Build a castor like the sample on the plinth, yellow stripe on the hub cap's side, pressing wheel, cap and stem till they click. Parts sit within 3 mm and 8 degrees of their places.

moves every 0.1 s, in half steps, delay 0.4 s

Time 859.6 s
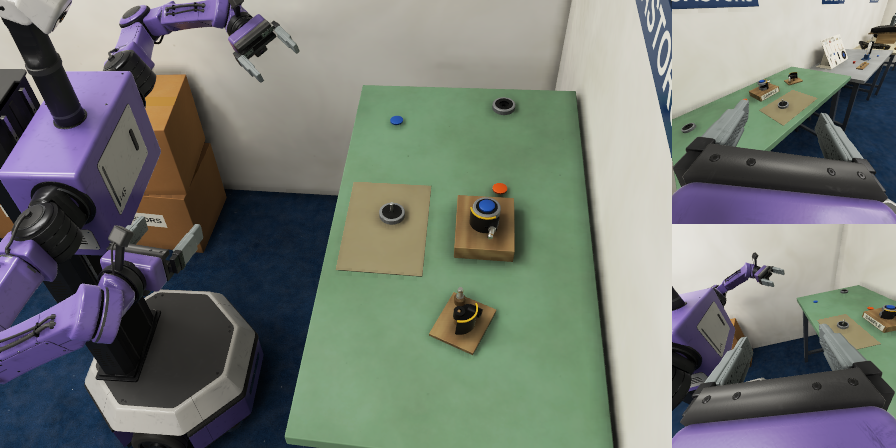C548 R417710436528523593596496472094e326736388 L453725569559516421421530447094e352744652

hold
L500498497499500499500
L500486492492502497500
L503464480482506493500
L506436469469508488500
L513414465458506485500e542494503
L523398469449500485500e547488505
L538396482442492490500e555486502
L558406496443482497500e558478502
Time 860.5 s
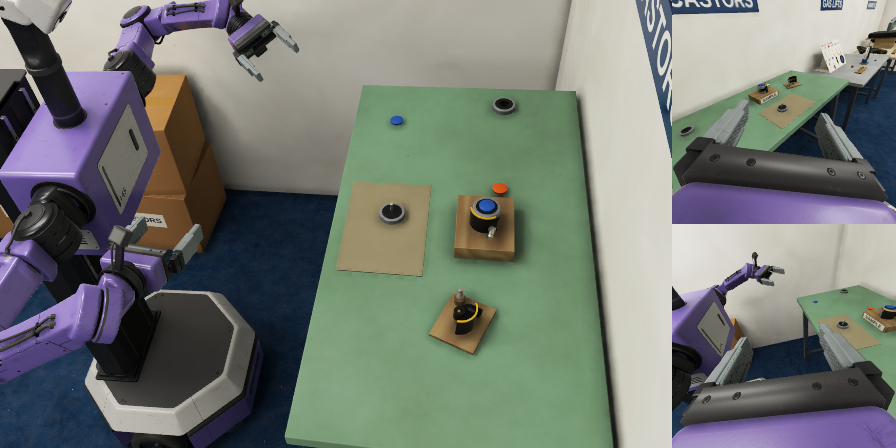C548 R417710436528523593596496472094e326736388 L453723567558512420421529446094e353745652

L579432509449470508500e562474501
L595470519462458524500e559466498
L602510524474452537500e555462493
L597554522492452549500
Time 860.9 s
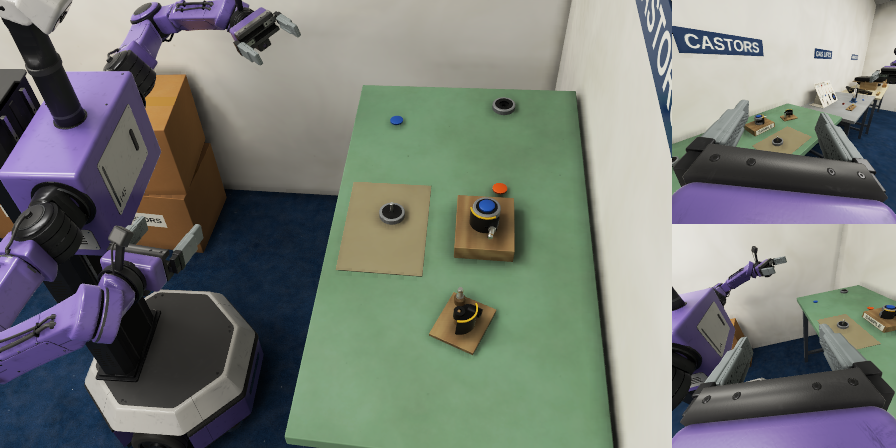C548 R417710436528523593596496472094e326736388 L457704562558481421422517439094e363742653

L583586522508456557500
L562604520518464558500
L538606516524472555500
L520596511524480550500e523468492
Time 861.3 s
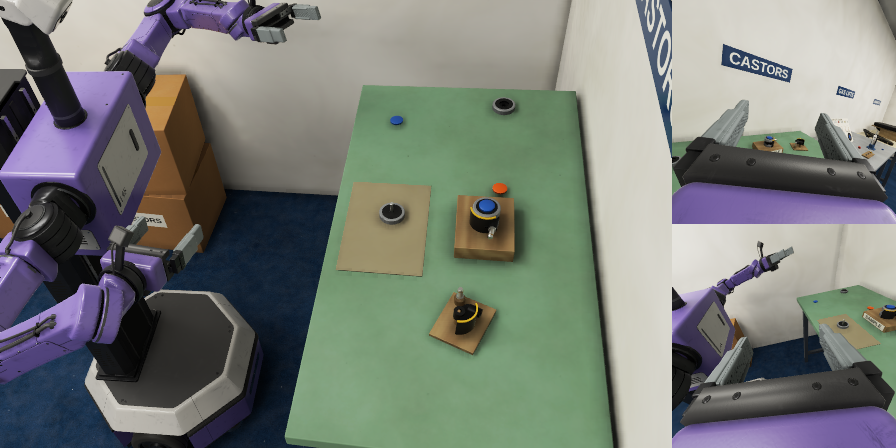C548 R417710436528523593596496472094e327736388 L473699564577475442439492422094e373735652

L507574510521486538500e514470492
L501546507513492524500e504472496
hold
hold
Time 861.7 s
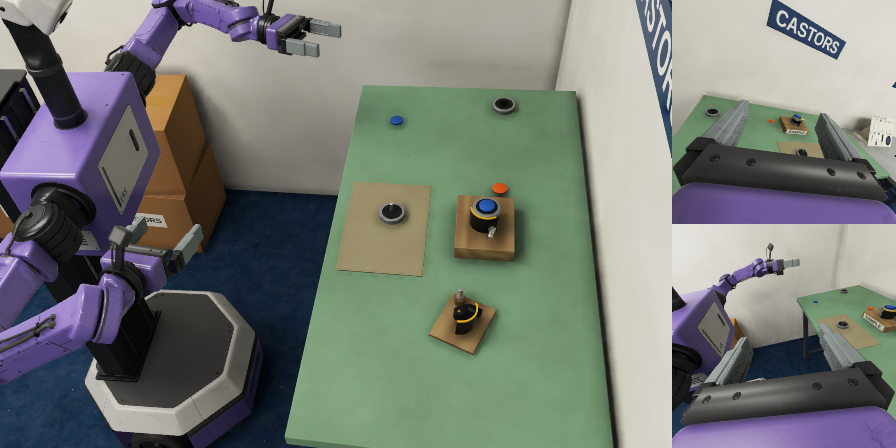C548 R417710436528523593596496472094e327736388 L483714567590503457458484411094e378731651

L500502500501500501500
L500500500
hold
B501500500
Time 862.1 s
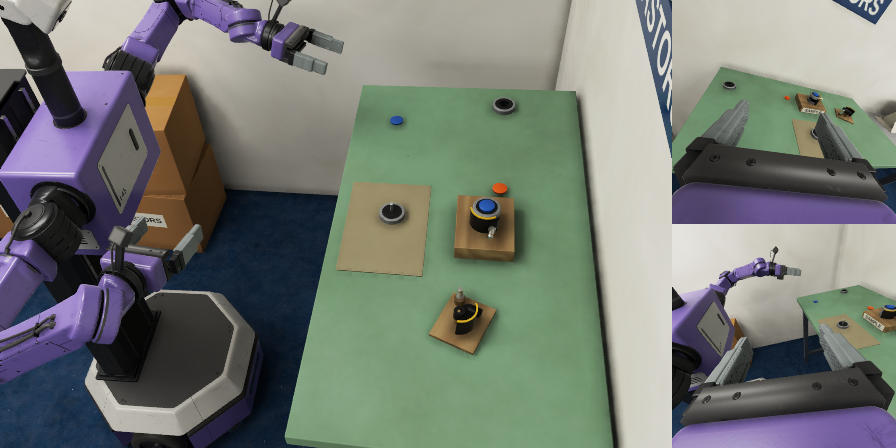C548 R417710436528523593596496472094e326736388 L484724569590523464467485407094e380727650

B508500497
B521500491
B536499484
B549499479
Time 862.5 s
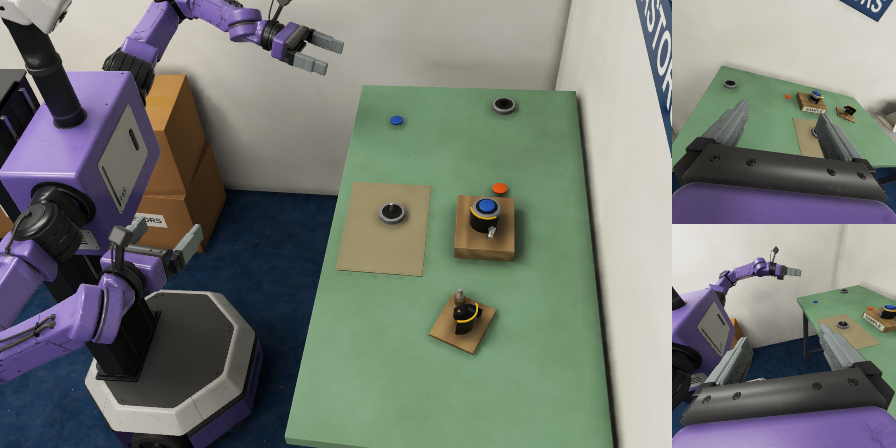C548 R417710436528523593596496472094e326736388 L484724569590524464467486407094e380726650

B557499477
B562499476
B562499474
L499498499 B559499475
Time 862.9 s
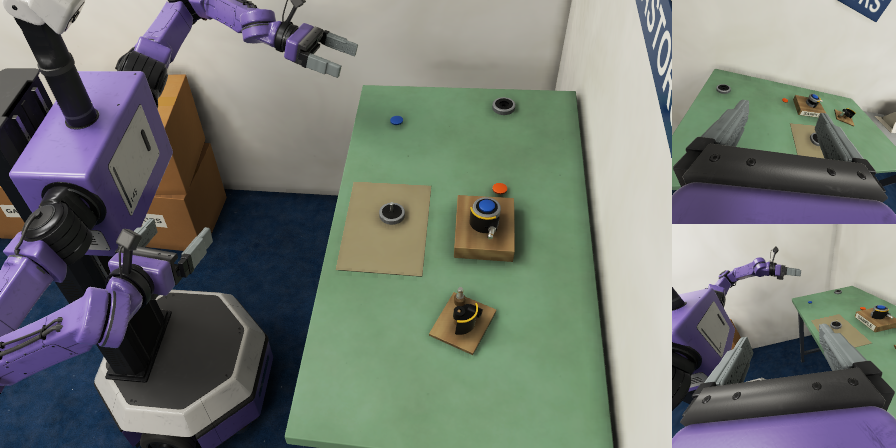C548 R423710433532523592595495468094e331736387 L495724563589523461464486408094e390726648

R499500499 B552499478
B543499482
L494498503 B530499488
L493496504 B515500495
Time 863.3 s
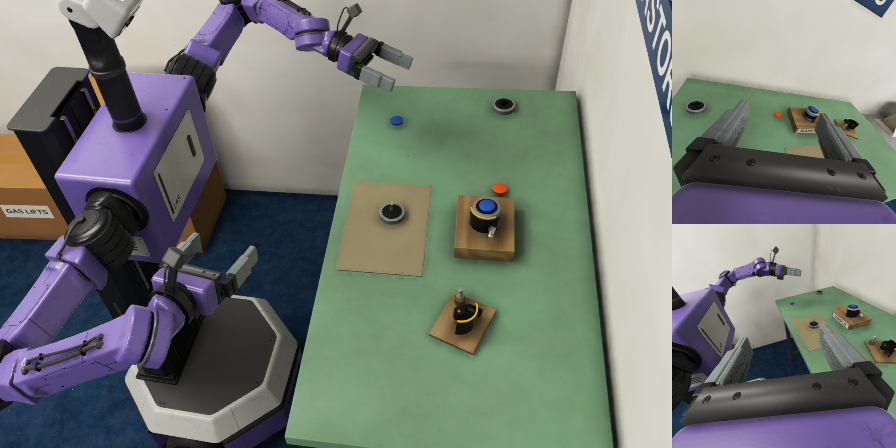C548 R446710421539523589592496461094e350736384 L527725545586524454457486411094e432726638

hold
hold
hold
hold
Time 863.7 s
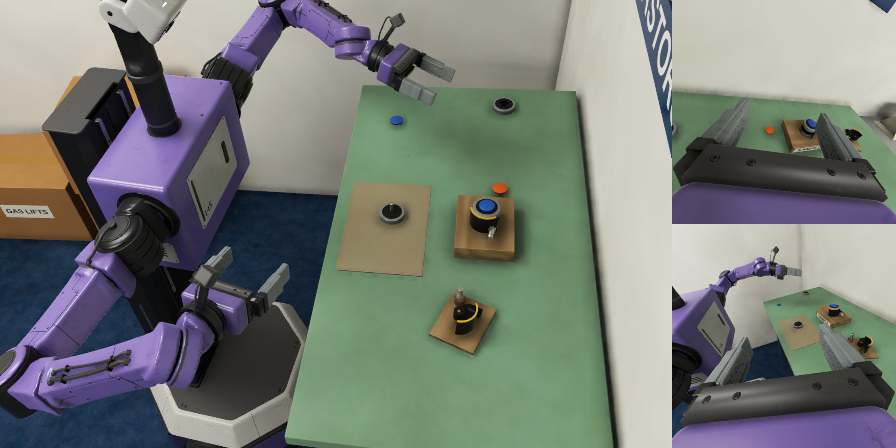C548 R456711415542523588591496458094e358736381 L542725536584524451453486413094e450726632

hold
hold
hold
hold
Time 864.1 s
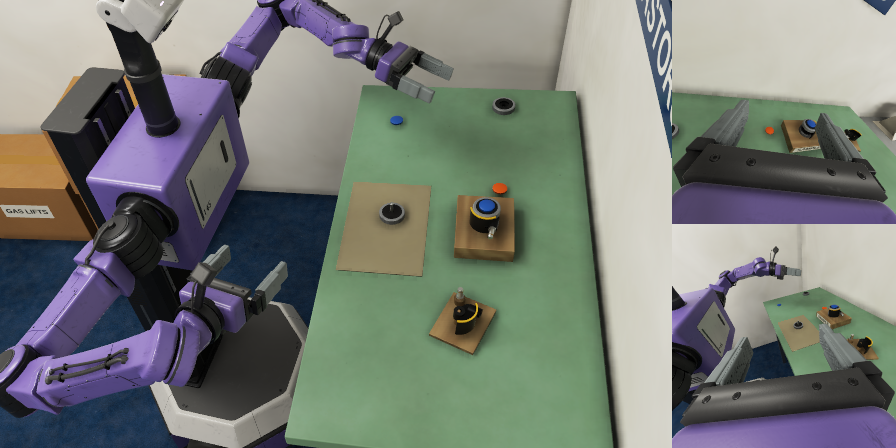C548 R455710416542523588591496458094e358736381 L541724536584524451453486413094e450726633

hold
R507500496506502500500 L510510510501498504500
R511500492511506500500 L518520521504496510500
R519502485521510502500 L535536544510494518500
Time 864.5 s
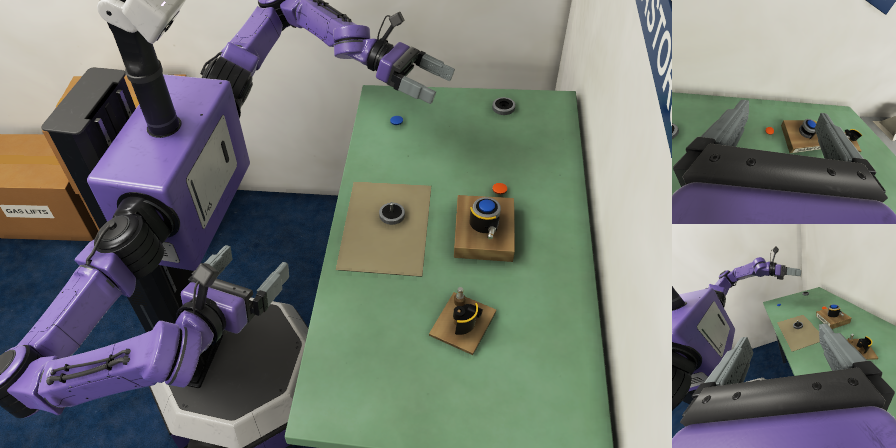C548 R455710416542523588591496458094e358736381 L541724537584524451453486413094e450726633

R527504479531514503500 L548550560512492527480
R534504472538518505500 L560562575515490533500
R540504469542520503500 L564568583518488536500
R544504468542522503500 L567570585519488537500
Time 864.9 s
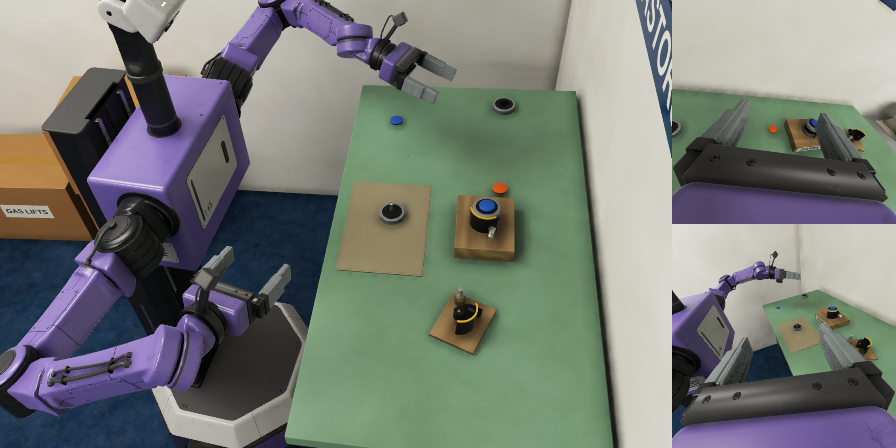C548 R456710415544519588590498456094e358736381 L543726539584527453455485412094e450727633

R547506468542524503500 L564570585519486537500
R550508468541526505500 L564570585518486538500
R554510469540526506500 L564570585517486537500
R560510469540526506500 L564572583517486537500
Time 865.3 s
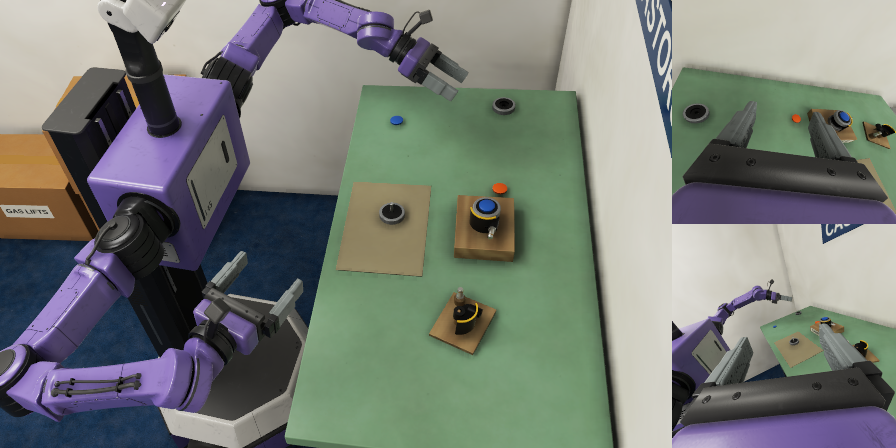C548 R462711410552500585585511448094e356737382 L553737551579547461463486408074e451725632

R564514471538528507500 L563574581518488536500
R570516474537530509500 L563576578519488537500
R568518478534528512500 L559572571518488536500
R550512485523520509500e514486492 L541552550513490524500
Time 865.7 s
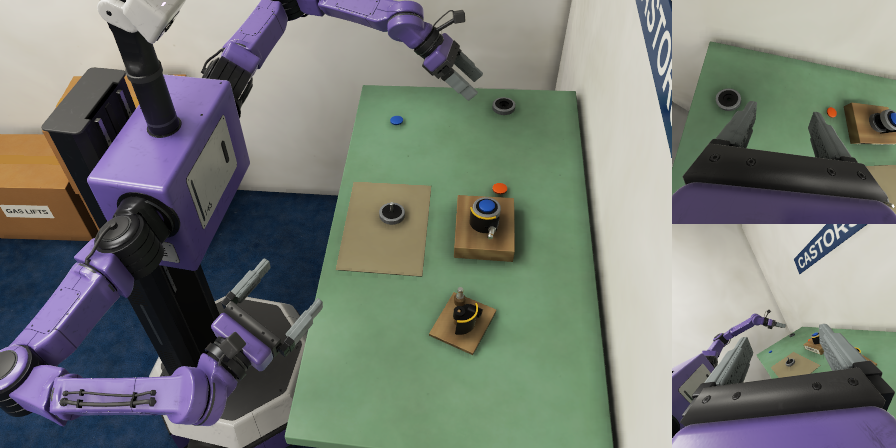C548 R471712405565482574576527440094e355738383 L564749566569567473473489404074e456718628

Re504476496
R506500497504504501500e499468499 Le504496493
Re497468500 Le499496499
Re499468501
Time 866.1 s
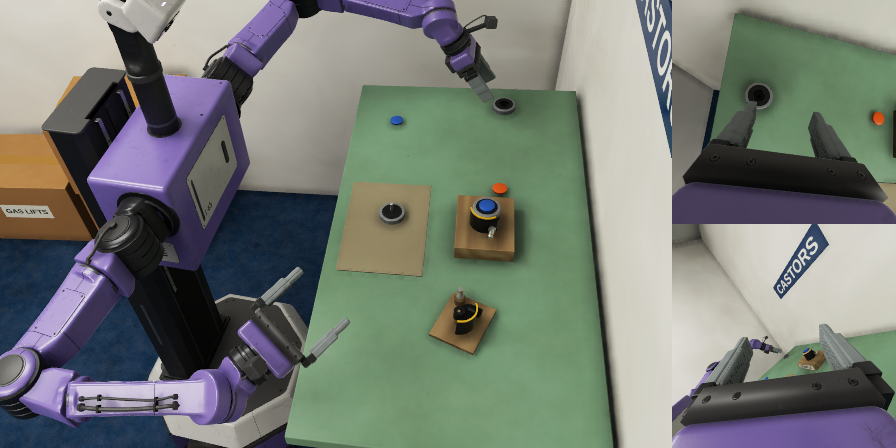C548 R484715400578471556563545437094e358738382 L576763580552584486483494402074e468711617

R500500500e499466501 Le501504501
Re500462503
Re500466503
Re503464503 L500498500
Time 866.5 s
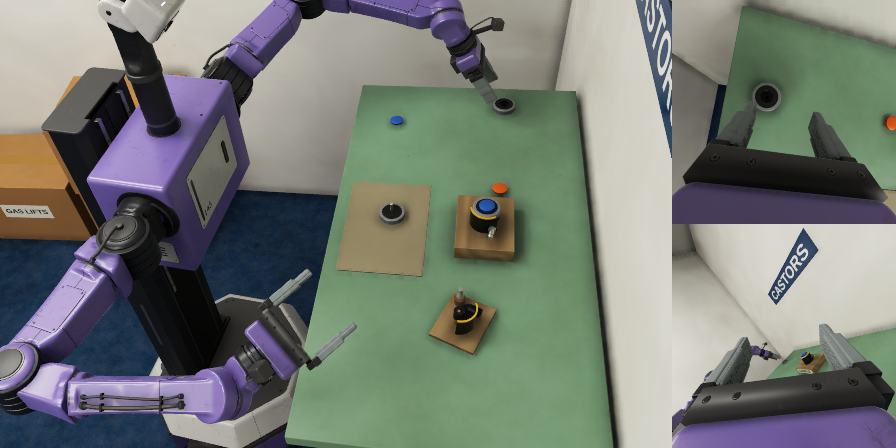C548 R484715399579471554561547436094e358734381 L576764581551585487484495401074e469711616

Re506464503
Re504460504
R510504499503504503484e506466503 L506508506501500504500
R535510496511512509500e518494493 L521532524507496513500
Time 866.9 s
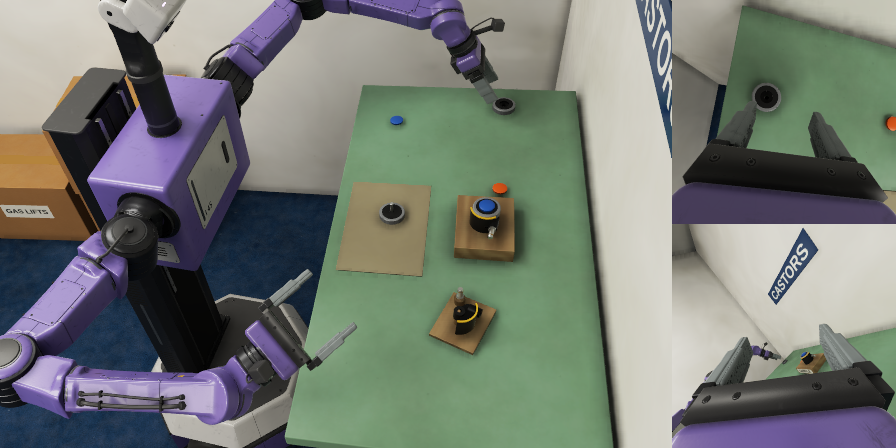C548 R484715400579471554561547436094e358726382 L576764581551585487484495401074e469711616

R565520492520522514500e531518483 L535552538510492521500
R585530492524528521500 L539556537511492523500
R593538498521530530500 L531542526508494517500
R592542505517528534500 L515522513
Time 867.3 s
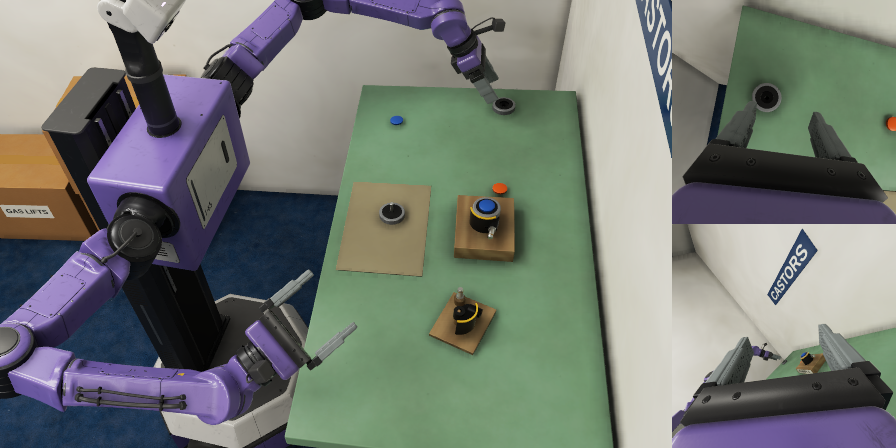C548 R486716399581471552559549436078e359721382 L577766583549586488484496401074e471711614

R583540513511524537500
R565536515505518531500
R549530516501512527500
R540524509500510520500 L500500500
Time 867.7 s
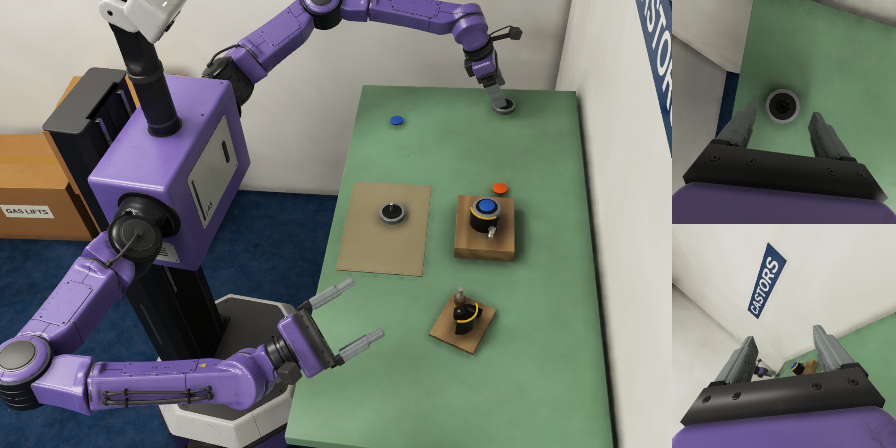C548 R502721398592479534539565435078e367727378 L583774588540592495488499401074e479713605

R534518503498510518500
R538524510497510523500
R548534520494508534500e561538496
R556544532490508541500e578538494
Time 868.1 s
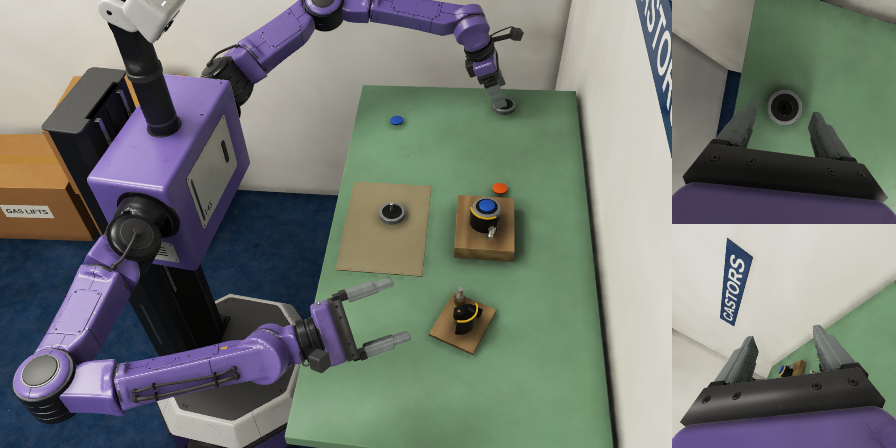C548 R511727401596493526523571434078e374731376 L583774588540592495488500401074e479713605

R558548533485506545500e588532498
R551546534483506545500e589516502
R545546534481506544500
R538544533480504545500
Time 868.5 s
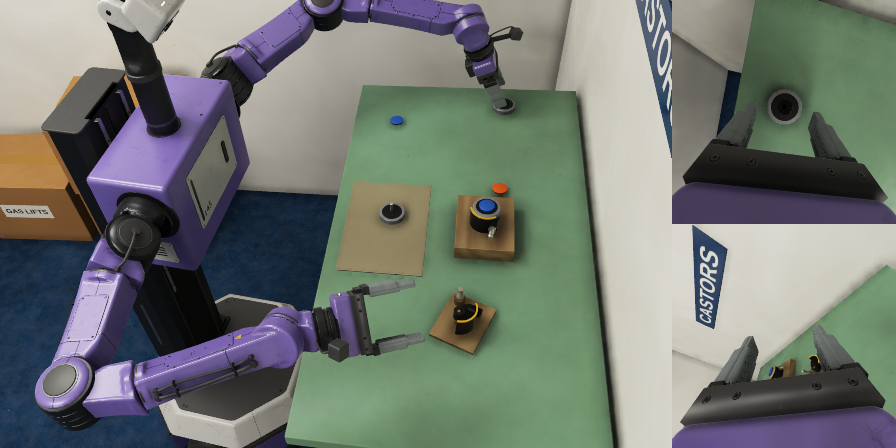C548 R519733404597512520506572431078e385738375 L583774588540592495488500401074e479713605

R535544533478504544500
R531544531478504544500
R527544533477504542500
R524542533477502542500
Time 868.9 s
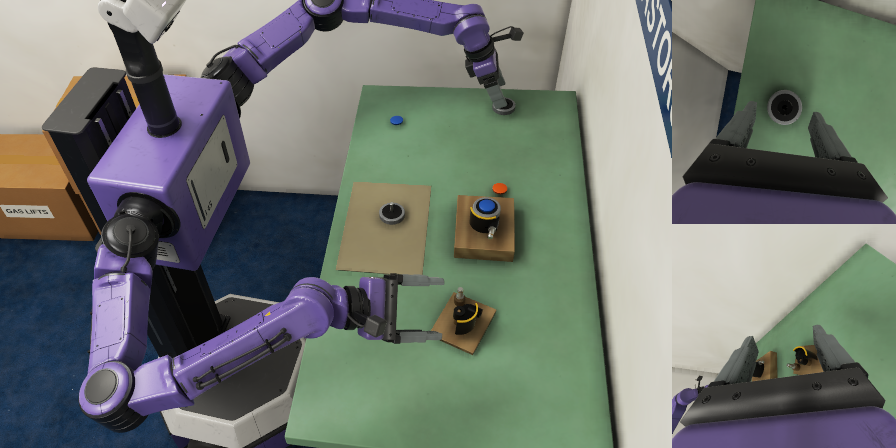C548 R527740409592535515488564424078e397740375 L583774588540592495488500401074e479713605

R521540533477502542500
R520540531478504544500
R517542531478504544500
R515542533481506544500
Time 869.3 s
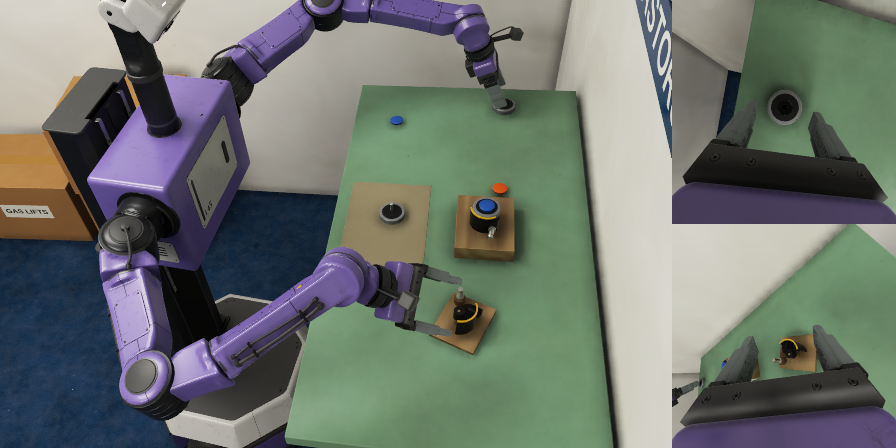C548 R533748415580559507472548417078e412739379 L583774588540592495488500401074e479713605

R512542535483508545500
R511542537484508544500
R510540535485508542500
R507536530488508537500
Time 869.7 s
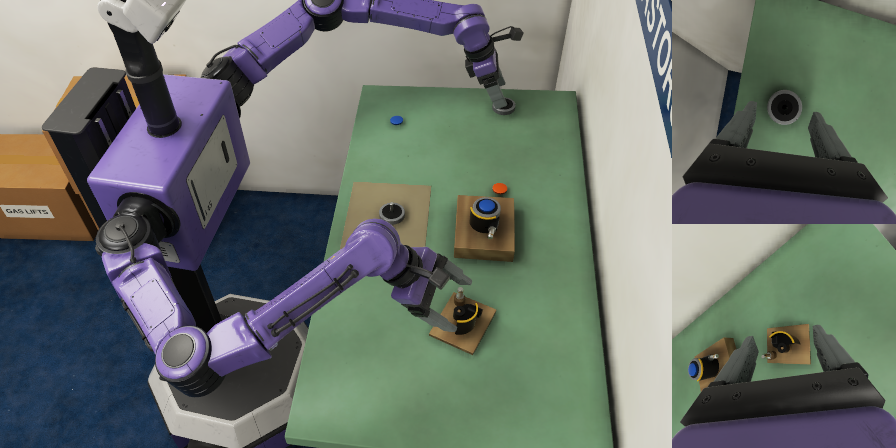C548 R536755420562578497460528413078e427733385 L583774588540592495489500401074e479713605

R505526523491506528500
R503516514494504517500
hold
hold
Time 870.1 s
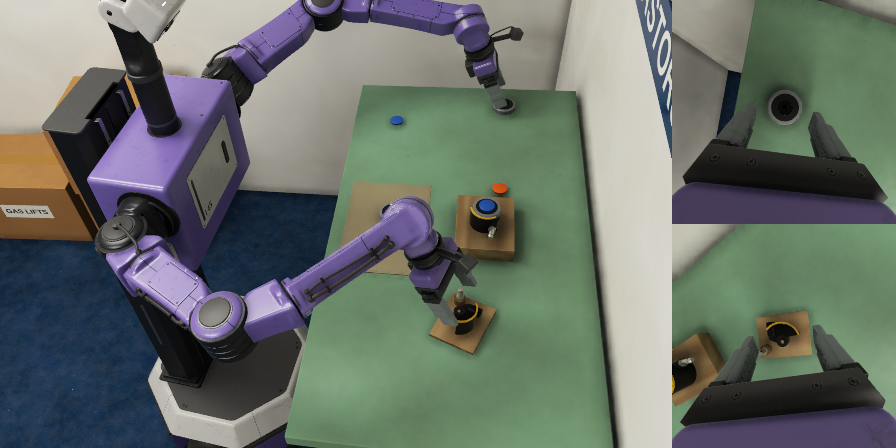C548 R538763427537592486450506413078e443726400 L583774588540592495488500401074e479713605

hold
R503510497 L501508499501500501500
R506524494 L503518497
R510540490500502500500 L507530496
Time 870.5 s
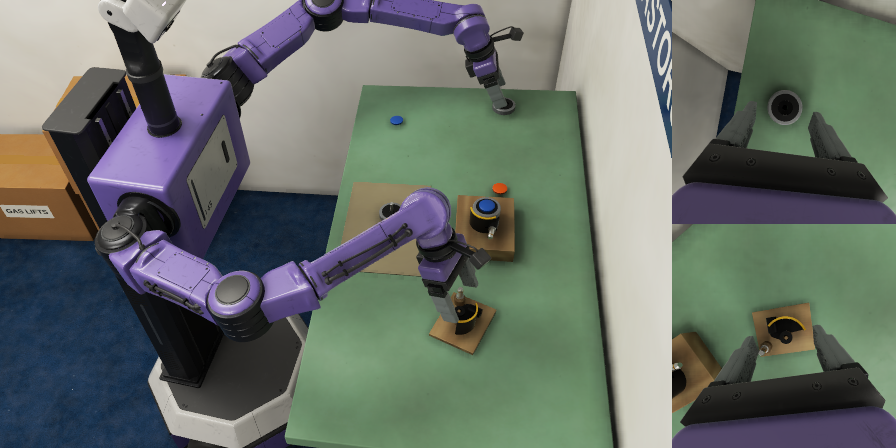C548 R539765429529594482449500414078e447724404 L583774588540592495488500401074e479713605

R511548489 L511536494
R510542490 L513534496
R510532493 L510524499
R504518496 L506514500
hold
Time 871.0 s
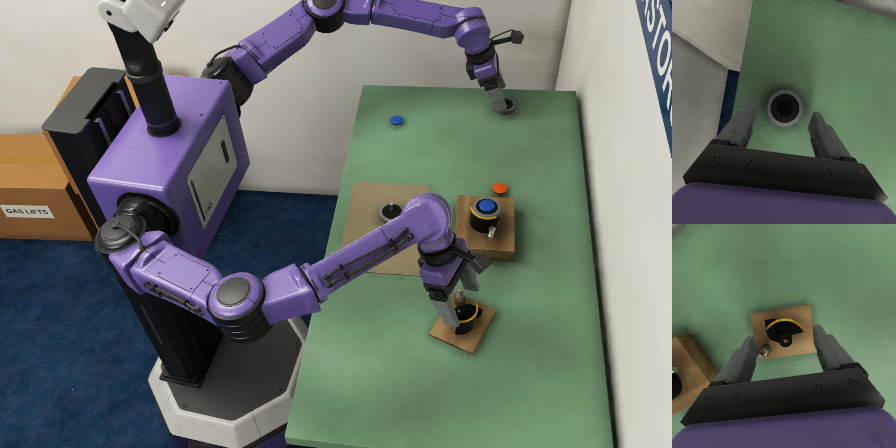C548 R540768428529594482448500414078e447726404 L583776588539592496488500401074e480714604

hold
R500500500500500500460 L499500499500500500460
R500500500500500500460 L499500499500500500460
R500500500500500500460 L500500500500500500460
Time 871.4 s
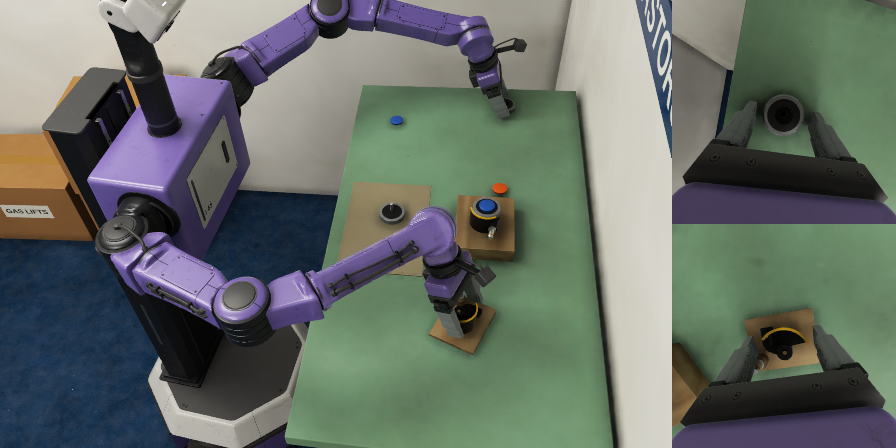C548 R541775427529594482448500415078e448729405 L585781587539592496488500401074e482717602

R500500500500500500490 L500498500500500500490
R500498500500500500490 L500498500500500500490
R500492500500500500490 L500498500500500500490
R500482500 L500500500
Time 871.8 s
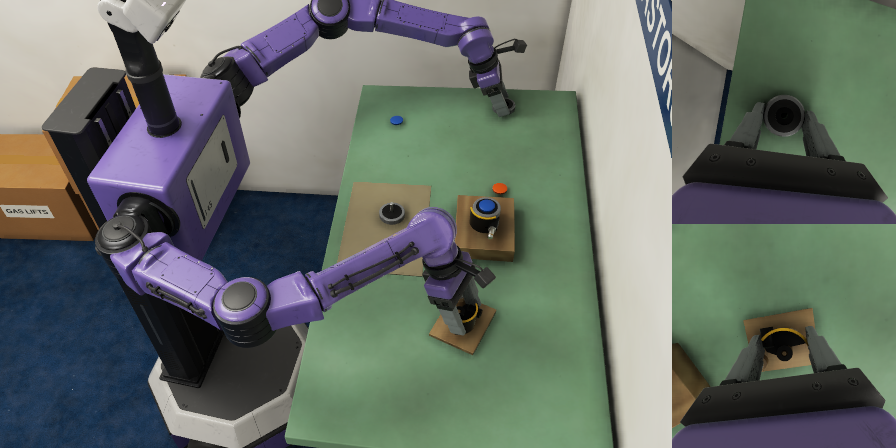C548 R541775427529594482448500415059e448729405 L585781587539592496488500401055e482717602

R499466501
R497450506500502500500
R494434520499506499500
R488424537499510499500
R480416559499516499500e508460526
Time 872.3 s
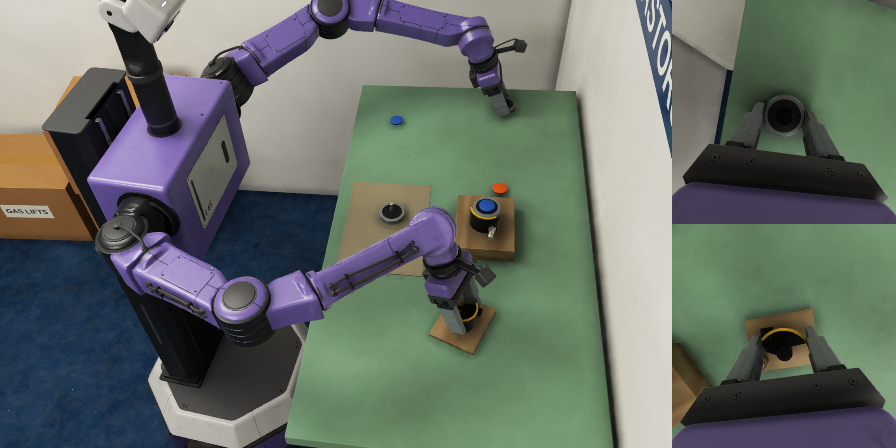C548 R541773427529594482448500415059e448728405 L586781587539592496488500401055e482717602

R474416579500518500500
R467422594500522500500
R465434604499522499500
R464446611499524499500
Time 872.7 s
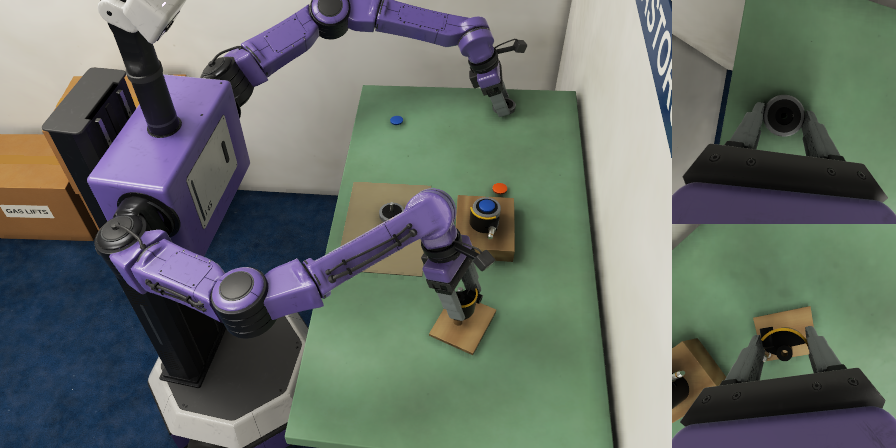C548 R540762430529594481445500417059e449722408 L586781587539592496488500401055e482717602

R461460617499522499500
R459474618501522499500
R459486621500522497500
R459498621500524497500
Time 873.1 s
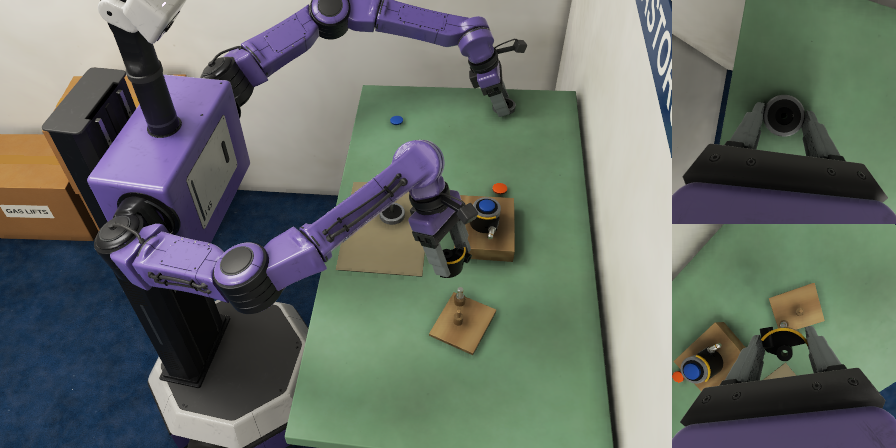C548 R536750444527593477436500423059e451716413 L586781587539592496489500401055e482717602

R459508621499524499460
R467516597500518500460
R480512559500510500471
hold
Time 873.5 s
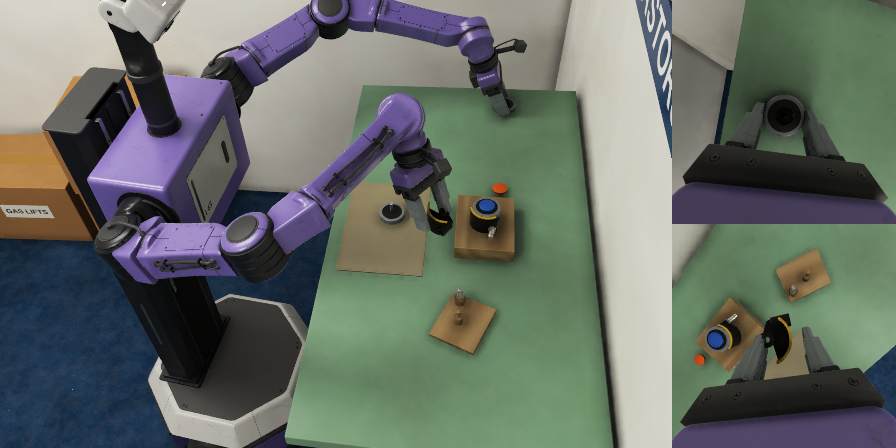C548 R529745465525593473426501433049e454710424 L585781587539592496489500401055e482717602

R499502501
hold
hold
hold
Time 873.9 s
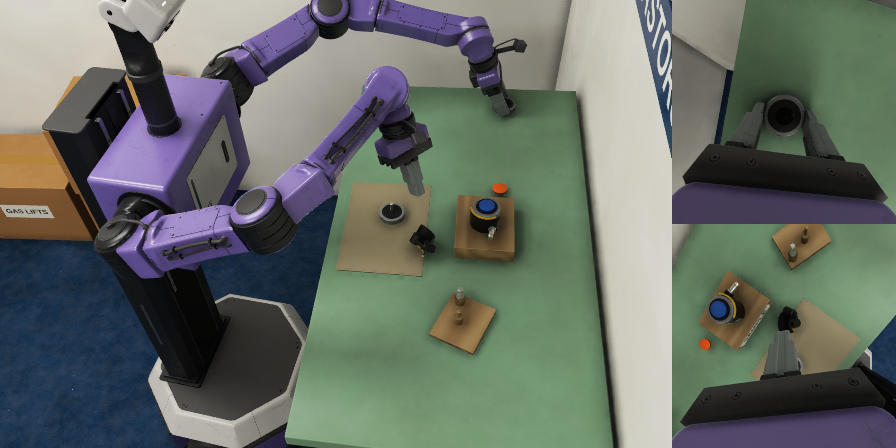C548 R523747483523593470418501442000e456709437 L585781587539592496488500401055e482717602

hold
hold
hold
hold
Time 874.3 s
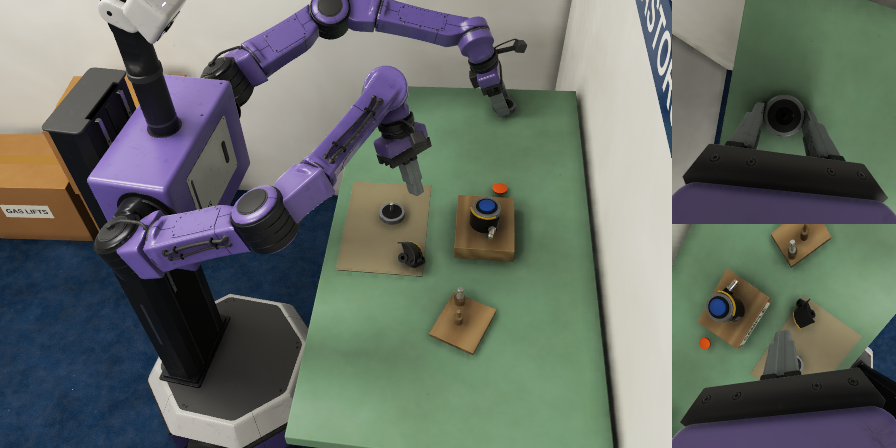C548 R523747483523593470418501442000e457709436 L586781587539592496488500401055e482717602

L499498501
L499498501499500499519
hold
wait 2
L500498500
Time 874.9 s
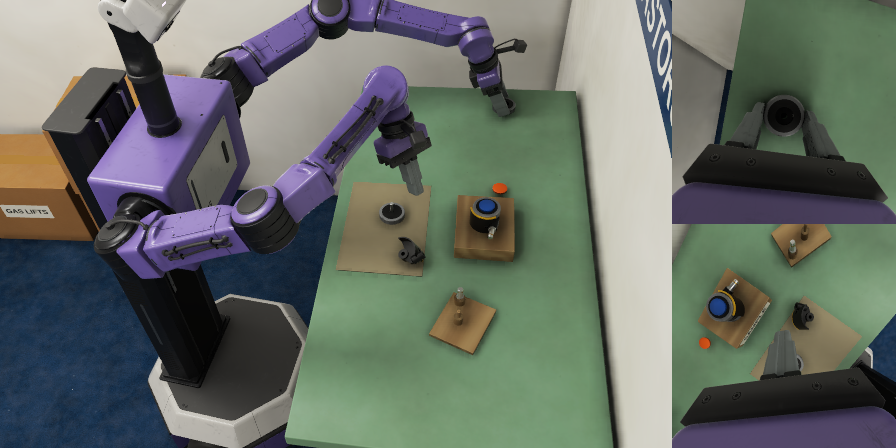C548 R523747483523593470418501442000e457709436 L585781587539592496488500401055e482717602

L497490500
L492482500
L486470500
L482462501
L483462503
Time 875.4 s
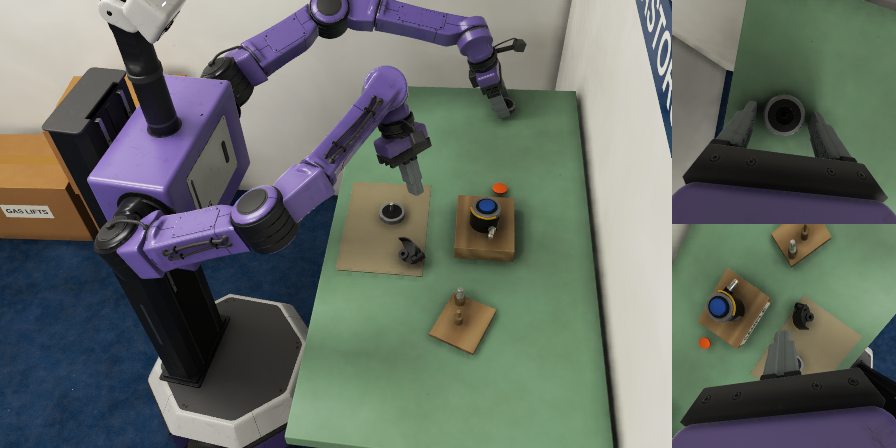C548 R523747483523593470418501442000e457709436 L585781587540592495488500401074e482717603

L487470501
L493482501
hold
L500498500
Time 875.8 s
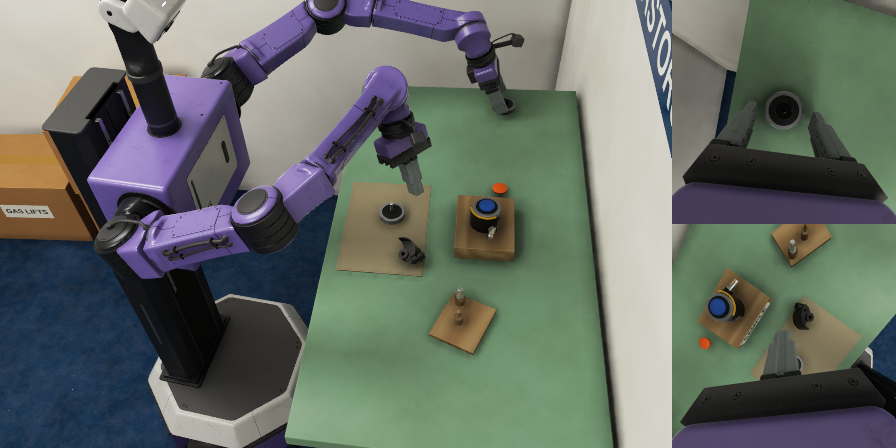C548 R523747483523593470418501442000e457709436 L583777587540592495489500401074e480715605

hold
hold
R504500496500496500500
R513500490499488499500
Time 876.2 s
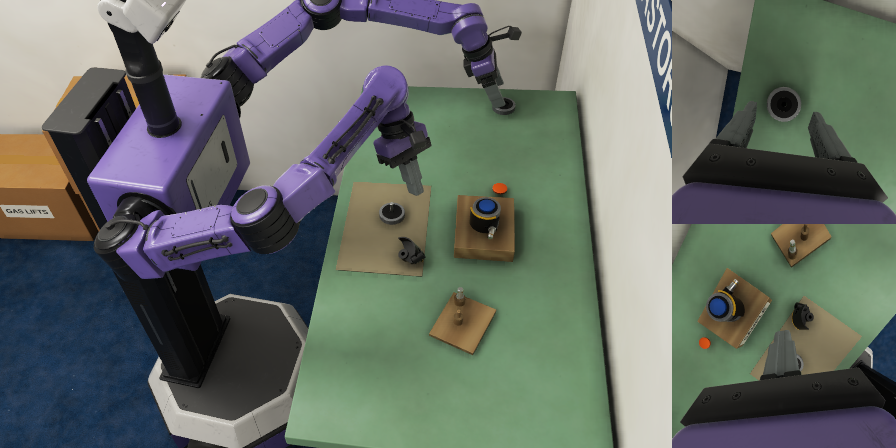C548 R523747483523593470418501442000e457709436 L582773588540592495488500401074e478713606

R526502480500478497500
R536504473499468496500
R543504466499462496500
R544504465499458496540
R544504462500456494540
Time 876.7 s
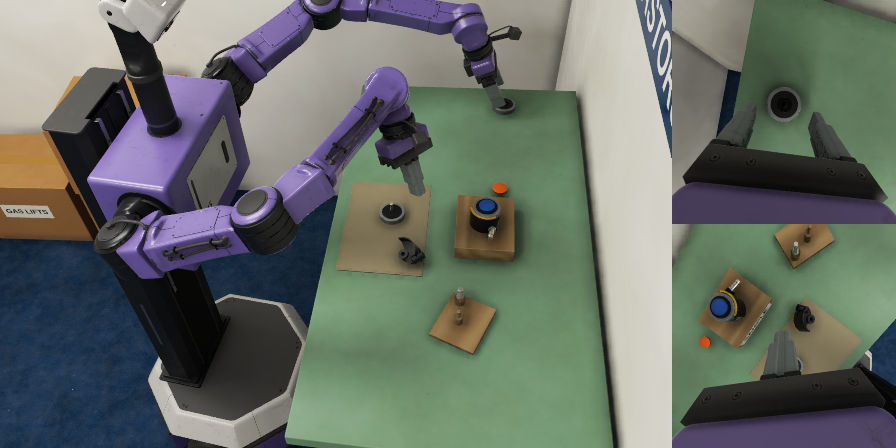C548 R525747482525592471422501437000e457710435 L582773588540592495489500401074e478713606

R543504461500456494540
R540506458500456494540
R533508456499456496537
R524510454499456496500
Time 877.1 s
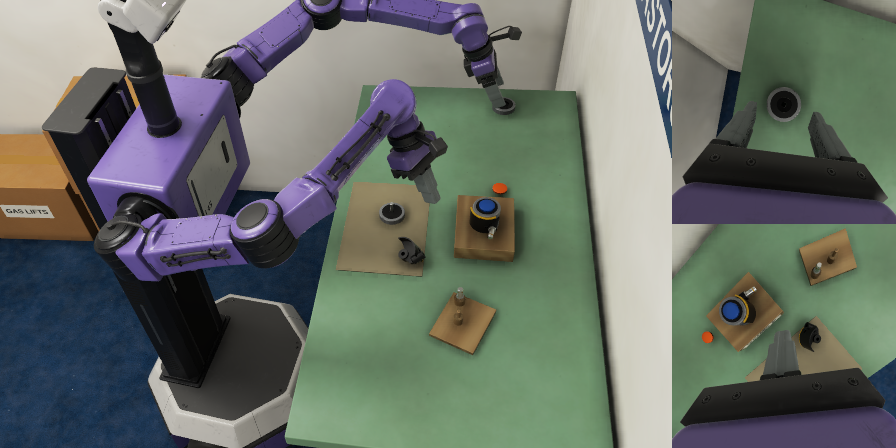C548 R532748476533592478439502421028e456713429 L582773588540592495488500401074e478713606

R513512453500456494500
R498516458500456494500
R483520463500456494500
R468522476499456496500
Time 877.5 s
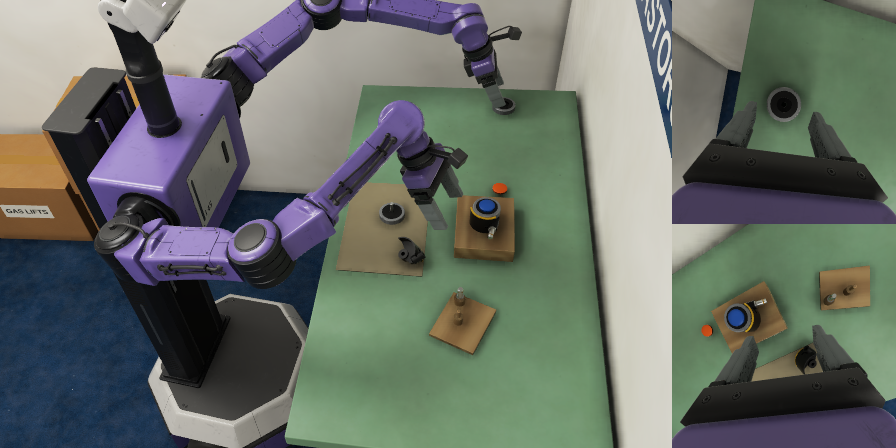C548 R538749469540591486460503409077e455716423 L582773588540592495488500401074e478713606

R459526487499458496500
R452526500499458496500
R449526505499456496500
R448524512499456496500
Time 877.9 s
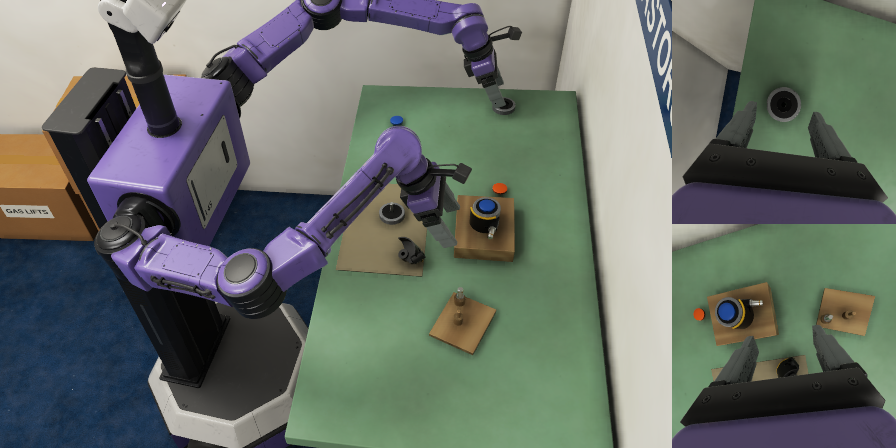C548 R537752462545589499489504401077e450721409 L582773588540592495488500401074e478713606

R448526515500456497500
R448524518500456497500
R449524519500456497500
R450524521499458496500e473528473
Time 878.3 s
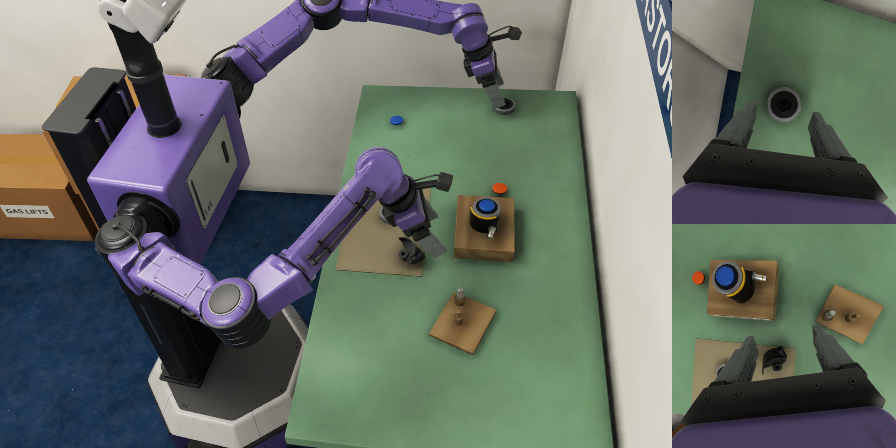C548 R528757462547588510515503401077e443726400 L582773588540592495488500401074e478713606

R455524522499460496500e478530477
R463518519500468497500
R473512512501478499500
R484508507500488500500
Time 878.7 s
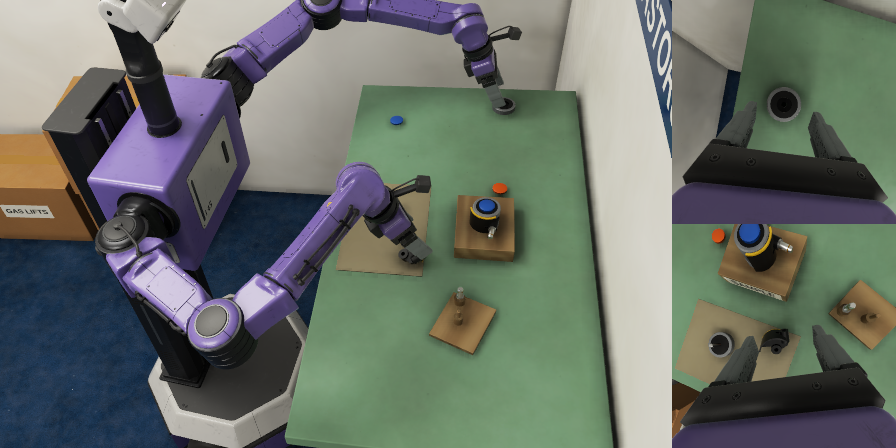C548 R520760465545587520538502407077e439729395 L582773588540592495488500401074e478713606

hold
hold
hold
R506508503
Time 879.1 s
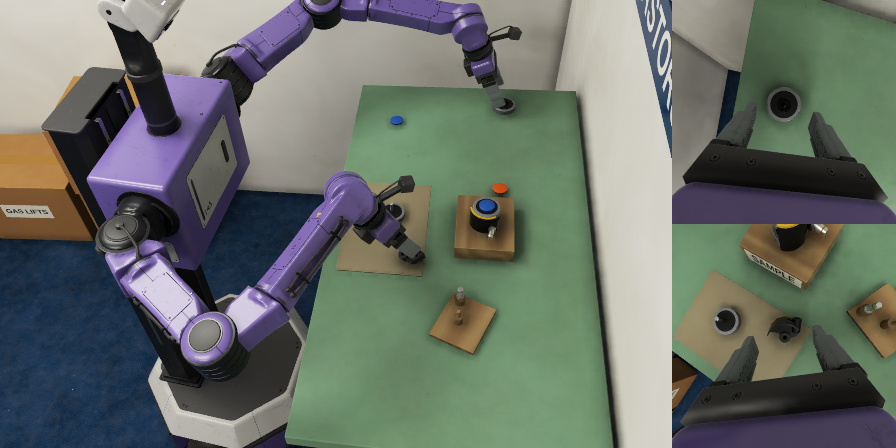C548 R514763468543586528554501416077e436733392 L582773588540592495488500401074e478712606

R510518507
R517530511
R520538514
R520540514
R518538513
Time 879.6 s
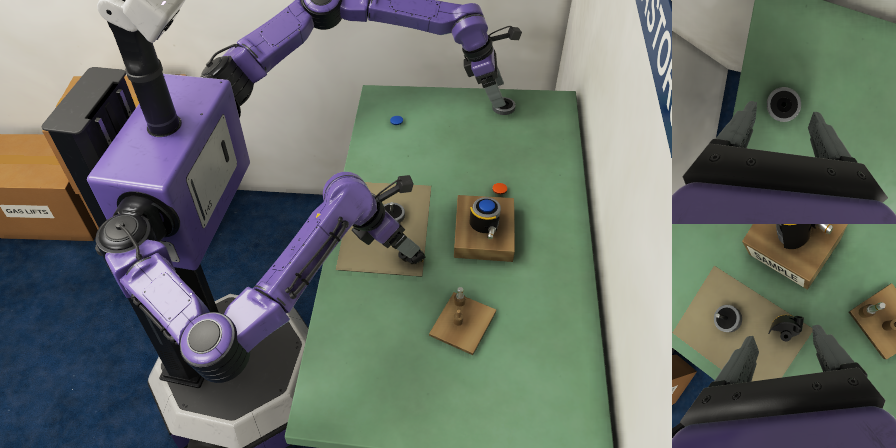C548 R514764468542586528555500417077e436734391 L582773588540592495488500401074e478712606

R514530509
R511522506
R506512503
hold
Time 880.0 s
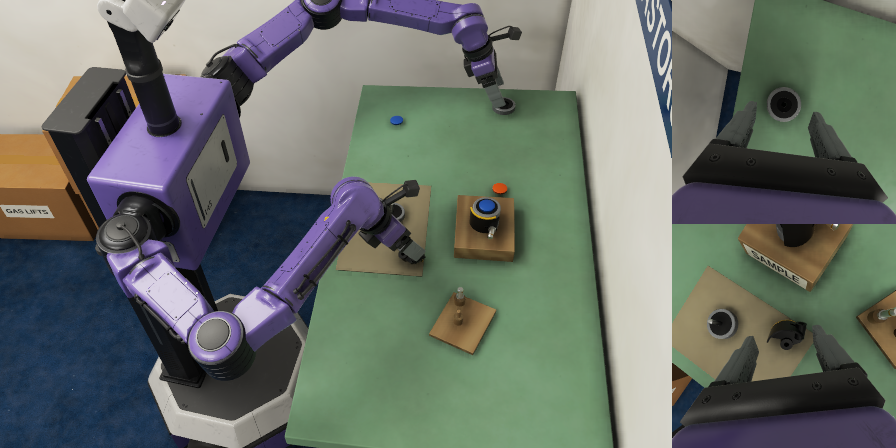C548 R517770471542586528555501417077e438736394 L582773588540592495489500401074e478712606

hold
R500500500500500500460
R500500500500500500460
R500500500500500500460
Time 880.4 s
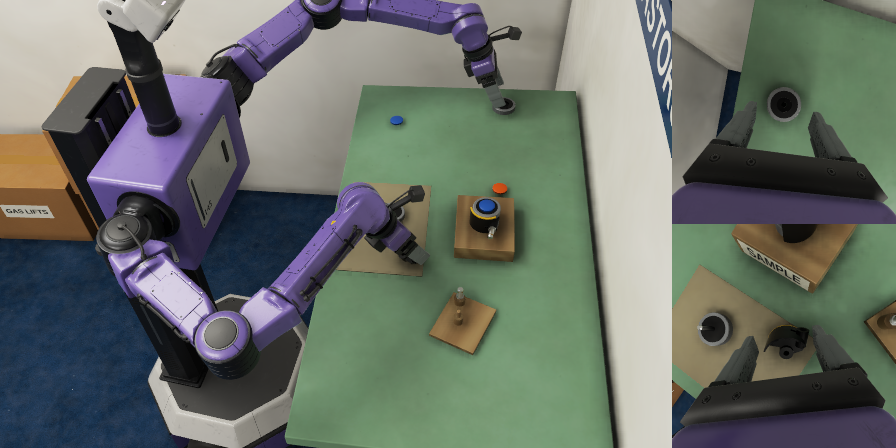C548 R519774472542586528555501417077e440738395 L582773588540592495489500401074e478712606

R500500500500500500490
R500500500500500500490 L500498497
R500500500500500500490 L500494486496502501500
L502486467489504503500
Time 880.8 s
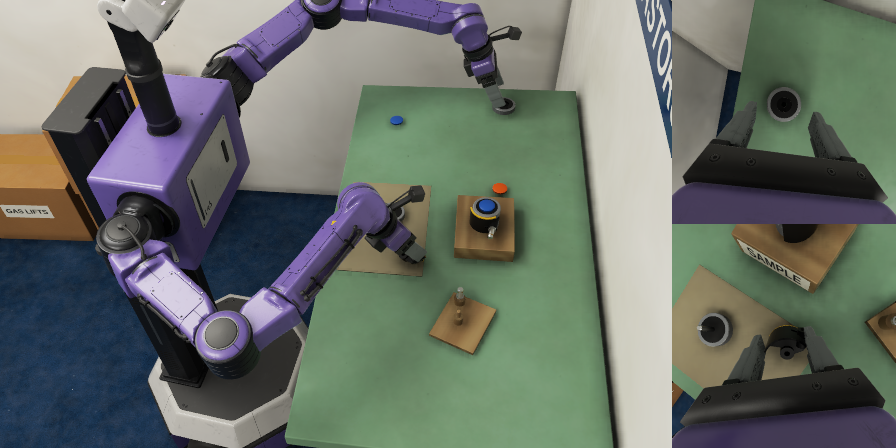C548 R519774472542586528555501416055e440738395 L582773588540592495488500401074e478712606

L502474442477508503500
R500498500 L501462415467510504500
R500492500 L495452398462512504500
R497480500 L487446390458514505500
R492464500506500500500 L474442391455514505500
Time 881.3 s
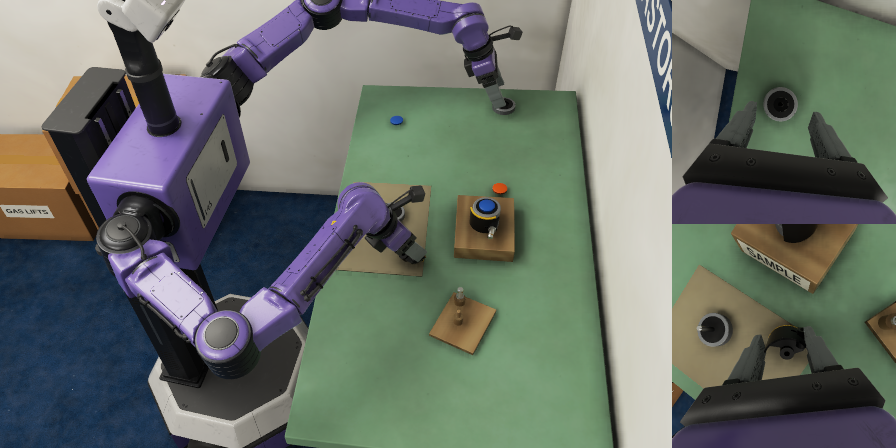C548 R519774472542586528555501416055e440738395 L582772586539592493488497401074e479712606

R482450501508500500500 L466440394455514505504
R463444500520502500500 L454436399455514505500
R443440500530502502500 L447434403455514505500
R428442501538500502500 L439434409455514505500
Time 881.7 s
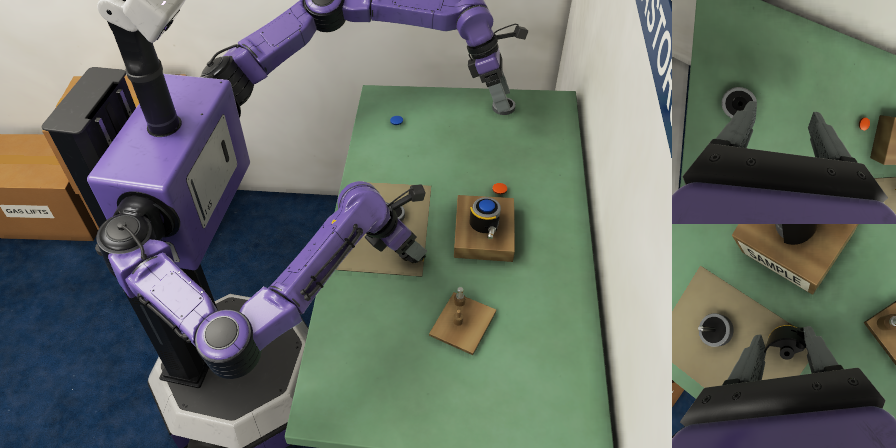C548 R519773472542586528555501416055e440738395 L582765570536589471482476405074e480713604

R419438504544500502500 L431432413455514505500
R418434508545500503500 L423434419455516505500
R422428512548500503500e435530465 L417434427453516507500
R431420518548500503500 L413436434453516507500
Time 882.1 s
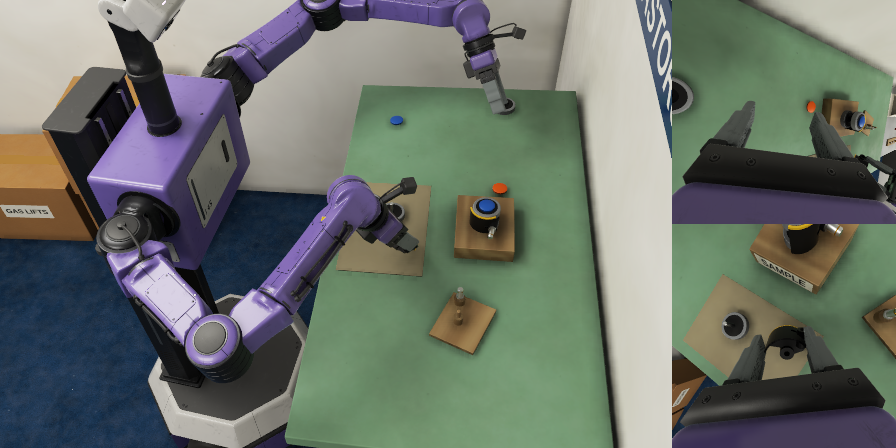C548 R514764472542583536554509416055e435737391 L575754552530579446475451416078e478713607

R442416524548500503500 L410436440453514507500
R456408532548500503500e466502486 L406434444455514505500
R469406539548498503500e486496494 L401436448455514505500
R488404548547500502500e503488500 L397436455455516505500
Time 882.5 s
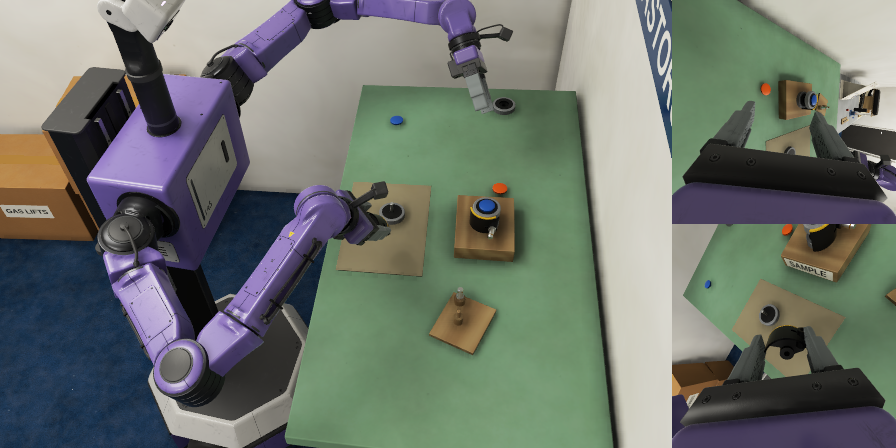C548 R498751473542569559554534423055e421742382 L560741536521559422470428437078e473718615

R508408554547500502500e524494510 L396442462453516507500
R531412560548500500500 L394440469453516507500
R542424560547500502500 L396446476456514507500
R541444550538500502500 L414456484465512504500
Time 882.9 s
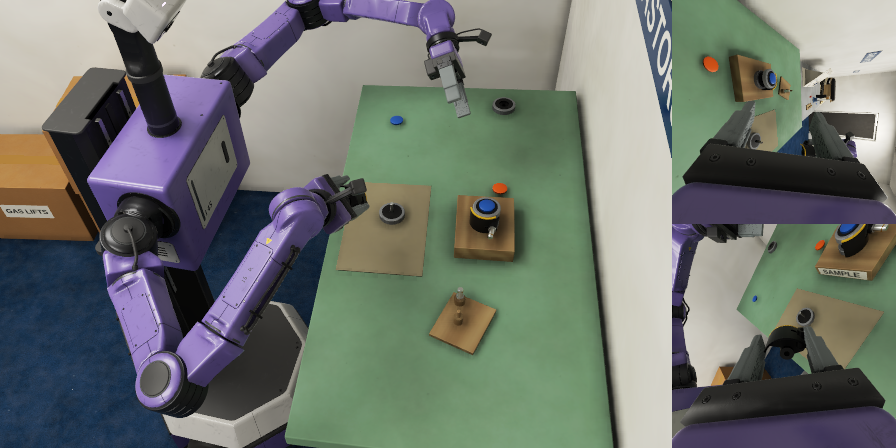C548 R491737478541553574553553433055e417742381 L546731527513540409468415458078e468720620

R534462537530502502500 L436470490475508503500
R528474526523502500500 L453478493480506503500e483522514
R528480523520502500500 L460482494483506503500e487526510
R527480521517500500500 L462484495484506501500e487530510
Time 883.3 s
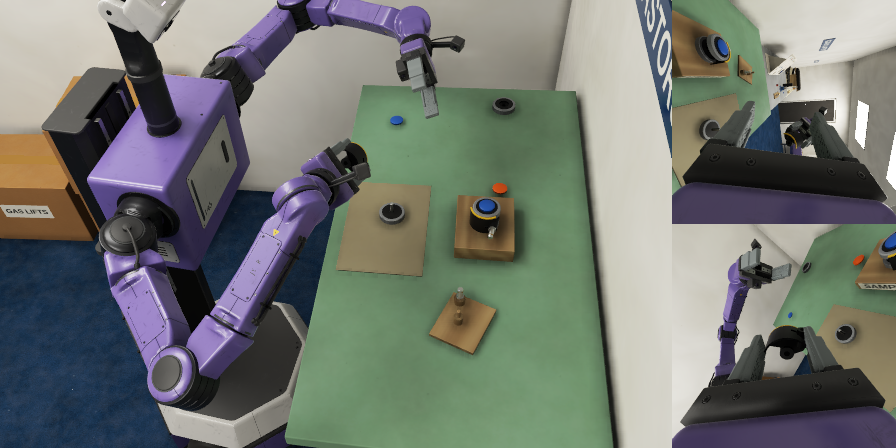C548 R496721489540529587552571453055e426743385 L526720520503511401469406489078e459727628

R534476529520500500500 L463484497484506501500e490532507
R544470536527500502500 L465484498486506503500e489534506
R548470540530502502500e529518527 L470486501489504503500e490536504
R544476533527502502500e536528540 L482492501e493526501
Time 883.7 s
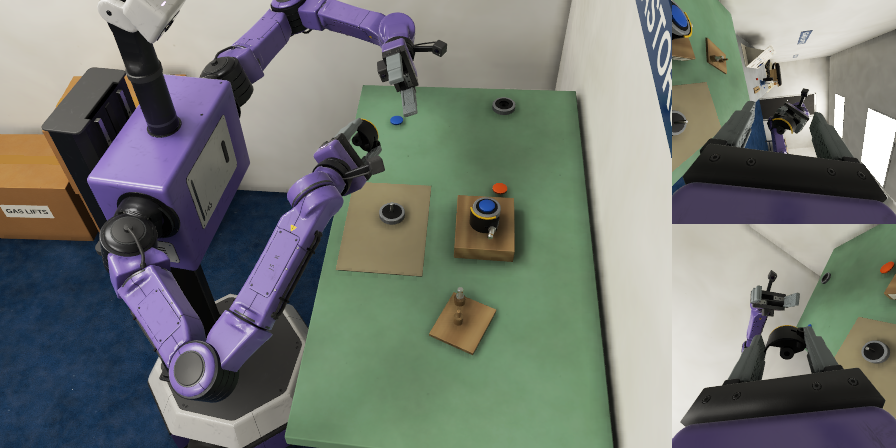C548 R500716494540518590551577462055e429746388 L518716519500500400470405500078e457730629

R531482523520502500500e525524531
R517490511 L497498500
R507496504 L499498499499500499500
hold
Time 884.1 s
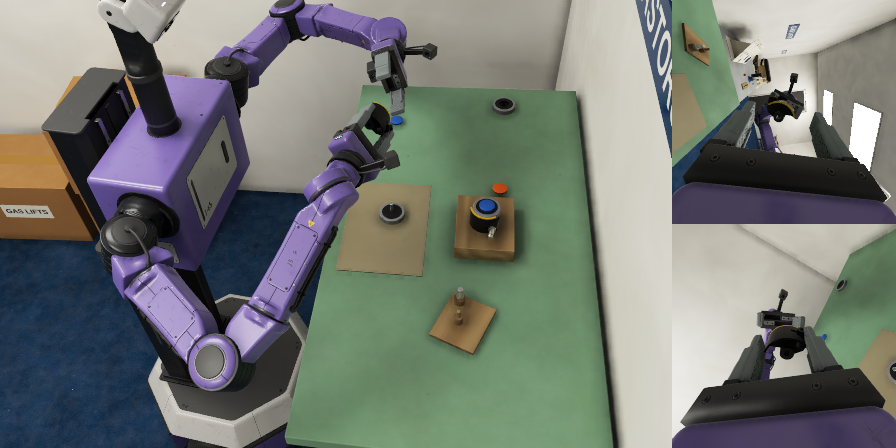C548 R508711500540503592550583475055e437749395 L512713519497491400472405509078e455737631

hold
hold
L500498489499500501500
L499498476497500503500
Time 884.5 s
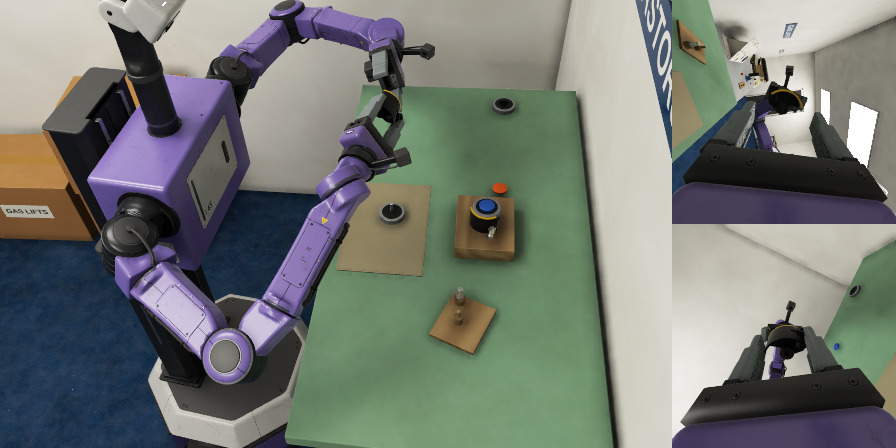C548 R511710502541497591550584480055e439752398 L511713519496490401471405510078e455737631

L499496459497500503500
L499494450497498503500
L499494448
L498494449
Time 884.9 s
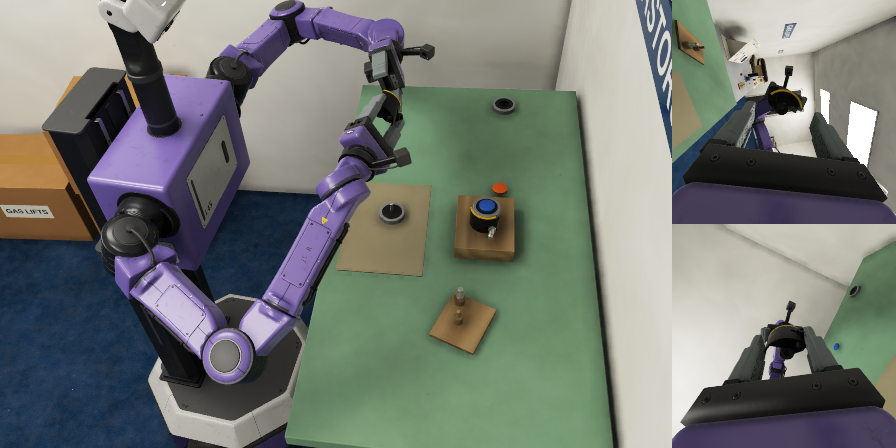C548 R511710503541497591550584480055e439752398 L511713517496489401472405511078e456738630

L498494458
L497494469
L499498482
L499500493
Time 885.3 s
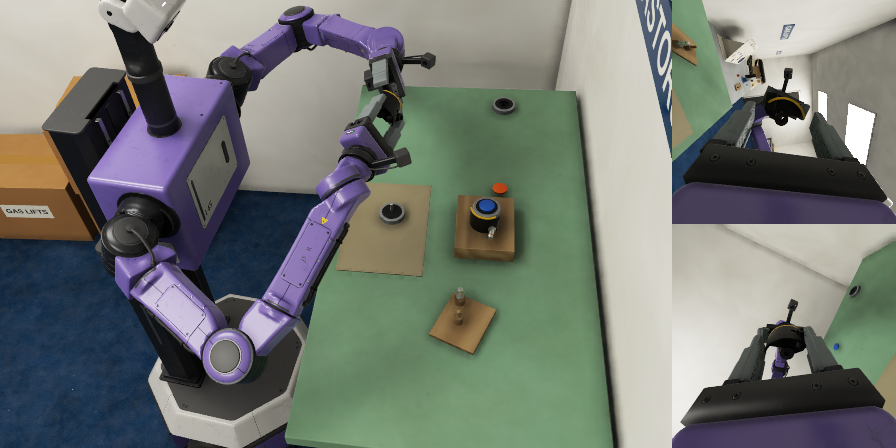C548 R511710502541497591550584480055e439752398 L511712510497488401473405512078e460740627

hold
L500498500500500500460
L500500500500500500460
L500500500500500500460
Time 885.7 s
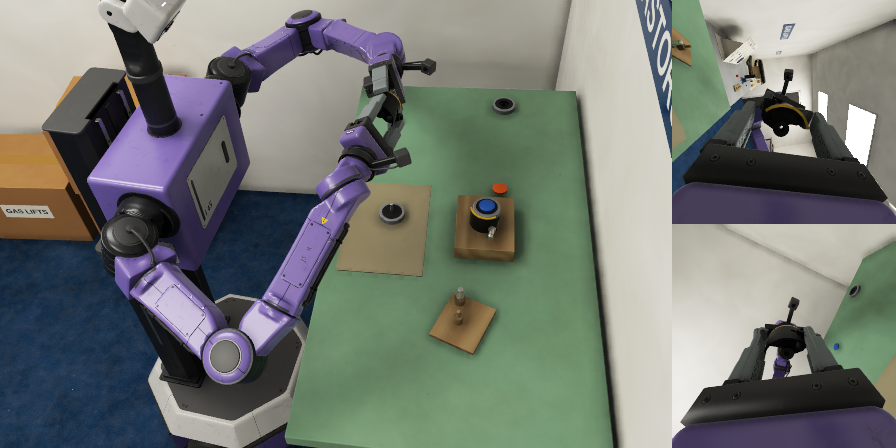C548 R511710502541497591550584480055e439752398 L511711504497488401473405512078e465741624

L500500500500500500490
L500498500500500500490
L500498500500500500490
hold
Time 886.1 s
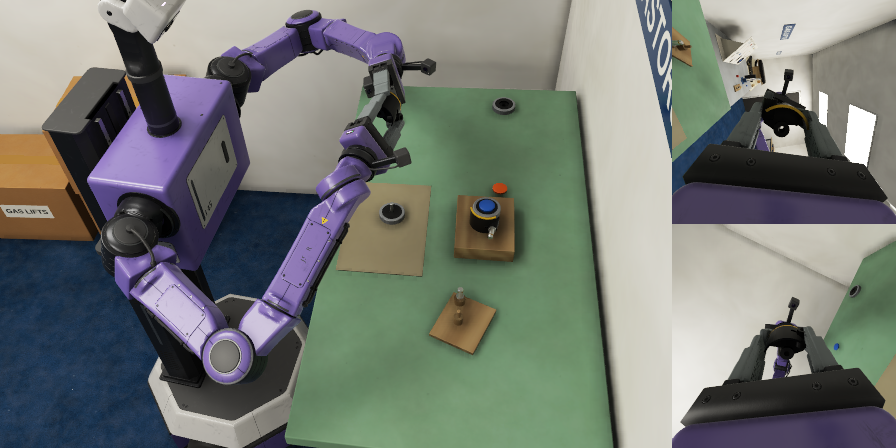C548 R511710502541497591550584480055e439752398 L511711504497488401473405512059e465741624

hold
hold
hold
R500500500500500500516
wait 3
R496500493
R489500480
R481502460
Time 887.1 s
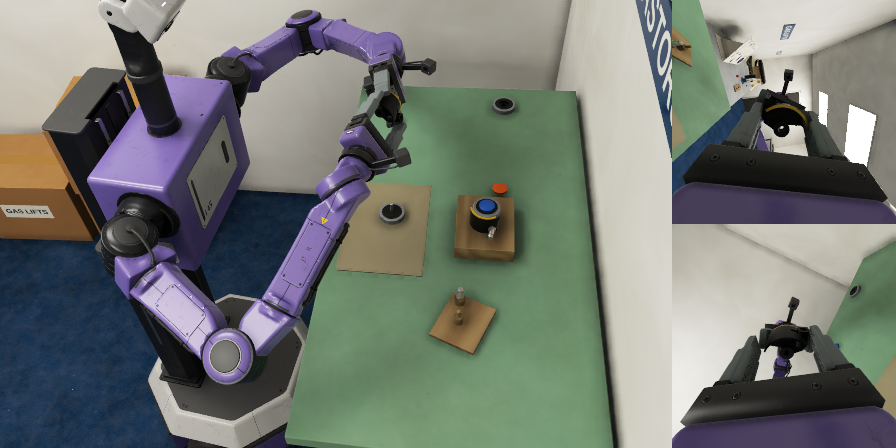C548 R511710502541497591550584480071e439752398 L511711504497488401473405512059e465741624

R472502440e454500459
R471502433e445494453
R474500439e448486456
R482500459e462488470
R490500479e480490483
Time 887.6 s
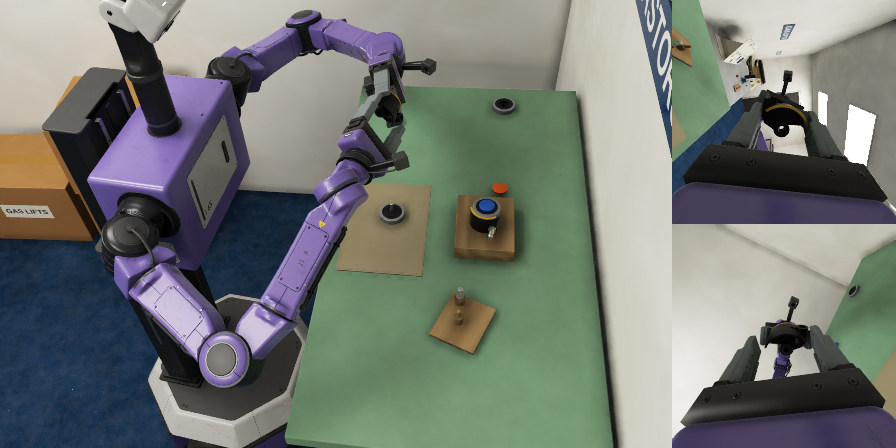C548 R509710498541497591550584480071e435753394 L511711504497488401473405512059e465741624

R497500494e493494493
hold
hold
hold
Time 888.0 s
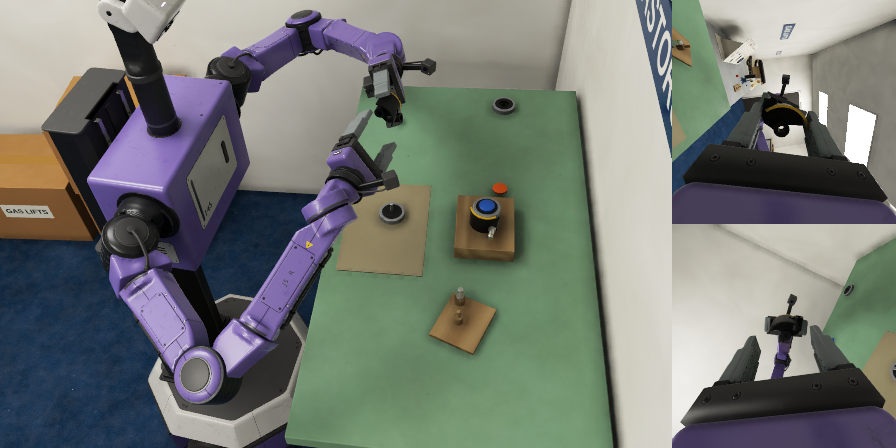C548 R505710489541497591550584480071e428751388 L511711504497488401473405512059e465741624

R499512493496500501500 L501504493503502497500
R499526482490500501500 L503508483507504493500
R497550466482502504500 L506514469516508485500
R496570450476504507500 L507520456523512480500
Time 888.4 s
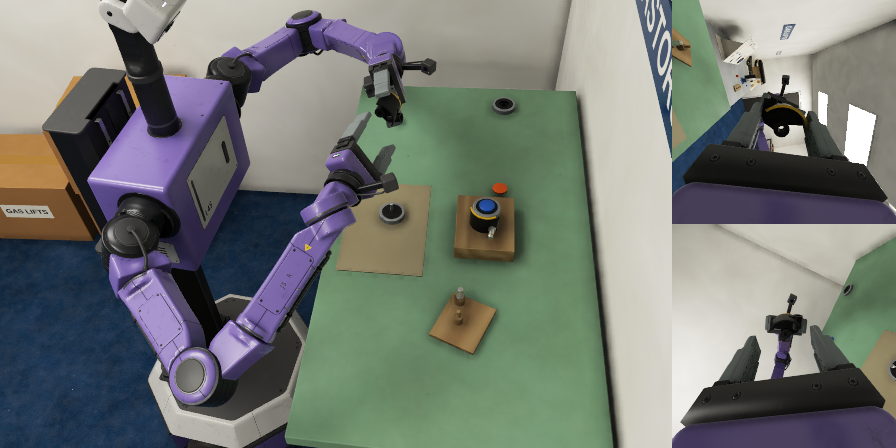C548 R505710488541497591550584480071e428750388 L511711504497488401473405512059e465741624

R495584441469506508500 L510526448529514475500
R495594435466508511500 L512530444531514472500
R495598438463508511500 L515532444533514471500
R495602441463506511500 L513534445533514471500
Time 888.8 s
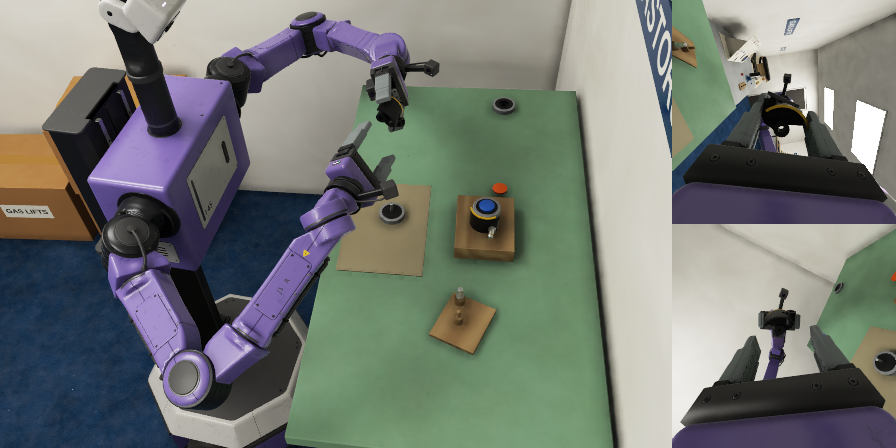C548 R505717484542506591548583472071e423750385 L512713500493496400466406506059e470741620

R495600449465506510500 L512538449531514472500
R496596456467506510500 L510544453530514471500
R497578469474506508500 L509552463530516471500
R499558479482504507500 L506558475531516469500
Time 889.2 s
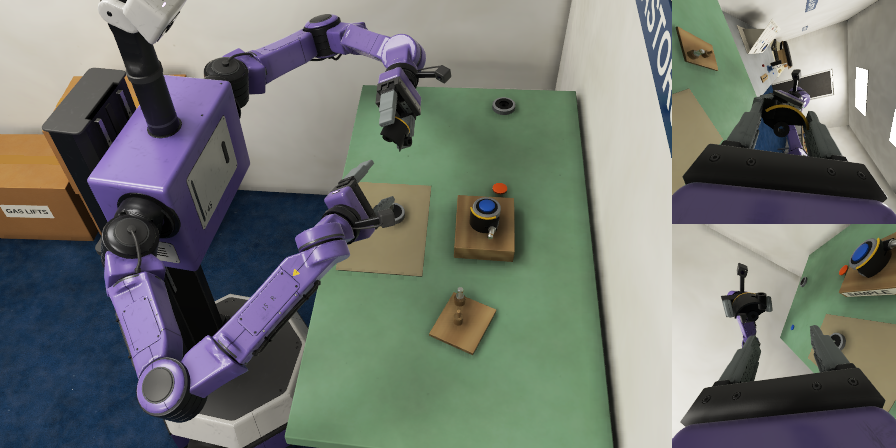C548 R504732474545524586543579456071e416748381 L514718491485514402453412495059e477738613

R499532490489502503500 L502562490533516471500
L497564506533514471500
L491566520531514472500
L488564531530516471500
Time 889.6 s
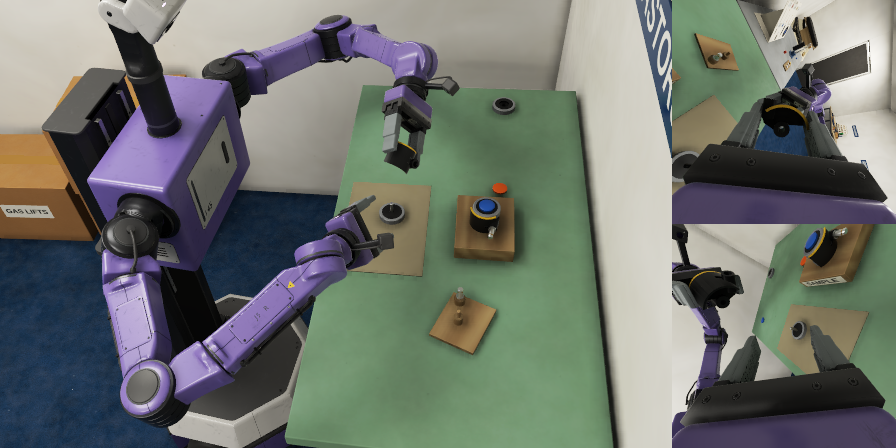C548 R503749466546542578536571440071e410745378 L516727483480537409435426484059e485732601

L488562537530516471500
L490560541533516471500
L490556544533516471500
L490554547533516471500
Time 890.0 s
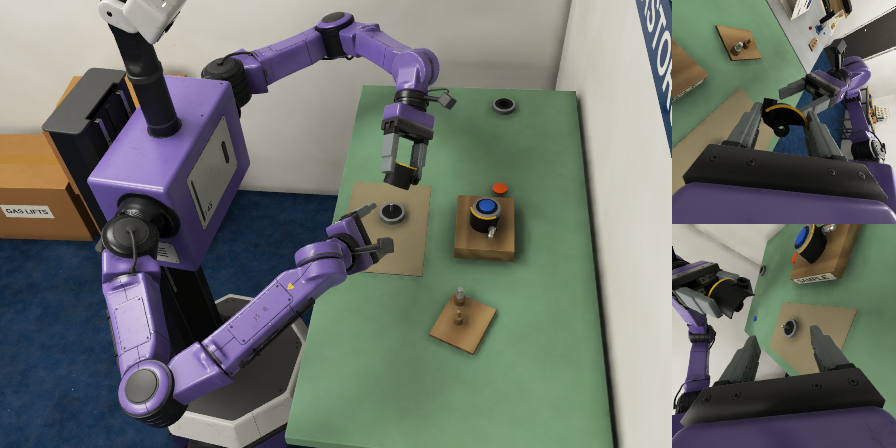C548 R503750466546545577536570438071e410745378 L515737484481555418423440478059e486729600

L488554548531516472500
L488552548531514472500
R500500500 L490552549531514472500
L490550549533516471500
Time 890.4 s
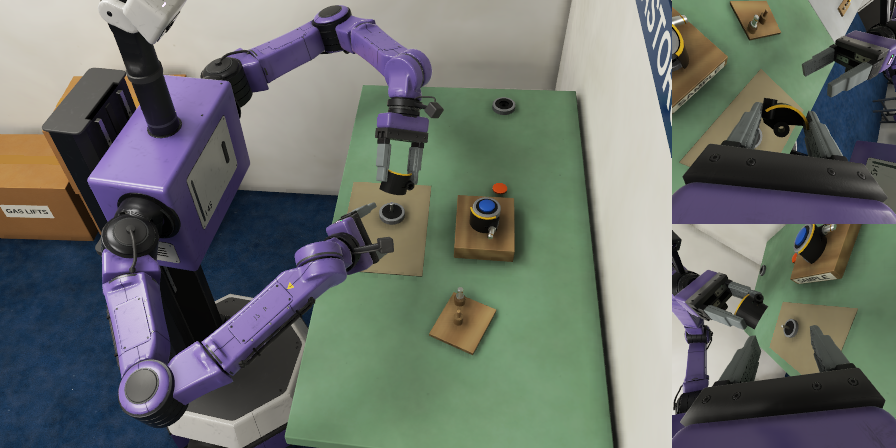C548 R503750466546545577536570438071e410745378 L513748492485572432412459476059e484726602

L490548549531516472500e491492511
L491544545529514475500
L494536537523510480500
L496526527516508485500
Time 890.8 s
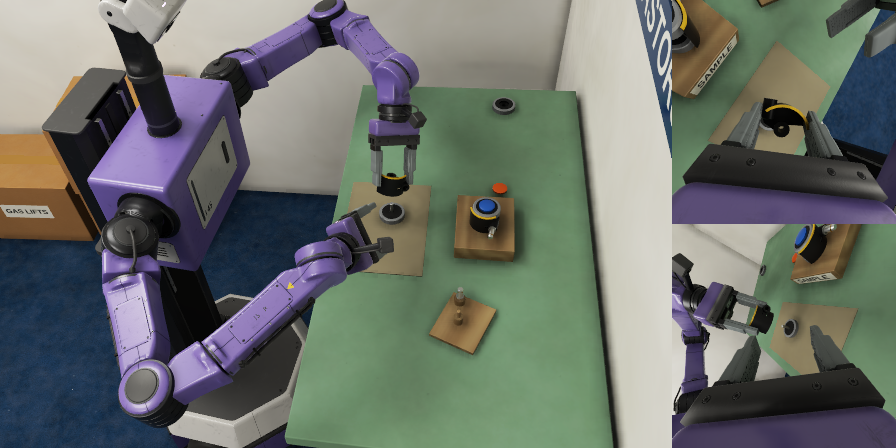C548 R503750466546545577536570438071e410745378 L511757500493585448405479479059e482723604

L497514514510504490500
L499504507504502496500
L499500501
hold
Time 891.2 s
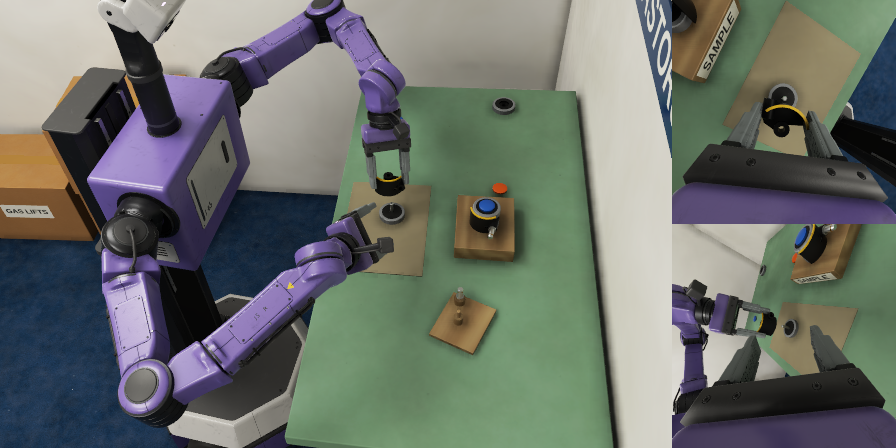C548 R503750466546545577536570438071e410745378 L510765508503593463401498485059e480722607

hold
L500502489
L503504475
L505506456
L508510442
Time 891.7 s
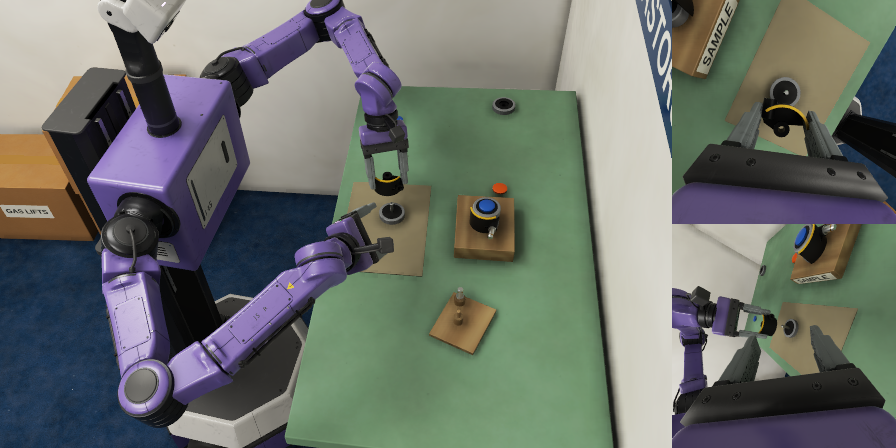C548 R503750466546545577536570438071e410745378 L510766509505594465401500486059e480721607

L506514443
L505518456
L502522476500500500500
L500524489
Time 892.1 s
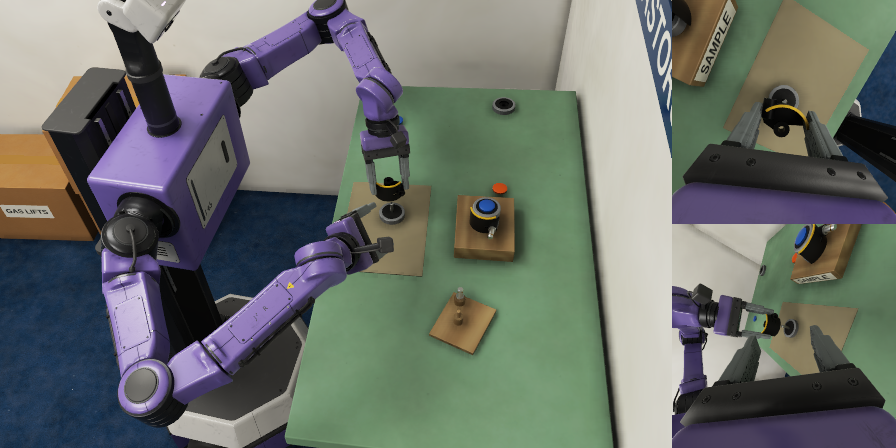C548 R503750466546545577536570438071e410745378 L510766504505594465401500486059e482721604

L500520497
L500516500
hold
hold
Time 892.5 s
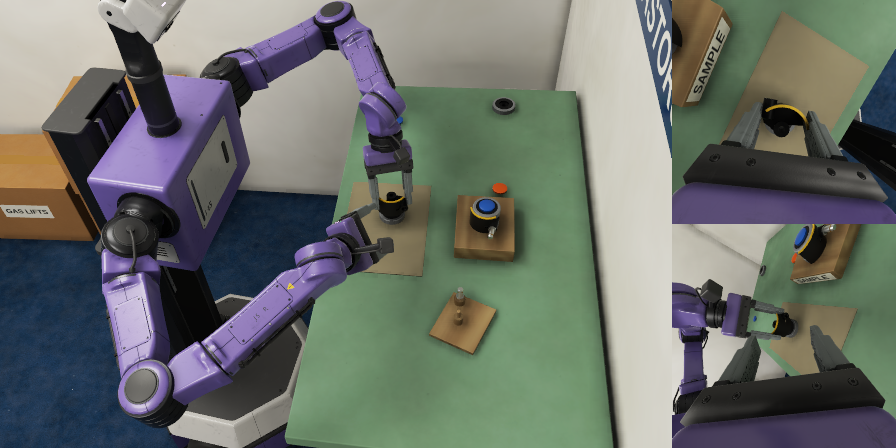C548 R503750466546545577536570438071e410745378 L511770497505594466401500486059e486722597

hold
hold
L500504500
L500510500
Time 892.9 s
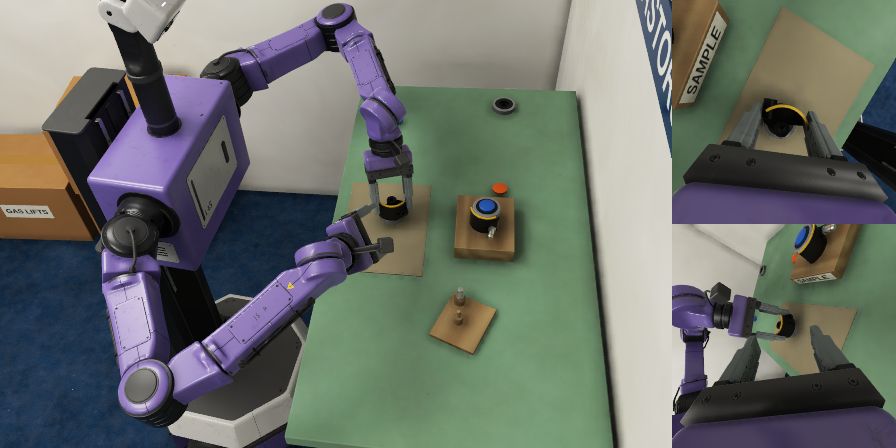C548 R503750466546545577536570438071e410745378 L511772497505594466401500486059e486722597

L500518500
L500522500
L500520500
L500516500500500500519
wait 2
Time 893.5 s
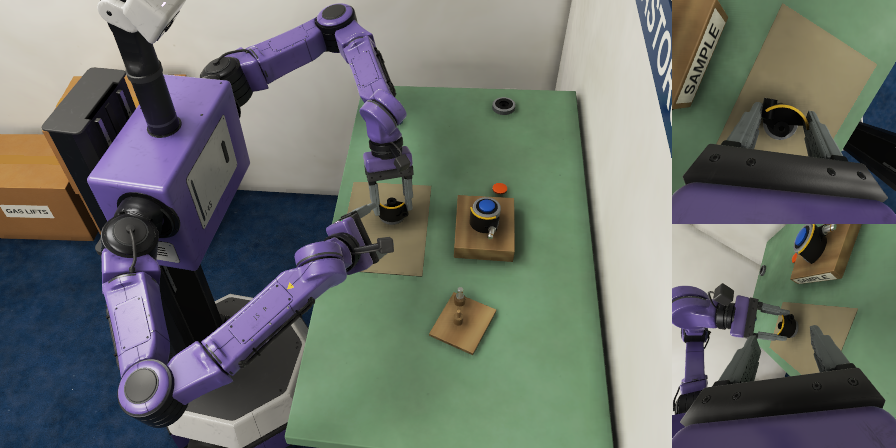C548 R503750466546545577536570438071e410745378 L511774497505594466401500486059e486723597

hold
hold
L499488501
L501474504500498500500
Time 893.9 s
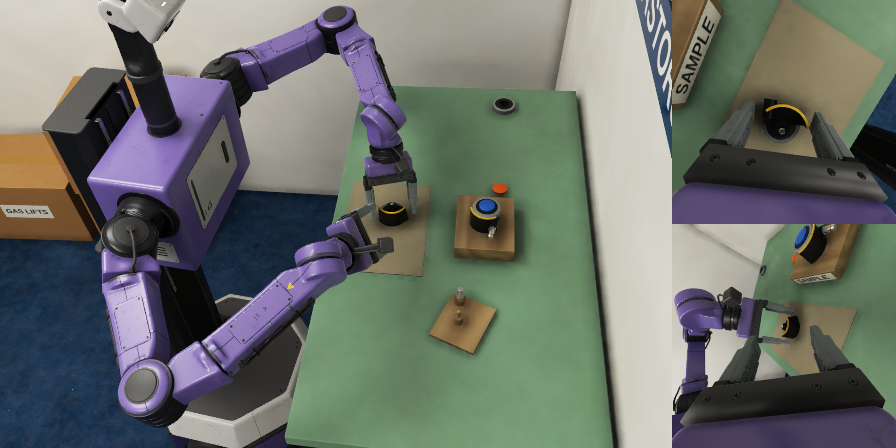C548 R503750466546545577536570438071e410745378 L511777497504594466401500486078e487724597

L513454516500492500500
L525440531499486499500
L546438558499474499500
L563444581499466499500
L574454598499458499500
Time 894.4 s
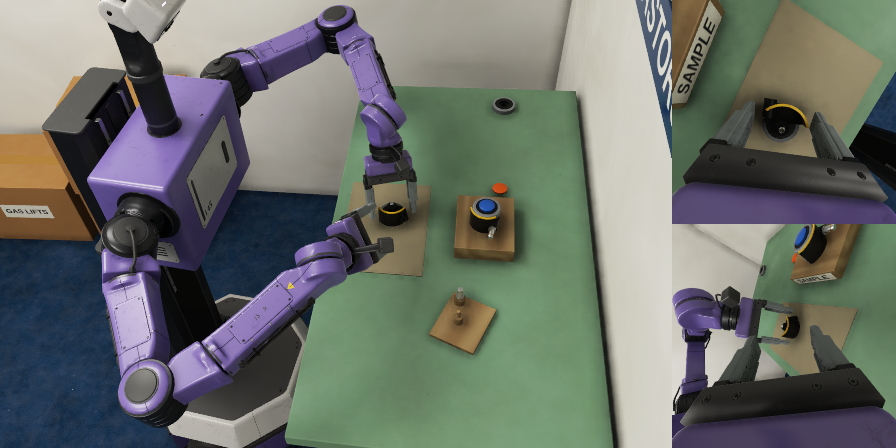C548 R503750466546545577536570438071e410745378 L511776497505594466401500486078e486724597

L581462605499456499496
L582472610500456497500
L584480611501456499500
L584486614501456499500
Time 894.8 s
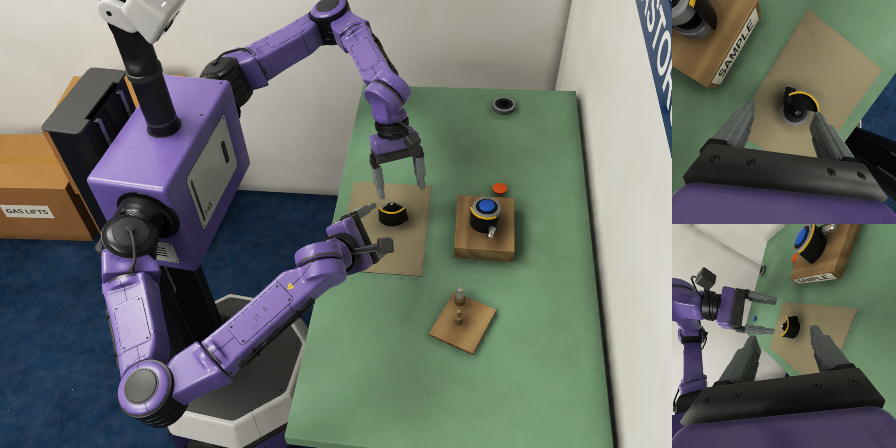C548 R503750466546545577536570438071e410745378 L519764507511593466405500470078e481720605

L585492615499456499500e476516532
L584498614499454499500
L585502612499454499500
L585508612500454497500
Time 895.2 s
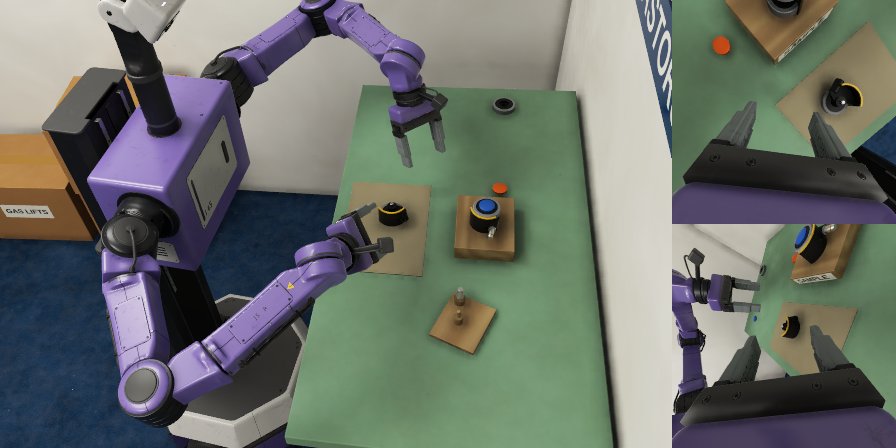C548 R503750466546545577536570438071e410745378 L532760524519593469414501449074e476720611

L585512612500456497500
L585518612500456497500
L587524611500456497500
L587530608500454497500
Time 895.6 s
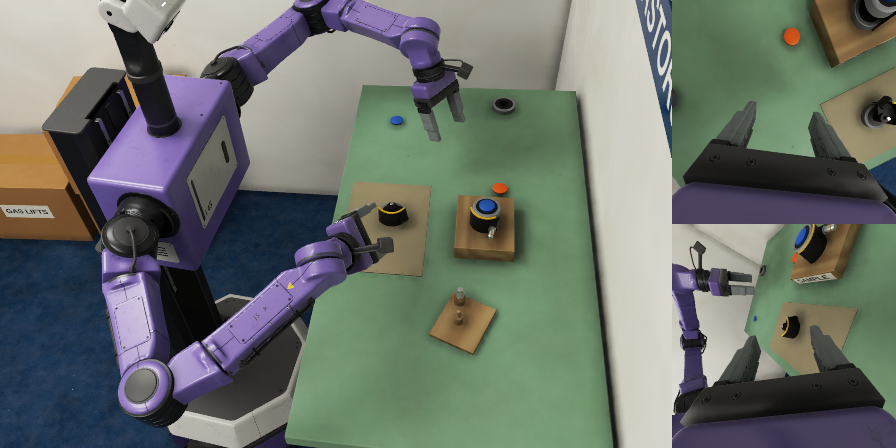C548 R503750466546545577536570438071e410745378 L549759546528593475434500425074e472722617

L587536605500454497500
L583544598500456497500
L577548587500460497500
L562542568500468497500
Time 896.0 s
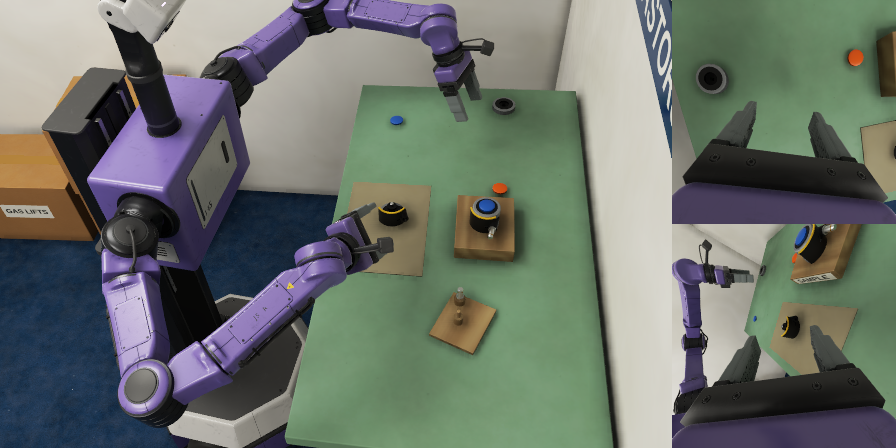C548 R503750466546545577536570438071e410745378 L562762564534592482453500412074e472723617

L545532546500478497500
L524518524501488499500
hold
hold
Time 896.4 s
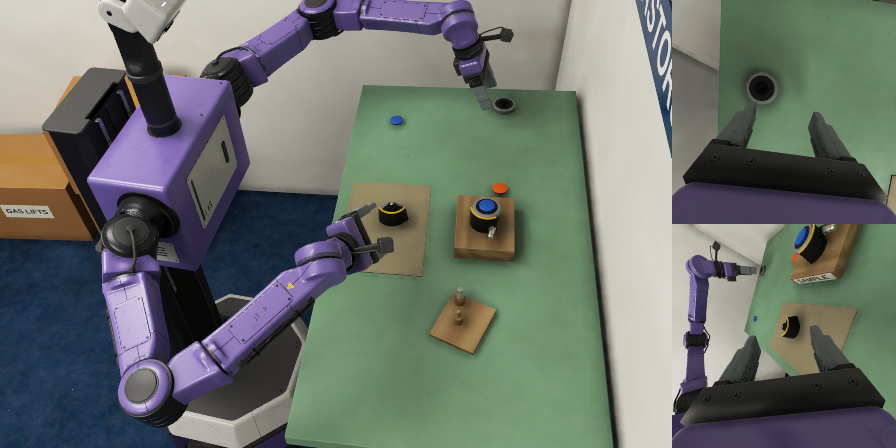C548 R503750466546545577536570438071e410745378 L578770583538592492481500402074e477725612

L501500499
hold
hold
L504508499
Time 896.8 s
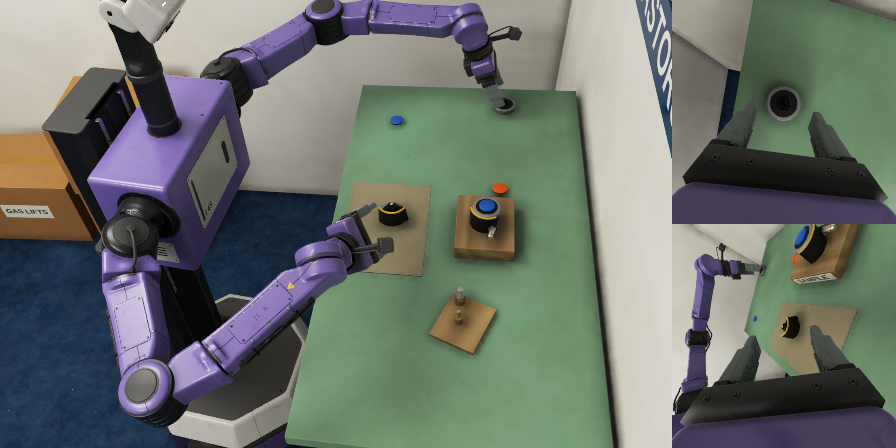C548 R503750466546545577536570438071e410745378 L582773588539592495488500401074e479726610

L508518500
L513532499
L517540497
L516538499
L513528499
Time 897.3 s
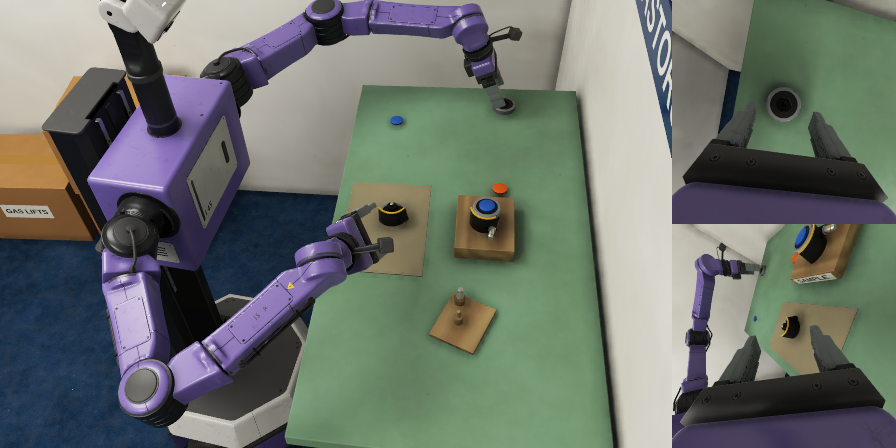C548 R503750466546545577536570438071e410745378 L582773588539592496488500401074e479726610

L507514499499498499500
L503506500
hold
L499500501500500500460
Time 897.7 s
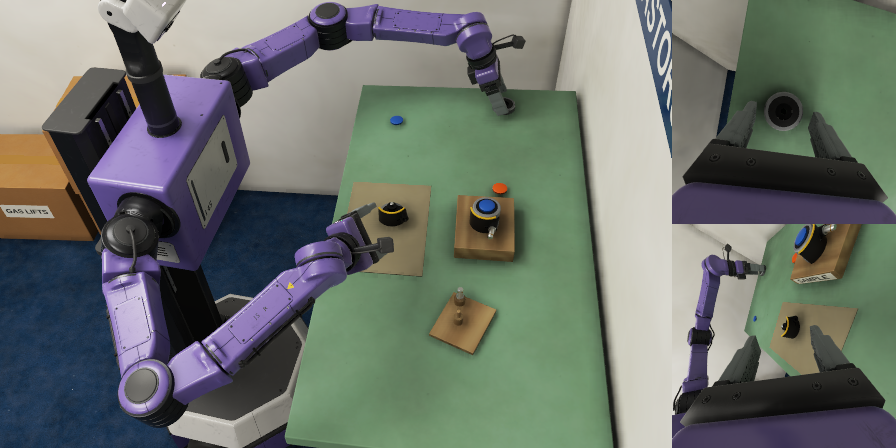C548 R503750466546545577536570438071e410745378 L585779587539592496488500401074e481728607

L500500500500500500460
L500500500500500500460
L500500500500500500490
L499498499500502500490
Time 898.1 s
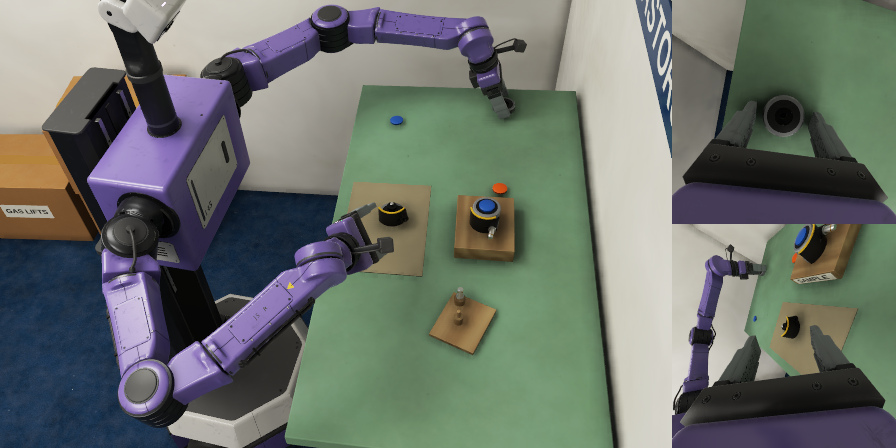C548 R503750466546545577536570438071e410745378 L586781587540592495489500401074e481729607

L496492496500504500490
L492482491500506500500
L479472476500514500500
L465464459500524500500
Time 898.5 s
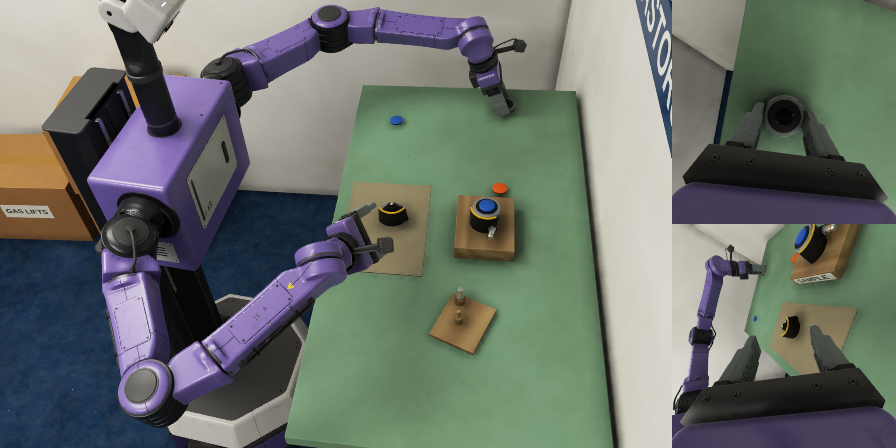C548 R503750466546545577536570438071e410745378 L586781587540592495489500401055e481729607

L450462440500534500500
L441464429500542500500
L434468422499546501500
L433470420499548501500e479498524
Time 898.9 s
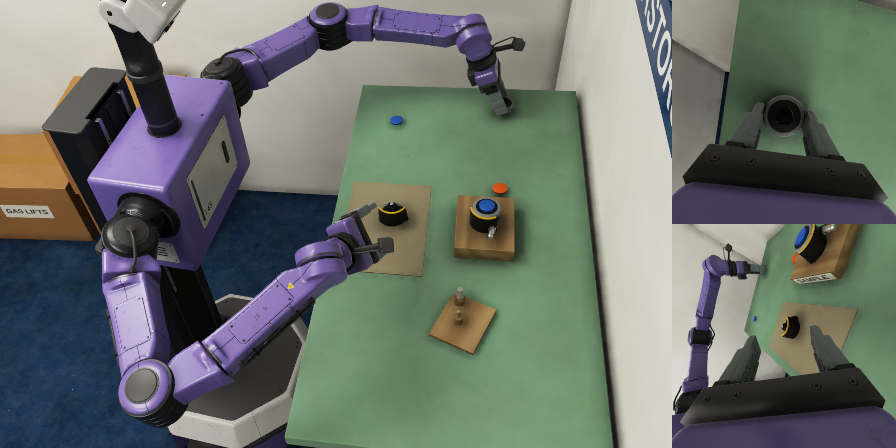C548 R503750466546545577536570438071e410745378 L583778584539592493481500402055e480728609

L430474420500548503500e484502518
L431476419501548501500
L430476417500546500500
L430478417499546501500
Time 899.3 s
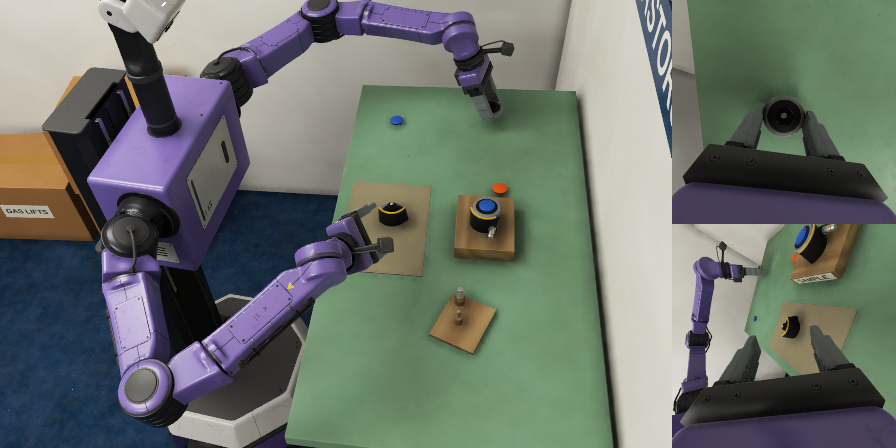C548 R503750466546545577536570438071e410745378 L572772571536592483457500410055e475726614

L429478419499548501500
L429482419499548501500
L429484419500548500500
L427486420500546500500
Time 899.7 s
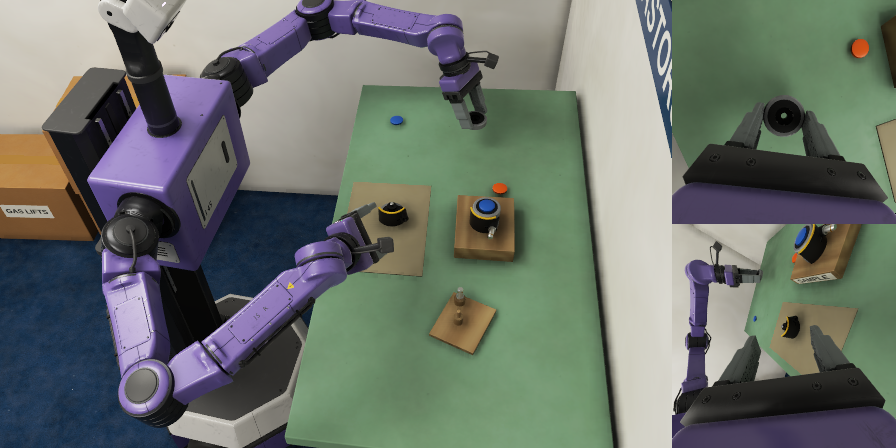C548 R503750466546545577536570438071e410745378 L561768559531592475436501423055e473726616

L427486420499548501500
L427488420499548501500
L427492420499548501500
L427496420500546500500
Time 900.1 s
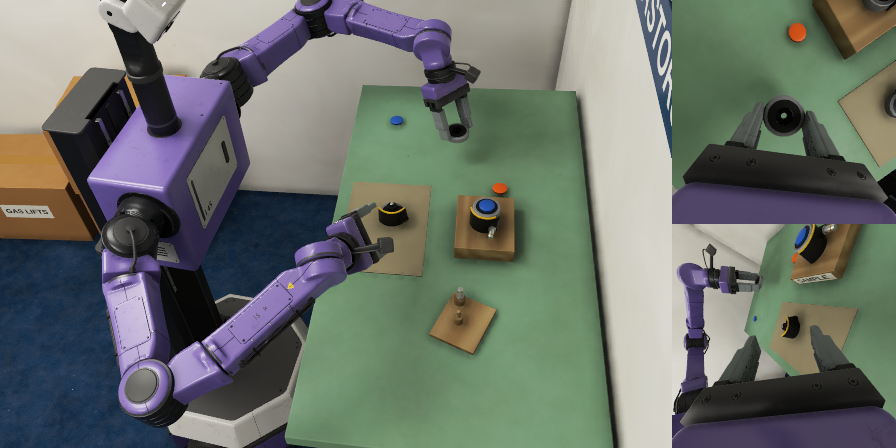C548 R503750466546545577536570438071e410745378 L548765543522592466415501447055e473725616

L427498420500546500500
L427502420500546500500
L431508424500544500500
L434512430499542501500
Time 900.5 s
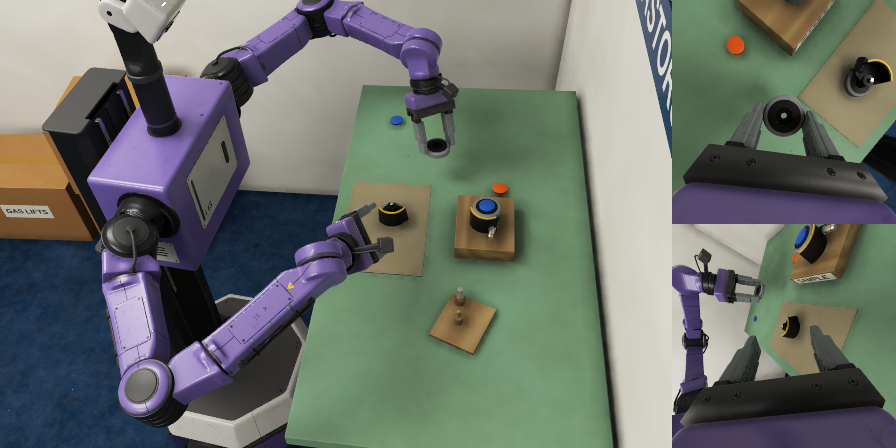C548 R503750466546545577536570438071e410745378 L535763529511592462404500473055e475723614

L448512444499534501500
L462510461499524501500
L480506480500514500500
hold
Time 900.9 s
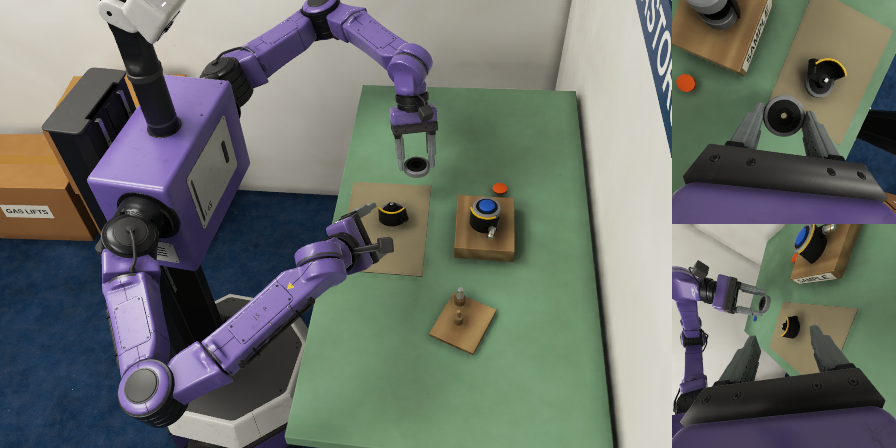C548 R503750466546545577536570438071e410745378 L523764515500592460400501500055e479722609

hold
L500500500
hold
L499500499
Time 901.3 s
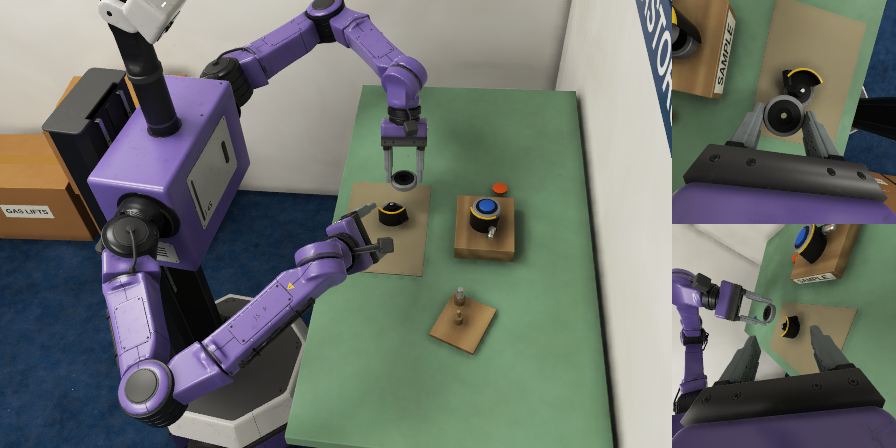C548 R503750466546545577536570438071e410745378 L518765510496592460401500511055e481722606

L493502490e504508496
L485504481
L473508464500498500500
L466510454
L466514454
L473518464
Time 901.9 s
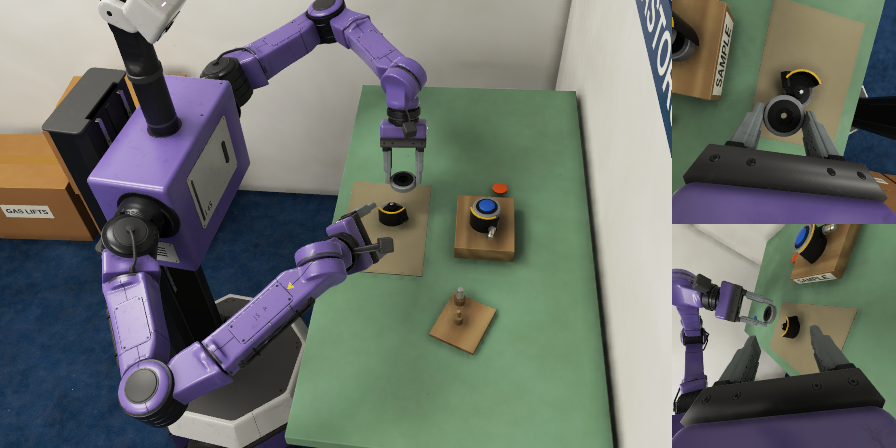C548 R503750466546545577536570438071e410745378 L517766509495592460401500512055e481722606

L483524480
L493528493
L499532499
L500532500
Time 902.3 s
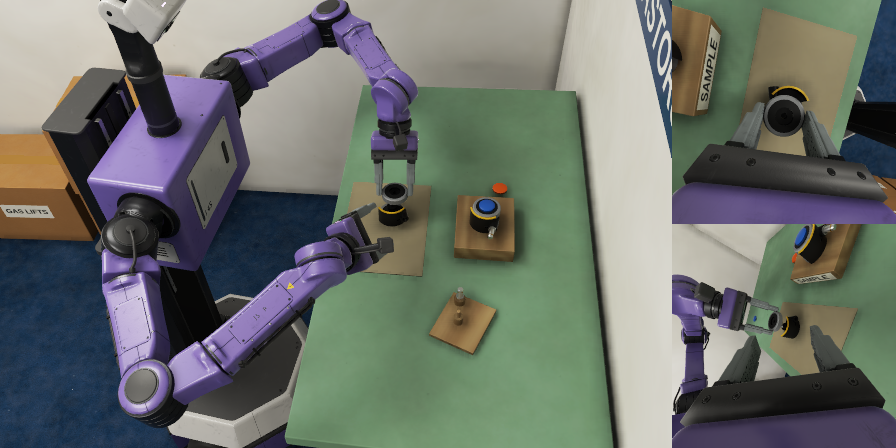C548 R503750466546545577536570438071e410745378 L512768502496592460401500511055e484723602

L500530500
L500534500
hold
L500530500
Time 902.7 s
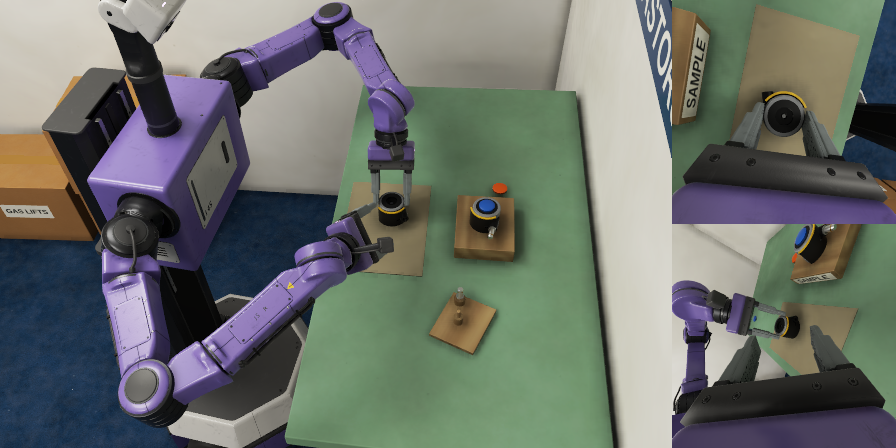C548 R503750466546545577536570438071e410745378 L511772501496591460401500511055e484725601

L500518500
L500506500
L500504500
L500502500
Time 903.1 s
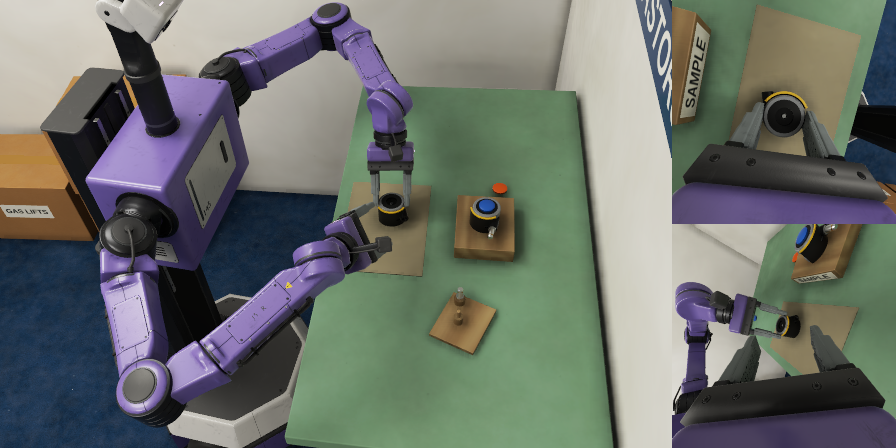C548 R503750466546544577536570438071e410745378 L511773501497591459401501510055e484725602

hold
hold
R506502497497504500500 L500504500501500501519
R513506493492508500500
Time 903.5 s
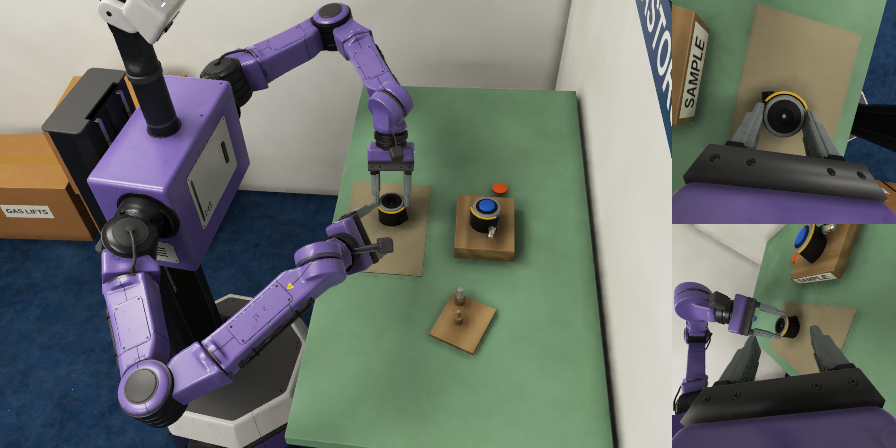C548 R503750466546545577536570438071e410745378 L511773501496591460401501511055e484725602

R523512486484516498500
R533516479477524497460 L500498500
R538518473473530496460 L501490501500498500500
R541518471470534495480 L506478503500496500500
R543518469469536494500 L520468511500488500500
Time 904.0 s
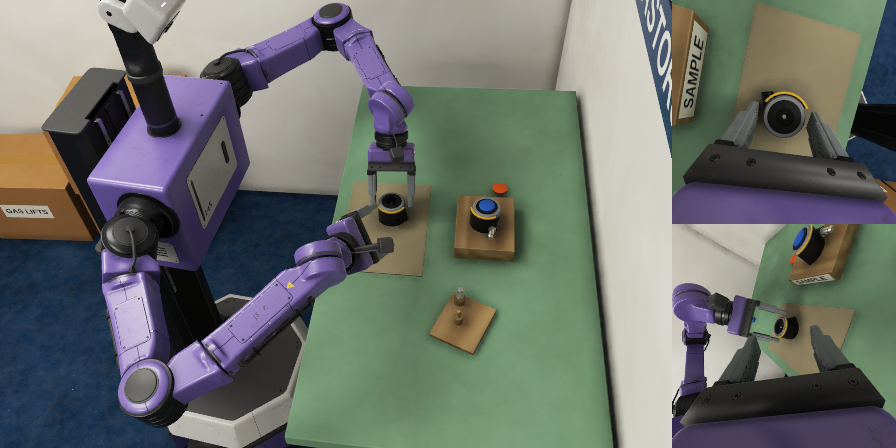C548 R504751465547546575535569436071e410745378 L511773501496592460401500511074e484725601

R543518469469536494500 L535464519501478501500
R541518468468534495500e537490514 L552466530501468501500
R540518469468534495500e537492514 L563474539503460503500
R541518468468534495500e542488517 L569478547503456503500e490496515
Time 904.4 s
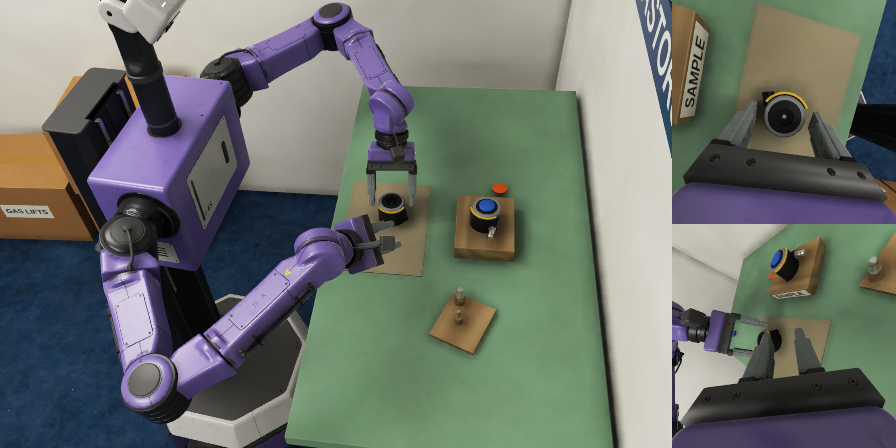C548 R511754461561556557523556420030e414740379 L511771501496592460400500509074e484724601

R541518468469536494500 L567482554503454503474
R540518469469536494500 L563486561503454503500
R538516471469536494500 L557486567503454503500
R537518469468534495500 L549488573504454501500
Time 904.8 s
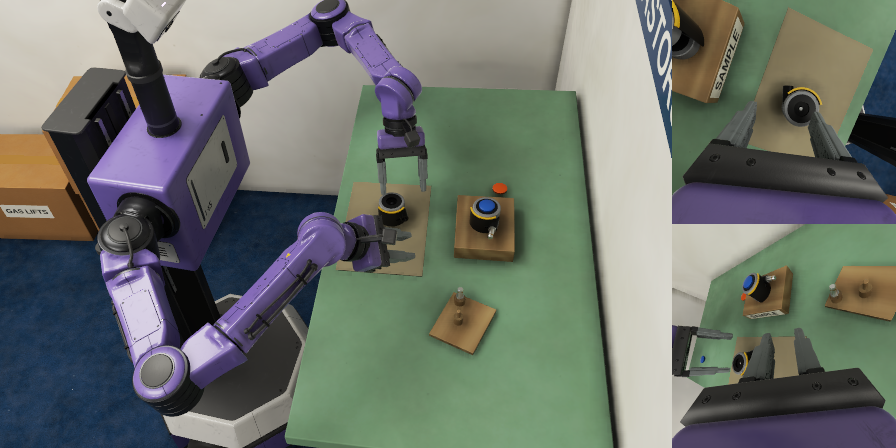C548 R518757455572562532507539408030e420738382 L520766506503592461401498490074e483721603

R537518469469534497500 L543490575503454500500
R536518471470532495500 L536494580504454501500
R531516475473532496500 L529496584503454503500
R524512479476526496500 L520498586503454503500
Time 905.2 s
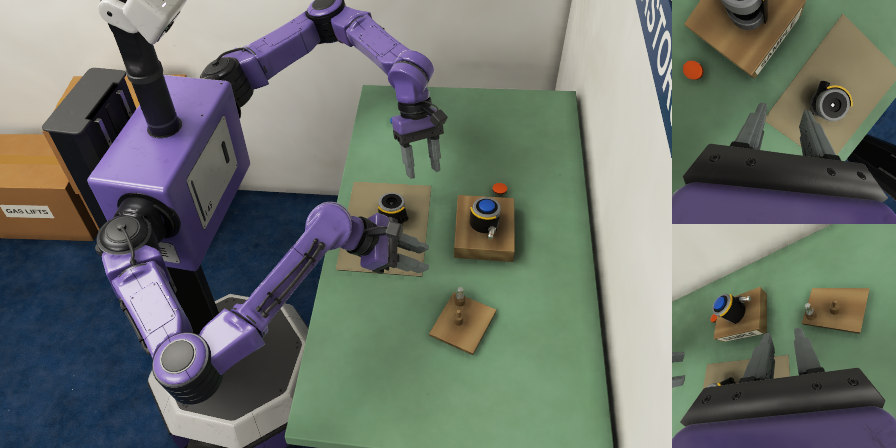C548 R525760450577563508490524403030e426736385 L530764515510593464406497466048e481722606

R516508485483518497500 L513502588503454503500
R509504492490510498500 L506504586504454501500
L499506588504454501500
L492510586504452501500
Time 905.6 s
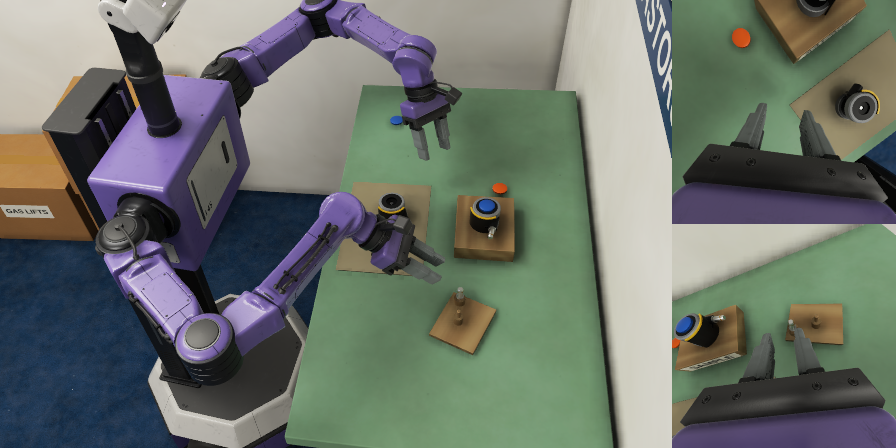C548 R531763445578560481471507404030e435732391 L537762529518593469419497441048e476721612

L487512586503454503500
L478516583503454503500
L472516583503454503500
L465518579503454503500
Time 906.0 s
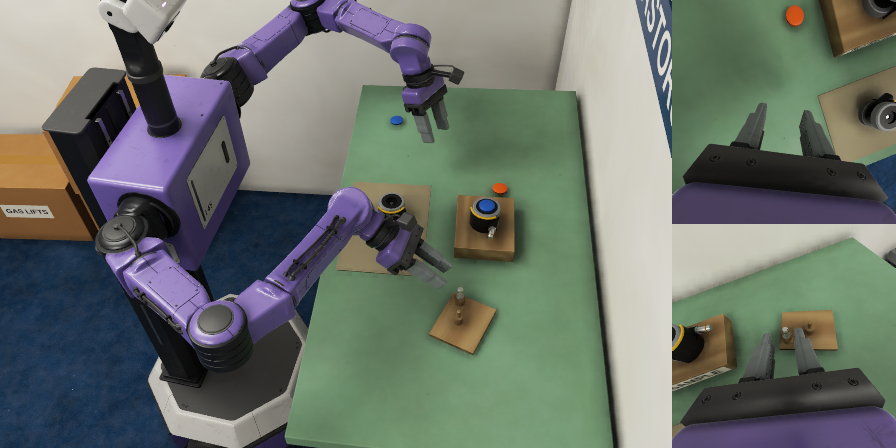C548 R533764443576557470463500407030e439730394 L538763544525594477439497421048e470723619

L460522576503454503500
L454526570503454503500
L451528567503454503500
L449528559504454504500
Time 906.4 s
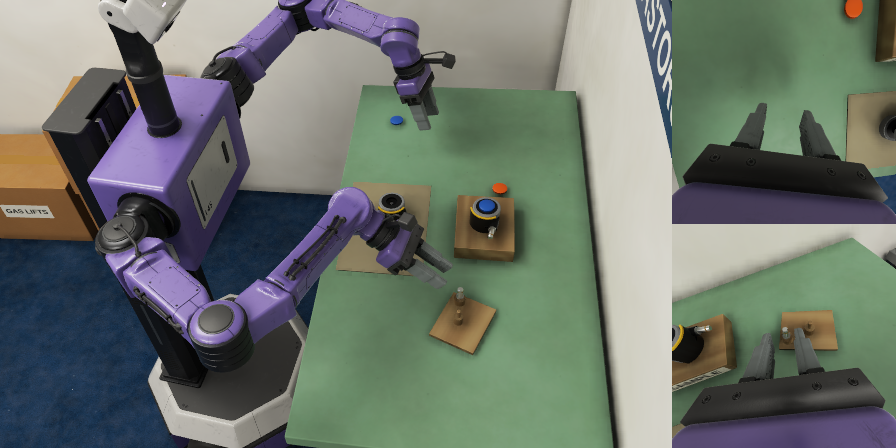C548 R533764443576557470463500407030e439730394 L535765561529595487467497406048e459727628

L449528553504458504500
L456524541503466503500
L467518529501476501500
hold
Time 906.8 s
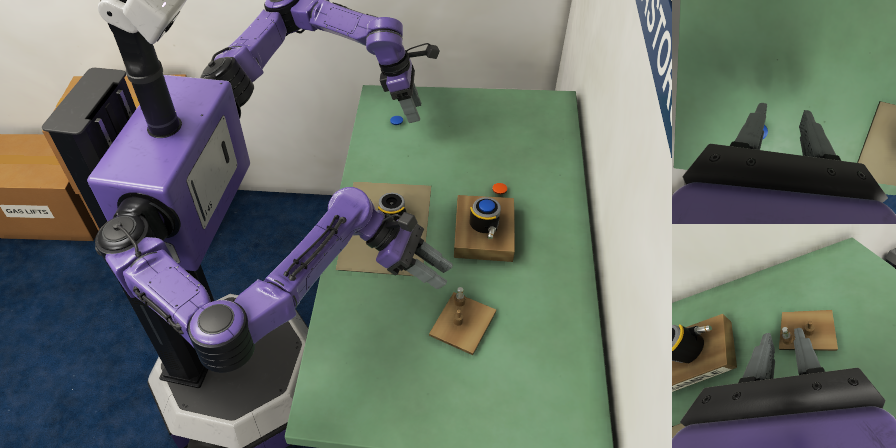C548 R533764443576557470463500407030e439730394 L528769572530595495490498400048e452731632

L493504507501494501500
hold
hold
hold
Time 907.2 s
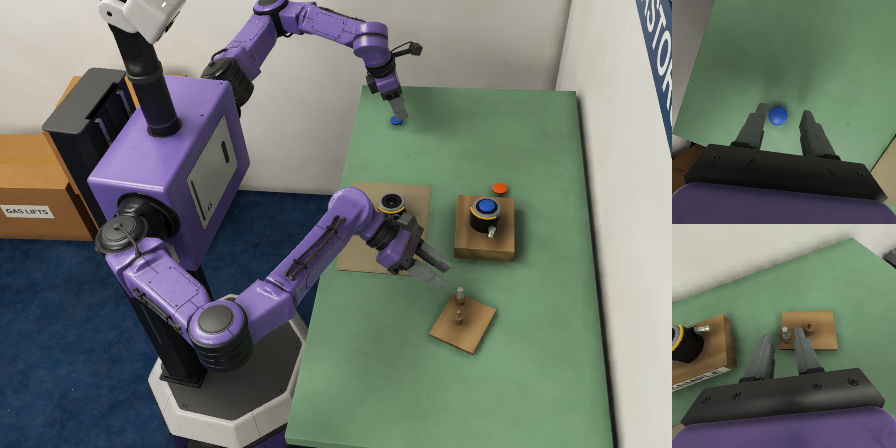C548 R533764443576557470463500407030e439730394 L519774580529596503514499401048e443735635

R507510496 L501506499
R517522492 L503516500
R530536488 L506526500
R537542483 L510532502
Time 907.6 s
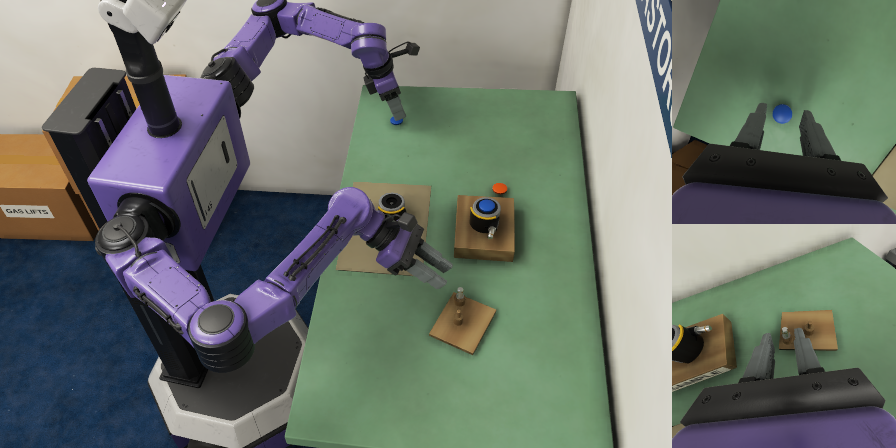C548 R533764443576557470463500407030e439730394 L519774581528596504515500401048e443735635

R535536485 L510530502
R528528489 L507524501
R517514494
L500506500
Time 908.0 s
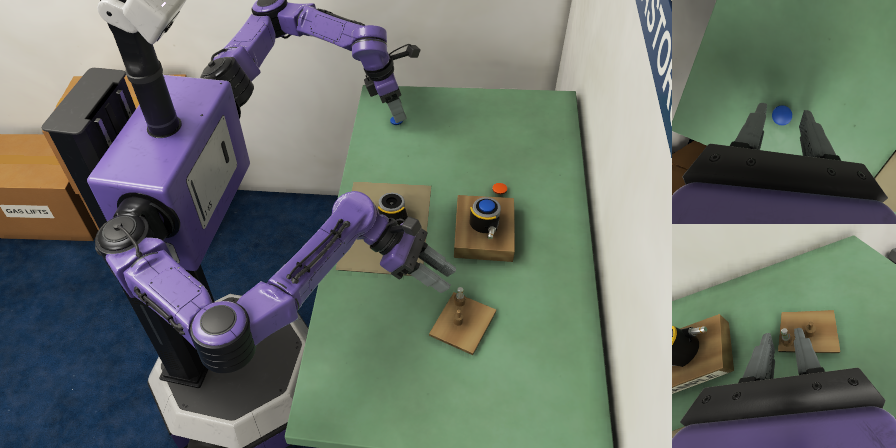C548 R536767442576558470463500407030e439732395 L520776581528596504515500401048e443735635

hold
R499498499500500500470 L500500500500500500460
L500500500500500500460
L500500500500500500461
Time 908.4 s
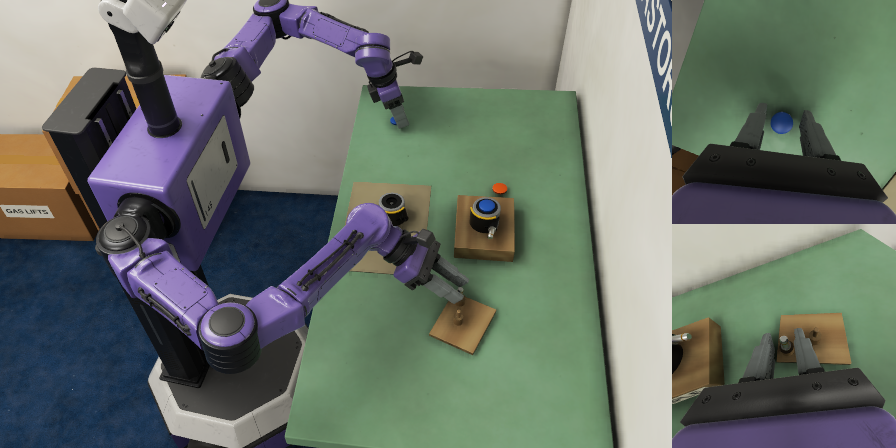C548 R541773440576558470463500407030e441735396 L521781581528596504515500401048e444735635

R500500500
L499498499
L499490496500502500500
L499482487500504500500
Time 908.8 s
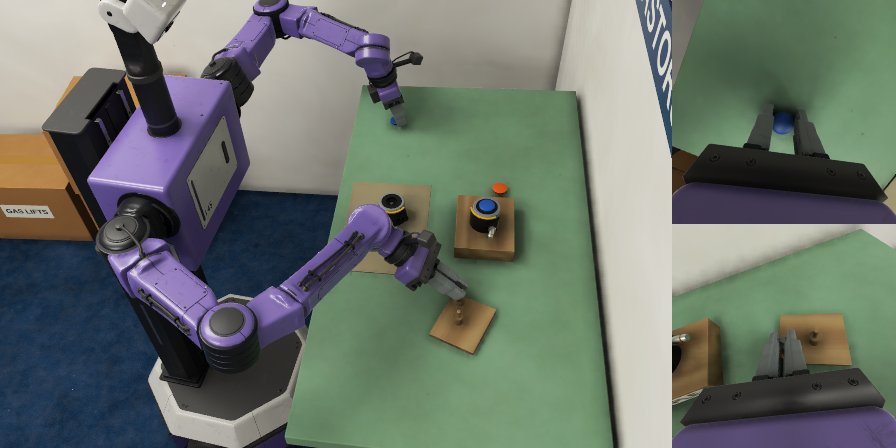C548 R541773440576558470463500407010e441735396 L521781581528596504515500401030e444735635

L497468466500512500500
L495458443500518500500
L494452417500528500500
L492452398500532500500
L490456387500536500500
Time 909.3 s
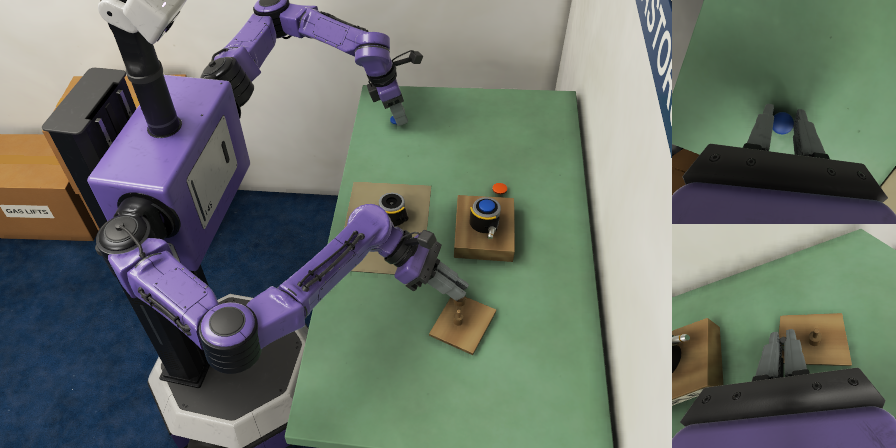C548 R541773440576558470463500407010e441735396 L521779580528596504513500401030e444735635

L488460383499536501500e570466460
L487464381499538501500e570468454
L488468380499538501500e571464444
L490472378499538499500e567466443
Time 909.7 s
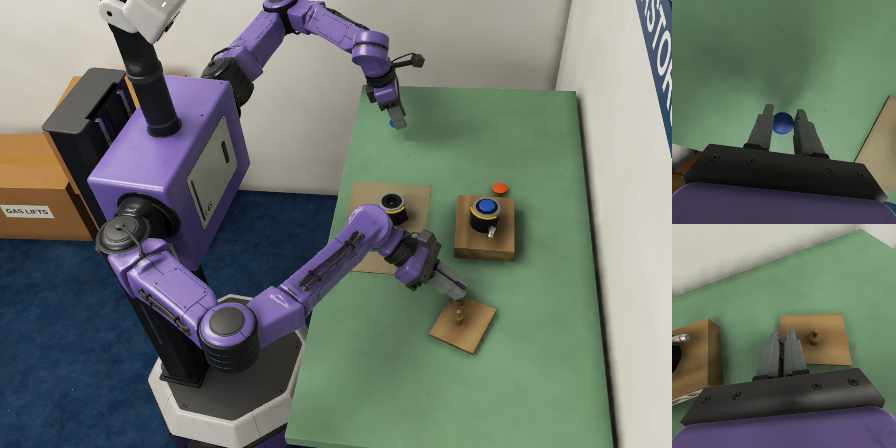C548 R541773440576558470463500407010e441735396 L520770563529596499495501400030e455729630

L488476377499536499500
L488484377499536499500
L488490377499536501500
L490498381499536501500
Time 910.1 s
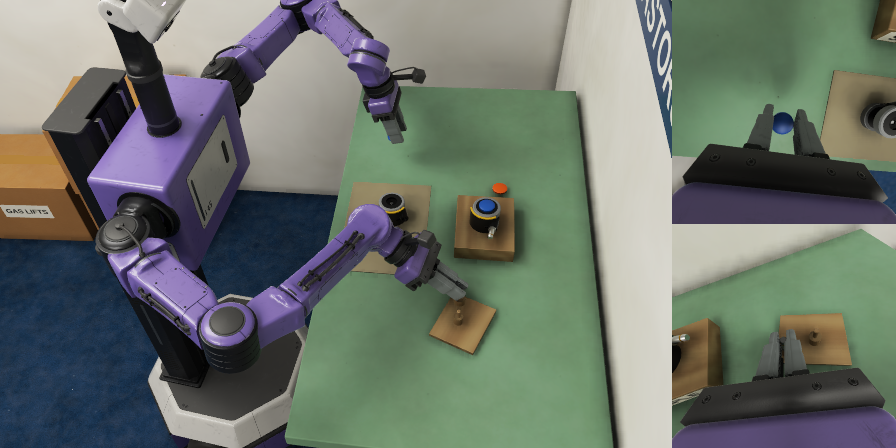C548 R541773440576558470463500407010e441735396 L518764542527596493472501404030e467722621

L490506390497534500500
L489512412499528499500
L492512438499520499500
L497508466
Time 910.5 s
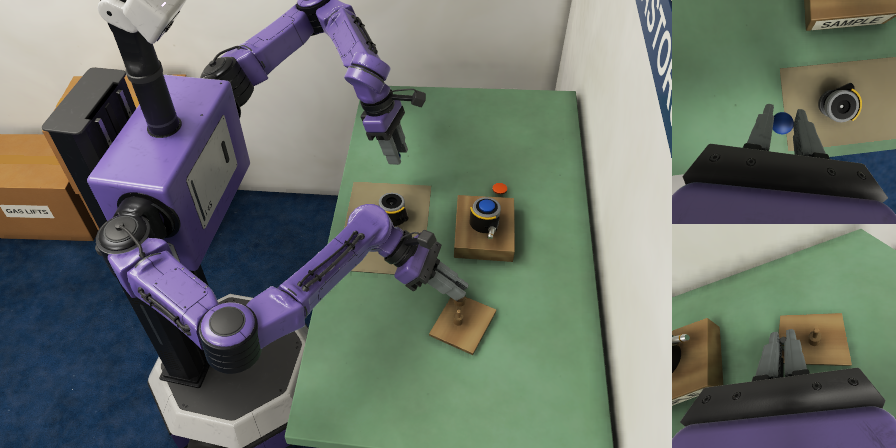C548 R541773440576558470463500407010e441735396 L516762521524596487452500412030e478717608

L500504486
hold
hold
L499502490
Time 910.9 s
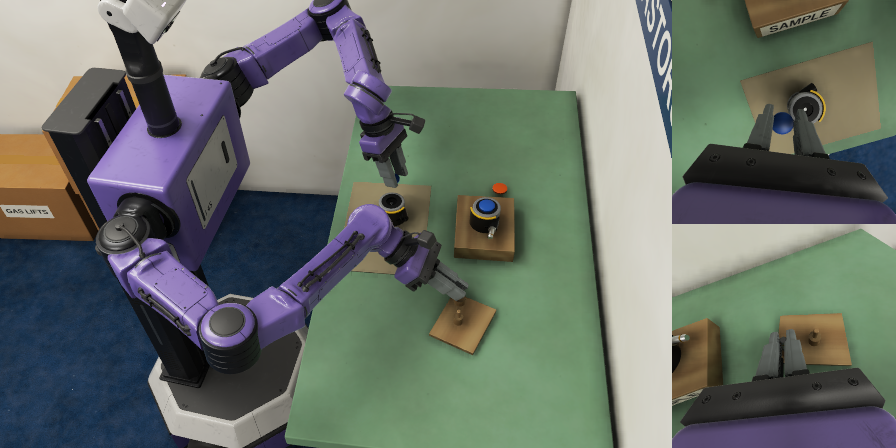C548 R541773440576558470463500407010e441735396 L514764509523596484441500419030e483716600

L496504476
L495508460
L493512453
L495518460
L497524475
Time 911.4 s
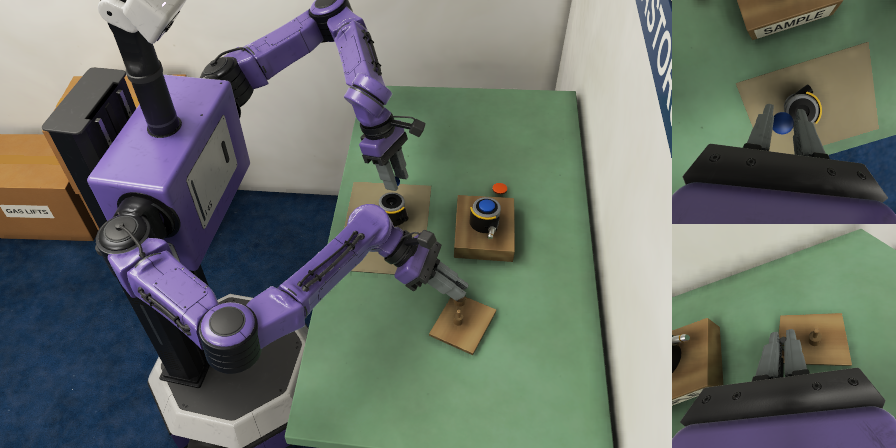C548 R541773440576558470463500407010e441735396 L514764507523596483441500420030e484716597

L499530490
L499532499
L500530500
L500530500
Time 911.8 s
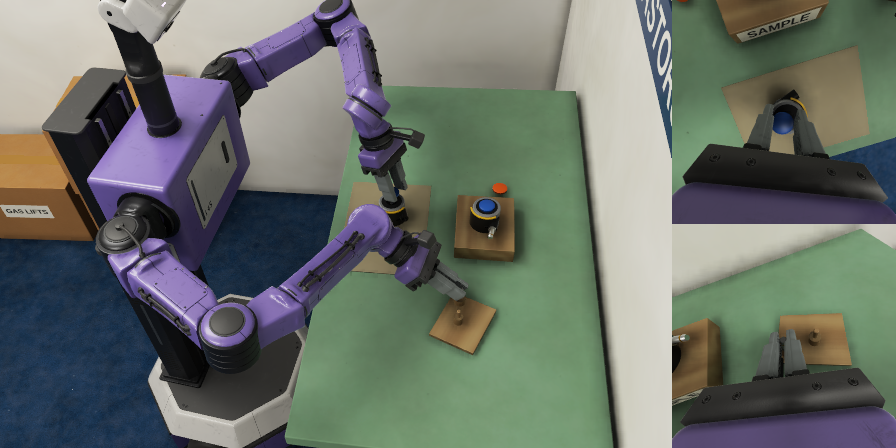C548 R541773440576558470463500407010e441735396 L513767500523596484441500420030e487717591

L500532500
L500528500
L500516500
L500504500
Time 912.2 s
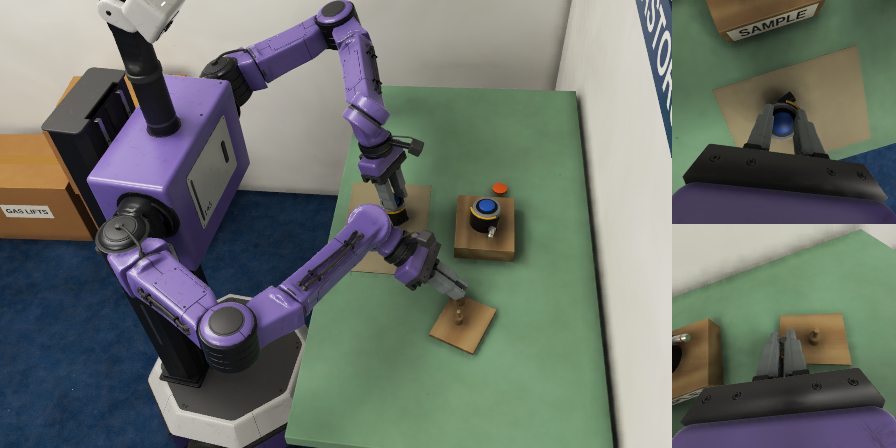C548 R541773440576557470463500407010e441735396 L513769499524596483441500420030e488718591

L500502500
hold
hold
L500500500500500500500
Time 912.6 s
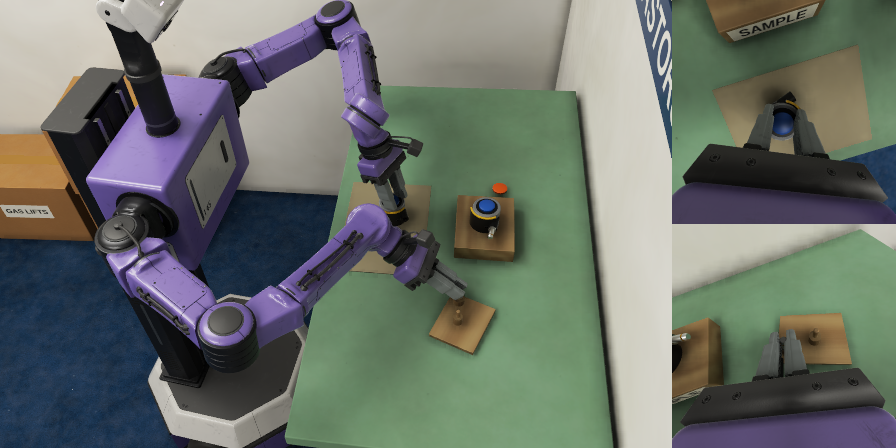C548 R541773440576557470463500407010e441735396 L513770499524595483441501420030e487718591

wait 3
R500492500 L500500500500500500518
R499484501
R497472503501500501500
R496466504504502504500
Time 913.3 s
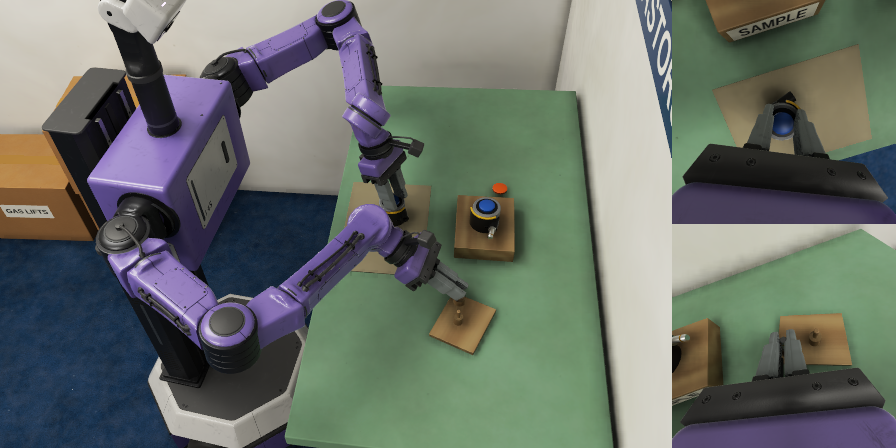C548 R541773440576558470463500407010e441735396 L513770499523596483441501420030e487717591

R493470510511508509500 L500496500500502500500
R490480518518512516500 L499490501499506501500
R486494525525516520500 L499484501497516500500
R483502528528518523500 L497484503497524500530
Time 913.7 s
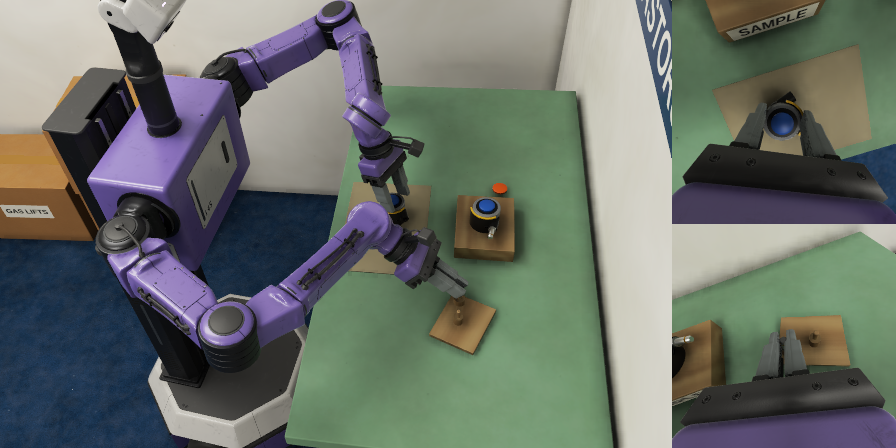C548 R541771440576558470463500407010e441734396 L513770499523596483441501420048e487717591

R480504531531520526500 L494488503499532499500
R479504532531520526500 L494492503499538499500
R479504532532520524500 L496496504497540497500
R479506532532520524500 L496496504496542499500
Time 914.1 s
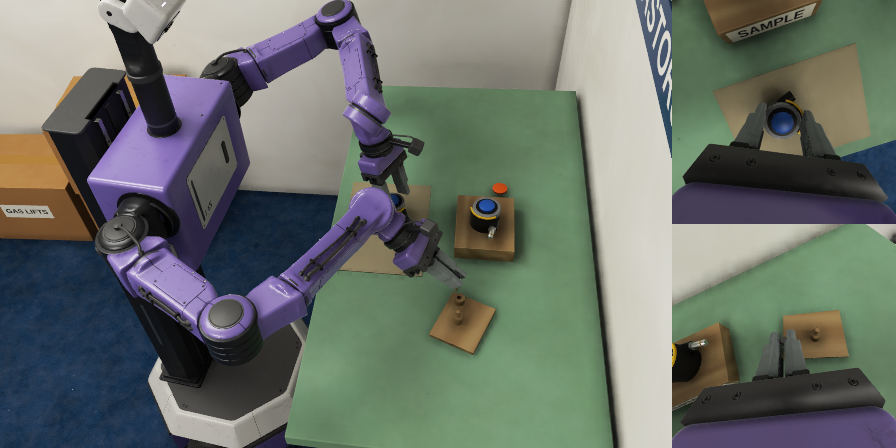C548 R539767443569566471457506410010e443731398 L513768499522596482438500422048e487717592

R480506531532520527500 L494498506496542499500
R480504531532520527500 L494498506497542500500
R479504532531520526500 L494498506499540499500
R480504534532520524500 L494498506499540499500
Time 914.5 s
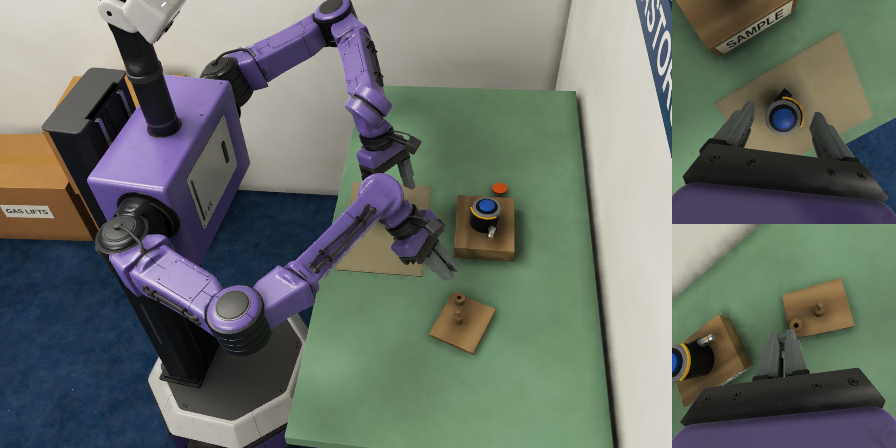C548 R535768449554582479444516419010e446730402 L512767500518595476421500439078e486718596

R480504534532520524500 L493498504497538497500
R480504534531520526500 L493500504496536499500
R480502534531520526500 L496500504497530500500
R480504534531520526500 L497500503499522501500
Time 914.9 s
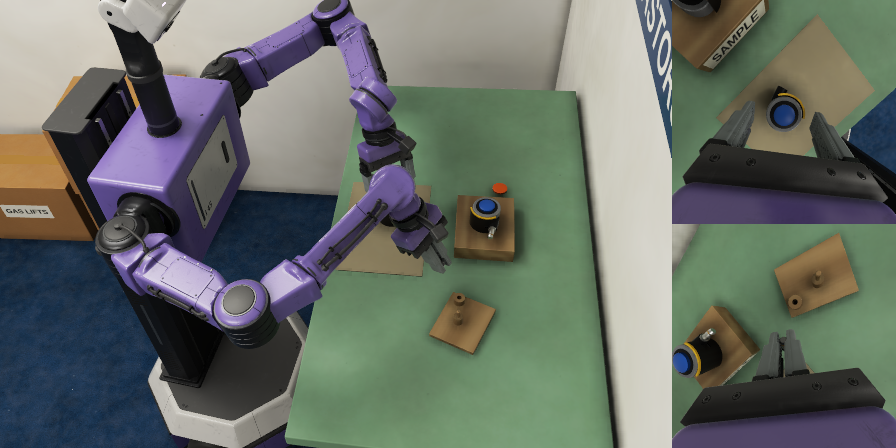C548 R532769454538592490432520430010e449731406 L511766501512595470408500461078e484719599

R481504535532520524500 L499500501500512500500
R480504534532520524500
R480504534531520526500
R481504535532520527500
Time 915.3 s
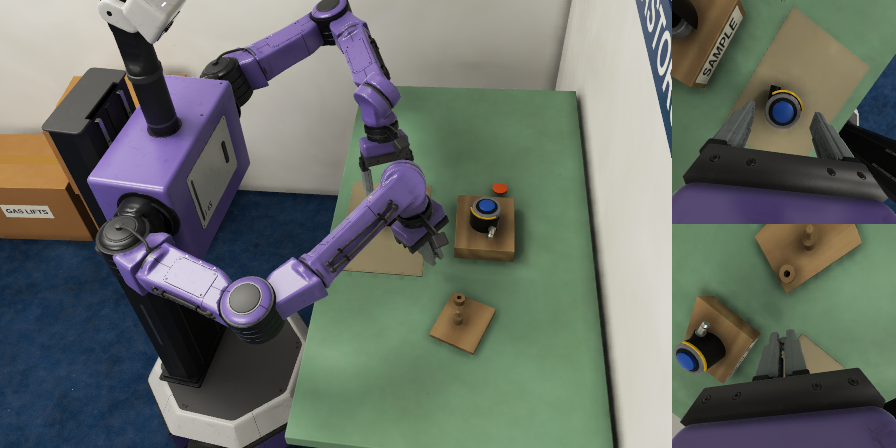C548 R528769460523597504421521443010e450733408 L510766501506594466402500481078e484720600

R481506535532520527500
R483506534532520524500
R481508532532520524500
R484508532532520524500
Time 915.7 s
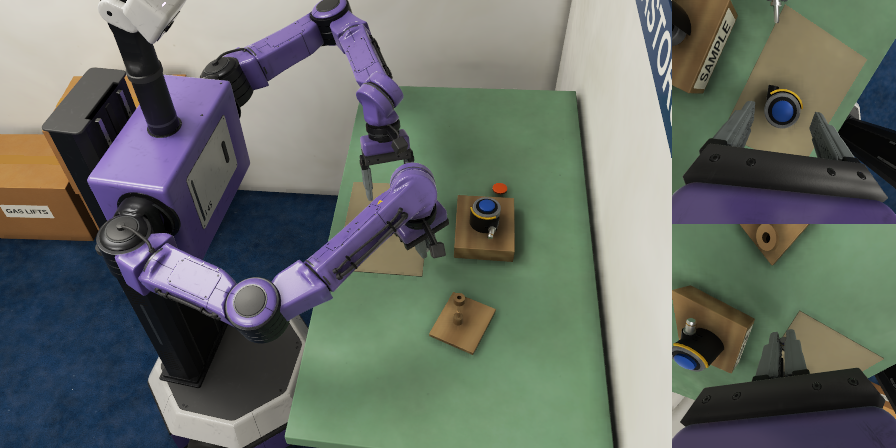C548 R525770466509597521411518457010e452737410 L510766501505594466401500484078e484720600

R484510530531520526500
R487510530528518523500e496544507
R488510523522514517500e497538506
R493508515517510511500e496532504
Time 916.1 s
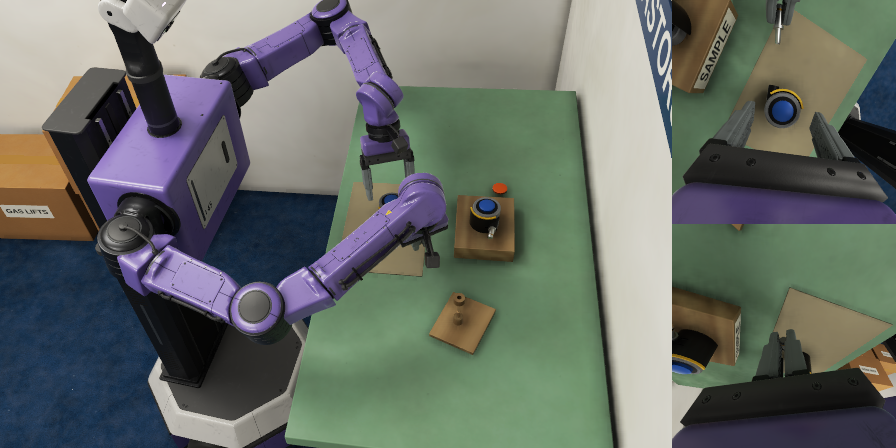C548 R522771471500593537405512470010e452741411 L510766501505594466401500484078e484720600

R496504507510506507500
hold
hold
hold
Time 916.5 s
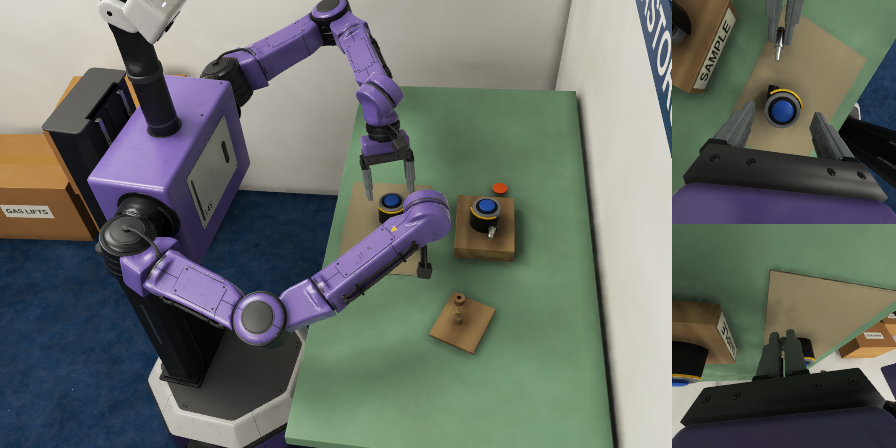C548 R520773477492584553402502482010e451748412 L510766501505594466401500484078e484720600

R499504504 L501512496
R498508510 L502528490
R497516520 L503546483
R497520525 L503556480
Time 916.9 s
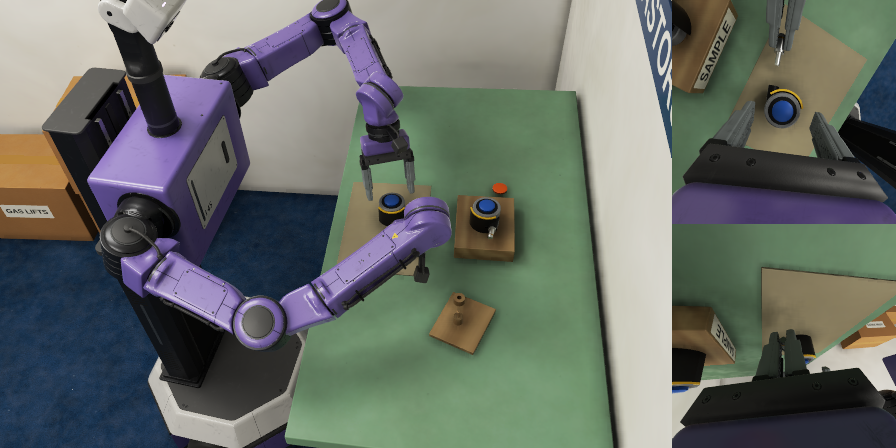C548 R519773477491582557401500484010e451750412 L510766501505594466401500484078e484720600

R496520524 L503550483
R497516520 L502540487
L500522492
hold
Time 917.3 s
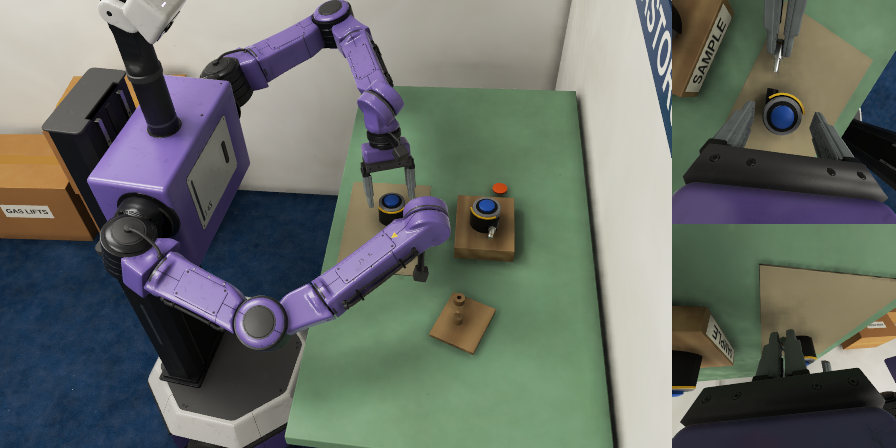C548 R519776480491582557401500484010e451752413 L511773499505594466401500484078e485723598

R499500501
L500500500500500500460
L500498500500500500460
L500498500500500500460
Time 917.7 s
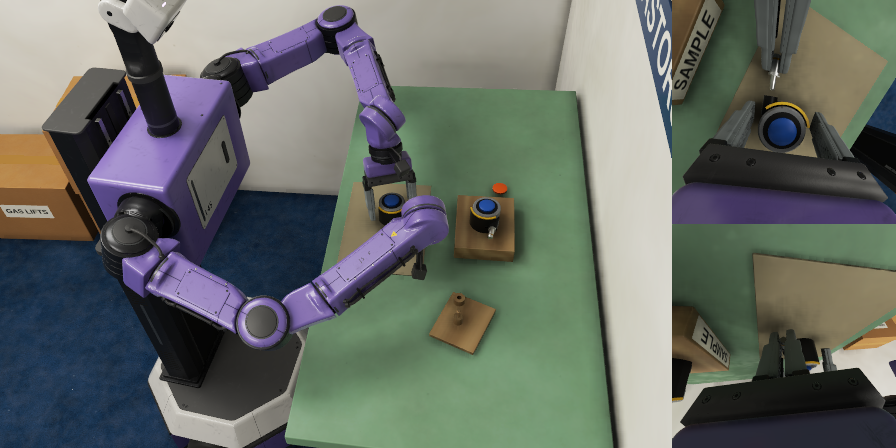C548 R519778483491582557401500484010e451753414 L511778497505594466401500484078e486724597

L500500500500500500490
L500500500500500500490
L500500500500500500490
hold
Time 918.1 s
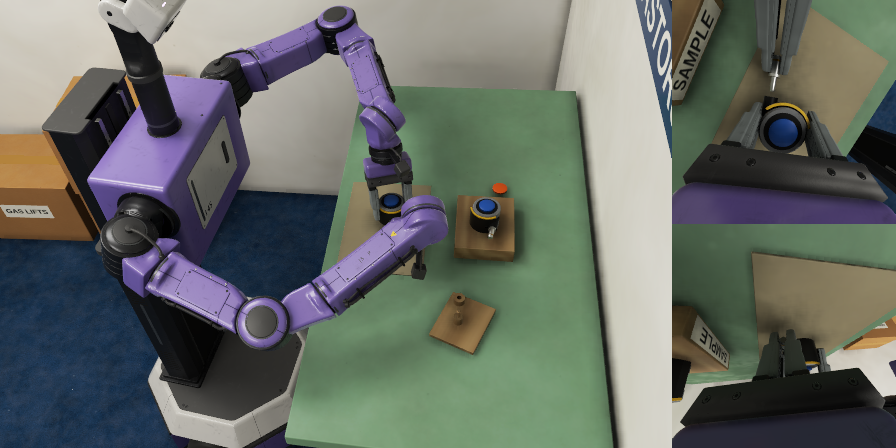C548 R519778483491582557401500484010e451753414 L511778497505594466401500484059e486724597

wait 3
R500500503
R499500507
R497500514
R497500520
R497500520
R497500517
hold
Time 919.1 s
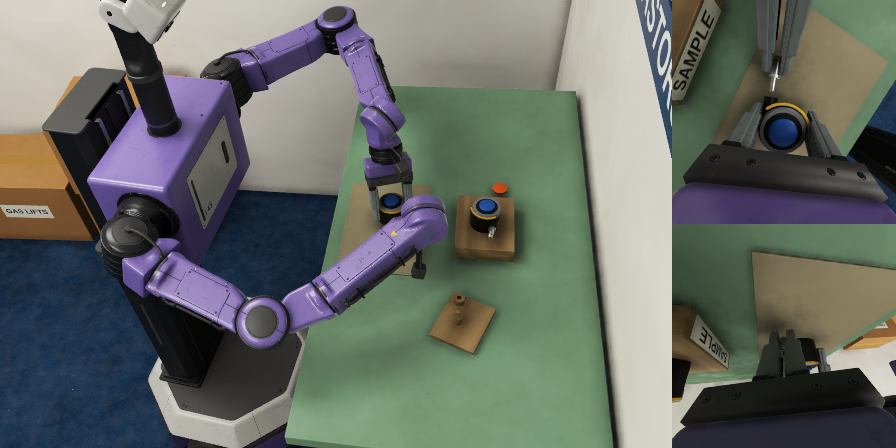C548 R518778483491582557401500484010e451753415 L511778497505594466401500484059e486724597

hold
hold
R498500510
R497500523 L501500496
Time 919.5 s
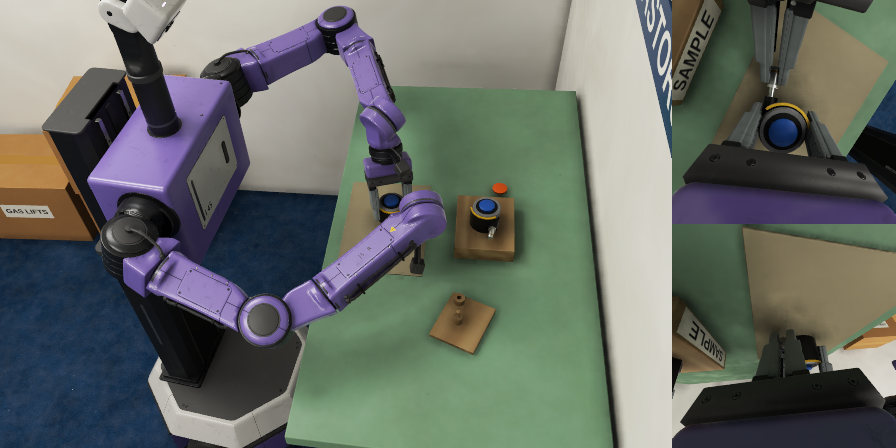C548 R518778486491582557401500484010e452754416 L511778497505594466401500484059e486724597

R495500530 L501500493
R496498527 L502500490
R494498525 L502498487
R494498523
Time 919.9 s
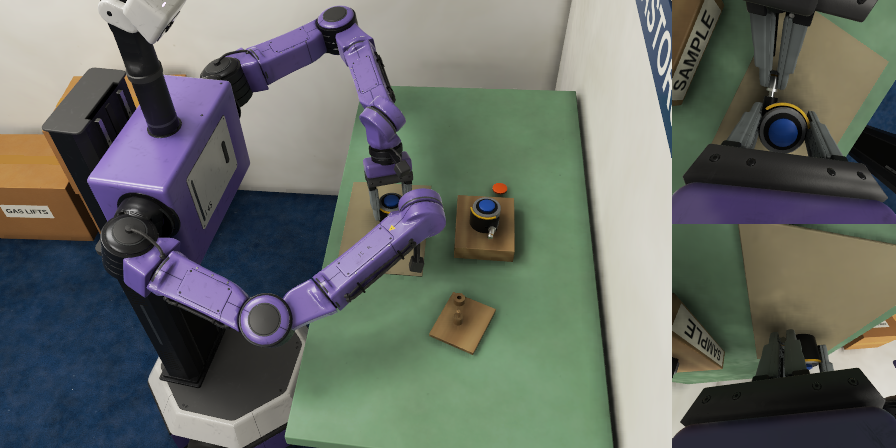C548 R518778488491582557401500484010e452754417 L511778497505594466401500484059e486724597

R496498510 L500500492
R496498499 L497500497
hold
R497500497
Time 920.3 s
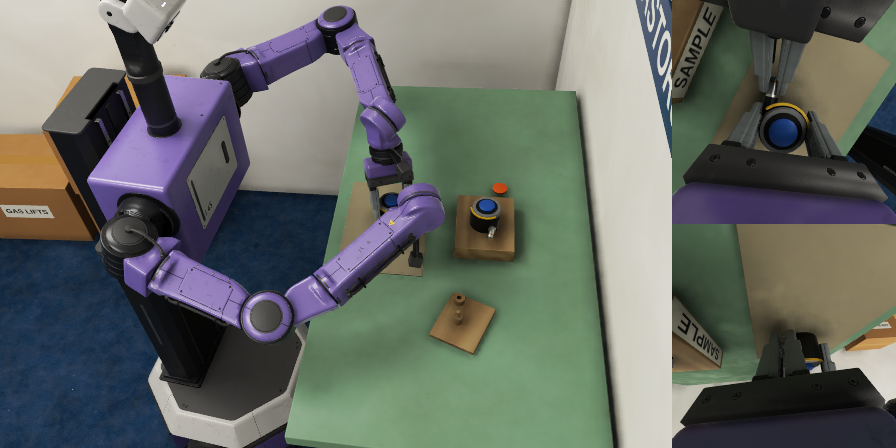C548 R518778489491583555401500485010e453753418 L511778497505595468402499482059e487724596

hold
hold
R500498500503498500500
hold
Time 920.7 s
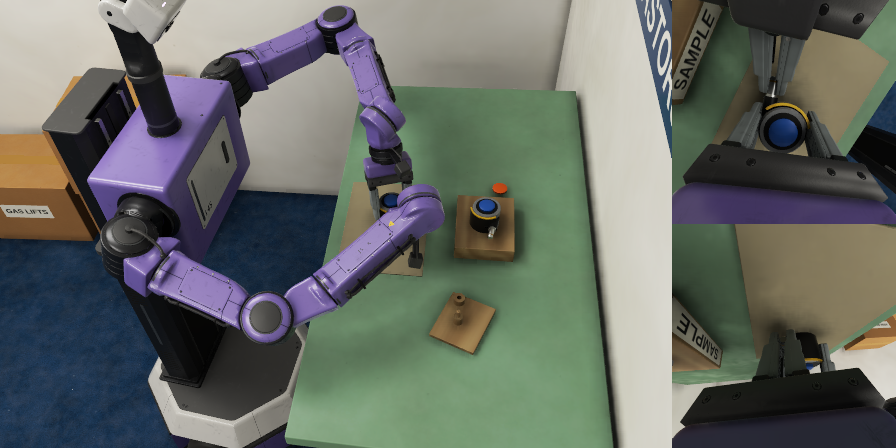C548 R518778489491582556401500484010e452754417 L511778497505594467401500484059e486724597

R500498500501498501520 L500500500499500499519
hold
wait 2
R500494494 L500490500
R503480486 L500474500
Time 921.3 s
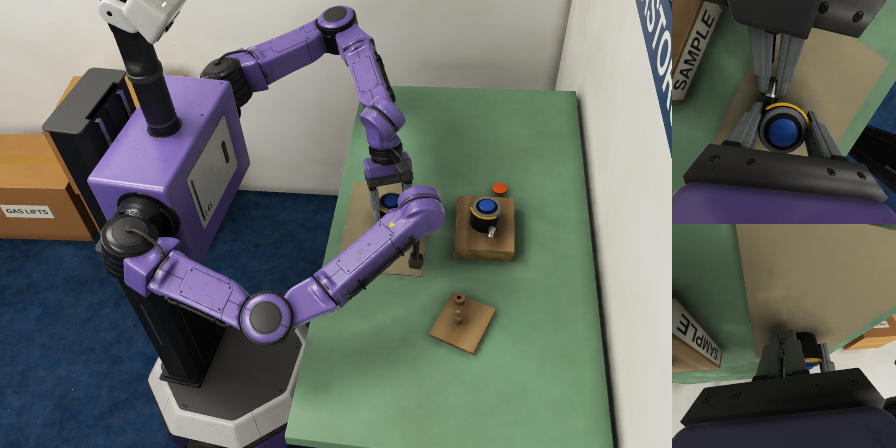C548 R518778489491582556401500484011e452754417 L511778497505594467401500484070e486724597

R504460473 L499448501
R505438462 L499424504
R505424456 L497408506e493470501
R506414455 L498402510
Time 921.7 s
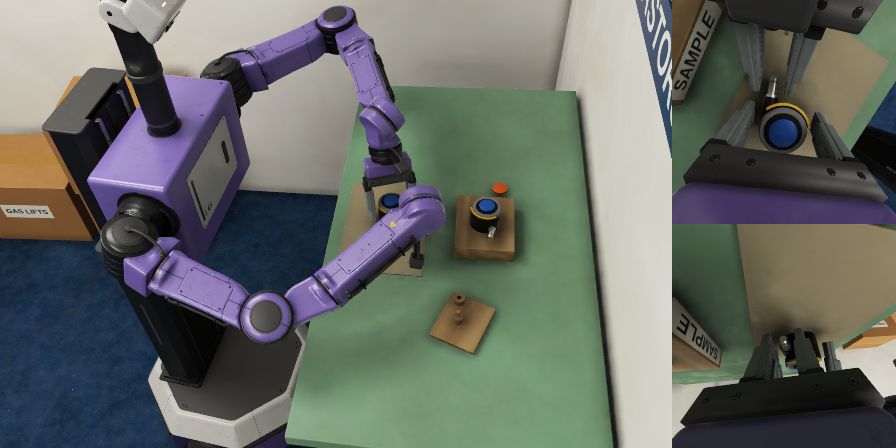C548 R518777489490582557401499483030e452753417 L511777497506594466401500484078e486724597

R507420462 L497410511
R506434469 L498426510
R503456480 L499450507
R502476490 L499474504
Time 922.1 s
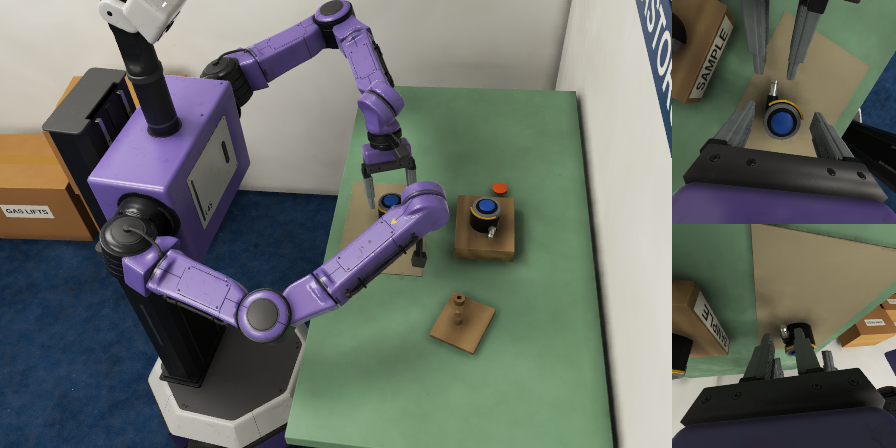C548 R519767482490582557401500484030e453746414 L511764498506594466401500484078e485719597

hold
hold
hold
hold
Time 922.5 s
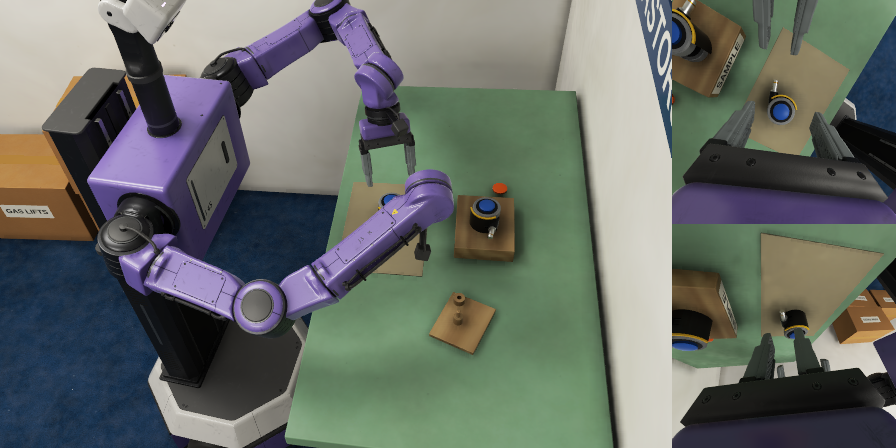C548 R519756477490582557401499484030e453740413 L510752500506594466401500484078e484715598

hold
hold
hold
hold
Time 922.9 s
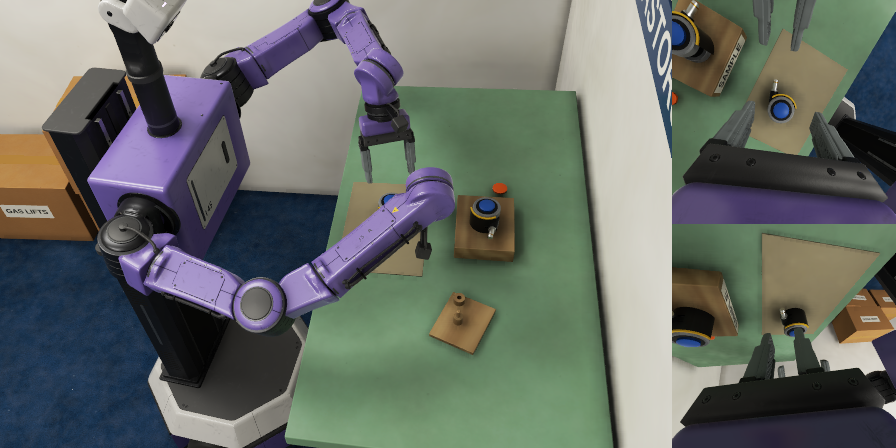C548 R520755477490582557401499484030e453739413 L511752500506594466401500484078e484714598

hold
hold
hold
hold
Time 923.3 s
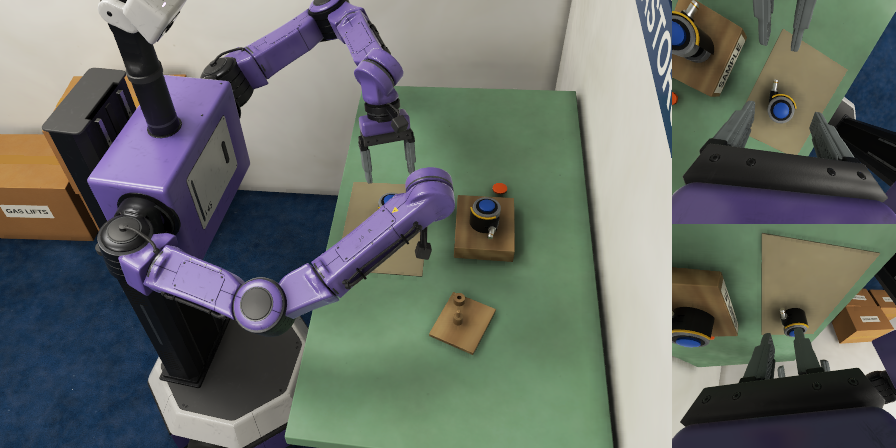C548 R520755477490582557401499484030e453739413 L511752500506594466401500484078e484714598

hold
hold
hold
hold
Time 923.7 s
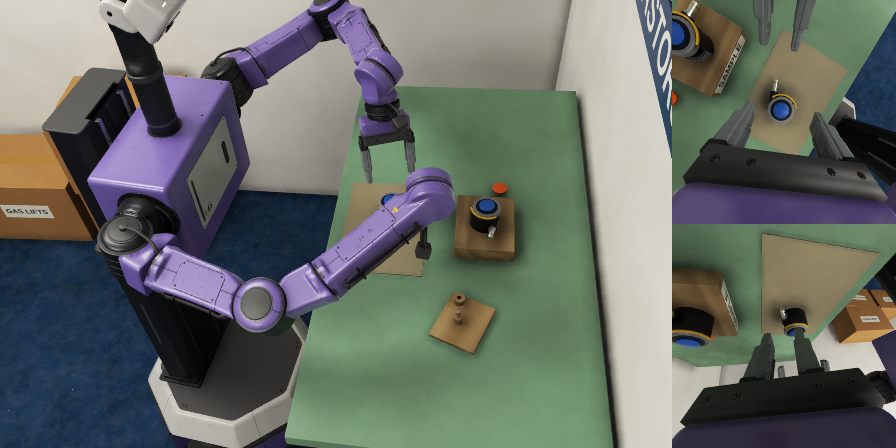C548 R520755477490582557401499484030e453739413 L511752500506594466401500484078e484714598

done
